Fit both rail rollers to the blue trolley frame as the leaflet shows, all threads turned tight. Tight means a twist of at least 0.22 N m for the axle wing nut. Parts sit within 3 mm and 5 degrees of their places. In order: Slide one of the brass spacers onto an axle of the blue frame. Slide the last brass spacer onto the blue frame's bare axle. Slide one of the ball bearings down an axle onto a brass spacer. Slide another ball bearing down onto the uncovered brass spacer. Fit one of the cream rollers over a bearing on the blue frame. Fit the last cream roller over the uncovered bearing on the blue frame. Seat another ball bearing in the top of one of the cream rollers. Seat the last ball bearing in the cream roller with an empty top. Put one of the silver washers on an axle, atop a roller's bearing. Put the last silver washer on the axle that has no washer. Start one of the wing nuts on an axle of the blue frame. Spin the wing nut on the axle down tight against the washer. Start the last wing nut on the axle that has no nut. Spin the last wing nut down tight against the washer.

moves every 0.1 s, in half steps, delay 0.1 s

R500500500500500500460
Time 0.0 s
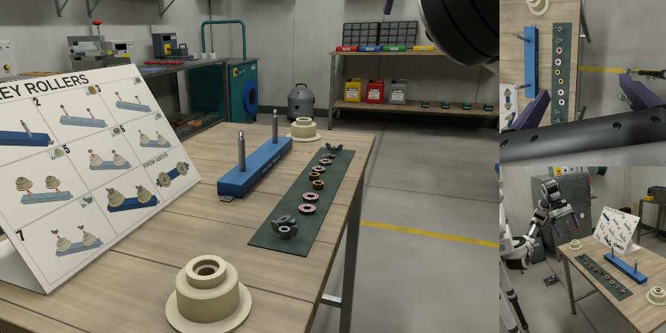C520 R579494424497593536599508488110e555493334

R496508501500496500460
R488520502500492500460
R476542504501482497500
R462566507501472497500
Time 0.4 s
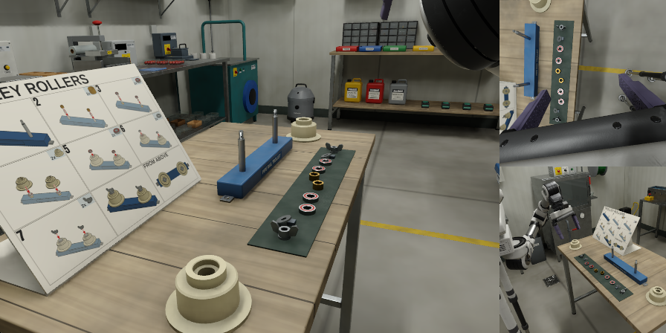C520 R578497424495593536599508493101e555494333

R455580509501464497460
R453586510501462497460
R452588508501462497468
R450588509501462497500
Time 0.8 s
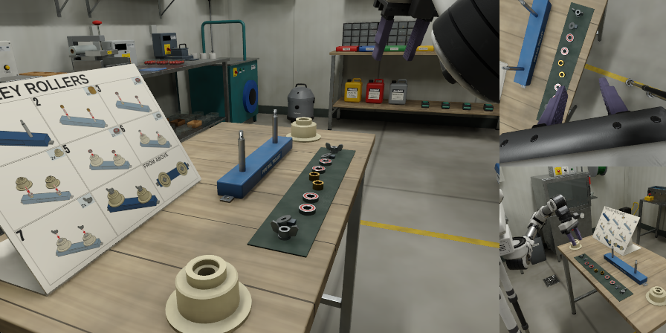C520 R567515426488593534598505520044e557500327

R450586509501460497500
R450586509501460497500
R451588511501462497500
R451588511501462497500e491526503
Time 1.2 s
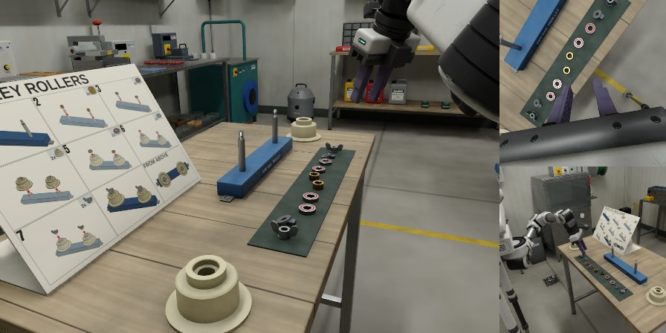C520 R556534428480593530588503548033e557505324

R450588509501460497500
R452588508501460497500
R453586510501462497500
R453582510501464497500
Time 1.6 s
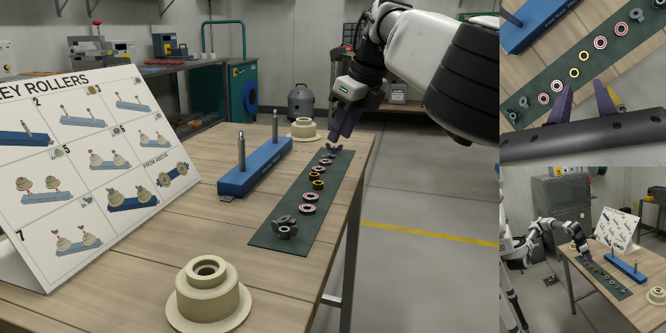C520 R545554430474594524570501572033e555510325

R462568507502470499500
R474546505500478500500
R486522503500488500500
R496508501
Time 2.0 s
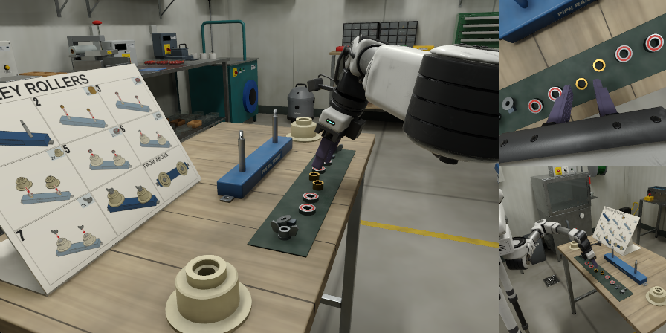C520 R538567431471594519554500584033e552515329

hold
hold
R498502501
R496512499
R493524498
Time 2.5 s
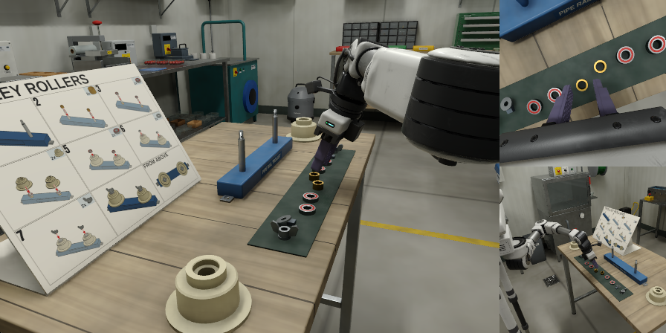C520 R537568431470594519554500584033e552515329

R493532498
R496534499
R498530501
R500524500
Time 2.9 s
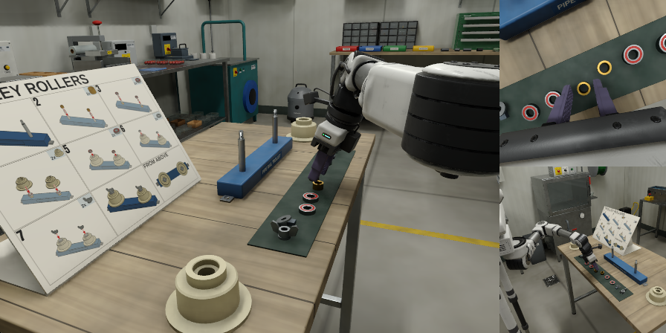C520 R536574430470594518554500584033e552518329

R500514500
hold
hold
R500500500500500500466
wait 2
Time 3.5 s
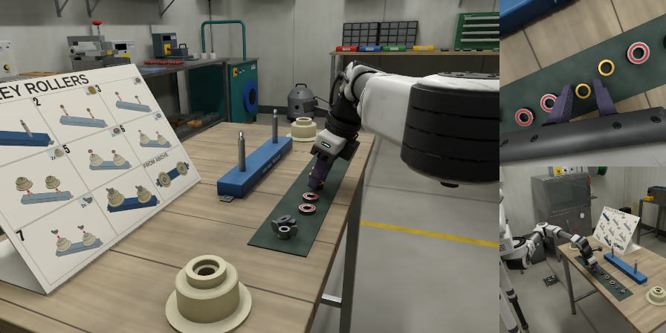C520 R536577431470594519554500584033e552520329

hold
hold
hold
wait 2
R498488501
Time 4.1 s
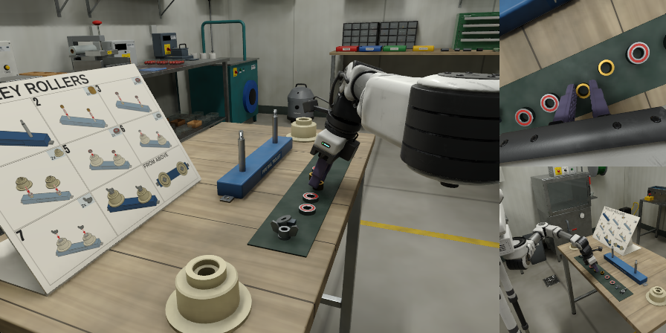C520 R536577431470594519554500584021e552520329

R494472506
R484458527500504500500
R473452550500506500500
R466450567500508500500
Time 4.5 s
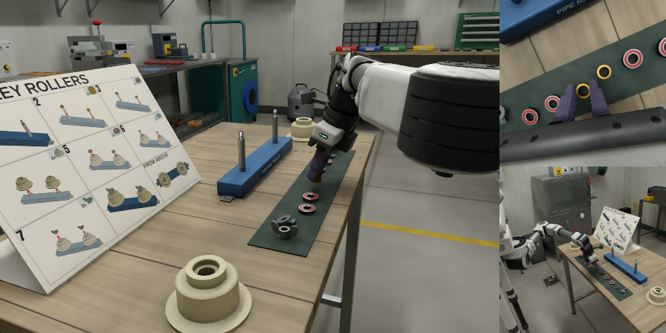C520 R534572433471594519555500584021e551517331

R461454575500510500500
R459456578500510500500
R460456580501510502500
R465456582501510502500
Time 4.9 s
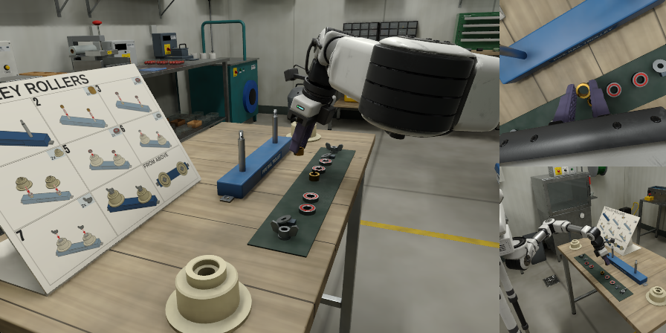C520 R526561449473594521560500580021e545513346

R471456582501510502500
R476458584501510502500
R484460588501510502500
R494462587500510500500
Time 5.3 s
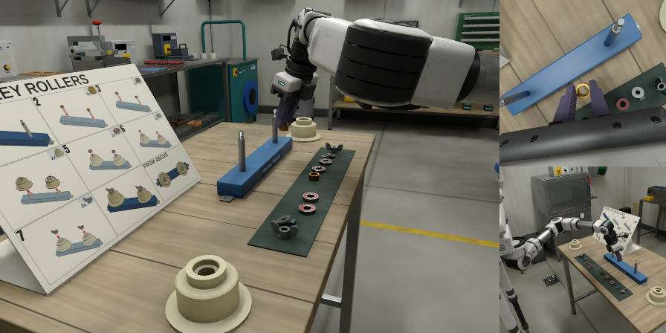C520 R520552467474594523566500575021e543508364

R500466578500510500500
R501476559
R502486537503504501500
R502492518
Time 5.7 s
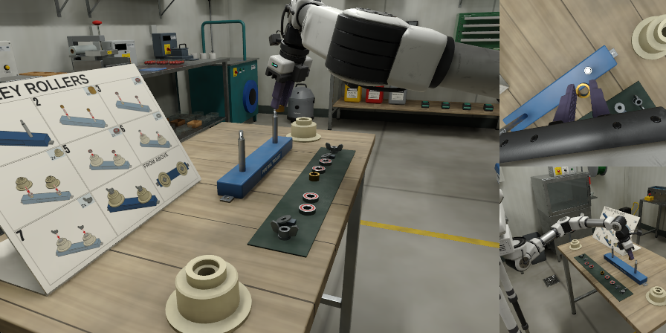C520 R519544484476594524571500571021e544505381

hold
hold
hold
R491504510
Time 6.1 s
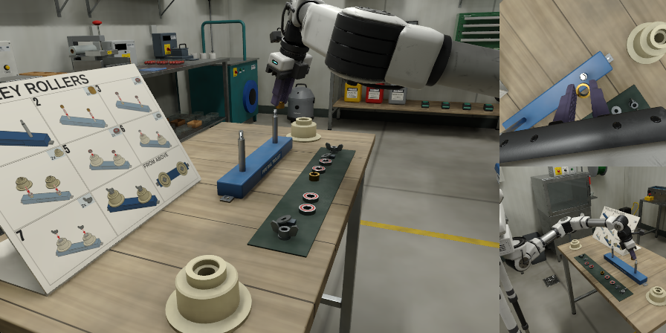C520 R520543486476594526572500570021e544505383

R482506521
R484516520
R491526512
R498534505
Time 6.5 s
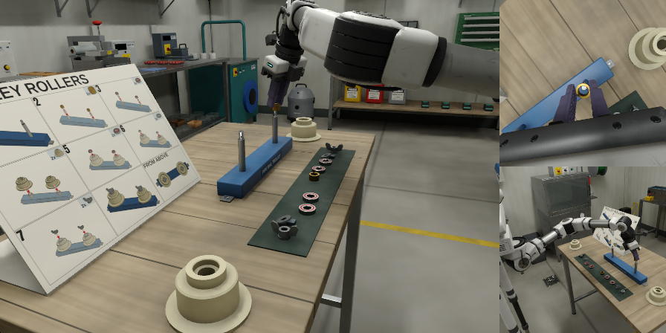C520 R517546490476594525572500570021e544506386

R501538502
R502546499
R502554499
R502566499e494538496
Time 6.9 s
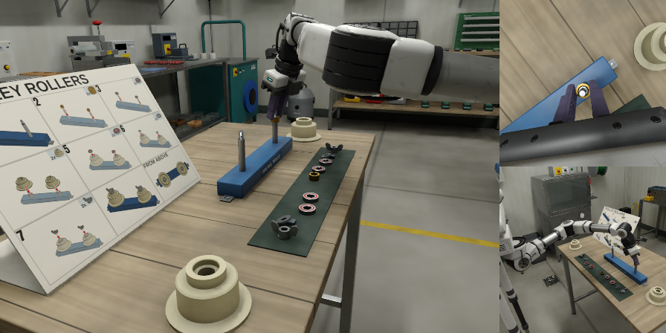C520 R517555490475593526572500570021e543510386

R502568499e495540498
R502554499
R502534499499500498511
R502516499499500498500
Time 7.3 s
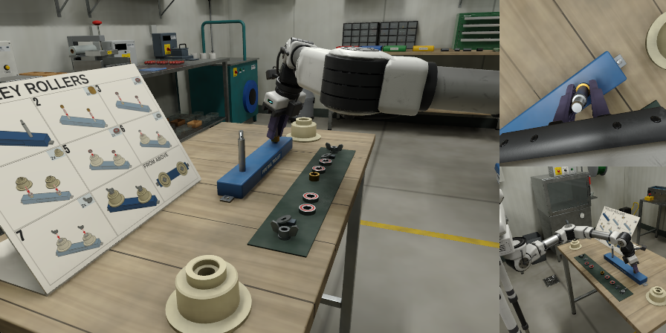C520 R516568490475593525572500570021e542517385

R502506499
hold
hold
hold
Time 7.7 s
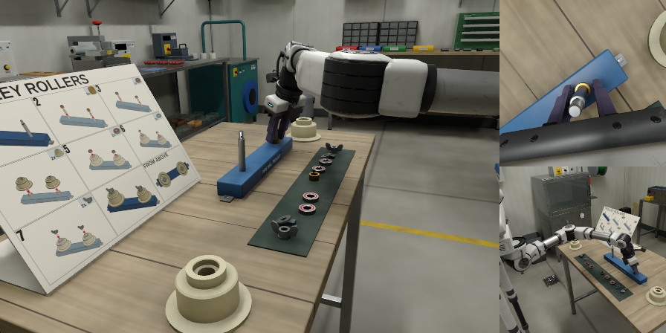C520 R517569490475594525572500570032e542518385

R500500500
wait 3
R507492491
R517486481
R531476462
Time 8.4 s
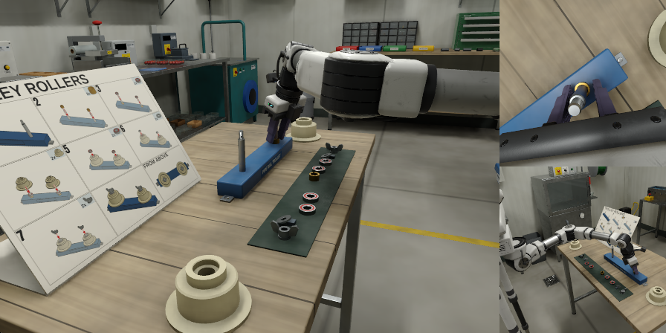C520 R517569489476594525572500570032e542518385

R542472443500498500500
R541482424500494500500
R536498413500492500500
R530508409499490498500
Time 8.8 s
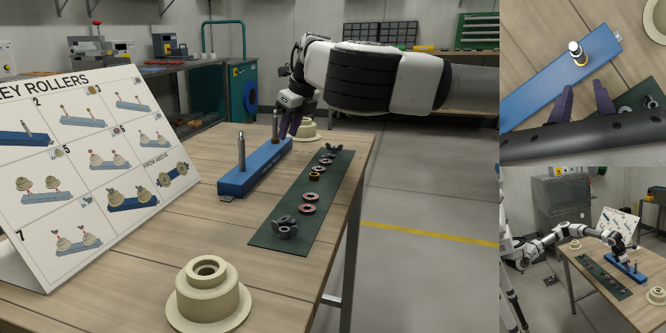C520 R525564478475593525570500571032e542515373

R527510408499490498500
R528510405499490498500
R527512408499490498500
R525520419499490498500
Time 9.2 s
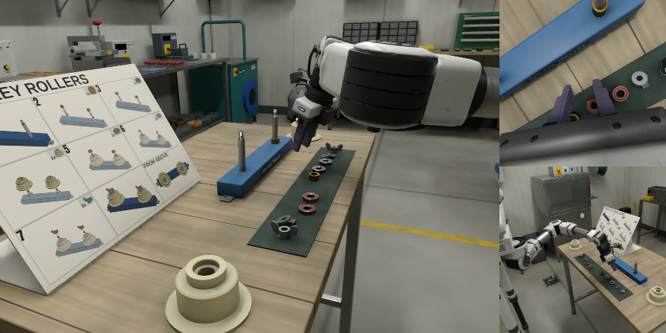C520 R531566458473594523565500576032e543514354

R520528436497492499500
R511530460
R506526481500498500500
R504516494
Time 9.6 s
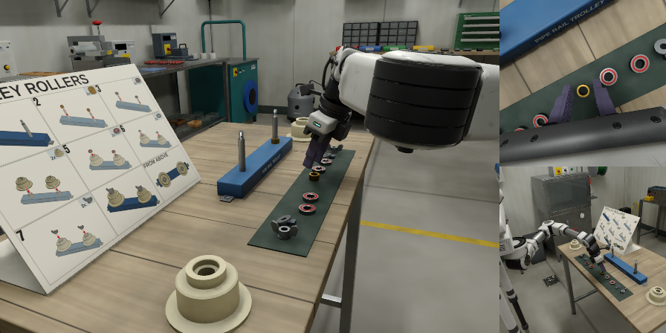C520 R535572444472594521560500580032e547516341

hold
hold
hold
R498508501
R498514501
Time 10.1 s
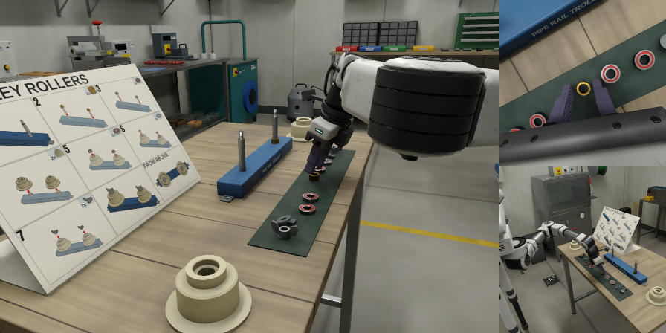C520 R536574443472594521560500580032e547517340

R498516501
R500514500
R500510500
hold
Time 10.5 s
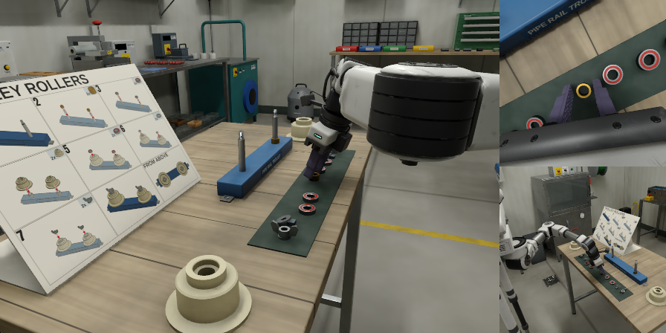C520 R536577443472594521560500580032e547519340

hold
R500500500500500500468
hold
R500502500
hold
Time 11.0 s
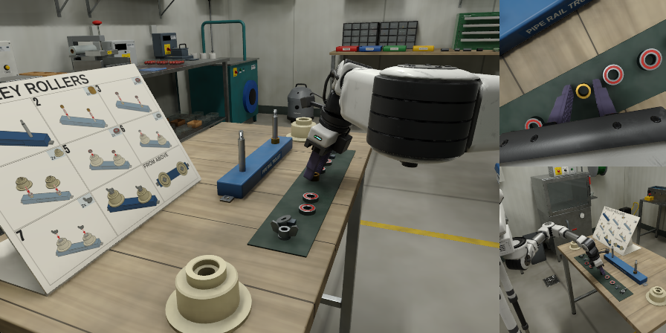C520 R536577443472594521560500580030e547519340

hold
hold
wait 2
R498486501
R490468501500498500500
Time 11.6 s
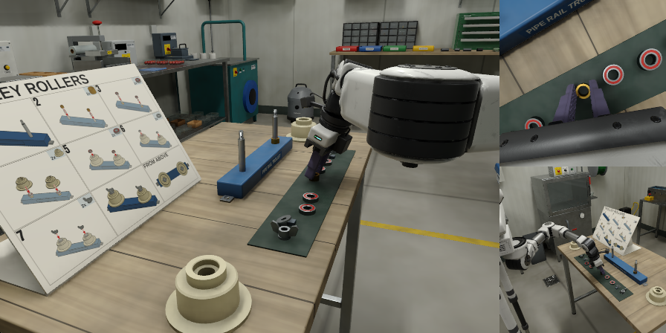C520 R536577443472594521560500580022e547519340

R463450504500494500500
R438438509500492500500
R421436511498490501500
R415438511498490501500
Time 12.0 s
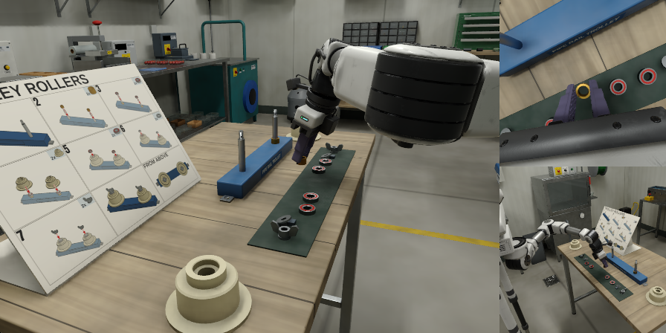C520 R526566444472594520556500583022e547515342

R413436505500490500500
R413436492501488502500
R422438476501488502500e503482501
R434442464501488502500
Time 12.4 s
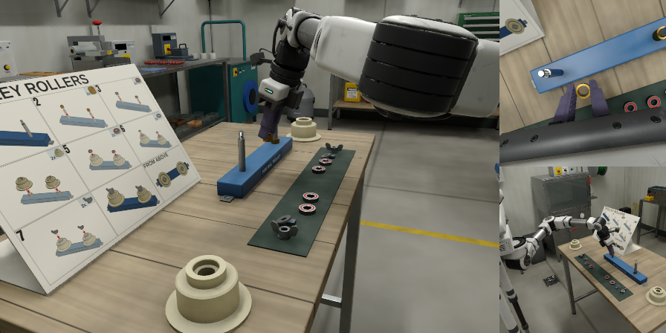C520 R508552444470594517549500587022e546509346

R455458461
R474474469498494501500
R490488484
hold
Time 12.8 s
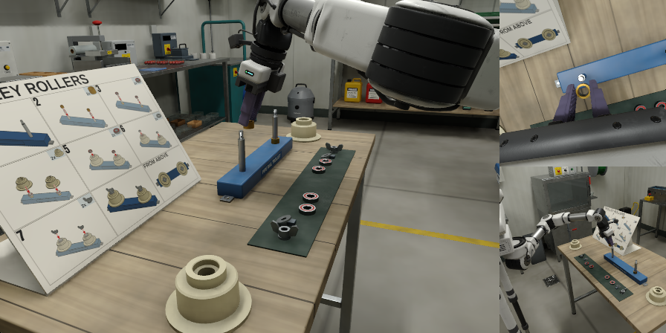C520 R500543437469594515544500590022e548505344

R500500500
hold
R498500501
R487504506
R477508512
R481518511
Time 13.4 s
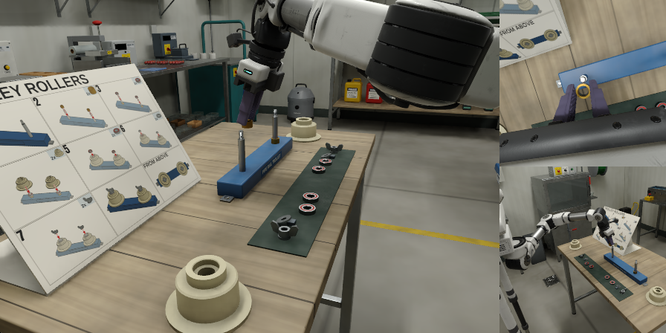C520 R498543437469594515544500590022e547505344

R489528506
R496532501
R500536500
R502546499
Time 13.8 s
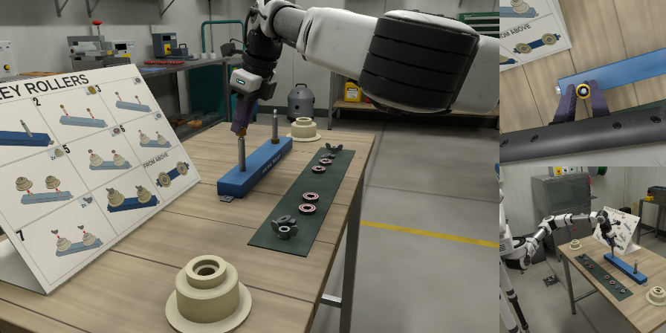C520 R495549438469594515544500590022e546508346

R502556499
R500564500
R503566501502500499500
R503554501
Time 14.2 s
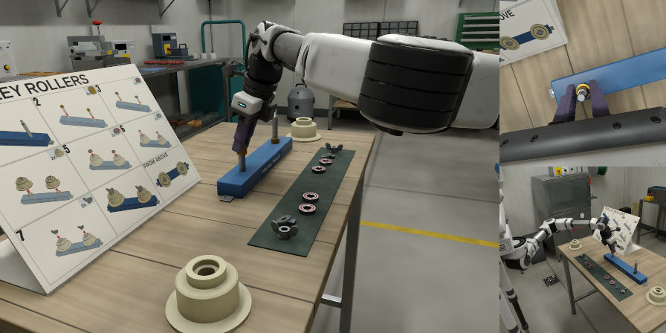C520 R495560438469594515544501590022e546513345

R503534501500502500510
R503516501
hold
hold
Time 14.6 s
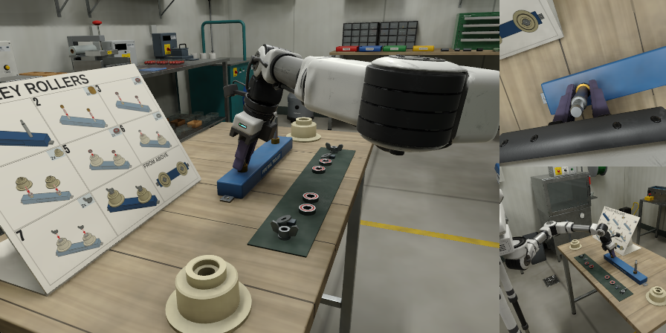C520 R495569438468594515544500590022e545518345

hold
hold
hold
hold
R511492494
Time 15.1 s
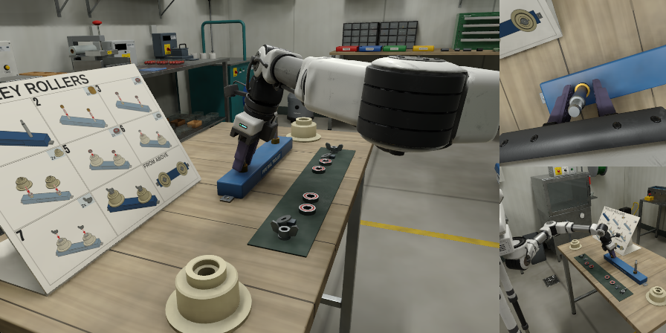C520 R496569439469594515545500590032e545518345

R526484484500498500511
R550476468
R565474450500496500500
R569490431499492498500
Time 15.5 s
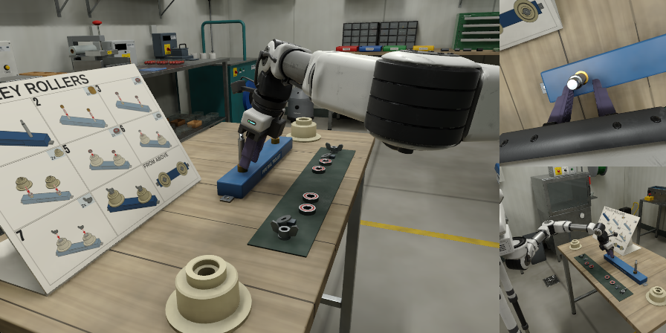C520 R502566435468594515544500590032e547515340

R565508420499488498500e539508419
R561516415501488497500e546512418
R561518415501488497500e552510418
R556524423499488498500
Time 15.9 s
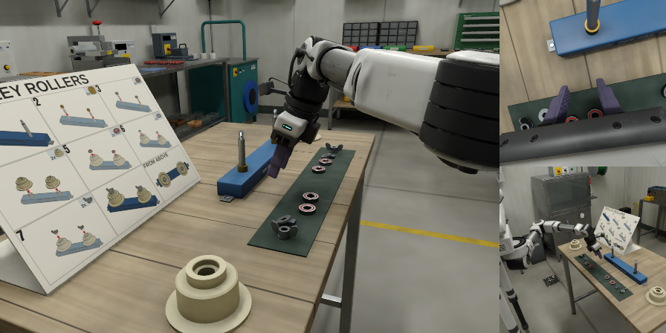C520 R516566419468594513537500593043e556515323

R547532435499490498500
R530534458499492498500
R516530478
R506520494
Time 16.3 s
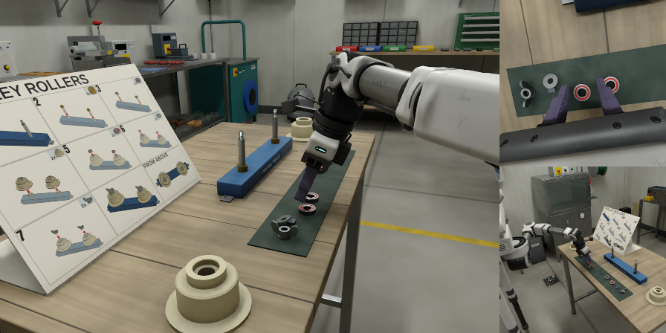C520 R526572405467594511530500595043e565518310

hold
hold
hold
R499506498
R501514497
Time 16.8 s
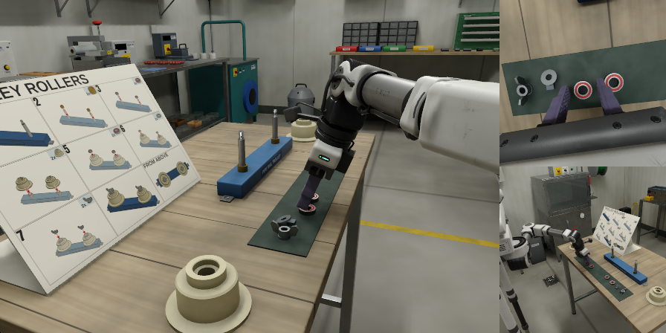C520 R526575404468594510530500596043e566519310

R501516497
R499514498
R499510498
hold
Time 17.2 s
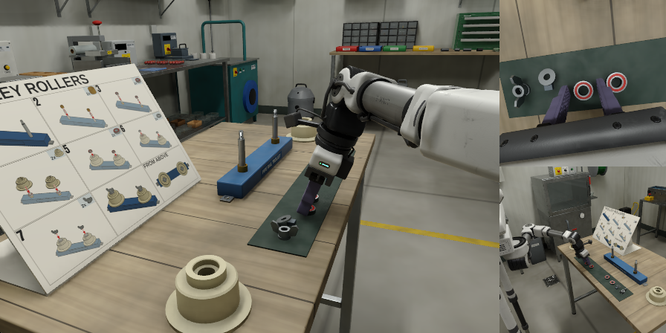C520 R526578403468594510530500596043e566521309

hold
R500500500500500500460
R500500500500500500460
R500500500500500500460
R500500500500500500460
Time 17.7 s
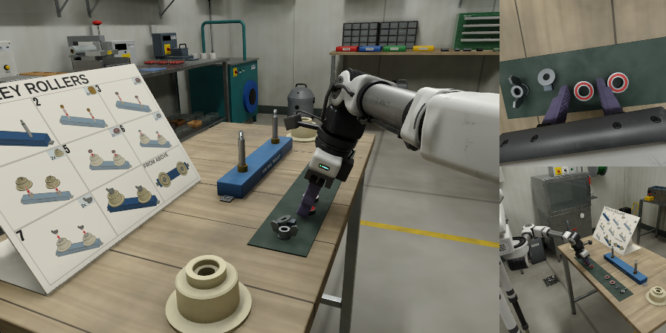C520 R526579403468594510530500596040e566521309

hold
hold
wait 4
R497484503
R490466508
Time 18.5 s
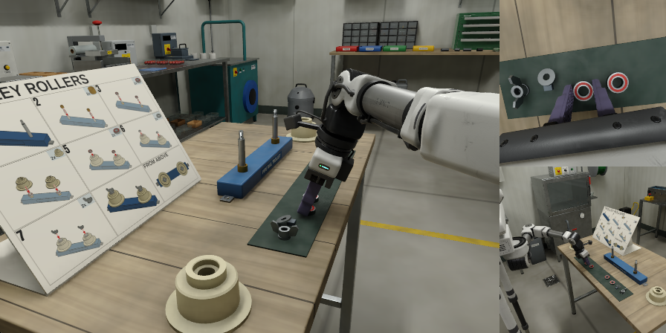C520 R526578403468594510530500596030e566521309

R470448523500504500500
R447440542498508501500
R432440555498508501500
R429440559501508502500
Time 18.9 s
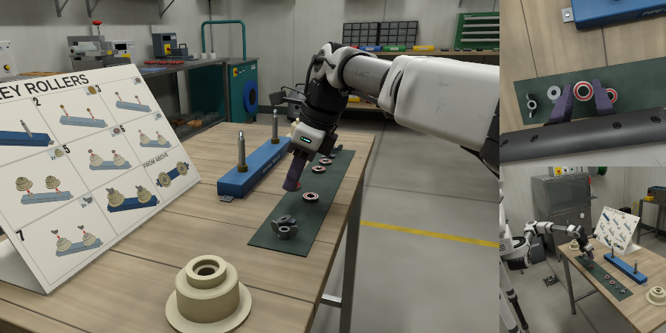C520 R518567410468594511533500594030e562516315

R433440562501510502500
R436438567501510502500
R449440573500510500500
R464442572500510500500
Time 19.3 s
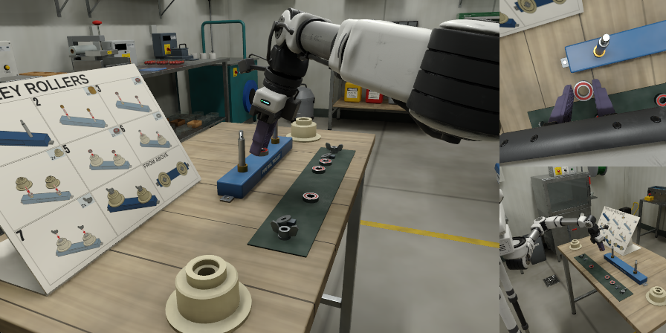C520 R504553424469594513540500592030e553510329

R481456560501508502500
R493470541
R498486520
hold
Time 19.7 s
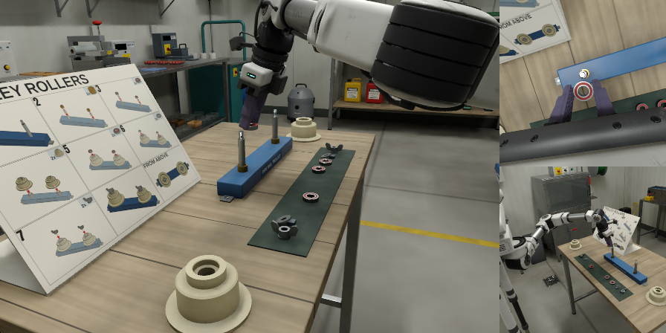C520 R501544436469594515544500590030e548505342

hold
R487502505
R476506510
R477512512
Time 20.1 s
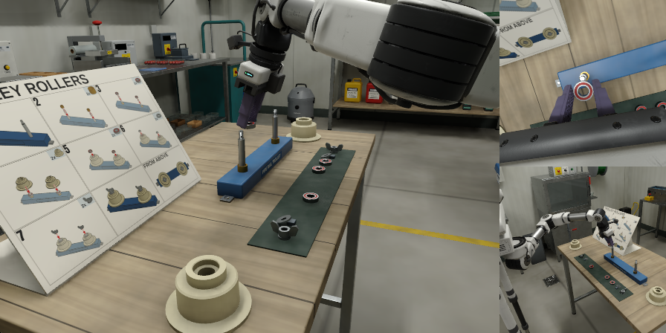C520 R499544437469594515544500590030e548505343

R482518508
R491524505
R499528503
R500526500
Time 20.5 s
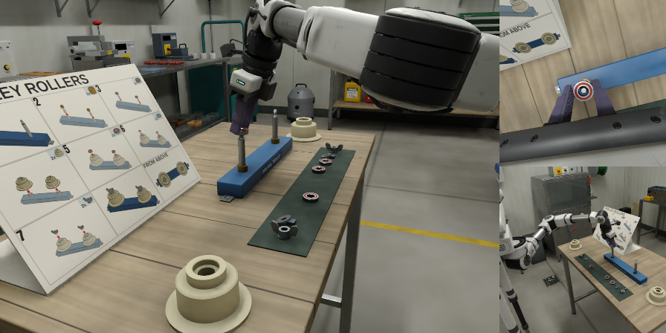C520 R496549438469594515544500590030e546507346

R499520498500502500510
R500512500500502500507
hold
R500508500
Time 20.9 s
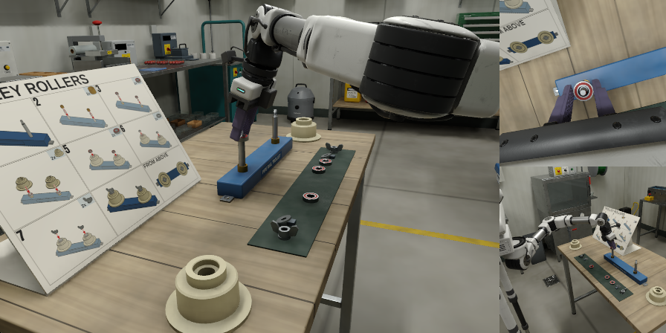C520 R496552438469594515545500590036e546509346

hold
hold
hold
hold
R498490501
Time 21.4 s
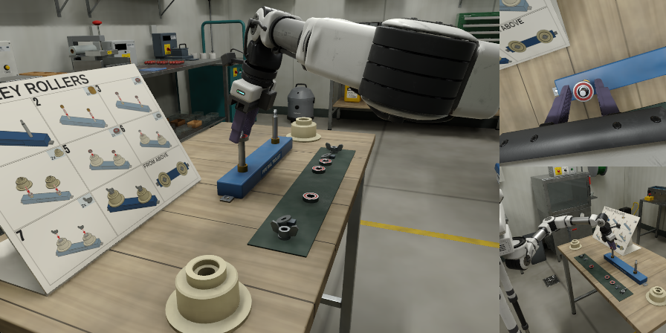C520 R495553438469594515545500590037e546509346

R494480502
R496482501
R498492501
R498496501
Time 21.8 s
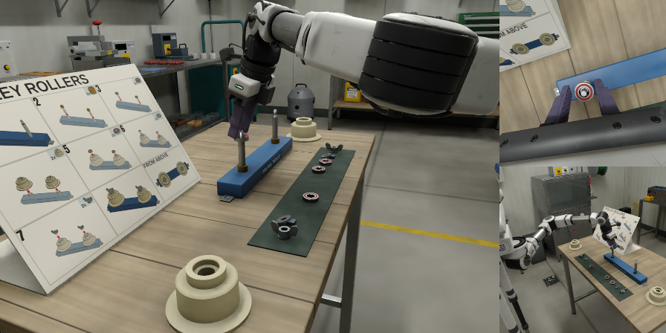C520 R495550439470594515545500589037e546508346

R500498500
hold
R500500500500500500482
hold
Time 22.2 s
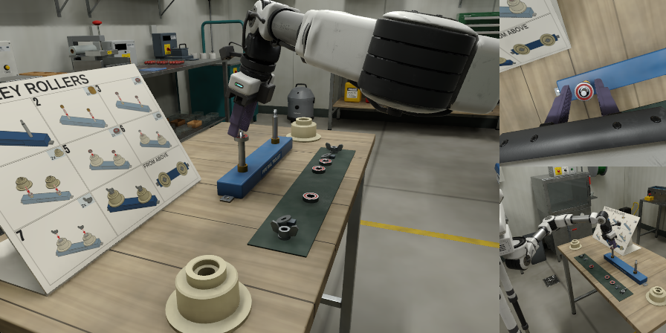C520 R495549439469594515545500590037e546508346

hold
hold
hold
hold
R500502500
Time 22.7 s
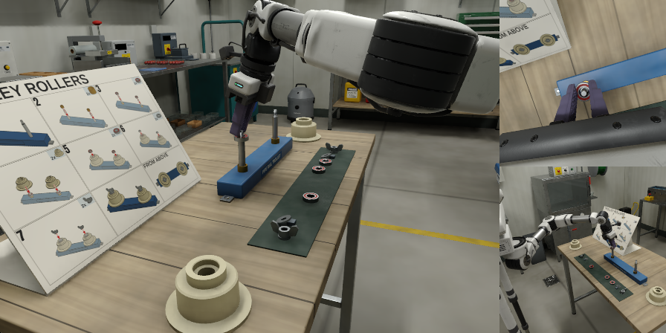C520 R495549439469594515545500589019e546508347

R500510500
R500522500
R498532501
R498546501
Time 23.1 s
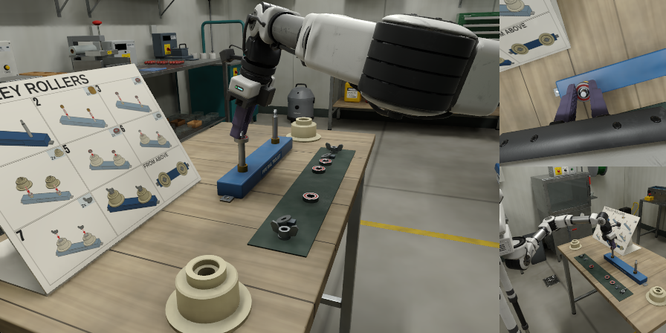C520 R495551439469594516545500589019e546508346

R498562501
R498568501
R498564501
R498558501
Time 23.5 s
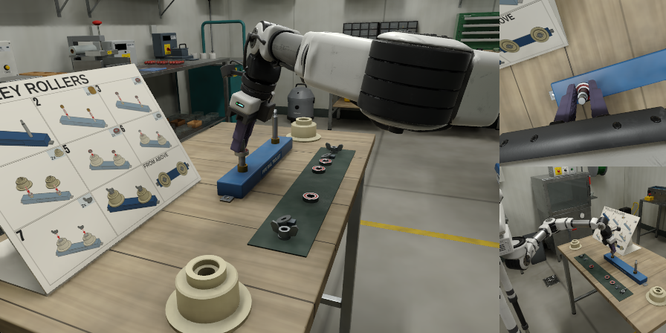C520 R495560439469594516545500590019e546512346

R498550501
R498542501
R499538503
R499540503
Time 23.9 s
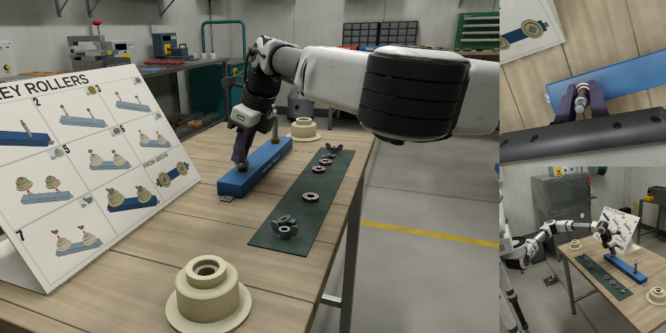C520 R494565439468594516545500590019e545515346

R499542503
hold
hold
R498526501e498518501
R504508499499500496508
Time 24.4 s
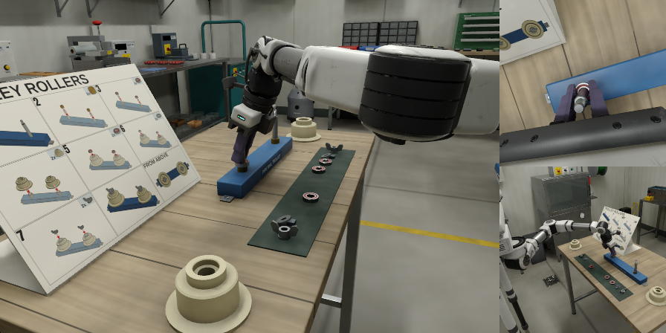C520 R494565439467593515544501590019e545515346

R529486486
R560468479501502497523
R581470501502514499500
R590494532502526499500
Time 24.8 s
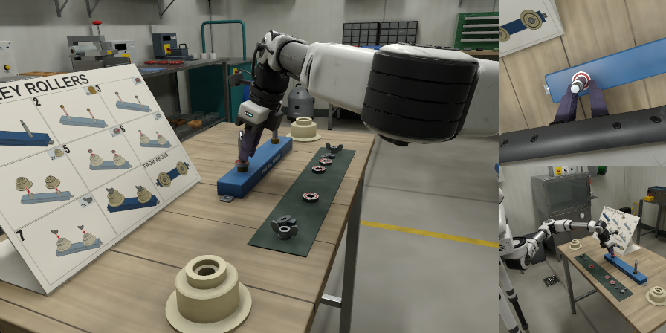C520 R501562436469594515545500589019e547514342

R587512554500534500500
R585518561500536500500
R584518564500538500500
R584520564502538499500
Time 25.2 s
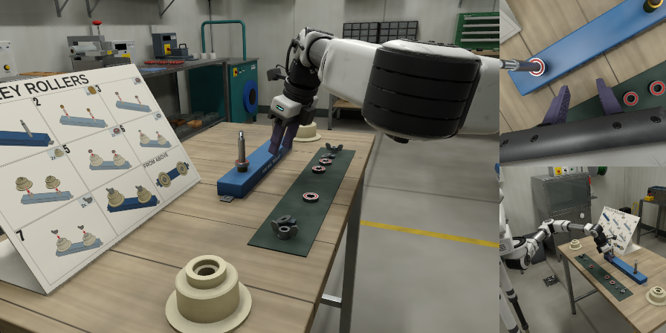C520 R520563447473594522564500577042e546514344

R584520564502536499500
R583522562502536499500
R575526557502534499500
R563530548500528500500
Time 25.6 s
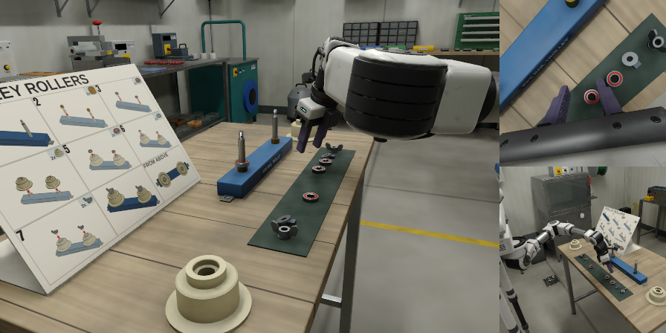C520 R538567461480593529583500556042e543517353

R542534530500518500500
R522532516502510499500
R508518506
R500506500
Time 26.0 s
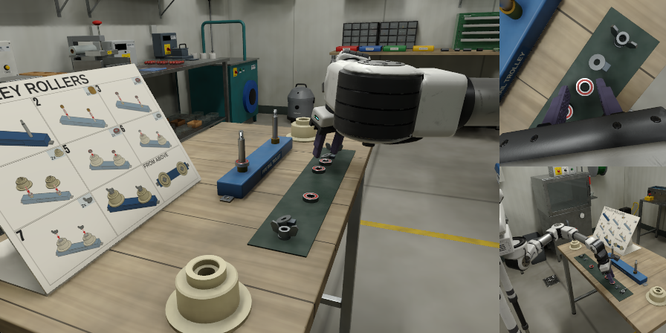C520 R547574468485593532590500543042e542520360

hold
hold
R498506501
R499514503
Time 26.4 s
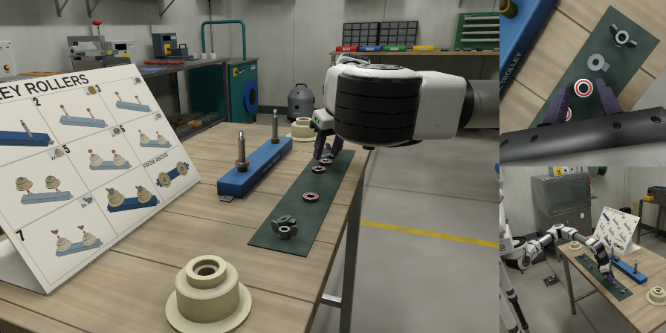C520 R547575468485593533591500542042e542521359

R499516503
R499514503
R500510500
R500504500
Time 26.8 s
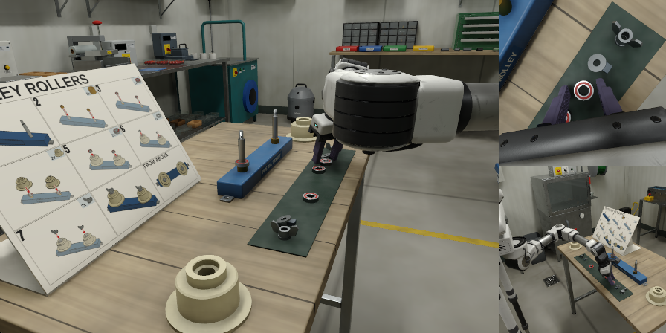C520 R547578469485593533591499542042e542522360

hold
R500500500500500500460
R500500500500500500460
R500500500500500500460
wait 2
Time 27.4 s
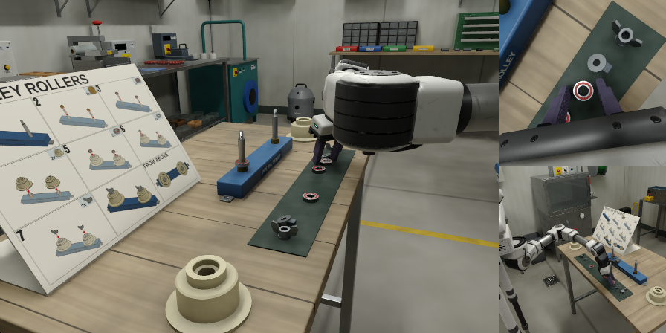C520 R547578469485593533591499542037e542523360

R500502500500500500468
hold
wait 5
R498488501
R493472505498498501500
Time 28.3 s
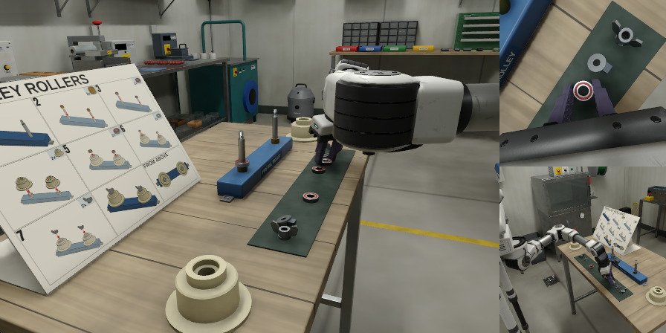C520 R547578469485593533591499542031e542523360

R477454519498492501500
R459442533500486500500
R446440544500482500500
R439442551501480502500
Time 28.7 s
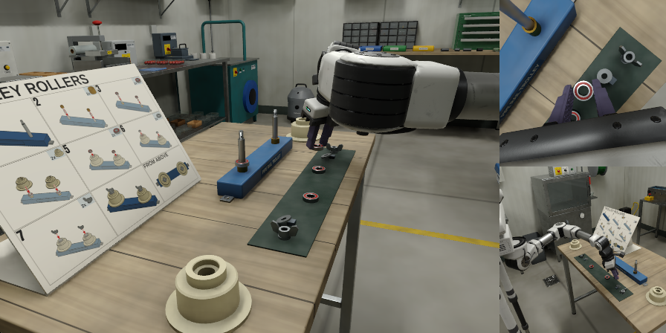C520 R541567474483593531587500549031e542518364

R437442550501480502500
R437440545501480502500
R440436536501478502500
R448436527500480500500
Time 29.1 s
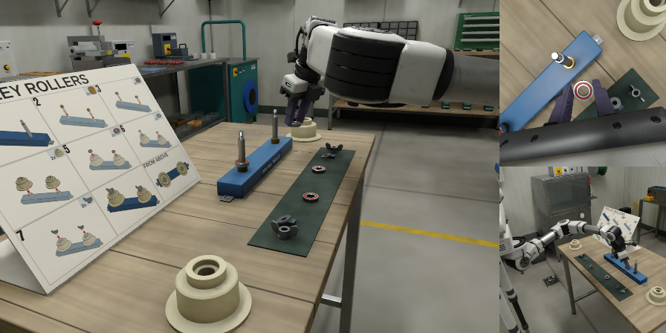C520 R527554484478593528579500562031e542511376

R462448513500486500500
R477466502499490503500
R491484499
hold
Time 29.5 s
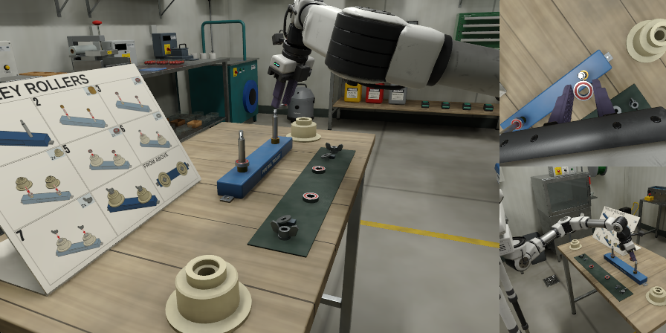C520 R521544486475593526572500569031e544505382

hold
R491502510
R481504517
R481512519
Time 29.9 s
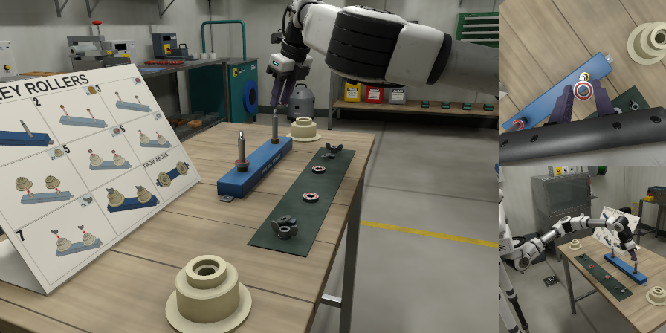C520 R519544487475593526572500570031e544505383

R486520515
R493524509
R499526503
R502526499
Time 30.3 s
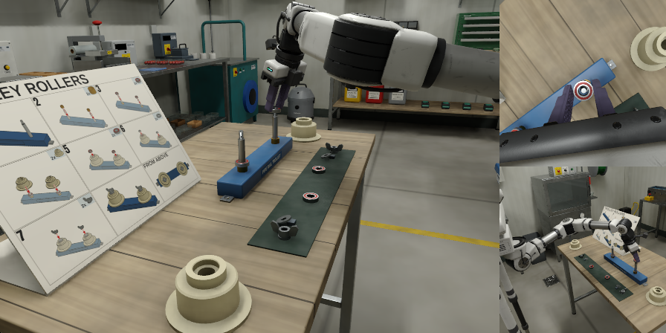C520 R517548490475593526572500570031e544507386

R500522500502500499510
R500514500502500499507
hold
R500508500497500499500
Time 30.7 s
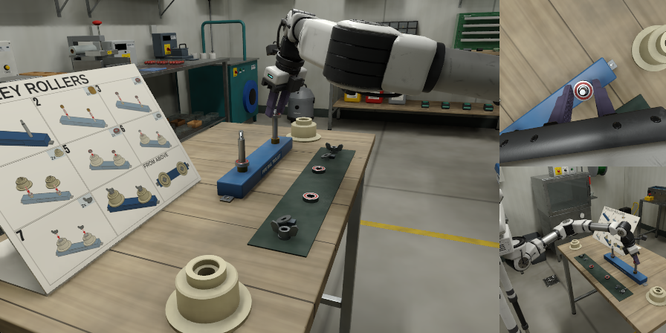C520 R517552490475593527572500569038e543509385

hold
hold
hold
hold
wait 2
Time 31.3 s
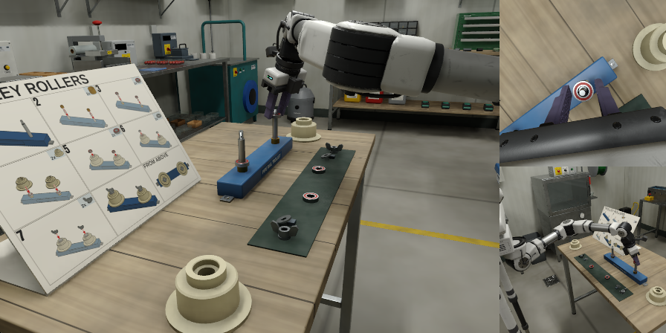C520 R517552490475593526572500569038e544509386

R496490501
R495482504
R497484503
R499490503
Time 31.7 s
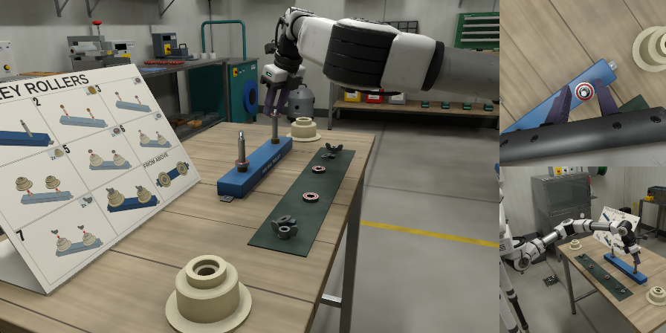C520 R516550491475593526572500570038e544508386

hold
hold
R500500500500500500482
hold
hold
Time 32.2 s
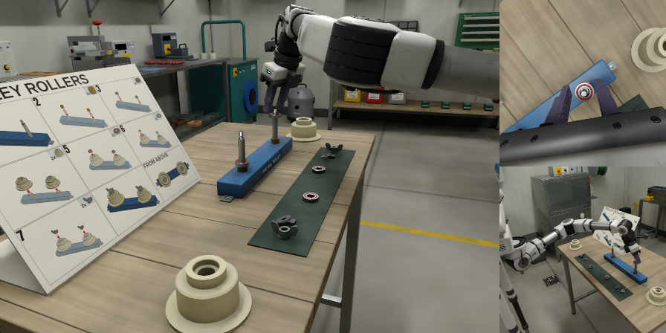C520 R516549491475593526572500569038e544508387

hold
R500502500
R500510500
R500522500e497520497
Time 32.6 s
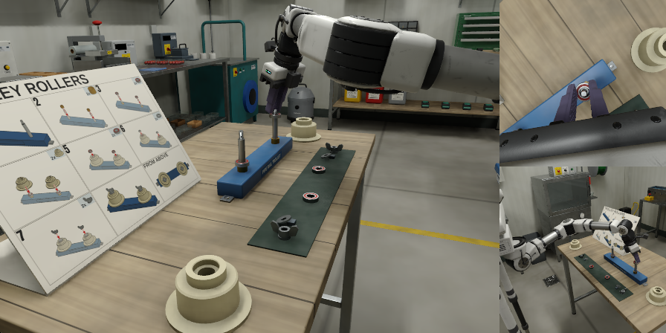C520 R516549491475593526572500569020e544508387

R500532500
R499548503
R499564503
R499574503
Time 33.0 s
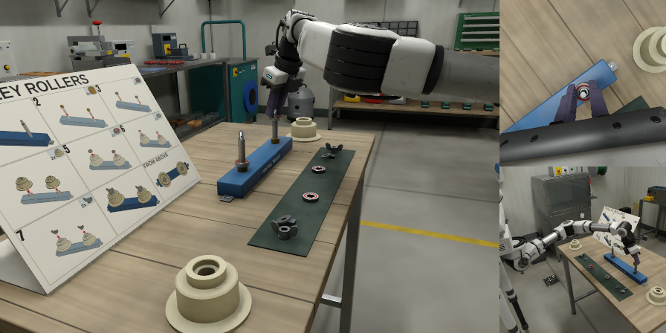C520 R516552491474593527572500569020e543511387

R498570501
R498564501
R498558501
R500550500
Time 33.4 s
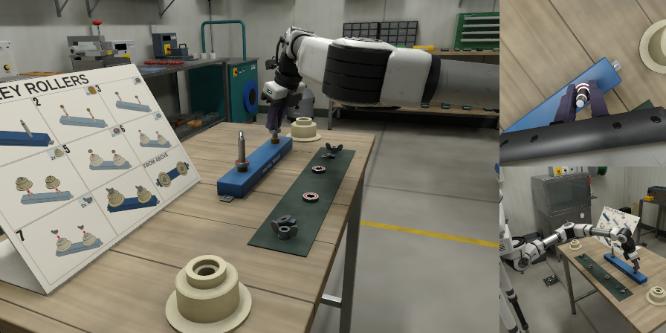C520 R516562491474593527572500569020e543515386

R500544500
R498542501
R498542501
hold
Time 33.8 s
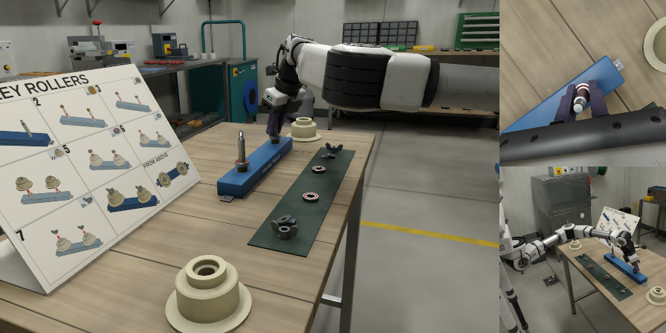C520 R516565491474593527572500570020e543517386

hold
R500526500
R503508497497500497508
R524486477499500496500
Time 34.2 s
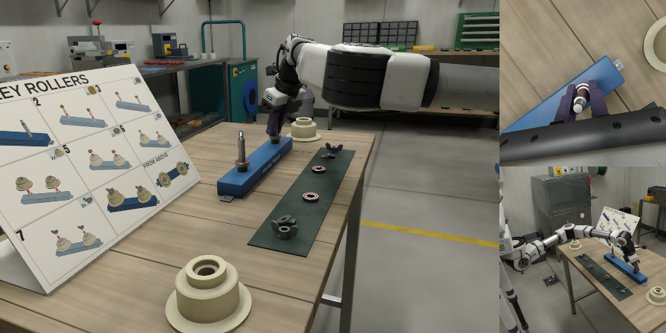C520 R516565491474593526572501570020e543516386

R548462462499502498540
R568446483500504500540
R581452519500508500539
R580466553500514500500
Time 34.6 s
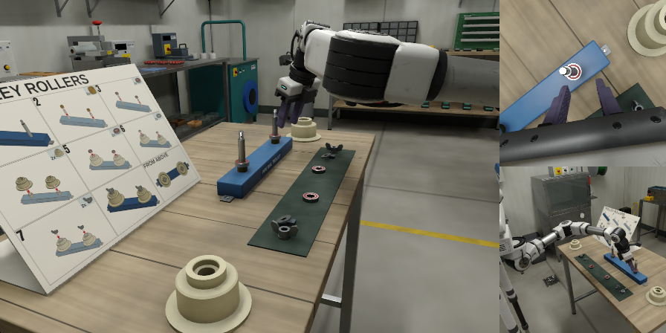C520 R527557487475593527573500568048e542512381

R566476574500516500500
R547490592502514499500
R527504603503514501500
R512516606503514501500
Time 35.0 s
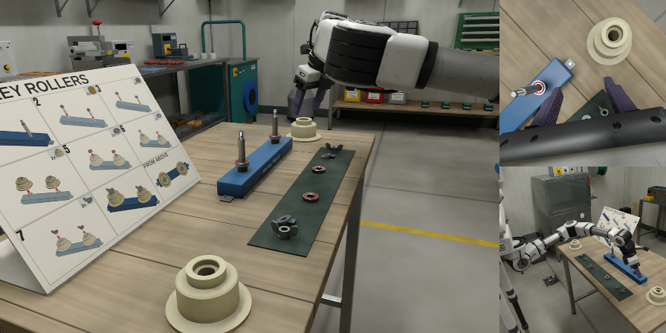C520 R540552505478593530580500559066e546509395

R505522604503514501500
R501528595503512501500
R500532580501510502500
R499534551501506502500
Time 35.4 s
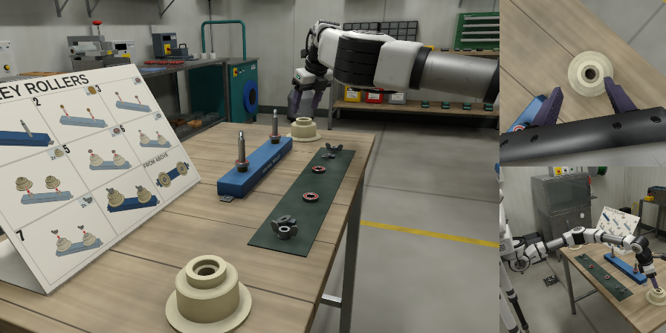C520 R541557526481593533586500551066e553512415

R498532526
R497520510503502501500
hold
hold
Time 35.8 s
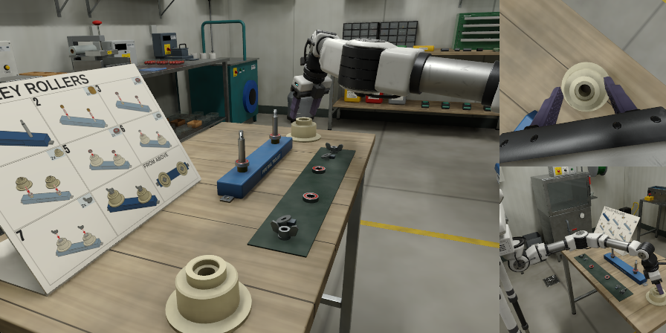C520 R541562532481592534587500549066e557516422

hold
R500510500
R500518500
R500522500
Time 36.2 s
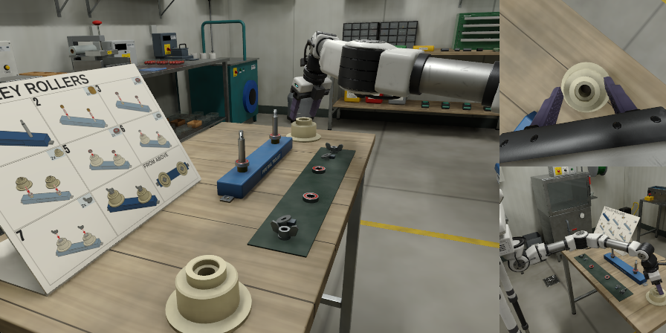C520 R541564532481592534587500549066e557516422

R500518500
R501510502
hold
R500500500
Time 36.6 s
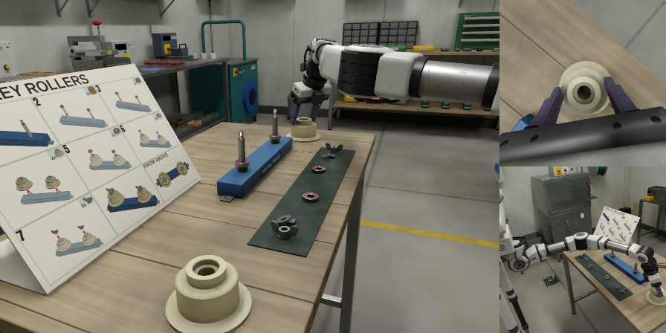C520 R541567532481592534587500549066e556518422

R500500500500500500460
R500502500500500500460
R500502500500500500460
hold
R500500500500500500460
R500500500500500500490
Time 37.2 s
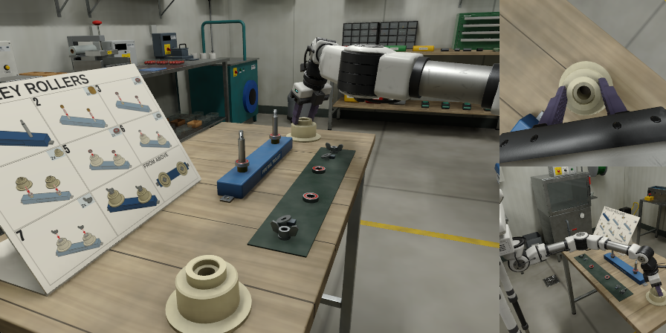C520 R541567532481592534587500549049e556518422

R500500500500500500490
R500500500500500500490
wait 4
R499484498
R496462495500498500500
R489430487500494500500
R483406474500492500500
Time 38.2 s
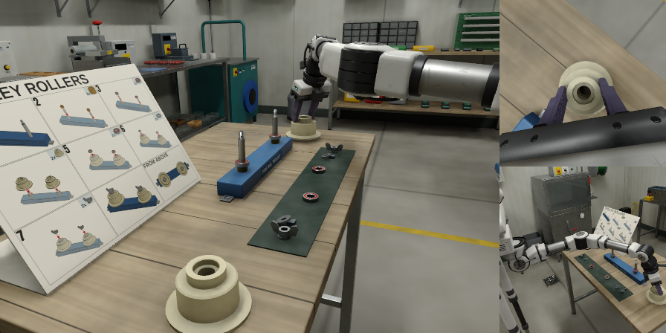C520 R541564531481592534587500550049e556517421

R477396466500490500500
R474400461500488500500
R464416445500486500500
R454432429500486500500
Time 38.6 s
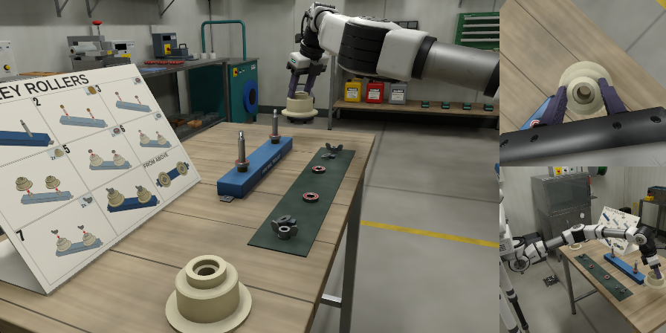C520 R536543524478592532583500556049e555506417

R445454415500486500500
R443472410500486500500
R443490410500488500500e470502421
R447498415500488500500
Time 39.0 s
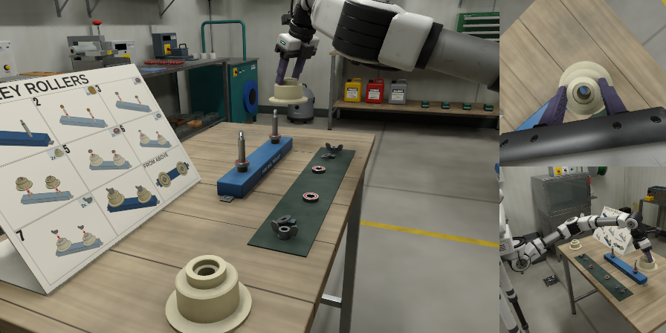C520 R525532507475592530576500564049e550500402

R460504434
R475504458500494500500
R489502481
hold
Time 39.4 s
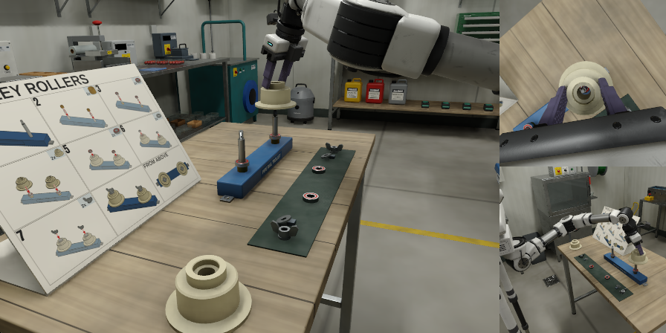C520 R516533492473592528572500569049e546501389

hold
R502510495
R503526490
R502546493
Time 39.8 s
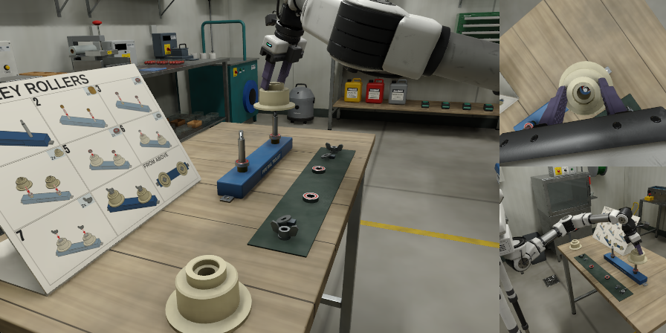C520 R516534491473592528572500570049e545502388

R503560497
R502564499
R502558499
R501542497
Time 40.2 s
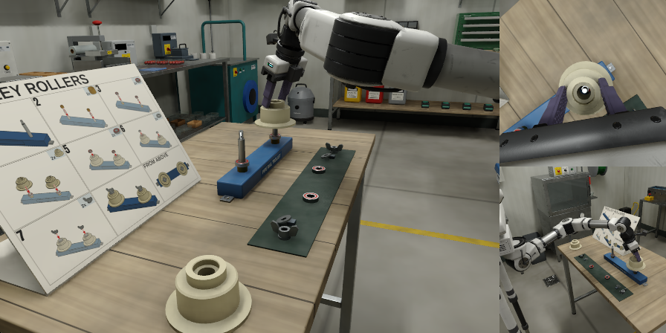C520 R516546490473592528572500570049e544507385

R502528499
R502520499
R500518500500500500514
R500514500
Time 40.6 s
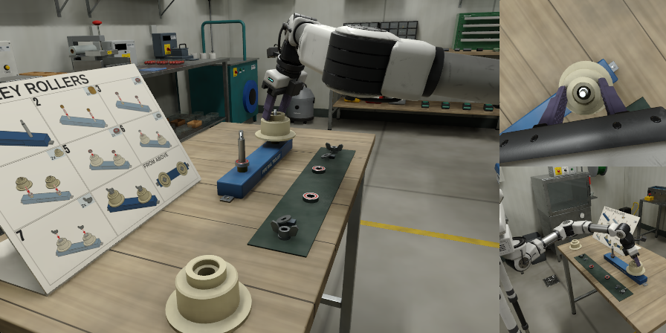C520 R516554490472592528572500570049e543511384

hold
hold
hold
hold
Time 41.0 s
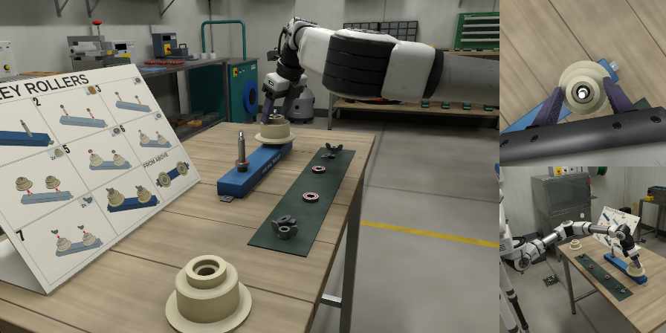C520 R516555490472592528572500570063e543511384

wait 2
R503488497
R507472491
R527460467
R543464441499498498503
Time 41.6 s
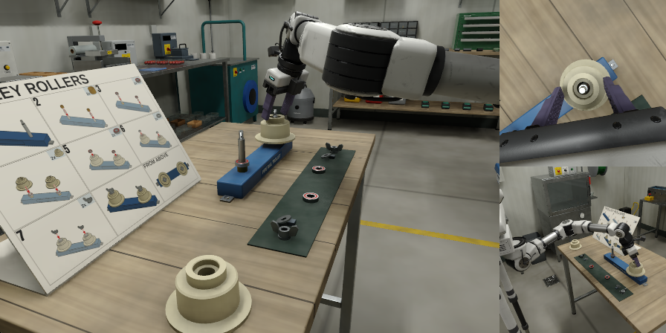C520 R518551489472592528572500570063e543510384

R525480415499492498500
R499496399499484498500
R481504392499480498500
R473508393499478498500
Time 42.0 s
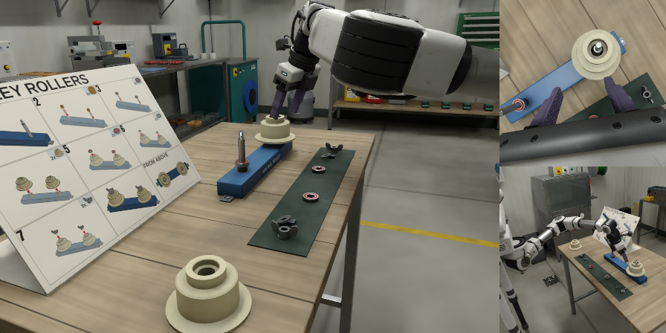C520 R521548470471592526566500575066e543506367

R469508392499478498500e513510411
R469508392499478498500
R469508394500478500500
R469508394498478501500
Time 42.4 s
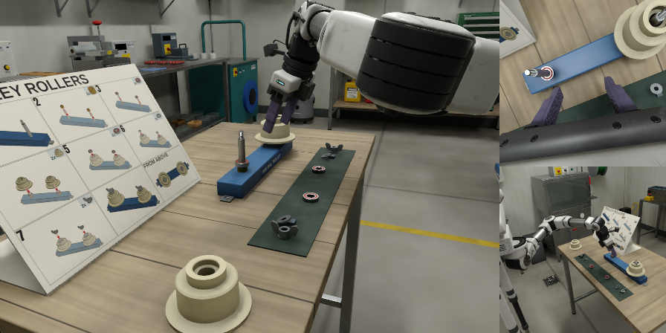C520 R515550446468592521552499585066e546508347

R468508395497478499500
R468508395499478498500
R469508394499478498500
R469506394500478500500
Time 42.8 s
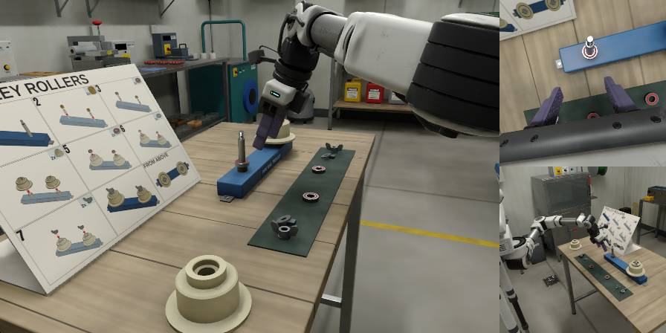C520 R508552423465593515537499593066e553509330

R469508394498478501500
R469508394497478499500
R469508394499478498500
R469508394500476500500e542516449
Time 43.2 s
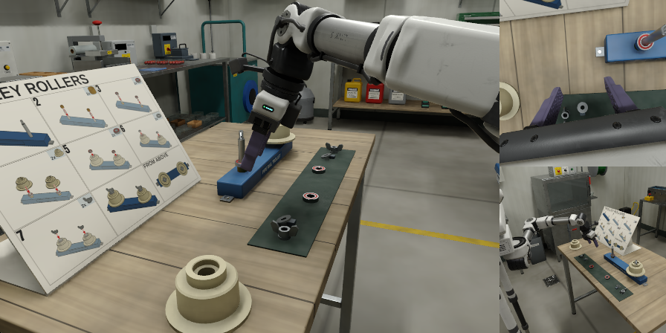C520 R502553399464593508521500598066e562510315

R469508394500478500500
R468508395499478498500
R468508395497478499500
R469508394498478501500
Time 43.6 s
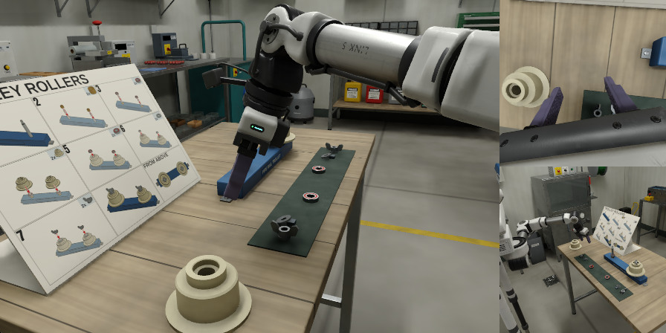C520 R495555376464593502504499600066e571513305

R469508394500478500500
R469508394500478500500
R473514404500480500500
R478522419499482498500
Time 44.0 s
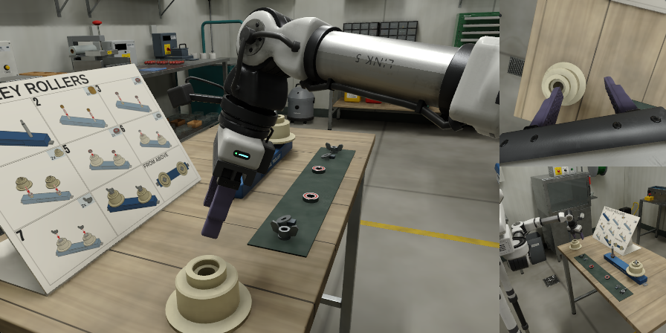C520 R489557353464593496488499599066e579515299

R485528446497488499500
R491530474498494501500
R497520491
hold
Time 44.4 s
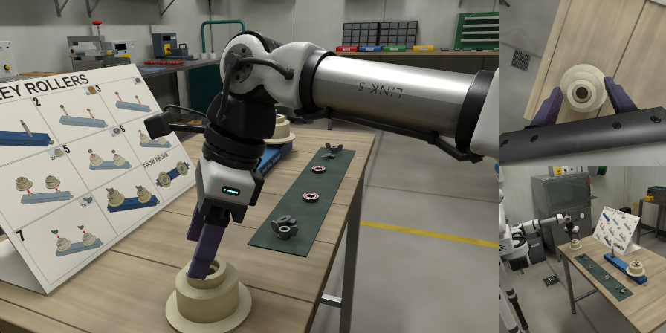C520 R486563342465593493481500598066e581517297

hold
hold
R505506496
R509516495
R507522495
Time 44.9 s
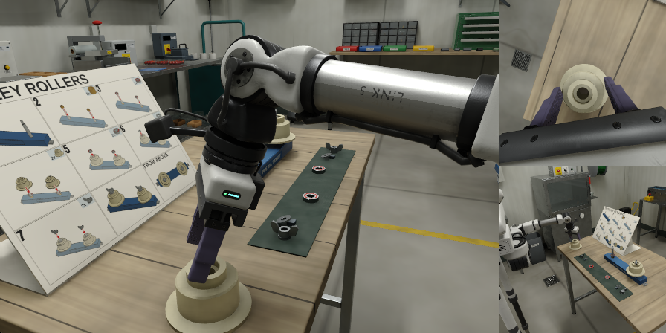C520 R486563342465593493481500598066e582518296

R502522499
R500514500
hold
hold
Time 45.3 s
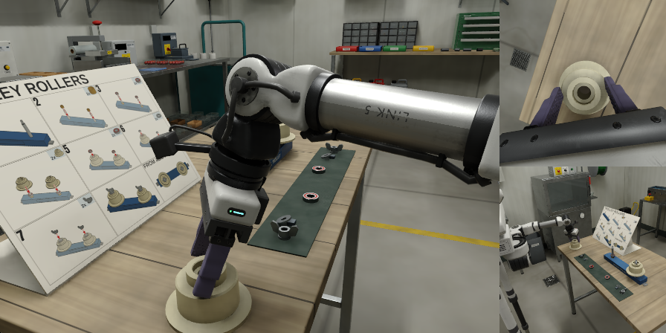C520 R487568341465593493480500598066e583520295

R500500500500500500460
R500500500500500500460
R500502500500500500460
hold
R500500500500500500460
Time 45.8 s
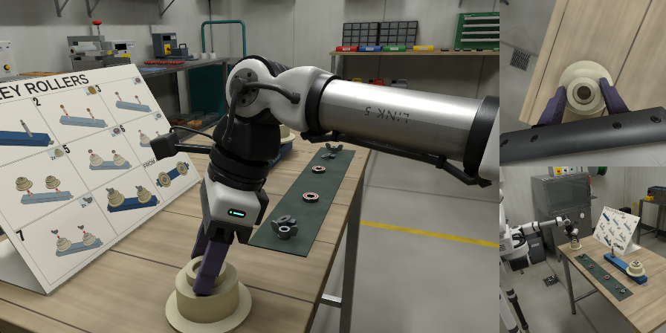C520 R487568341465593493480500598049e583520295

R500500500500500500490
R500500500500500500490
R500500500500500500490
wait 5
R499484503
R501466508500502500500
R502442529500508500500
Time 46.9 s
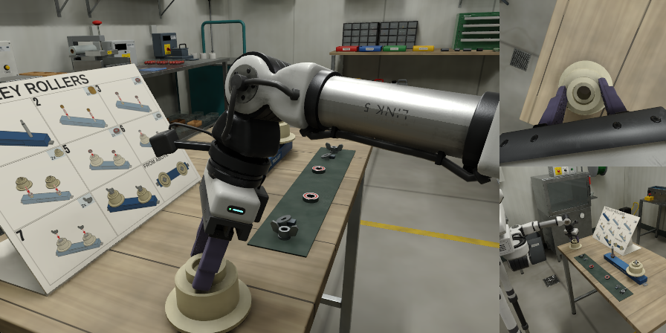C520 R487566342465593493481500598049e583520295

R504426549500512500500
R505418564500516500500
R506422572500518500500
R505430581500518500500
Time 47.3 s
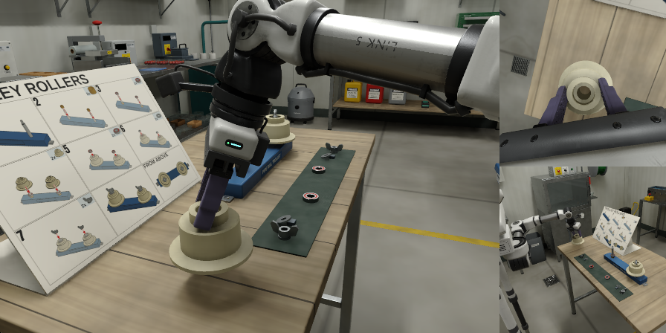C520 R488550353464593497491500600049e579512299

R505440587500518500500
R507452593501520502500
R507460599501520502500
R508470603500520500500
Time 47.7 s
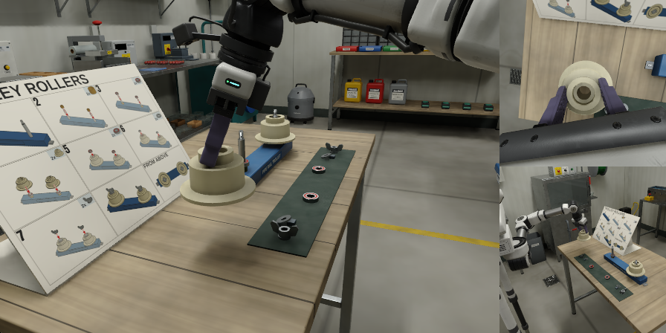C520 R489538373464593502505500600049e572505306

R509478605500520500500e453490554
R507484606500518500500
R507488606500518500500
R509492605500520500500
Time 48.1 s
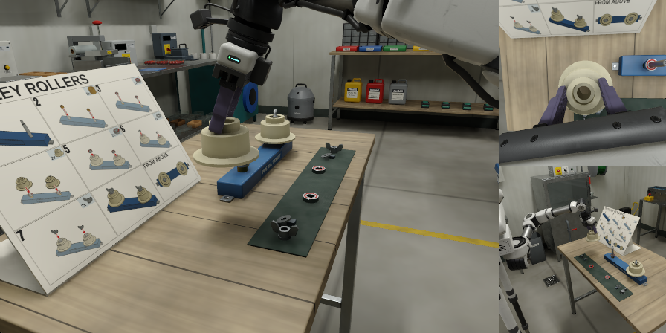C520 R491534396465593507519500598049e562502318

R509494605500520500500
R510496607500518500500
R510498607501518502500
R508500603501518502500
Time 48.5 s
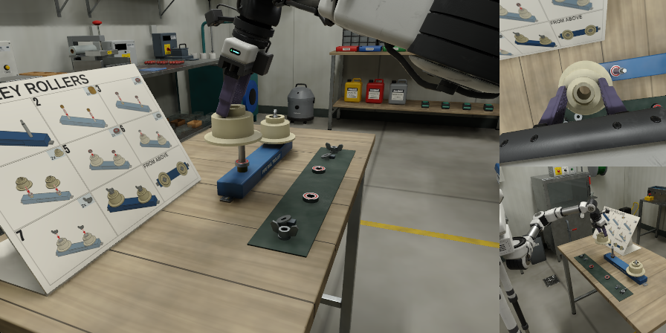C520 R493533420466593511533500594049e554500333

R508500597502516499500
R507500574502512499500
R505500545500508500500
R502498518
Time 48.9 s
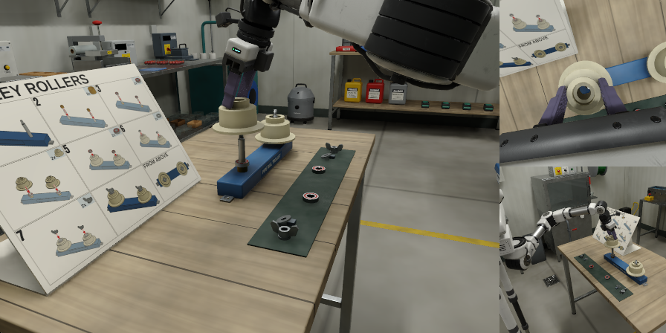C520 R494534438468593516543500590049e548500347

hold
R500498500
hold
R502500499
R504510494
R507522491
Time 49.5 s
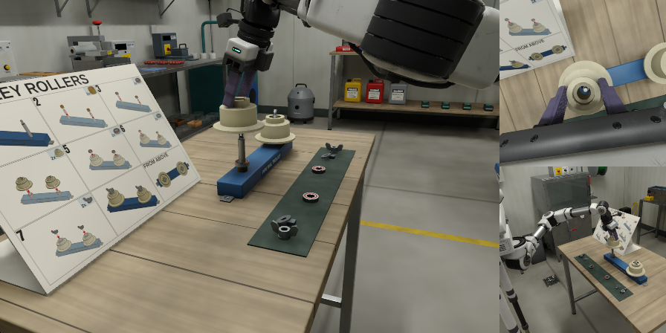C520 R494534440468593516544500590049e547500349

R506542494
R504560499
R502566499
R503558501
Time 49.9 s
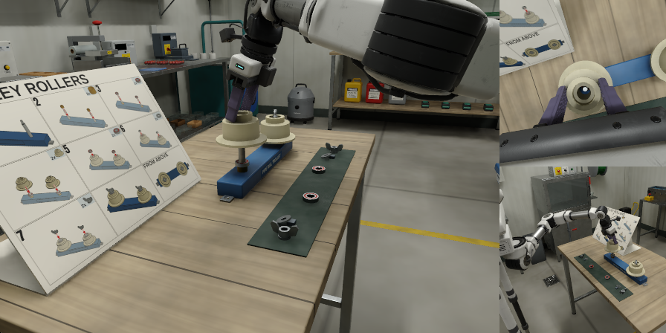C520 R495543439468593516544500590049e547504347

R502542499
R502526499
R502520499
R500518500500502500515
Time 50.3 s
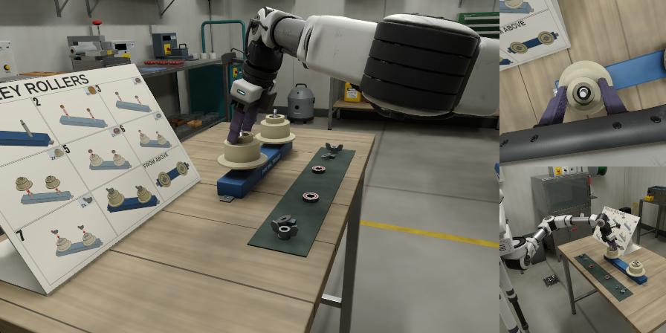C520 R495553439468593516544500590049e546508345

R500520500
R499520503499500498500
R499520503
hold
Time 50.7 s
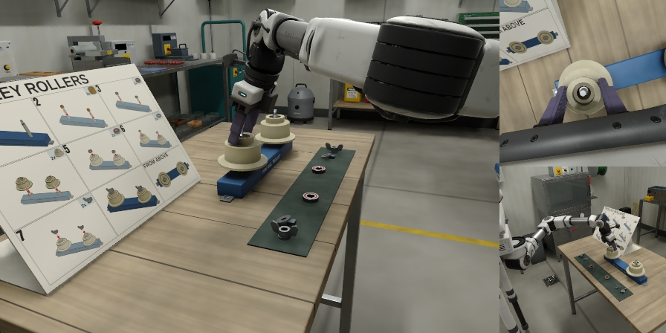C520 R495553438467593517544500590049e547509345

hold
hold
hold
R502488499
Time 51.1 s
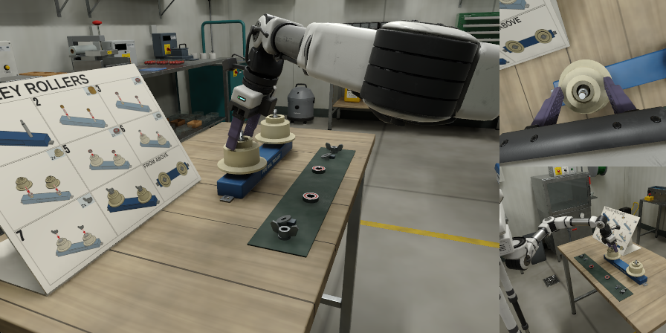C520 R495555439467593516544500590064e546510345

R509474495e502494495
R530464483
R553466471500500500479
R567490462
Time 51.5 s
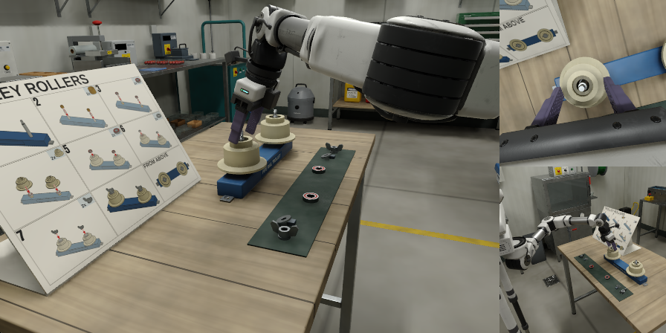C520 R498551437468593516544500590064e547508343

R573522455499498498500
R573546453
R571556454499496496500
R567560455
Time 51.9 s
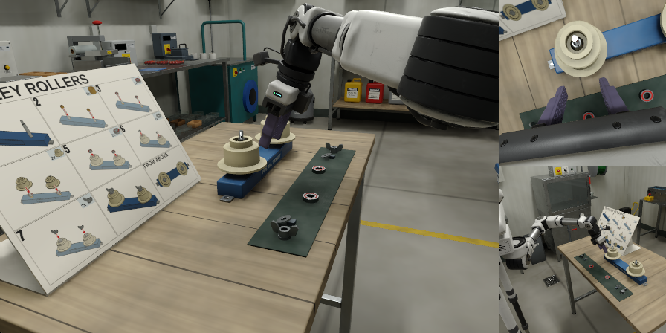C520 R513554428467593516543500590044e552508331

R563562457499498498500
R553558464499498498500
R539554474
R524546485499498498500
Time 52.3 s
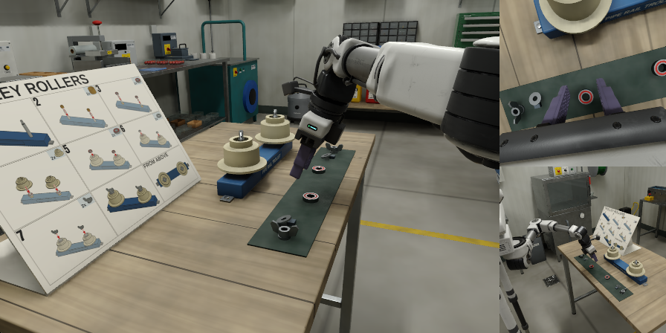C520 R527567419468594514541500591043e557513321

R513534494
R506518498
R502506499
hold
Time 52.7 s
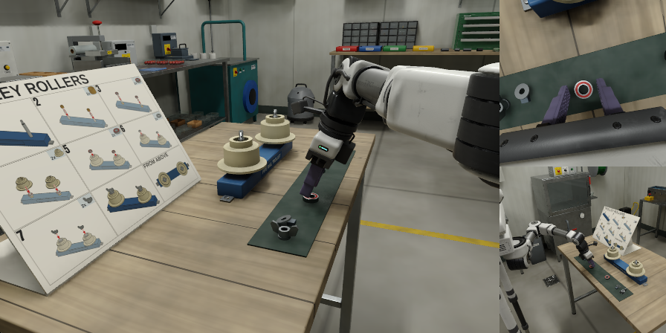C520 R530575417468594514540500591043e558517319

hold
R499506498
R499512498
R500516500
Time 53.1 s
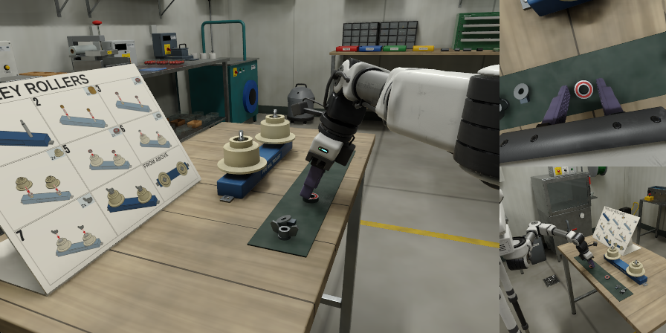C520 R530576416469594514540500591043e558517319

R500514500
R500510500
hold
hold
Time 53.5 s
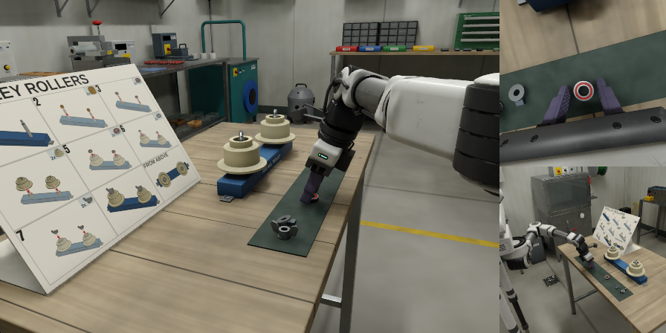C520 R530578416469594514540500591043e558519319

R500498500500500500460
R500500500500500500460
R500502500500500500460
hold
R500500500500500500462
hold
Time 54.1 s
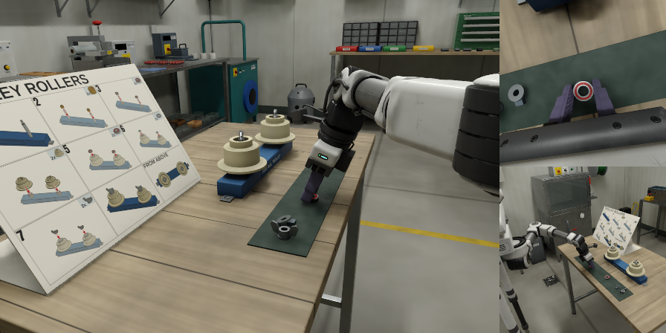C520 R530579416469594514540500591031e558519319

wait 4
R498484501
R494466502
R482444508
R466428518500502500500
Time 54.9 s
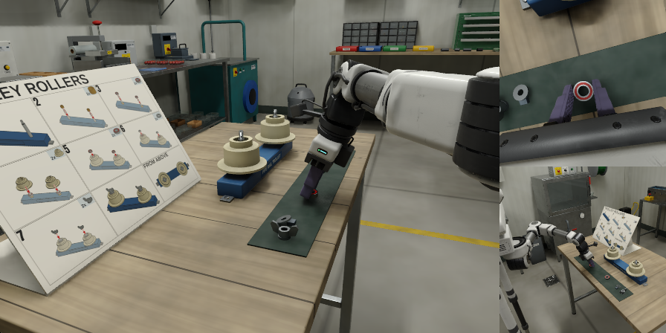C520 R529575417469594514540500591030e558517319

R449430529
R433438538500502500500
R424444543500502500500
R425448545500504500500
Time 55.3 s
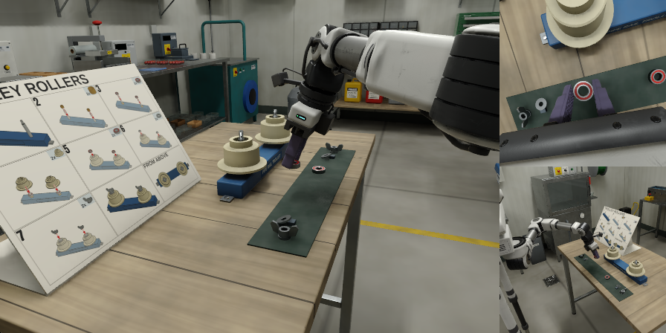C520 R519560423469594514542500591030e555510326

R429448546
R437448543499502503500
R457458534
R477470525
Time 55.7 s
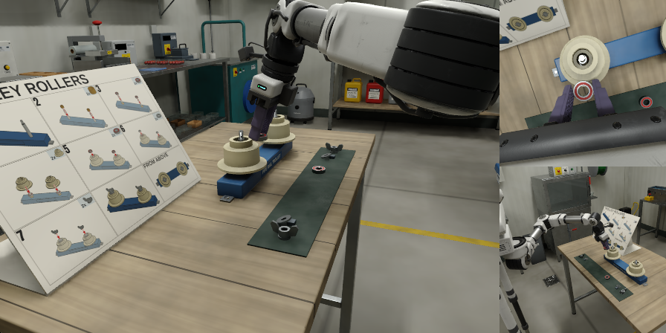C520 R504548432470594515544500590030e549505338

R490484514
hold
hold
hold
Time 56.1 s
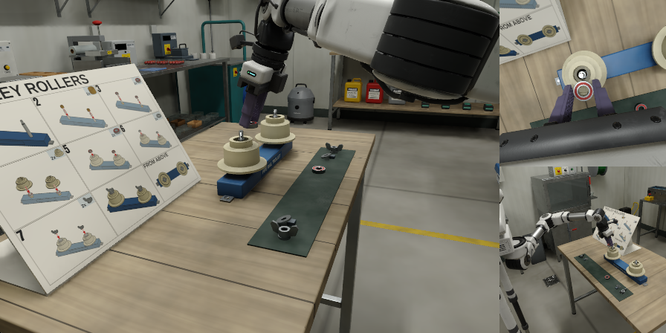C520 R501544436469594515544500590030e548503343

hold
R487502505
R476504510
R475512513
R481518511
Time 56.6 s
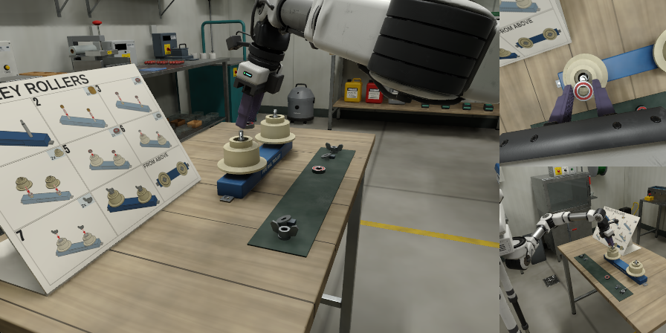C520 R498545437469594515544500590030e548504345

R489522506e494520506
R496526501
R500526500
R502522499500502500510
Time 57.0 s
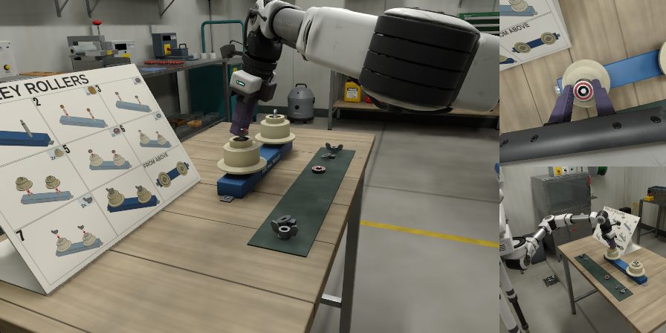C520 R496549438469594515544500590030e546507346

R502512499500502500507
R500506500
hold
hold
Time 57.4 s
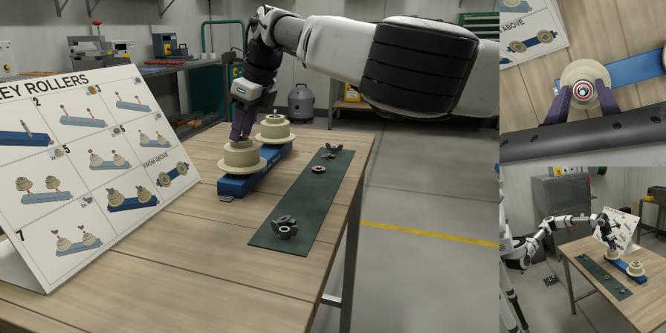C520 R496552439469594515545500589040e546509346

hold
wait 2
R496494501
R494486502
R496484501
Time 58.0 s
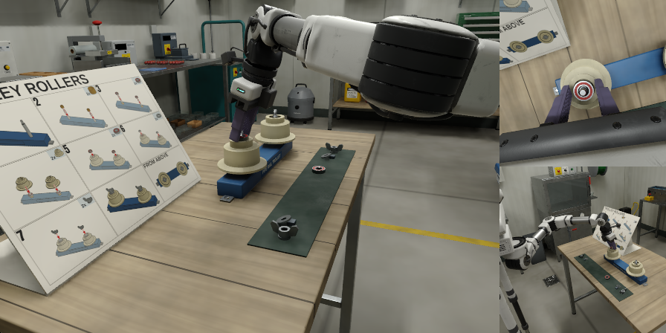C520 R495552438469594515545500590037e546508346

R498490501
hold
hold
R500500500500500500482
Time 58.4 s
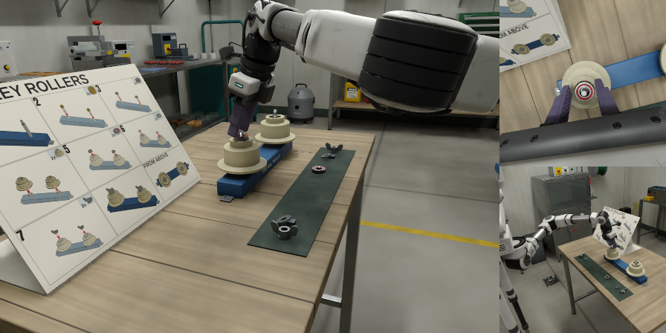C520 R495549439470594515545500590037e546507347

hold
hold
hold
hold
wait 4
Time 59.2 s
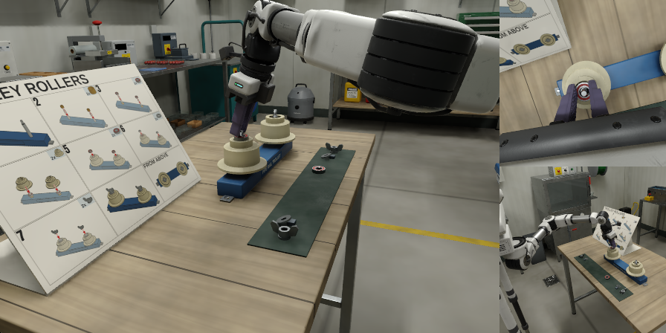C520 R495549439470594515545500590019e546507347

R500506500
R500514500
R498520501
R498526501
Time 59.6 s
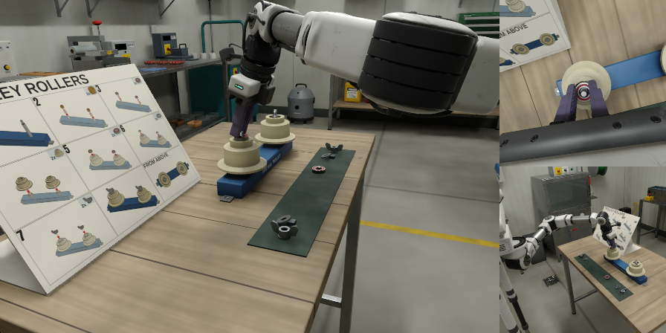C520 R495550439469594515545500590019e546508347

R496532501
R496538501
R497542503
R497544503
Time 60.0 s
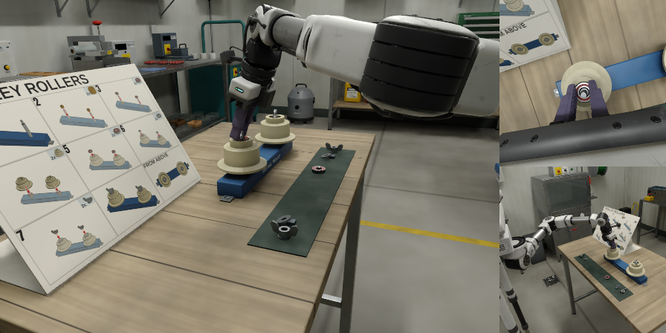C520 R495552439468594516545500590019e546509346

R496542501
hold
hold
R496528501
R502514499499500496508
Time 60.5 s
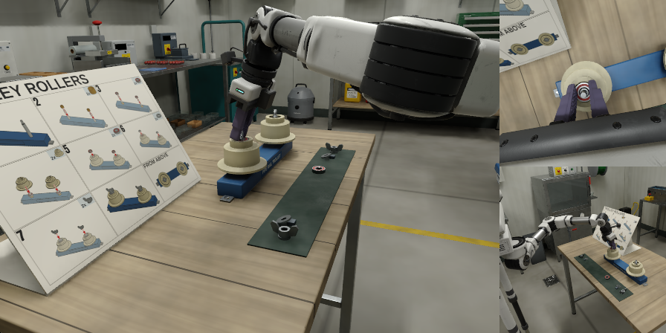C520 R495552439468593515545501590019e546509346

R521492488
R548474479501500497523
R571476490502504499500
R583502507500510500500
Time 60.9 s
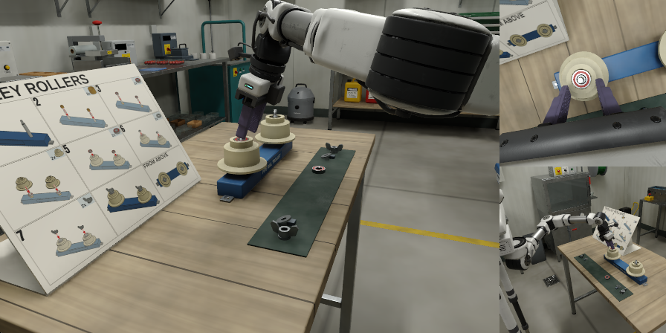C520 R501549436469594516545500589042e547507343

R581530527500514500500
R577544539500516500500
R579548544500518500500
R577548545502518499500
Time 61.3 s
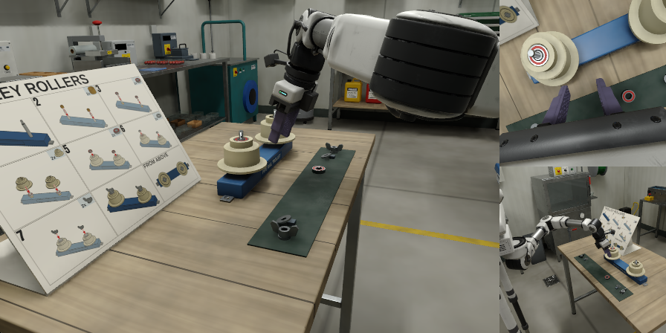C520 R519556443470594519554500584042e548508342

R576548543502516499500
R573550540500516500500
R563550535500514500500
R547548526502510499500
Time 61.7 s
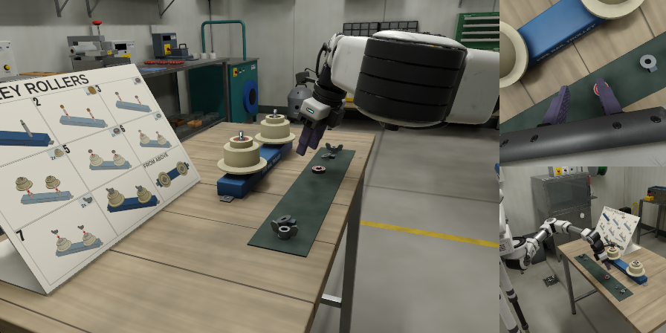C520 R535566452473594522564500577042e545512347

R531542515502508499500
R515532507
R506518504
hold
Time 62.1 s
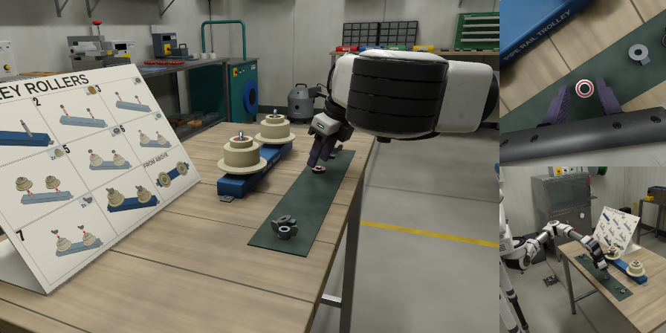C520 R540575455474593524568500574042e544516351

hold
hold
R499506498
R498512501
R498516501
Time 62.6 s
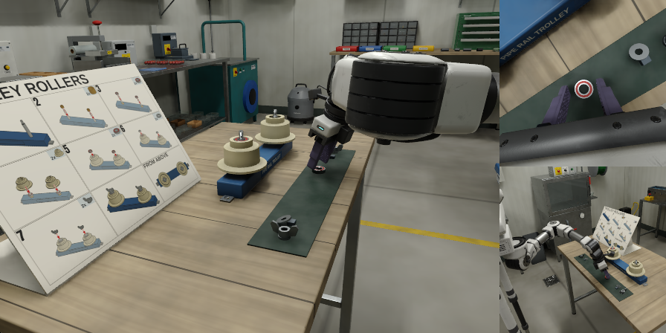C520 R540576455474593524568500574042e544517351

R500514500
R500508500
hold
hold
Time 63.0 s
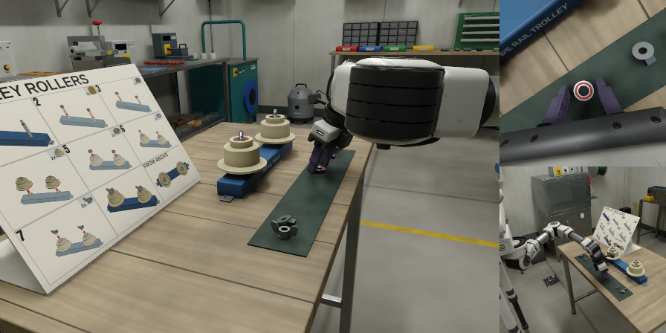C520 R540578455474593524568500574042e544518351

R500500500500500500460
R500502500500500500460
R500502500500500500460
hold
R500500500500500500469
hold
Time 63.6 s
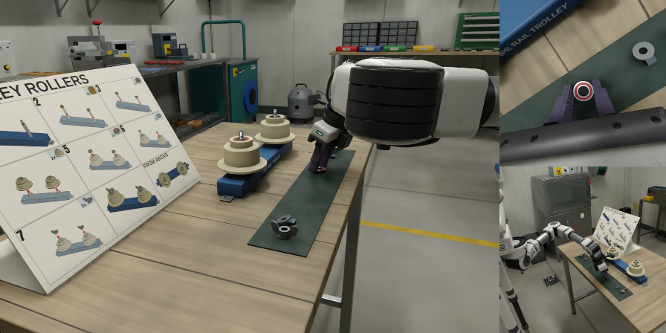C520 R540578455474593524568500574030e544518351

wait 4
R498486501
R494468506
R479452524498502501500
R463442545
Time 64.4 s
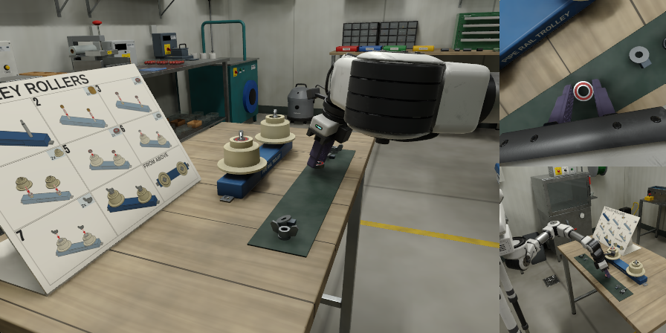C520 R539574456474593524568500574030e544516352

R453440561500502500500
R447442567500504500500
R447442567501504502500
R450440568501504502500
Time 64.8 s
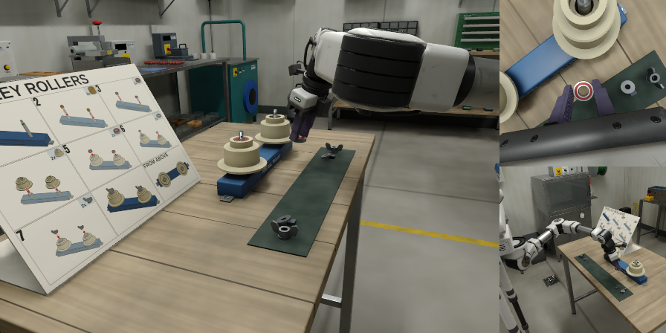C520 R529561470475594524570500572030e542511363

R459438565
R468440560501504502500
R482450546
R493466528
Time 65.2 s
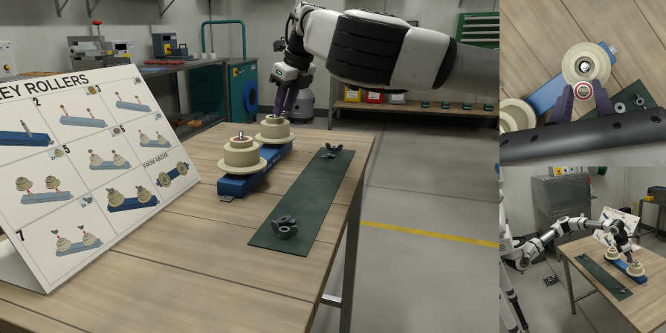C520 R521547483475593525572500570030e543506377

R498484513
hold
R500500500
hold
R498500501
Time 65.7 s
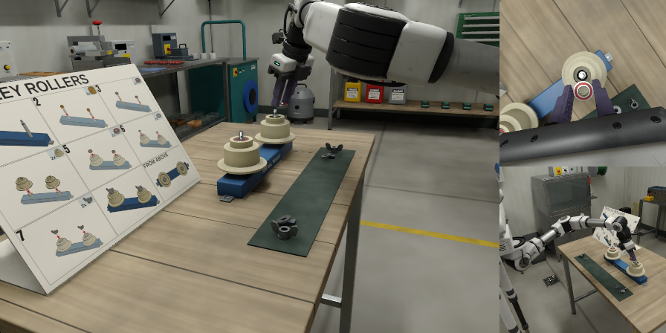C520 R521544486475593526572500570030e544504382

R491502510
R483506519
R481512519
R484518516
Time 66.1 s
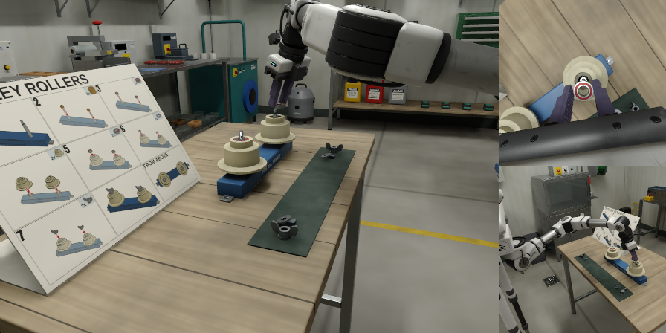C520 R518545488475593526572500570030e544504384

R491522510
R497524503
R502524499
R502522499500500500510
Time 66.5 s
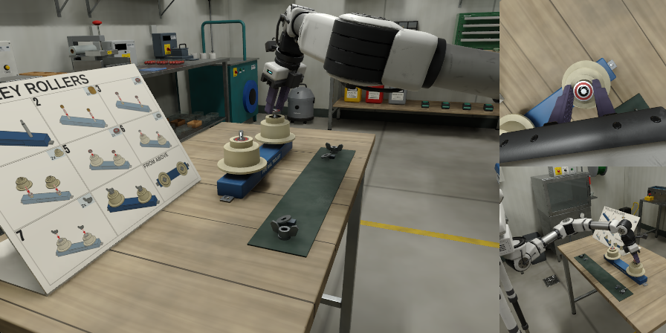C520 R516550490475593526572500570030e544507386

R500514500500500500507
hold
hold
hold
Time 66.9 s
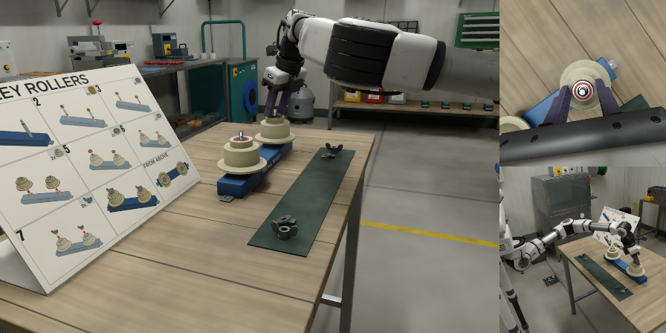C520 R517552490475593526572500570039e544508386

hold
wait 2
R497496503
R495486504
R497484503
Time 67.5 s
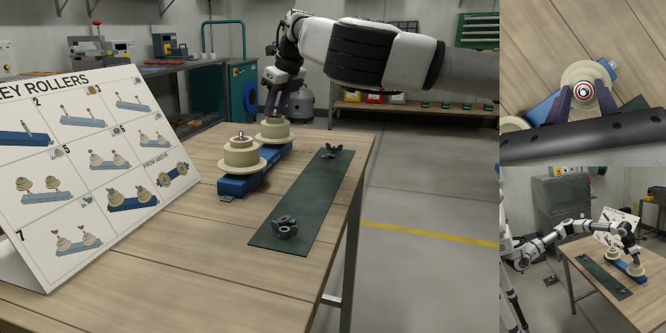C520 R516551490475593525572500570037e544508386

R501488502
hold
hold
R500500500500500500482
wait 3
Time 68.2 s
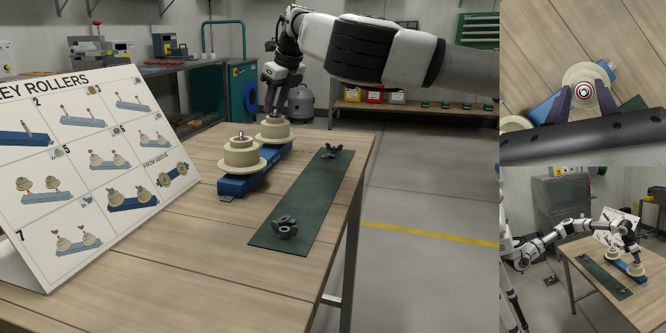C520 R516549491475593526572500570037e544507387

hold
hold
R498502501
R498508501
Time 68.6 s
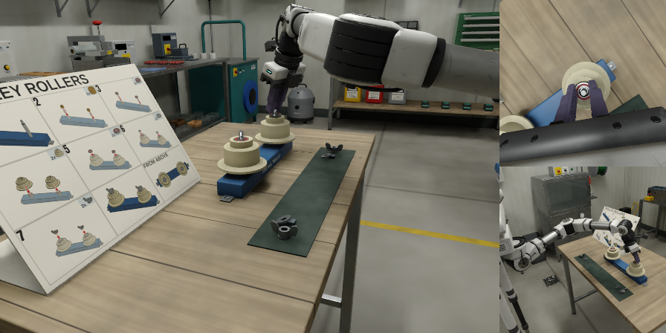C520 R516549491475593526572500570019e544507387

R500516500
R500520500
R500526500
R499530503
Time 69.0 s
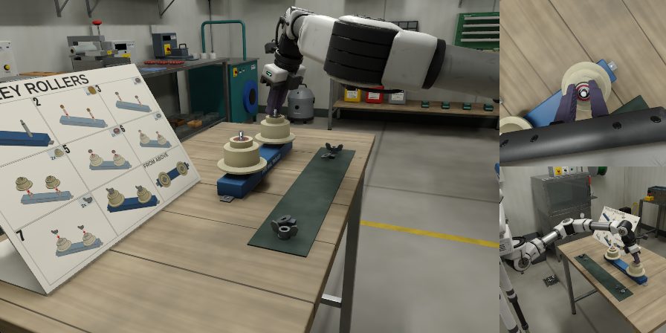C520 R516550491474593526572500570020e544508387

R497536503
R497538503
R499540503
R499542503
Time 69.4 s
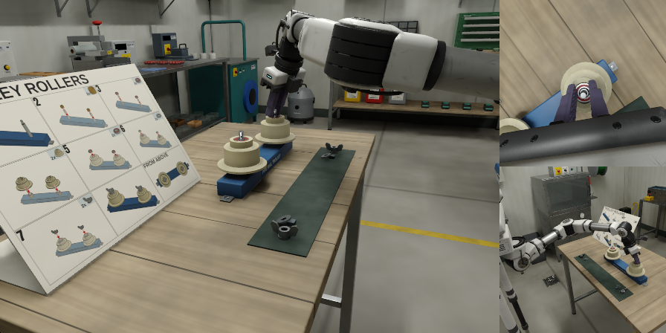C520 R516552491474593527572500570020e544508387

hold
hold
R498526501e498516501
R502510495496500495508
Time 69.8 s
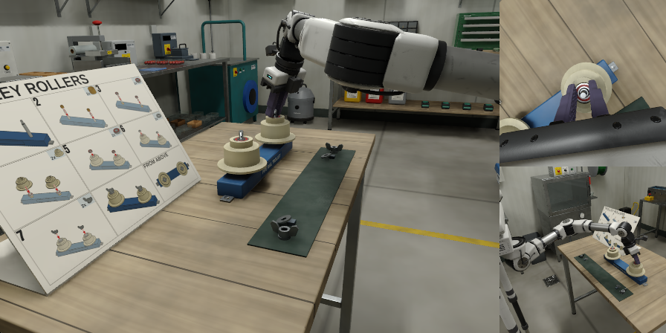C520 R516552491473593527572501570020e544508387

R523488475
R548472456498498494515
R563486455494488489500
R569524467487480481500
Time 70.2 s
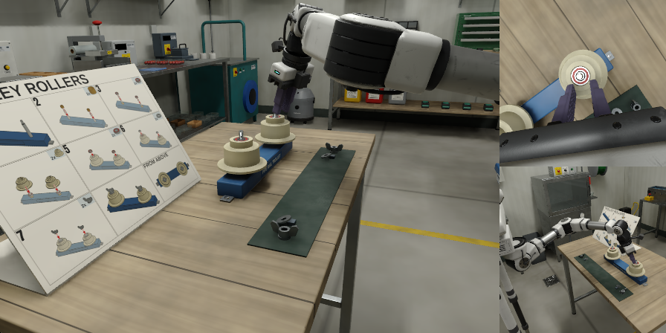C520 R523548485476594525570499571031e543507382

R567550481484476478500
R566554488484474478500
R564554488483474476500
R560556490483476476500
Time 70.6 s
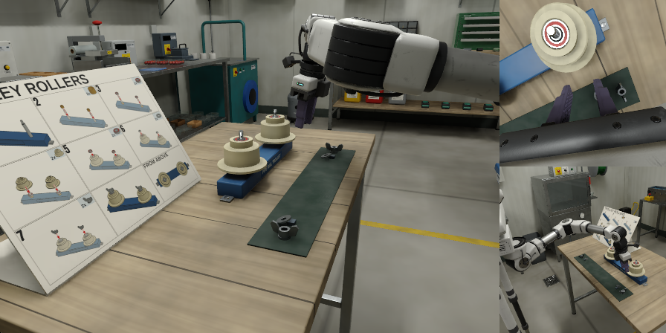C520 R537559481488599511556498583035e543508384

R554560492485478480500
R546558492488480483500
R530548496492486490500
R516540497496494495500
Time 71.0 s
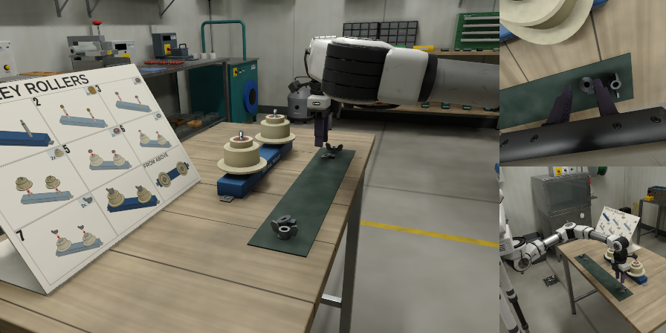C520 R548571479501600500542500591035e543514389

R506522500
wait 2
R500500500
hold
R503506501
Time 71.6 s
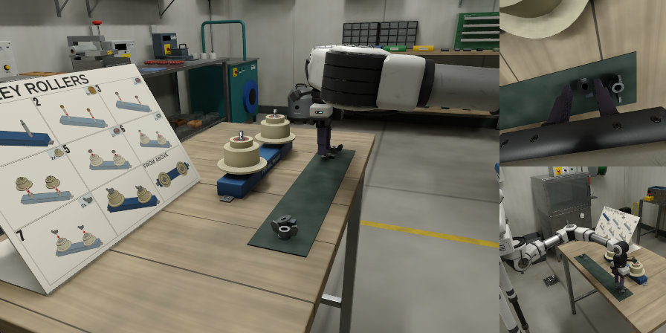C520 R549575479502600499540500591035e543517389

R503512503
R503516503
R501516502
hold
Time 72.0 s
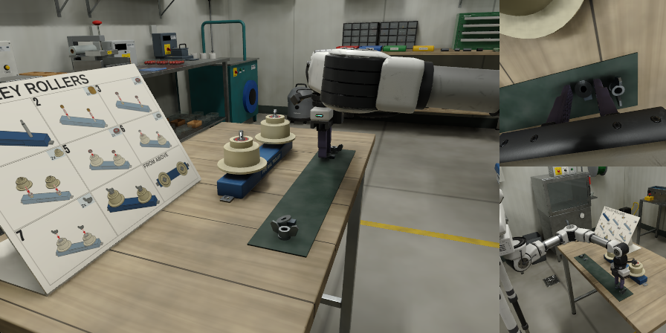C520 R550578480502600499540500591035e543518390

hold
R500500500500500500465
hold
R500502500
hold
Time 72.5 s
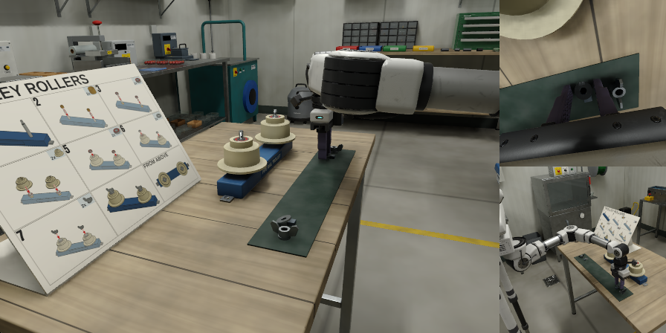C520 R550578480502600499540500591032e543518390

hold
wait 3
R498486501
R496466499501502502500
R486436503505508507500
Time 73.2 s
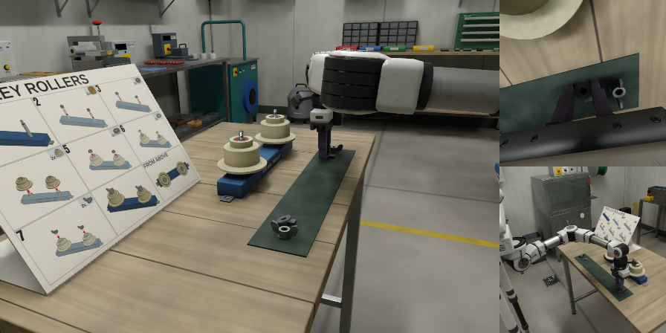C520 R549577480502600499540500591027e543518390

R477414506509516514500e502460489
R467404509511520519500
R459408510512522521500
R445420513514524521500
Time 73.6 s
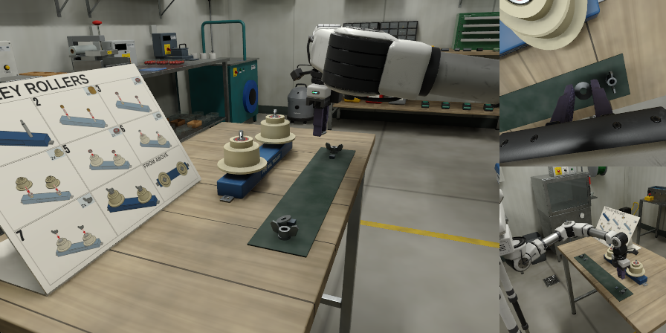C520 R545560481493600505550499587027e544509388

R432438517516526522500
R420460519515524520500
R416478519515522518500
R431490515513516514500
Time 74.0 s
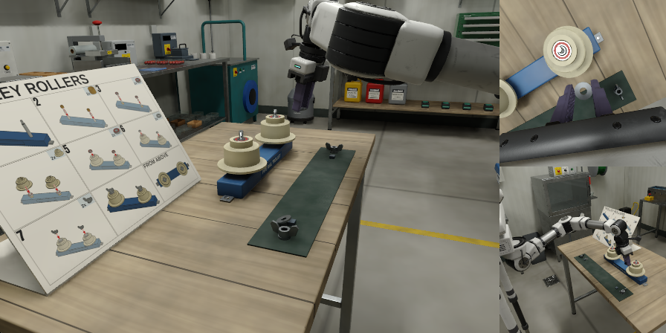C520 R531546484480596517565500576027e544504384

R455496511510510509500
R479500505504506505500
hold
hold
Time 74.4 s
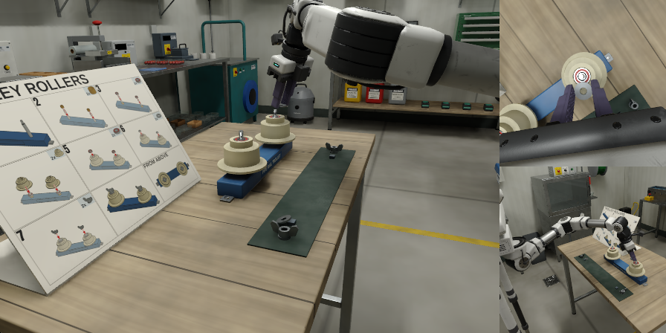C520 R520545486475593526572500570027e544505382

hold
R494502508
R486504515
R483510519
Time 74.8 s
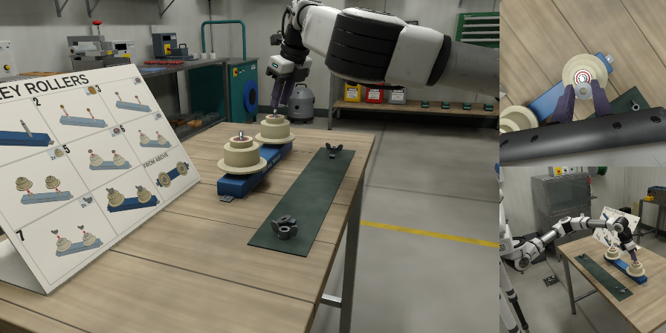C520 R519545487475593526572500570027e544505383

R485514518
R493518509
R499522503
R500522500
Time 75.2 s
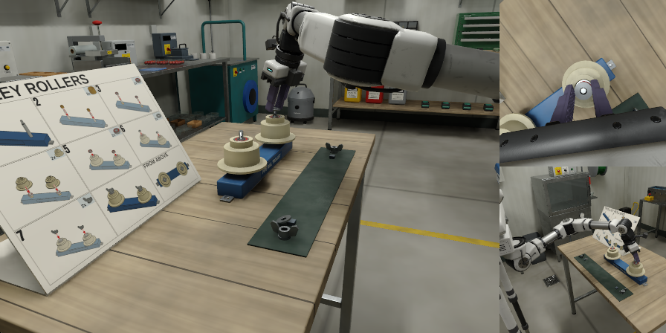C520 R517548490475593526572500570027e544507386

R500518500500500500510
R500510500500500500509
R500504500
hold
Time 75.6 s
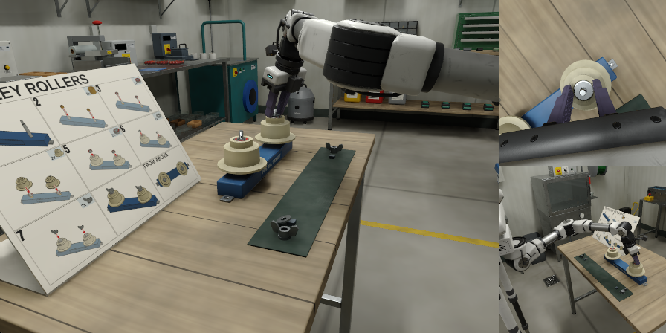C520 R517552490475593526572500570036e544509386

hold
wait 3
R509494490
R520486478
R528476454499498498500
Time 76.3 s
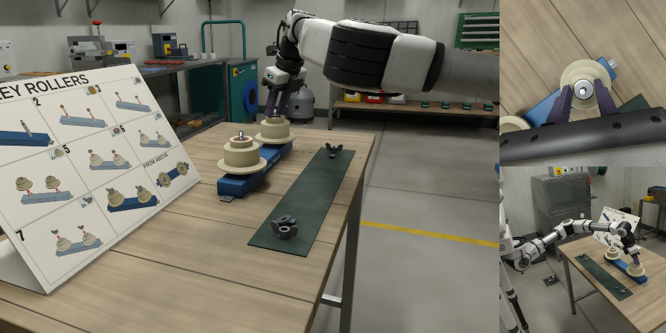C520 R517551489475593526572500570036e544508385

R532474434499496496500
R518492413495492493500
R502516402494488489500
R490526400492486488500e500518422
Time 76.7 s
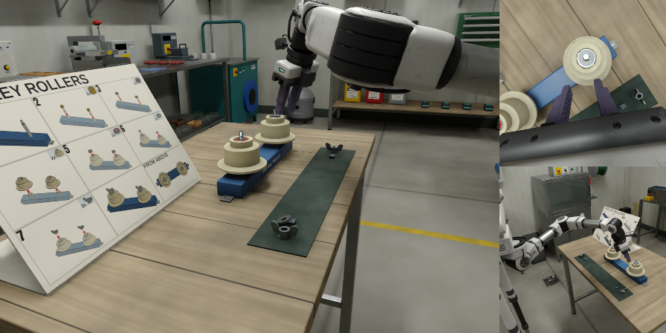C520 R523548476476594524570500572036e543505373

R488528398491486486500
R489528400491486486500
R490526400492484488500
R490526400492484488500
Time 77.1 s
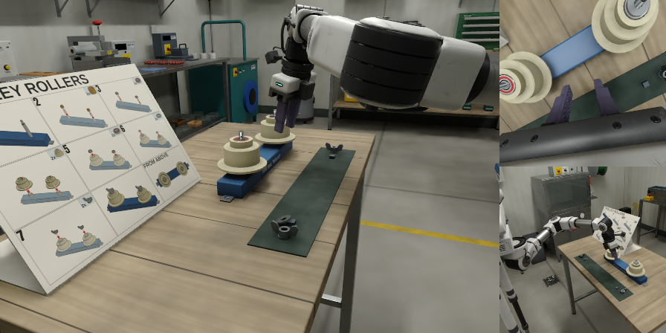C520 R521554454483597516561498579036e544509356

R490528400491486486500
R489528400491486486500
R489526400492486488500
R489526400492486488500
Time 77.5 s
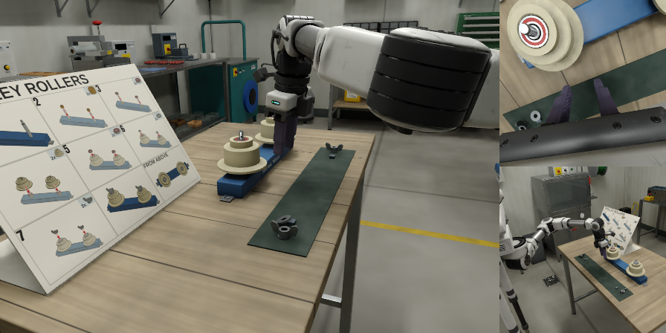C520 R519560432491599509552497586036e548511340

R491528401492486488500
R489528402492486488500
R490526404492486488500e528518448
R491530414492488490500
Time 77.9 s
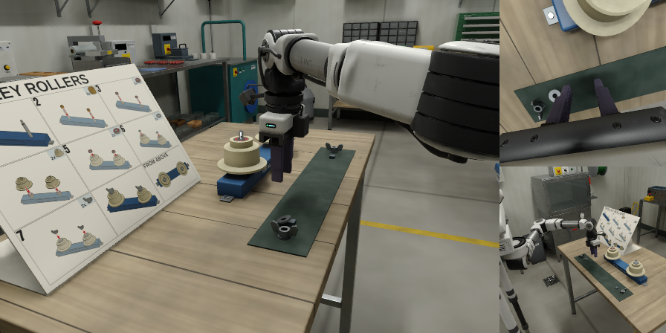C520 R516566410499600502542498591036e554514326

R493536431493490492500
R496536457496494495500
R497532480497498497500
R500518494
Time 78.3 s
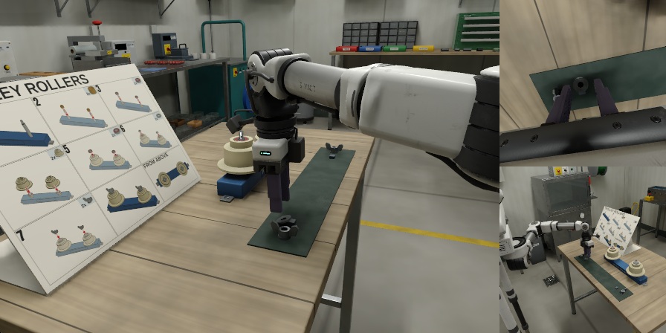C520 R515573395506600499535499594036e559518318

R500506500500500500500
R500500500
hold
R500500500
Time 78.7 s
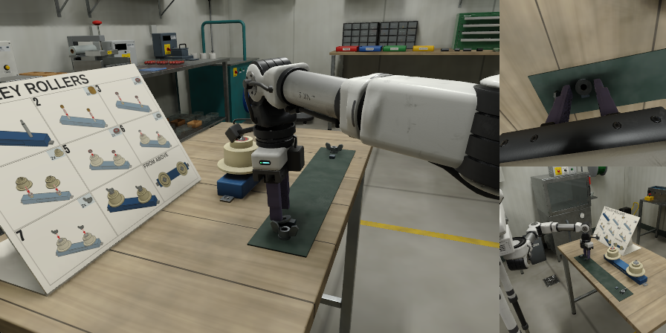C520 R515575394506600498535500594036e559519318

R500506500
R502512499
R503516501
R502516499
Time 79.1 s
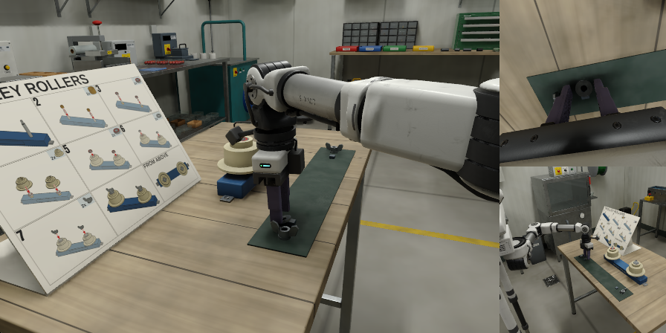C520 R515577394506600498535500594036e559520318

hold
R500502500
R500500500500500500464
hold
R500502500
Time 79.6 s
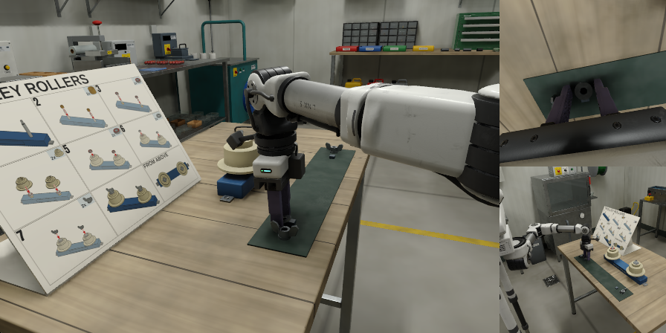C520 R515579394506600498535500594036e559521318

hold
hold
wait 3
R499486503
R494472506501500502500
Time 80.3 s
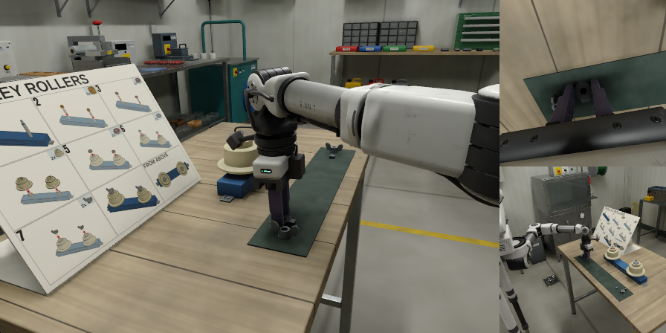C520 R515579394506600498535500594027e559521318

R478456522503502508500
R464446542505502513500
R452442557506504517500
R446444563508504518500
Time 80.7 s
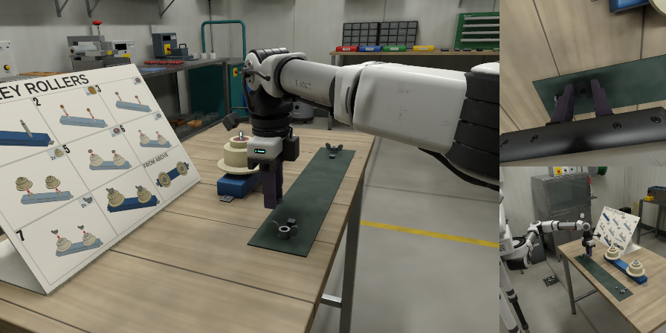C520 R511570399501600500536500593027e557516321

R448446569508506518500
R454446573509506520500
R466446580510506522500
R480448581510504522500
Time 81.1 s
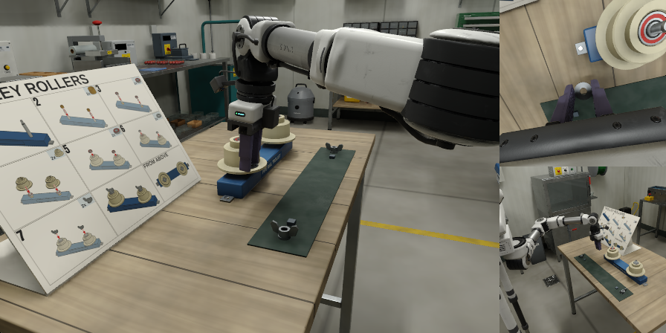C520 R500558414487599506540500592027e551511332

R497454582510504522500
R510460577508506518500
R514472559506504513500
R513484536505502509500
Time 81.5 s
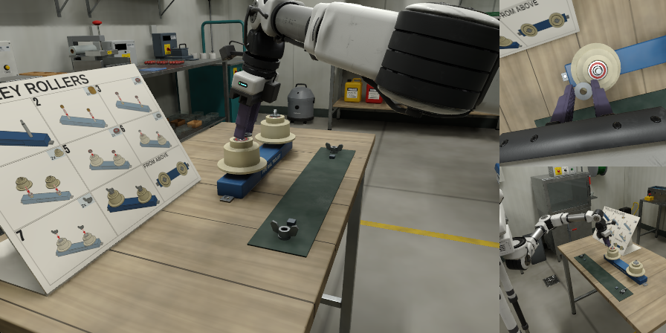C520 R499547431473595513543500590027e549506341

R507492514
hold
hold
R500502500
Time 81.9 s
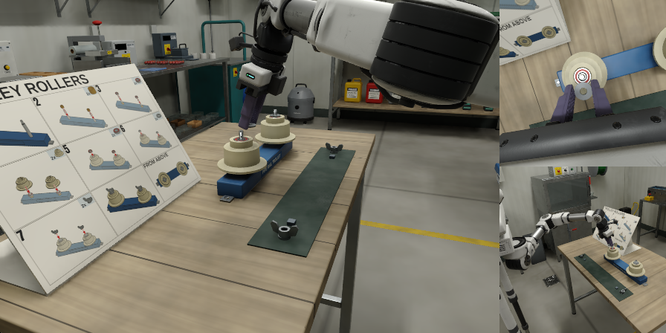C520 R500545436469594516544500590027e548505343

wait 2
R489502506
R480504509
R479510512
R482514508
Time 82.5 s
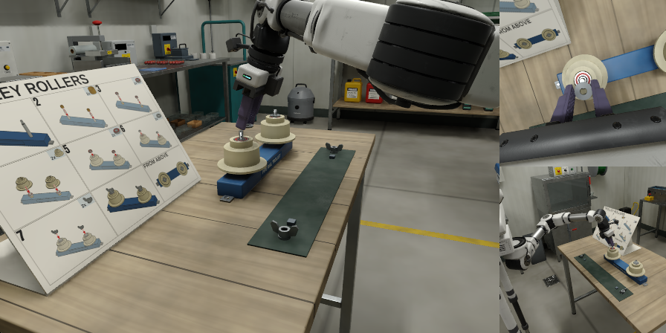C520 R498546437469594515544500590027e547505344

R489518506
R497522503
R500522500
R500518500500500500510
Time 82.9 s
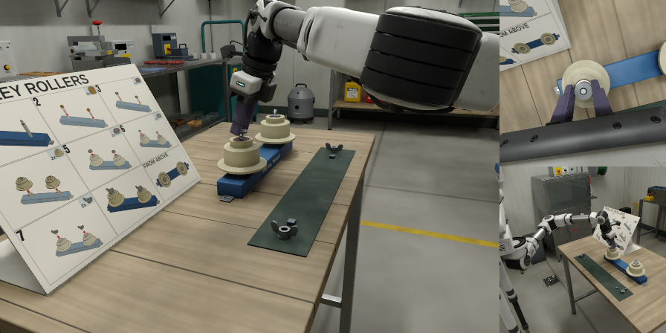C520 R495549439469594515544500590027e547507346

R500512500500500500509
hold
hold
hold
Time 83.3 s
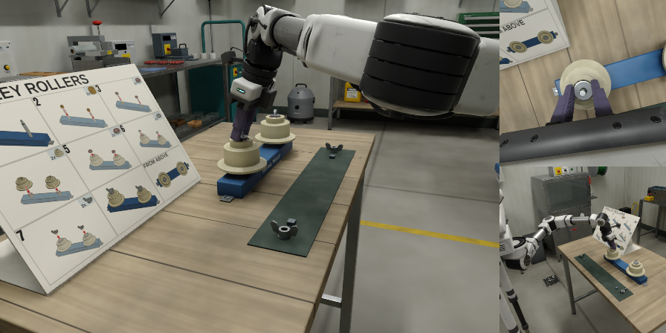C520 R495552439469594515544500590031e546508346

hold
hold
hold
R511494494e501506491
R524486485500498500526e506498481
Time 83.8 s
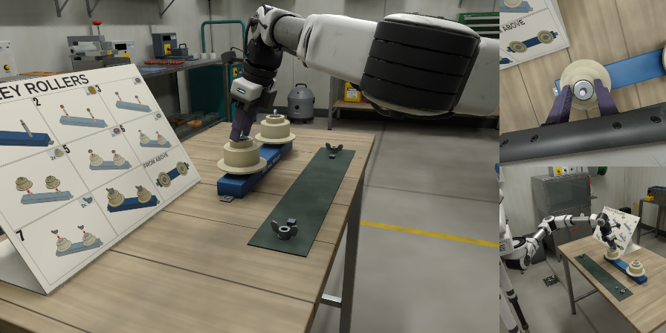C520 R496552439469594515544500590036e546508346

R542478468501490497500
R552476448502478495500
R542498426504454488500
R528522410504430482500
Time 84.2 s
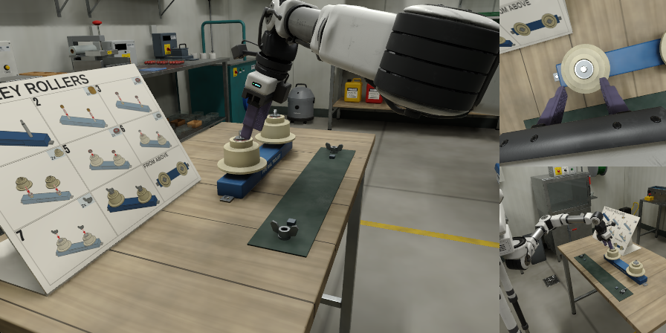C520 R504548432469594514537499593060e549506338

R519536402505420479500
R519538402505418479500
R520538404505418479500
R520538404505418479500
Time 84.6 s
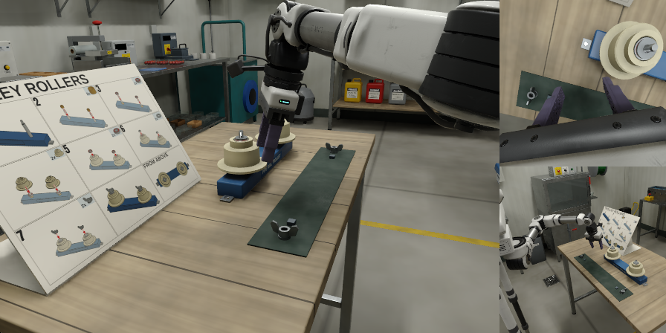C520 R509554411478597503481493598062e555507326

R518536407505418479500
R519536409505420479500
R517540422506432481500
R513542440504446486500e530530460
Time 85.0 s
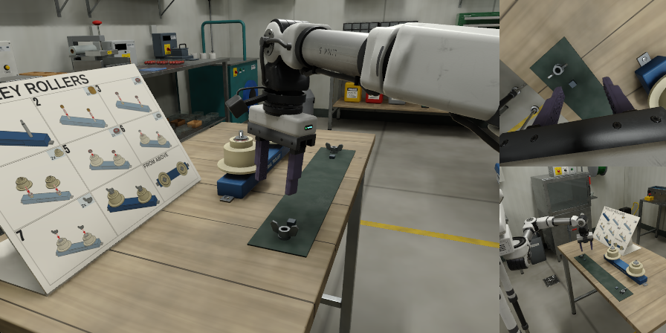C520 R513563391493600499427495568062e563510314

R506538464501466491500
R504532482501484496500
R502518493
R499506498500498500500
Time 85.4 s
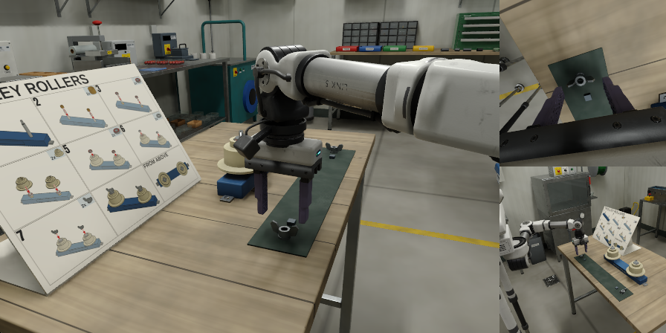C520 R515571382500600500411500545062e568516308

hold
hold
R504510501
R506518500
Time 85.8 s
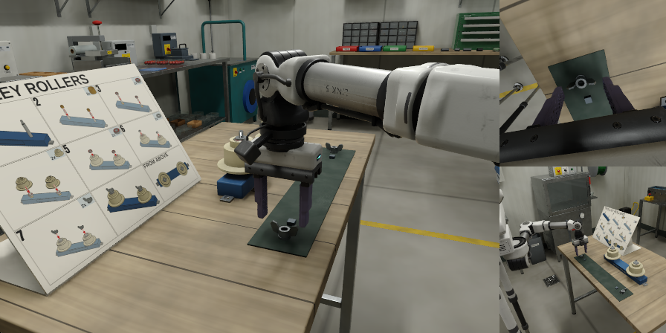C520 R515572381500600500410500544062e568516308

R504522499500498500500
R500520500
R500514500500500500500
hold
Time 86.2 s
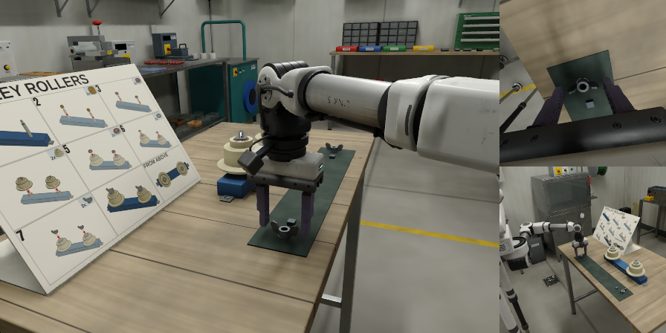C520 R516576381500600500410500543062e568518307

hold
R500498500500500500476
R500500500
hold
hold
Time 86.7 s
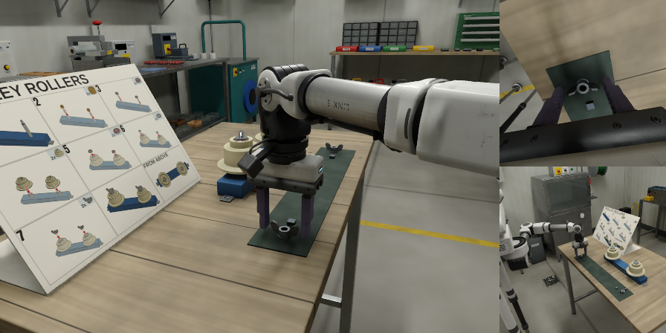C520 R516577381500600500410500543060e568518307

hold
hold
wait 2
R501484504
R501466510
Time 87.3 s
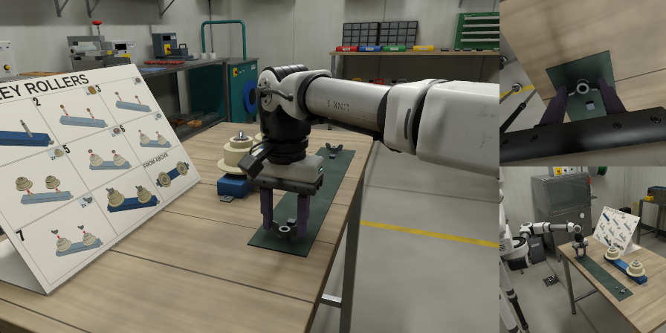C520 R516576381500600500410500543048e568518307

R507446532
R510434554
R512430572
R511434579
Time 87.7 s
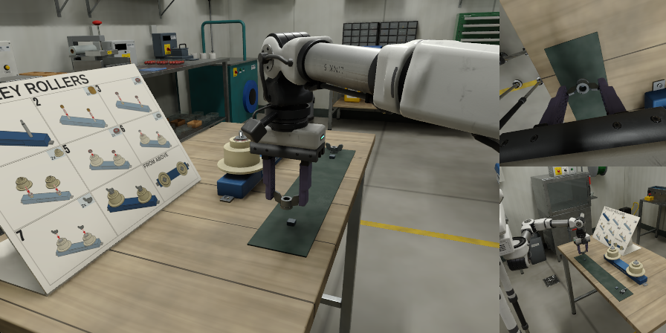C520 R518564390500600500410500543048e565512311

R498442585
R483452591
R469460593
R461466594500500500500
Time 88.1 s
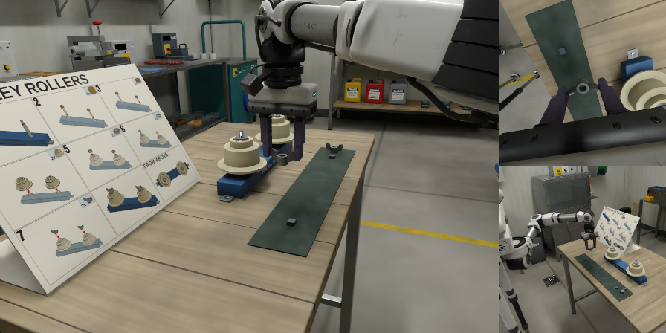C520 R516552409500600500410500543048e556505326

R454472592e460490599
R451476591e465496601
R448480588
R448482582499500503500
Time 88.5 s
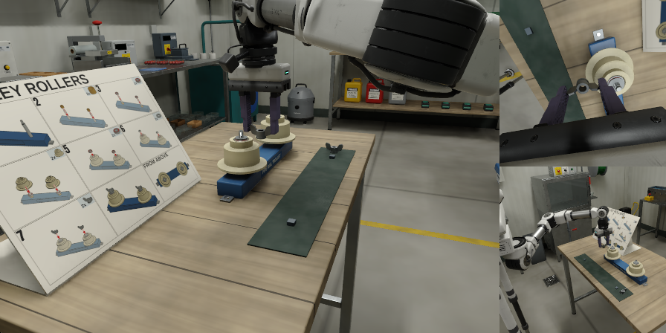C520 R506545430501600500410501543048e547502347

R460488561
R473494539
R485498518
hold
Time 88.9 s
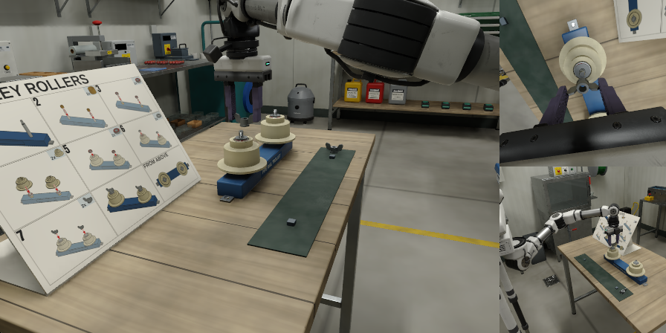C520 R499543442500600500410500543048e545501365

hold
hold
hold
R497500491
R493500481
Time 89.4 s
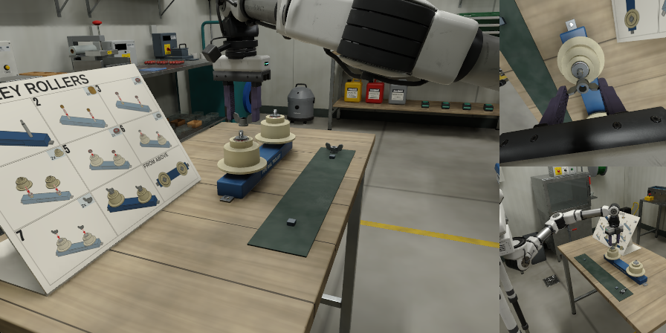C520 R498543442500600500410500543048e544501365

R493504481
R496510489
R498516494
R499518498
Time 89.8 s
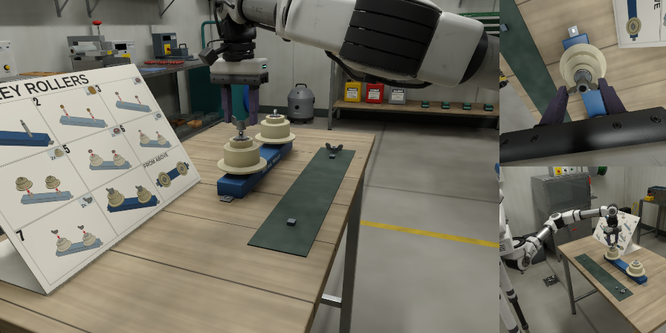C520 R497544438500600500410500543048e545501363

R500516500
R500512500500508500500
R500508500500544500500
R500504500500586500500
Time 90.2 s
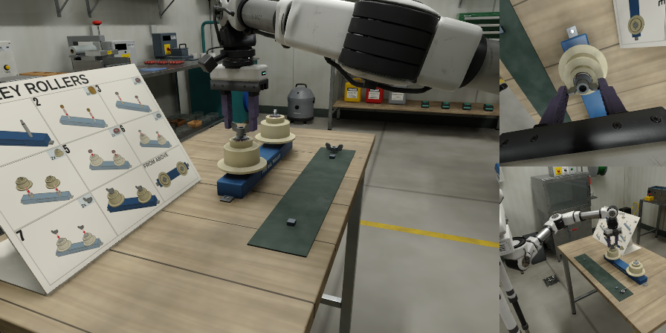C520 R497547438500600500413500549048e544503362

R500504500500606500500
R500504500500608500500
R500504500502608499500
R500504500502608499500
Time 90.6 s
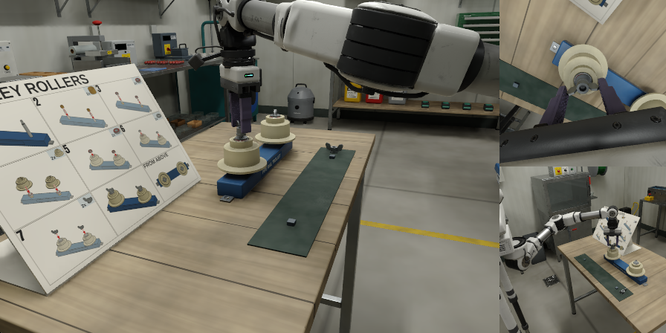C520 R497547438500600500471500596048e544505362

R500504500503610501500
R500504500503610501500
R500504500502610499500
R500502500502608499500
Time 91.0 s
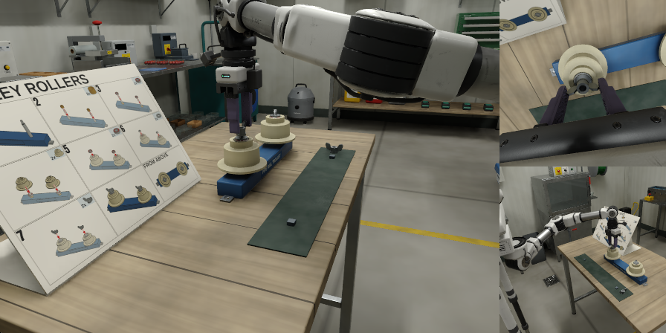C520 R497547438499600500550501587048e543506362

R500502500502608499500
R500502500502610499500
R500502500500608500500e496518501
R500502500500608500500
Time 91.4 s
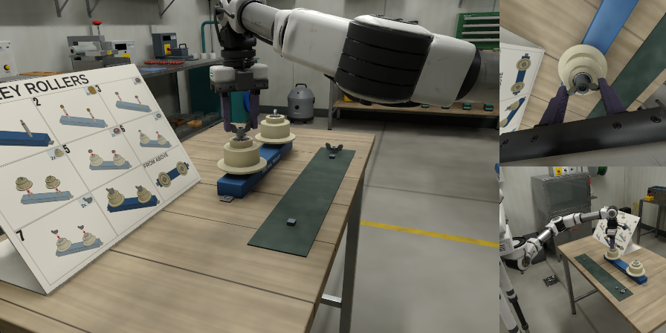C520 R497547438499600500597501523048e543508362

R500502500500608500500
R500502500500600500500
R500502500500562500500
R500502500500522500500
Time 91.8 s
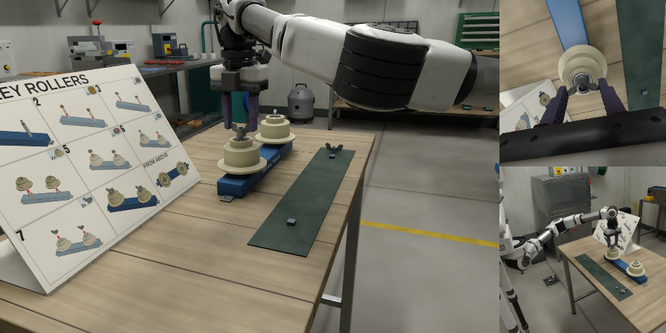C520 R497547438500600500587500451048e543510362

hold
R500502500500500500500
R500502500500500500510
hold
hold
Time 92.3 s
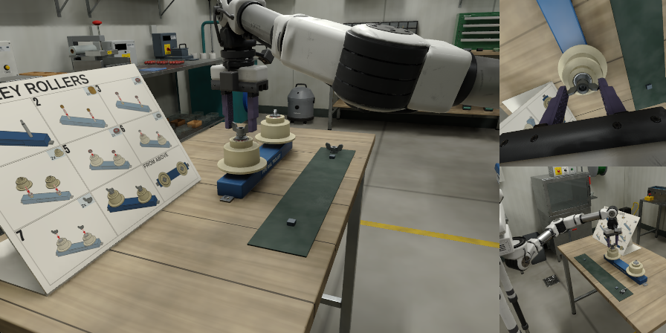C520 R497547438500600500585500447048e543510363

hold
R501500502
R508498512e502484506
R514496523e504474511
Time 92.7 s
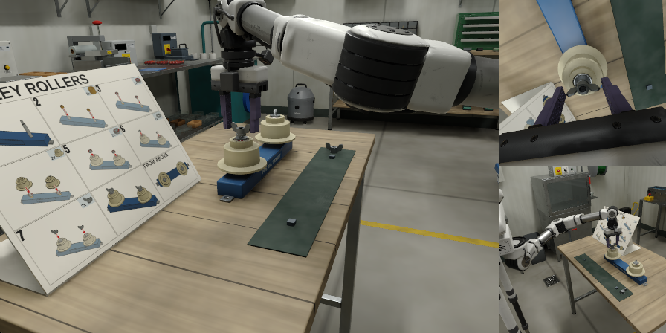C520 R497548438500600500585500447058e543511363

R516498526e503480514
R514500523
R509500514
R504500505
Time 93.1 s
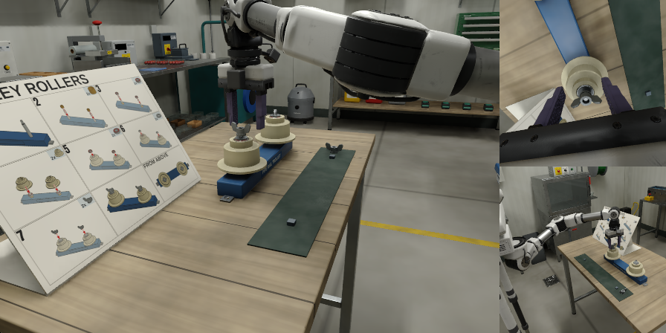C520 R501547444500600500585500448058e543507365

hold
R500500500500500500460
R500500500500500500460
R500500500500500500460
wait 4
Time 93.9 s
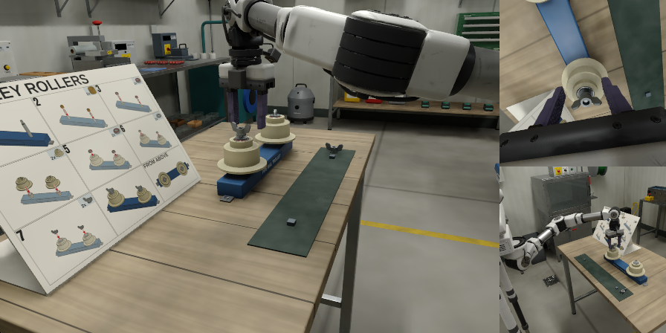C520 R501547444500600500585500448053e543507366

R500500500500500500460
R500500500500500500469
hold
hold
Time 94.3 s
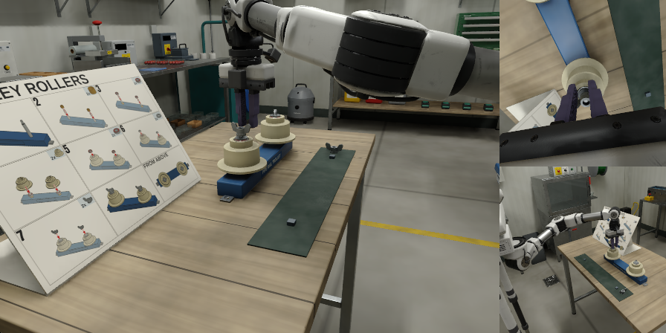C520 R501547444500600500585500448013e543507366

hold
R501500497
R512500481
R520500461
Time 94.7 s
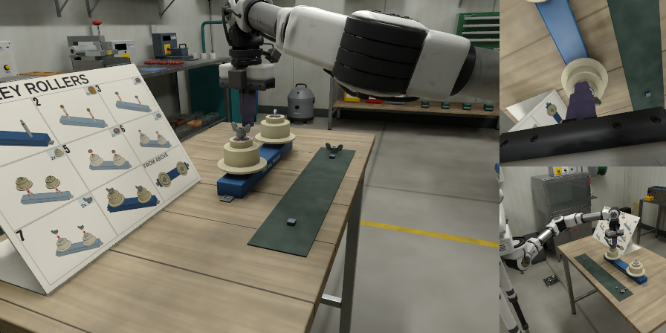C520 R501547443500600500585500448000e543507365

R509500452
R488500453
R468502462499500498500
R453502476
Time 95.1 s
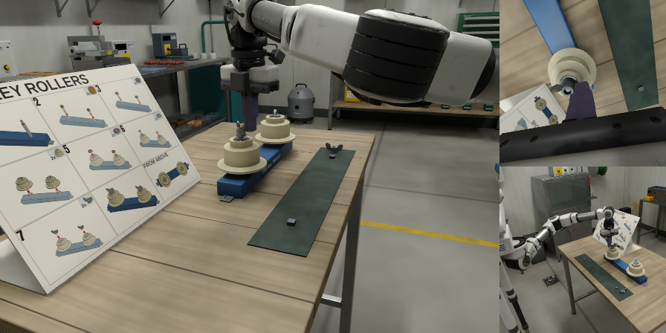C520 R501547434499600500585501447000e544507356

R449502501
R454502525
R470500540
R490500550
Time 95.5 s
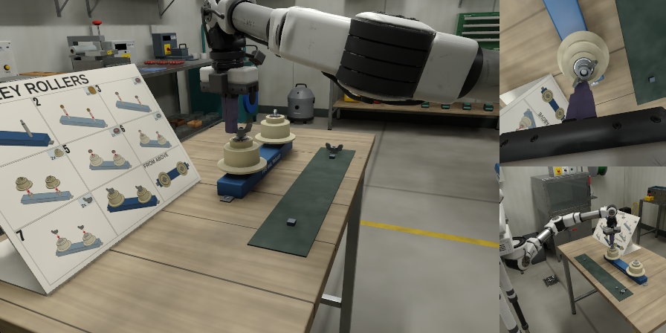C520 R492547435501600500585500448000e543507361

R515500548
R535500539
R549500519
R552500499
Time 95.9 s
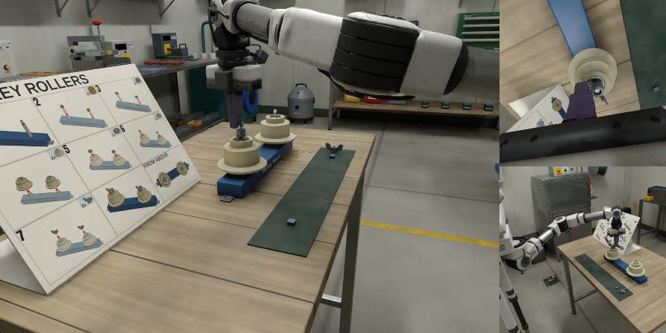C520 R496548444500600500585500447000e543507369

R544500474
R530500458
R506500449
R483500451
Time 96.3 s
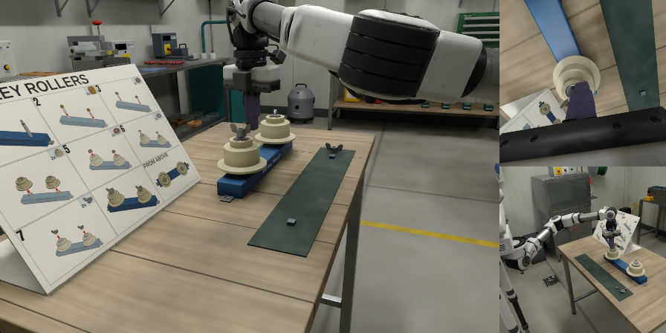C520 R503548438499600500585500447000e544507360

R462500464
R452502483
R452502508
R457502528
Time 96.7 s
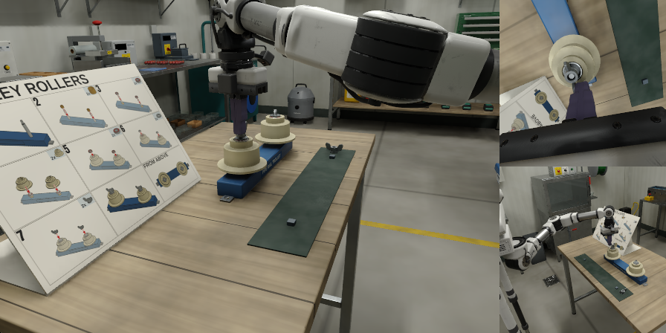C520 R496548432500600500585500447000e544507357

R473502543
R494502551
R520500546
R540498535
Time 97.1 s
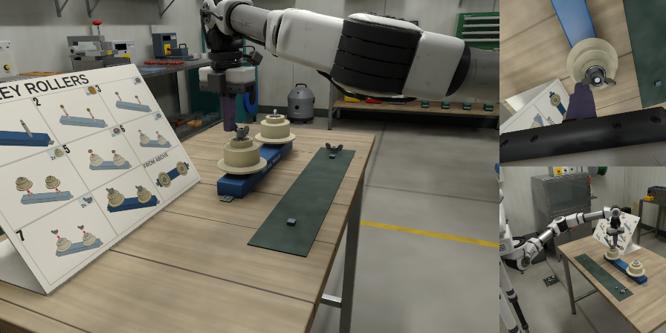C520 R492548441500600500585500448000e543507368

R550498516
R551500493
R540500469
R527500455
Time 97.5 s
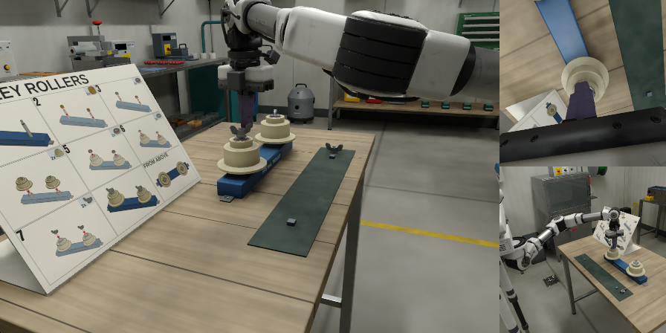C520 R501548443500600500585500447000e543507365

R502500451
R477500453
R459500468
R450502485
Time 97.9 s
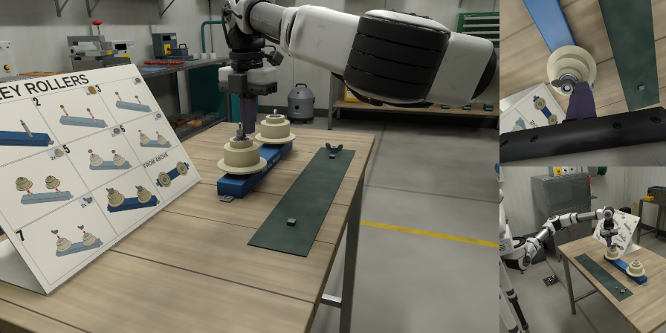C520 R500548433500600500585500447000e544507356

R451502513
R461502533
R478502546
R499502551
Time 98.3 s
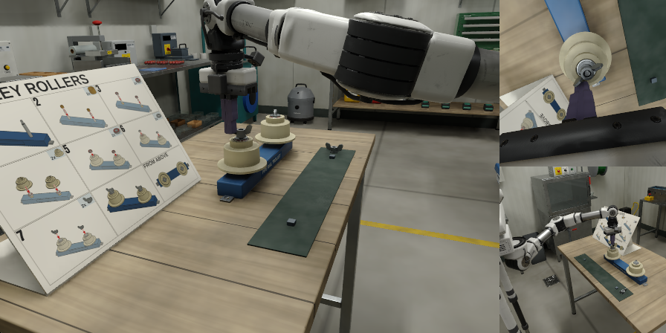C520 R491548436501600500585499448000e543507363

R524500545
R543498532
R550498510
R550500487e501508460
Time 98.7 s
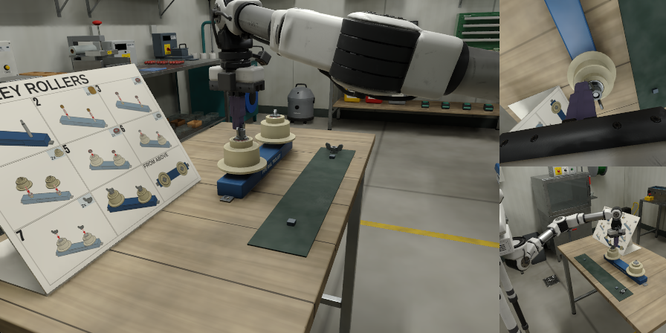C520 R497548444500600500585500447000e543507369

R539500465
R520500453
R496498451
R474500456
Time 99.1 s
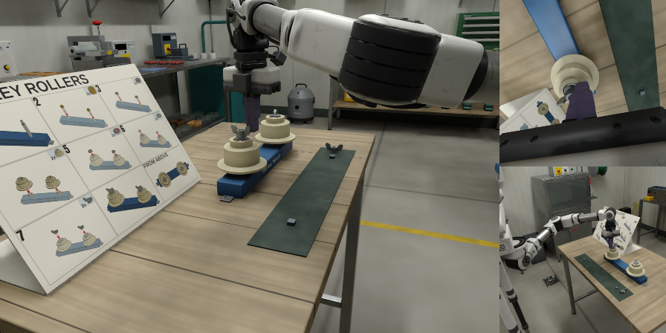C520 R503548437500600500585500447000e544508359

R456502471
R448502491
R453502518
R461502535
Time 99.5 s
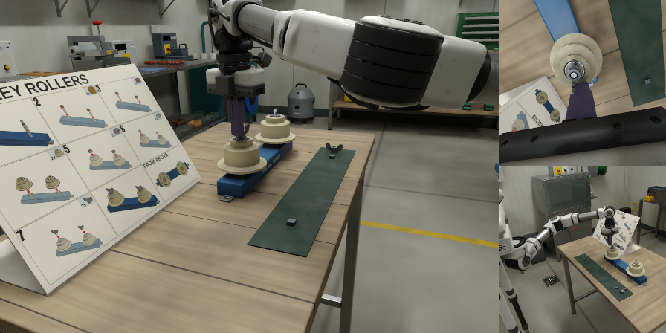C520 R494548432500600500585500448000e544508358

R476500540
R489500536
R502500531
R514500533
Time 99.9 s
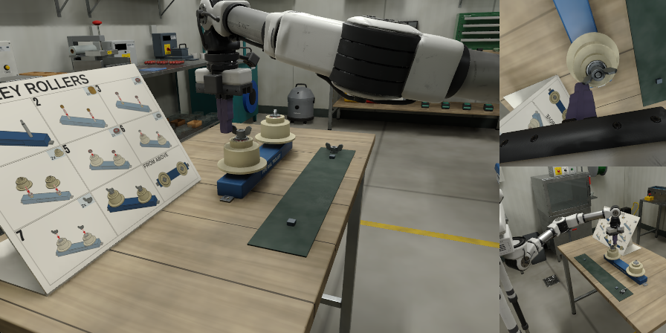C520 R489549439500600499585499448000e543508368

R514500527
hold
hold
R503498508
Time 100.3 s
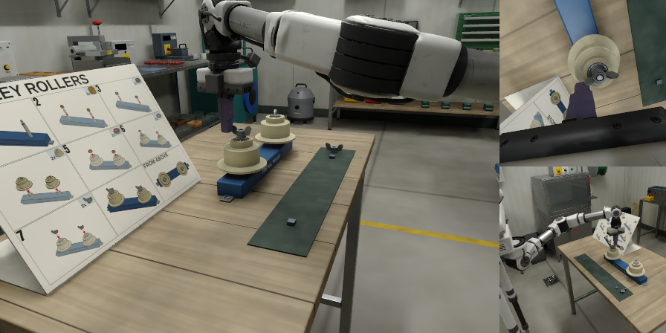C520 R490548439500600498586499448000e543508369

R496492495
R496472495
R503452501504500499540
R525458517502498499540
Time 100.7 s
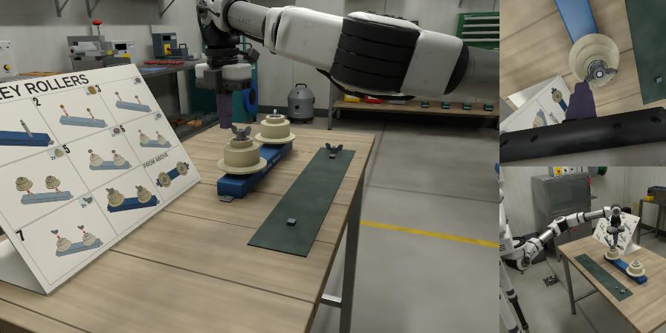C520 R489545439500600500585500447000e543507369

R546478535500498500540
R566504549500498500540
R579524557500496500540
R584534560500496500530
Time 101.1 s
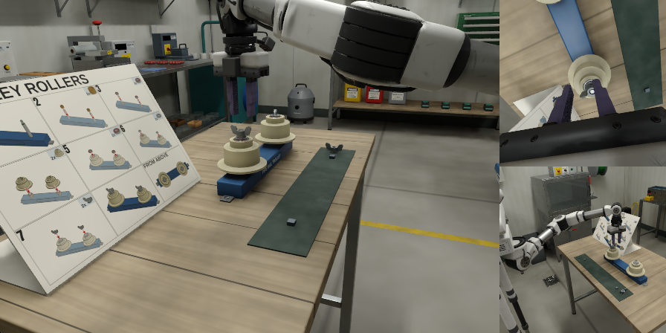C520 R500542447500600500586500449039e543504370

R585536561
R585534561501496497500
R585534561
R585534561500496500500
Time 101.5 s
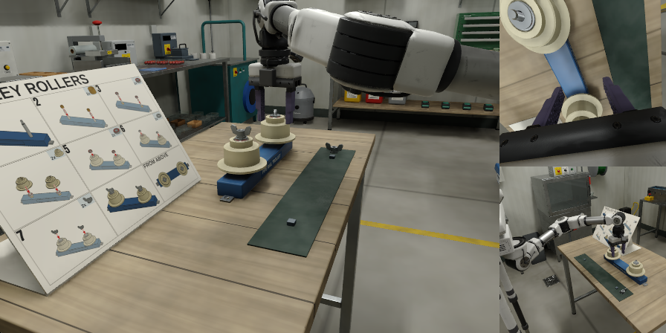C520 R519550461500600500587500451062e543507374

R585534561
R584534560500498500500
R584534560501496497500
R582534560
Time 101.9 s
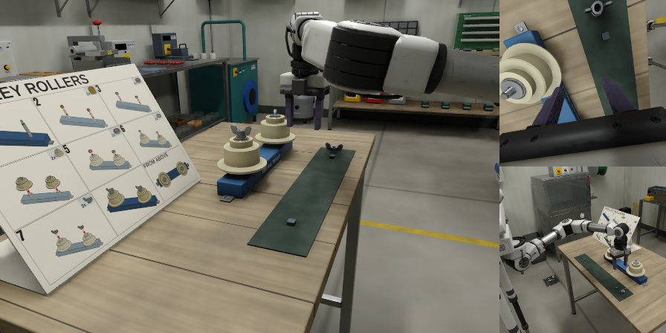C520 R537557474499600500588500453062e543509383

R582534560500498500500
R574538555500496500500
R562542544
R540540529e505526528
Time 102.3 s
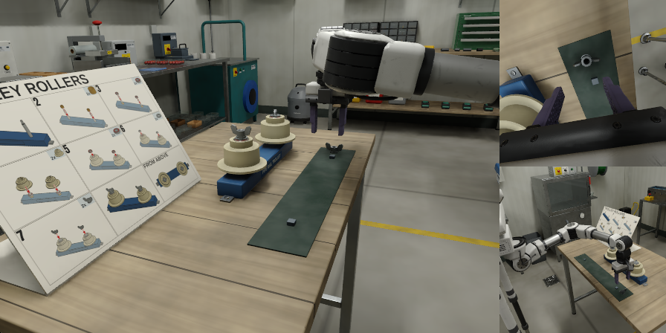C520 R554566487500600500590500456062e545512396

R520534514
R506520504
hold
R500500500
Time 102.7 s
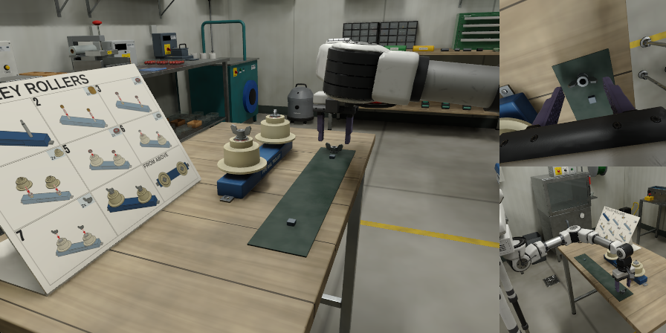C520 R558572489500600500590500456062e546516400

hold
R500502500
R500508500
R501518502
R501522504
R501520502
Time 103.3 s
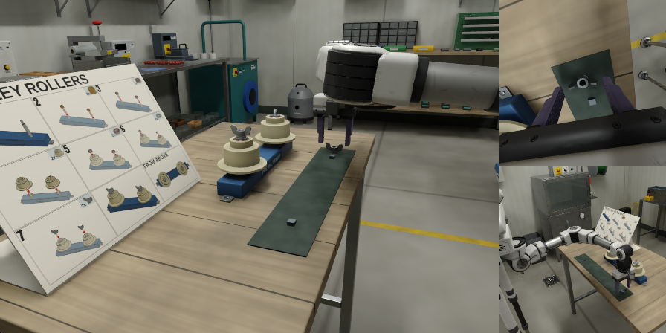C520 R558573490500600500590500456062e546517400

R502512499
R502504499
hold
R500500500500500500476
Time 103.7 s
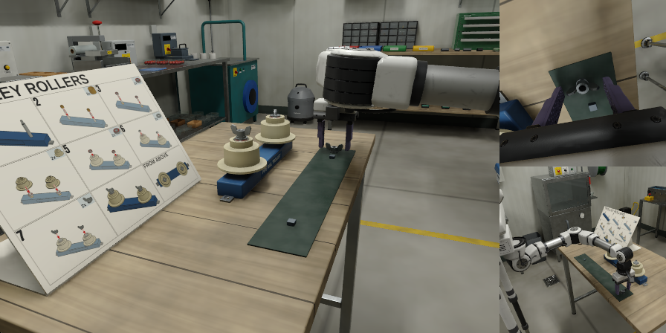C520 R558576490500600500590500456062e546518400

hold
hold
hold
R500502500
hold
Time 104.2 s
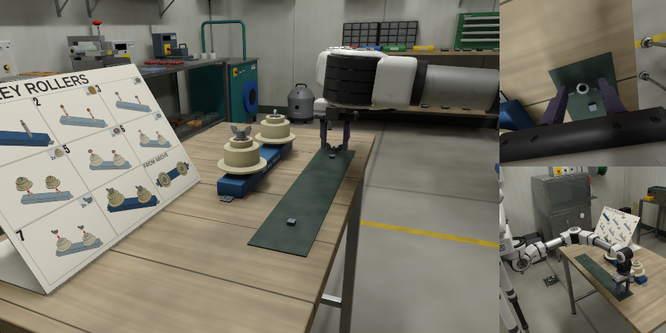C520 R558576490500600500590500456048e546518400

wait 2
R497484503500494500500
R491468505500484500500
R476454510500456500500
R460450518500428500500
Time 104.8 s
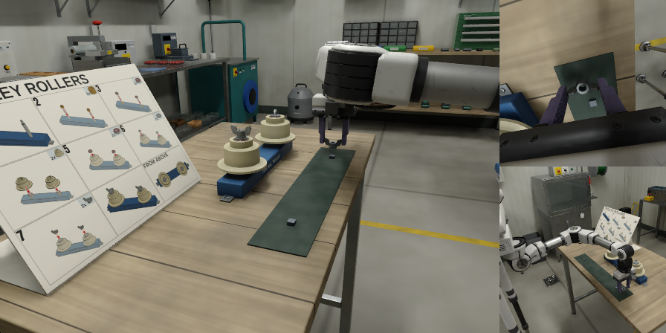C520 R557572491500600500594500465048e546517401

R453454523500412500500
R451460523498408501500
R450464522498406501500
R448464520499406503500
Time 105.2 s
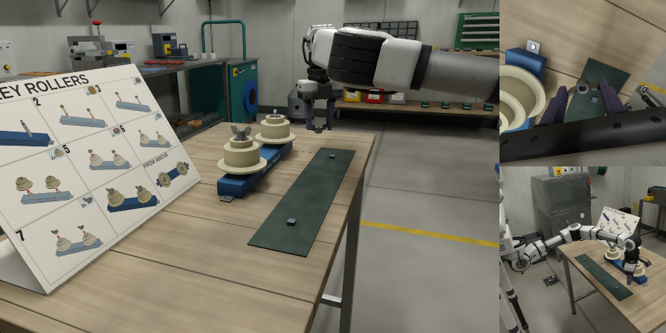C520 R547562495500600500596500530048e548511405

R451464517501406502500
R451464513500406500500
R453466506498406501500
R453466499498406501500
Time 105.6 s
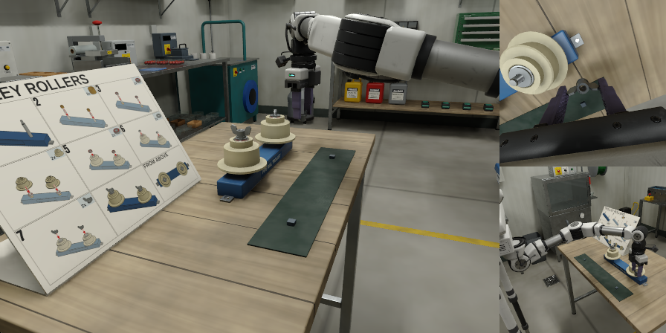C520 R536554498501600500553500585048e551506409

R455466492501406502500
R455468486501408502500
R459470478498410501500
R463472473498414501500
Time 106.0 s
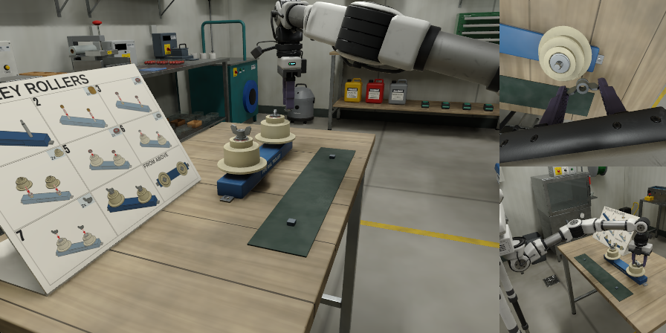C520 R526547496500600500485500599048e553502411

R471478476500434500500
R481488483500458500500
R493496492500480500500
R497498497500494500500
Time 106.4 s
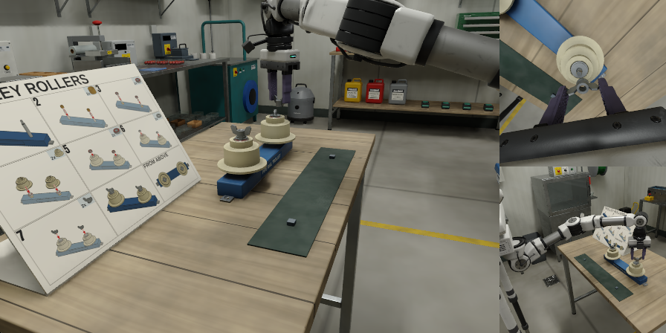C520 R521543492500600500445500584048e553499409

hold
hold
R494500494
R486502490
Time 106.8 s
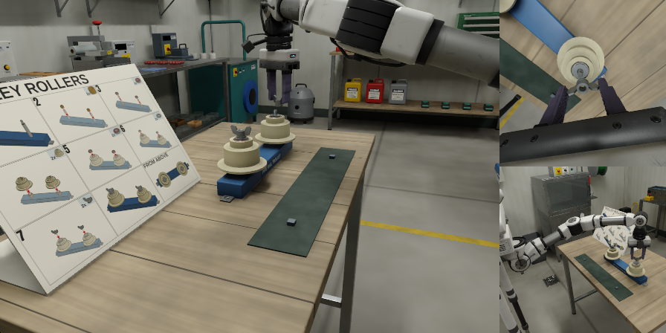C520 R521542491500600500444500583048e553499408

R485506488
R491512493
R497516497
R499516498
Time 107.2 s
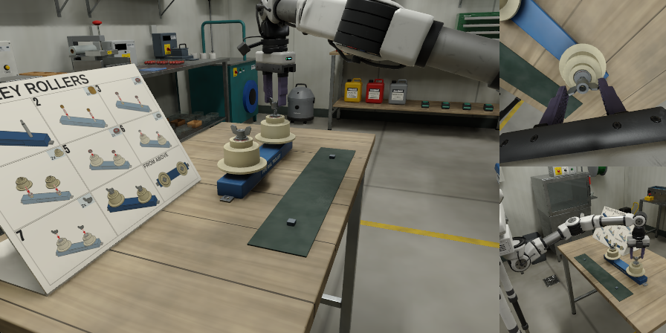C520 R518544489500600500444500583048e552500407

R500516500
R500514500500506500500
R500508500500544500500
R500506500500586500500
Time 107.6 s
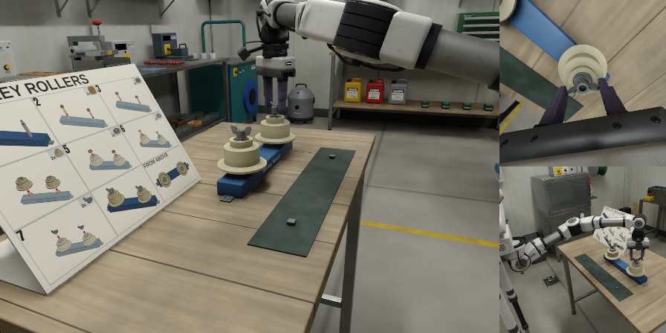C520 R518547489500600500449500586048e551501406

R500506500500606500500
R500506500500608500500
R500506500500608500500
R500506500500610500500
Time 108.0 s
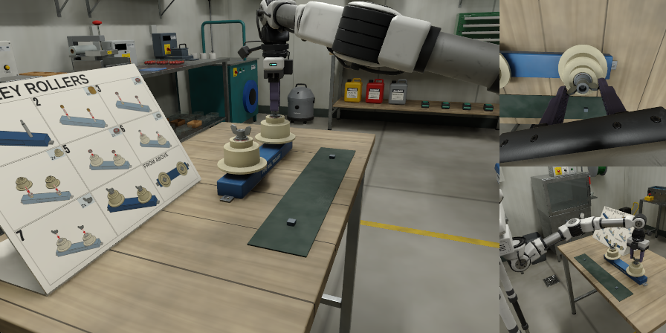C520 R518547489500600500523500597048e551502406

R501506502500610500500
R501504502499610498500
R501504502501610497500
R501504502502610499500
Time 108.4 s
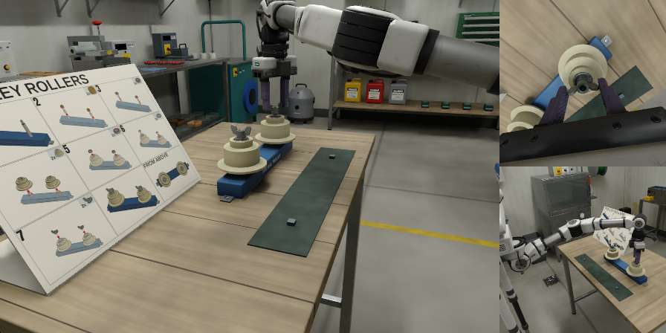C520 R518547489500600499587500550048e551504406

R501504502502608499500
R501504502501608497500
R501504502499610498500
R501504502500610500500
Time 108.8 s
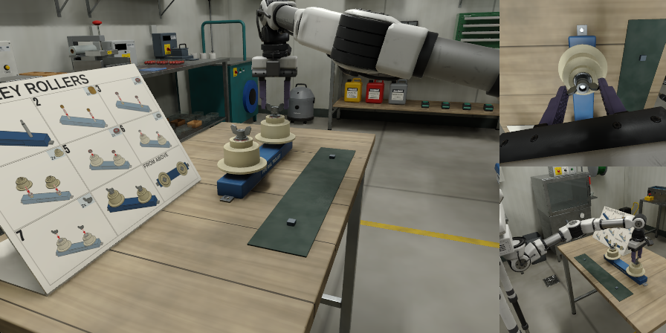C520 R518547489499600500596501472048e550505406

R501504502501610497500
R501502502499602498500
R501502502500564500500
R501502502500524500500
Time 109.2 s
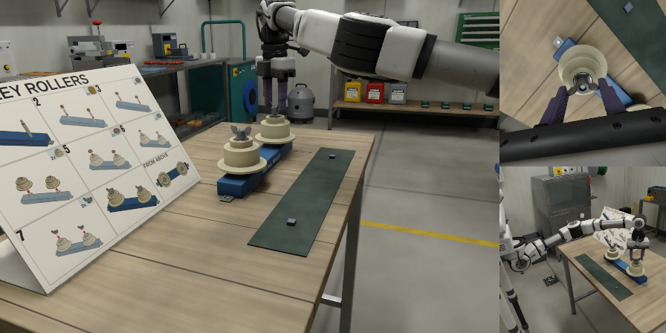C520 R518547489500600500551500414048e550506406

hold
hold
R501502502500500500510
hold
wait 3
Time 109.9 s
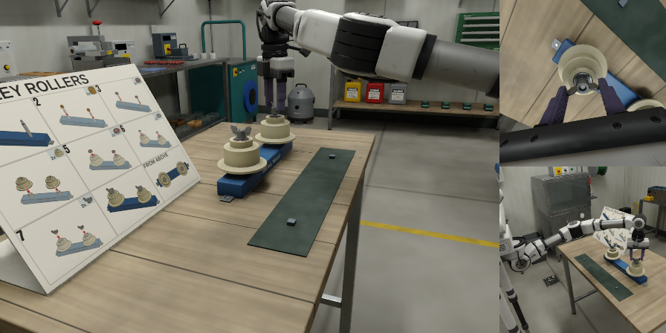C520 R518547489499600500547500412048e550506406

hold
R502500499
R513498506
R523496511
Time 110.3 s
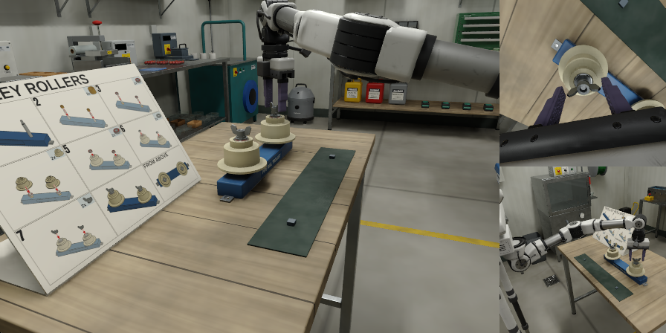C520 R518547489500600500547500412058e550506406

R528496514
R525498512
R515500507
hold
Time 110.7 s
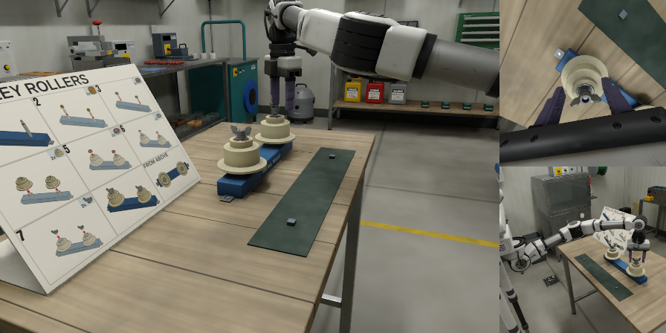C520 R523547492499600500547500412058e551506407

hold
R500500500499500498460
R500500500499500498460
R500500500500500500460
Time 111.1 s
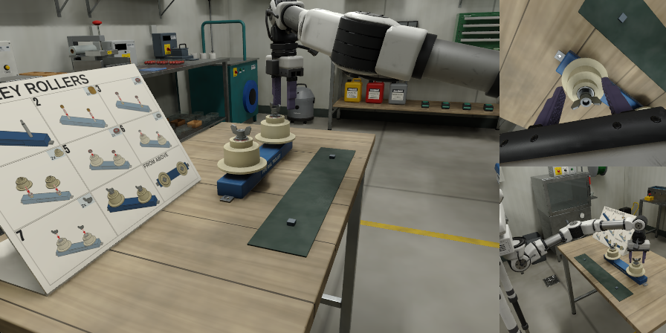C520 R524547492500600500547500412057e551506408

R498500501500500500460
R498500501500500500464
hold
hold
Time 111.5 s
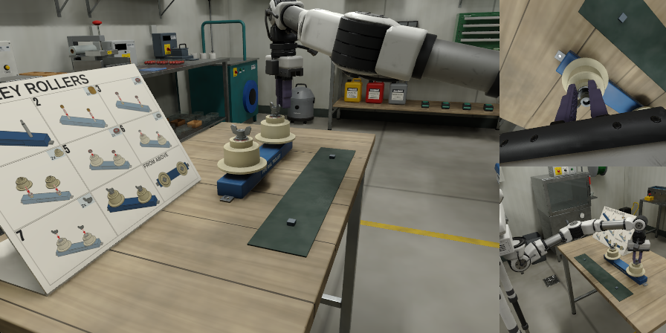C520 R524547492500600500547500412017e551506408

hold
R501500496
R502500476
R500500458
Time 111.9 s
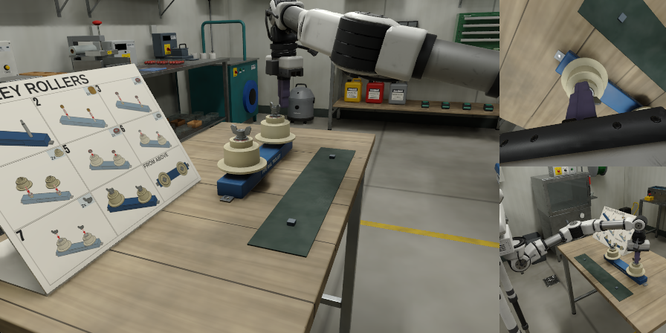C520 R524547491500600500547500412000e551506407

R482498455
R465500466
R452502485500500500500
R448502501
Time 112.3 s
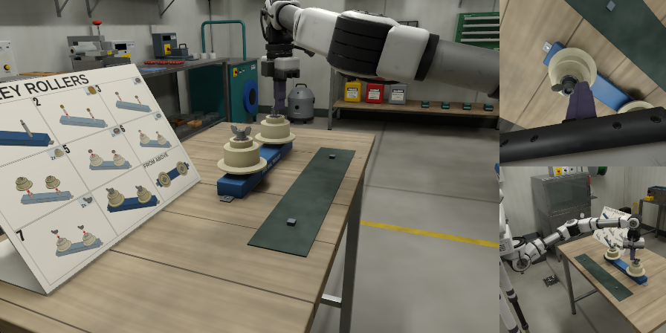C520 R520547484500600500547500412000e548505399

R456502526
R473502543
R496502550
R517502549
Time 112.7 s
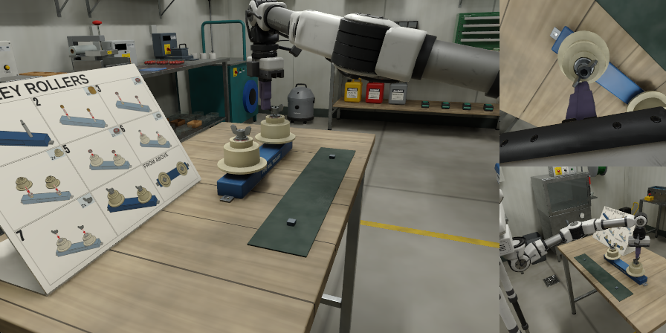C520 R512547489501600500547500412000e551506408

R538500536
R550500516
R551500493
R541498473
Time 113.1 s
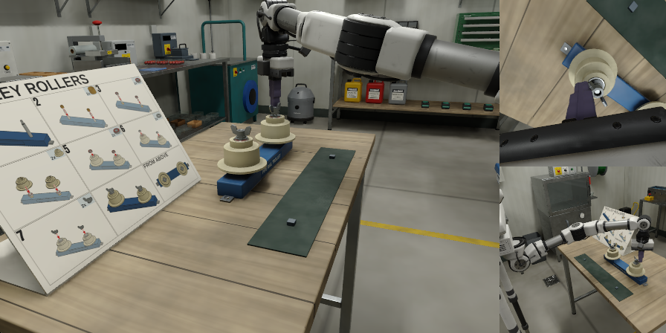C520 R520547495500600500547500412000e554506414

R525498455
R505498447e475506441
R481500452
R463502466
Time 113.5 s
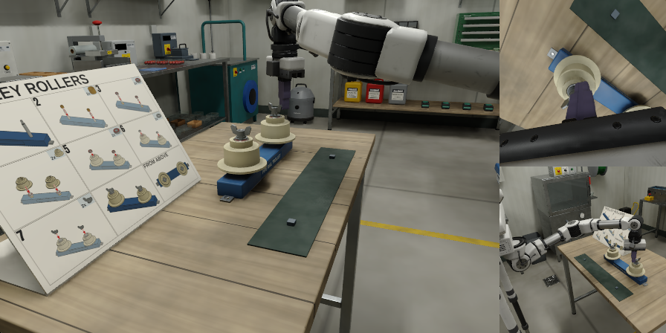C520 R523547486499600500547501412000e548506402

R452502489
R446502508
R457502530
R475502545
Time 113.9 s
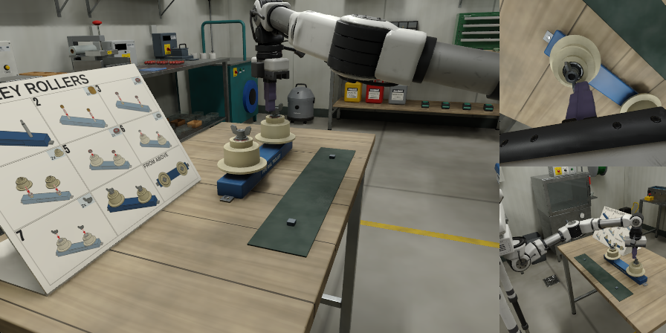C520 R514547485501600500547500412000e548507402

R501502551
R523502547
R540500530
R551500512
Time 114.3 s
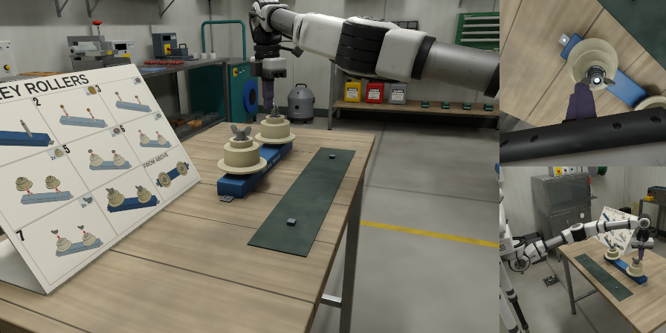C520 R515548494500600500547500412000e554507414

R549500489
R540498469
R520498455
R501500449
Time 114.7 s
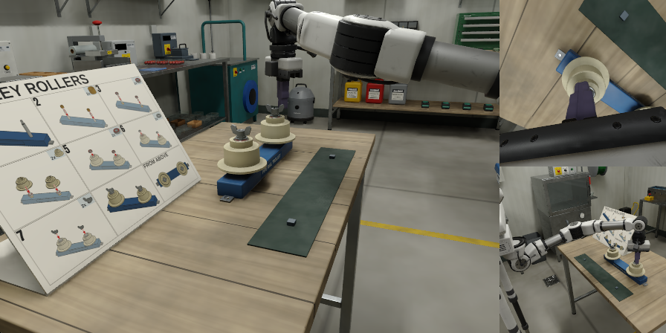C520 R524548491500600500547500412000e550507407

R476500455
R457500468
R448502491
R449502511
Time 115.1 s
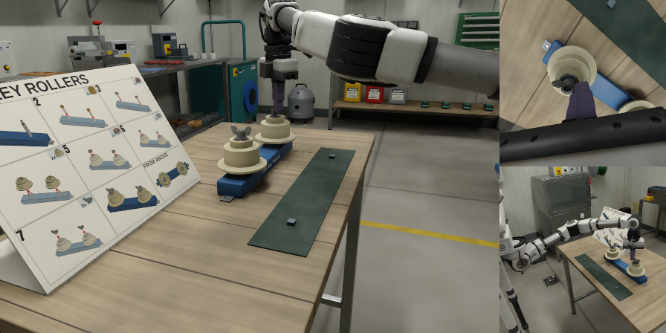C520 R518548483500600500547500412000e547507399

R464502536
R479502550
R503502550
R526502544
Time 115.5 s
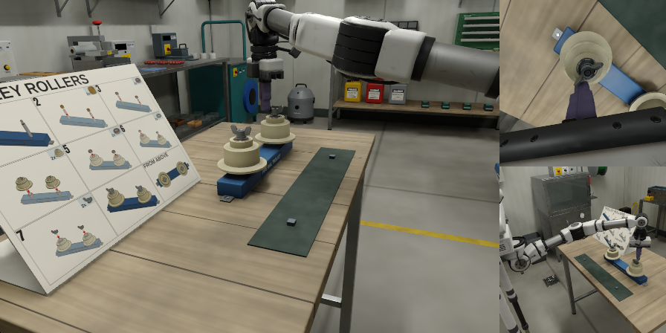C520 R512548491501600500547500412000e552507410

R543500527
R552500509
R548498485
R536498464
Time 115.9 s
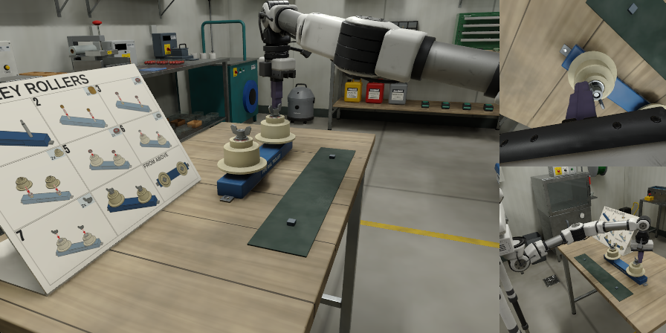C520 R521548495500600500547500412000e553507413

R516498450
R497500448
R473500459
R455502473
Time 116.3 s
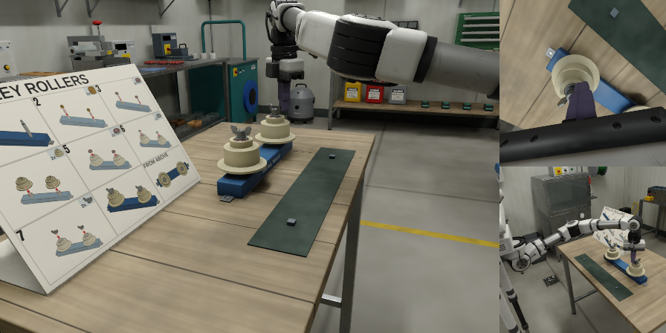C520 R523548485499600500547501412000e548507400

R447502495
R451502517
R467502539
R483502548
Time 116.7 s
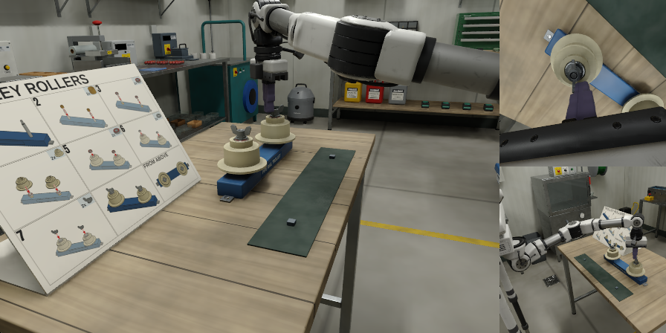C520 R513548486501600500547500412000e549507403

R497502546
R508500535
R516500526
R528500524
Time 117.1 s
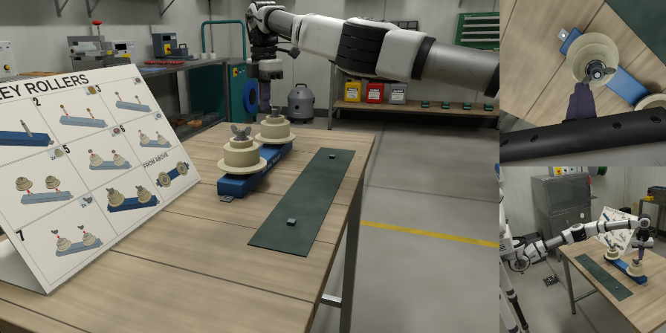C520 R512548493500600500548500412000e554507415

hold
R523500517
hold
hold
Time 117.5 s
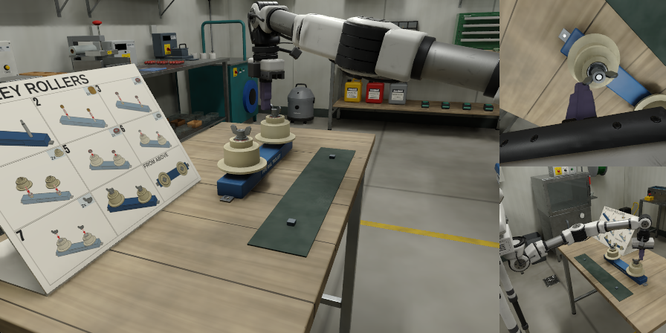C520 R512548493499600499548500412000e554507416

R508498506
R495492498
R493472498
R497450497502500499540
R505438490503500501540
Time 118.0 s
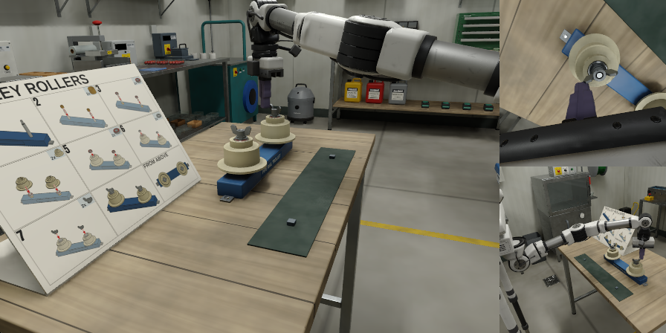C520 R512546494500600500547500412000e555506417

R516436484503500503540
R528450471506500506540
R541468460510500509540
R549478451512500511540
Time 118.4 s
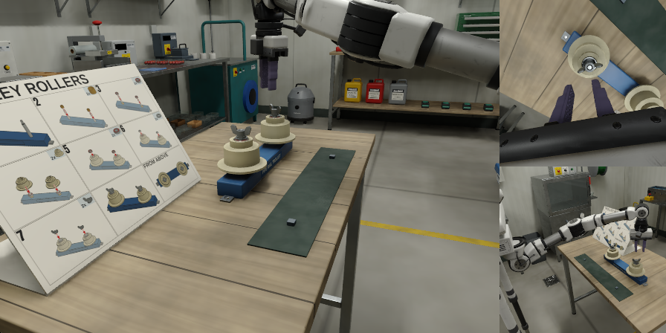C520 R515533490497600503547504412036e553500409

R559480444514500510540
R566482439515500512540
R565484437515500514530e486496393
R563484438515500512500
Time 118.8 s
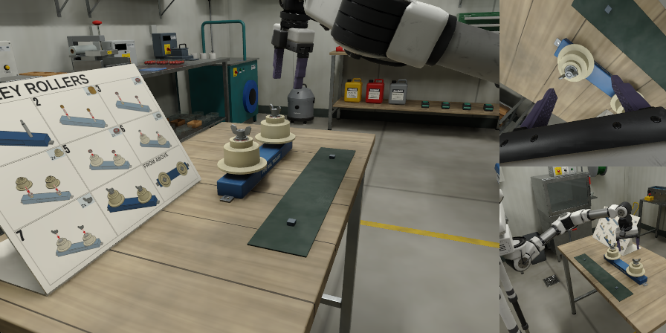C520 R527529478487598512546517413094e547496385

R560486441514500510500
R552488450512500511500
R537492466509500507500
R521496482505500502500
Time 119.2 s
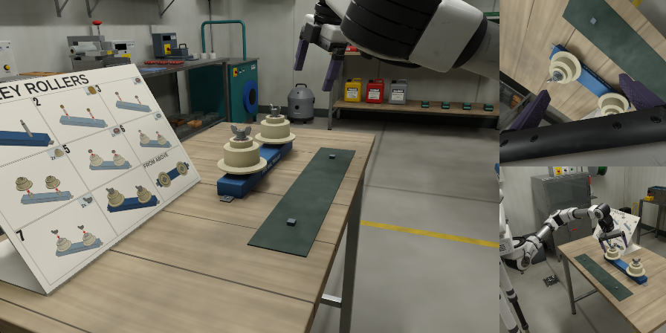C520 R539526466477595523544531415109e546495366

hold
hold
R500500500
hold
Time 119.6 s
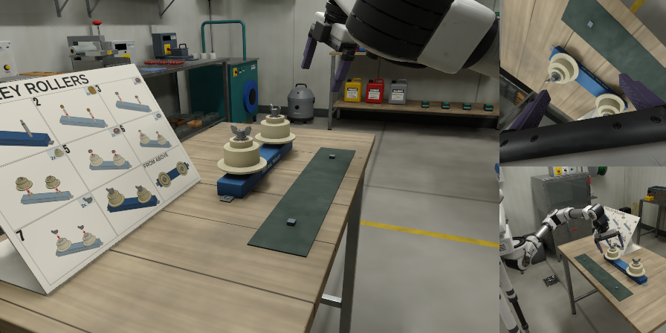C520 R542526464476594525543533416109e546495362

hold
hold
hold
hold
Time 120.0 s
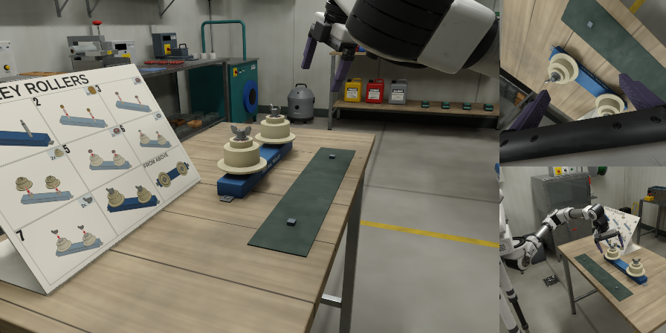C520 R542526464476594525543533416109e546495362

hold
hold
hold
hold
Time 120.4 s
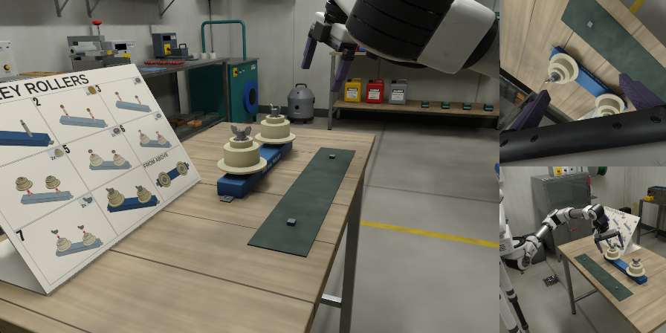C520 R542526464476594525543533416109e546495362

done
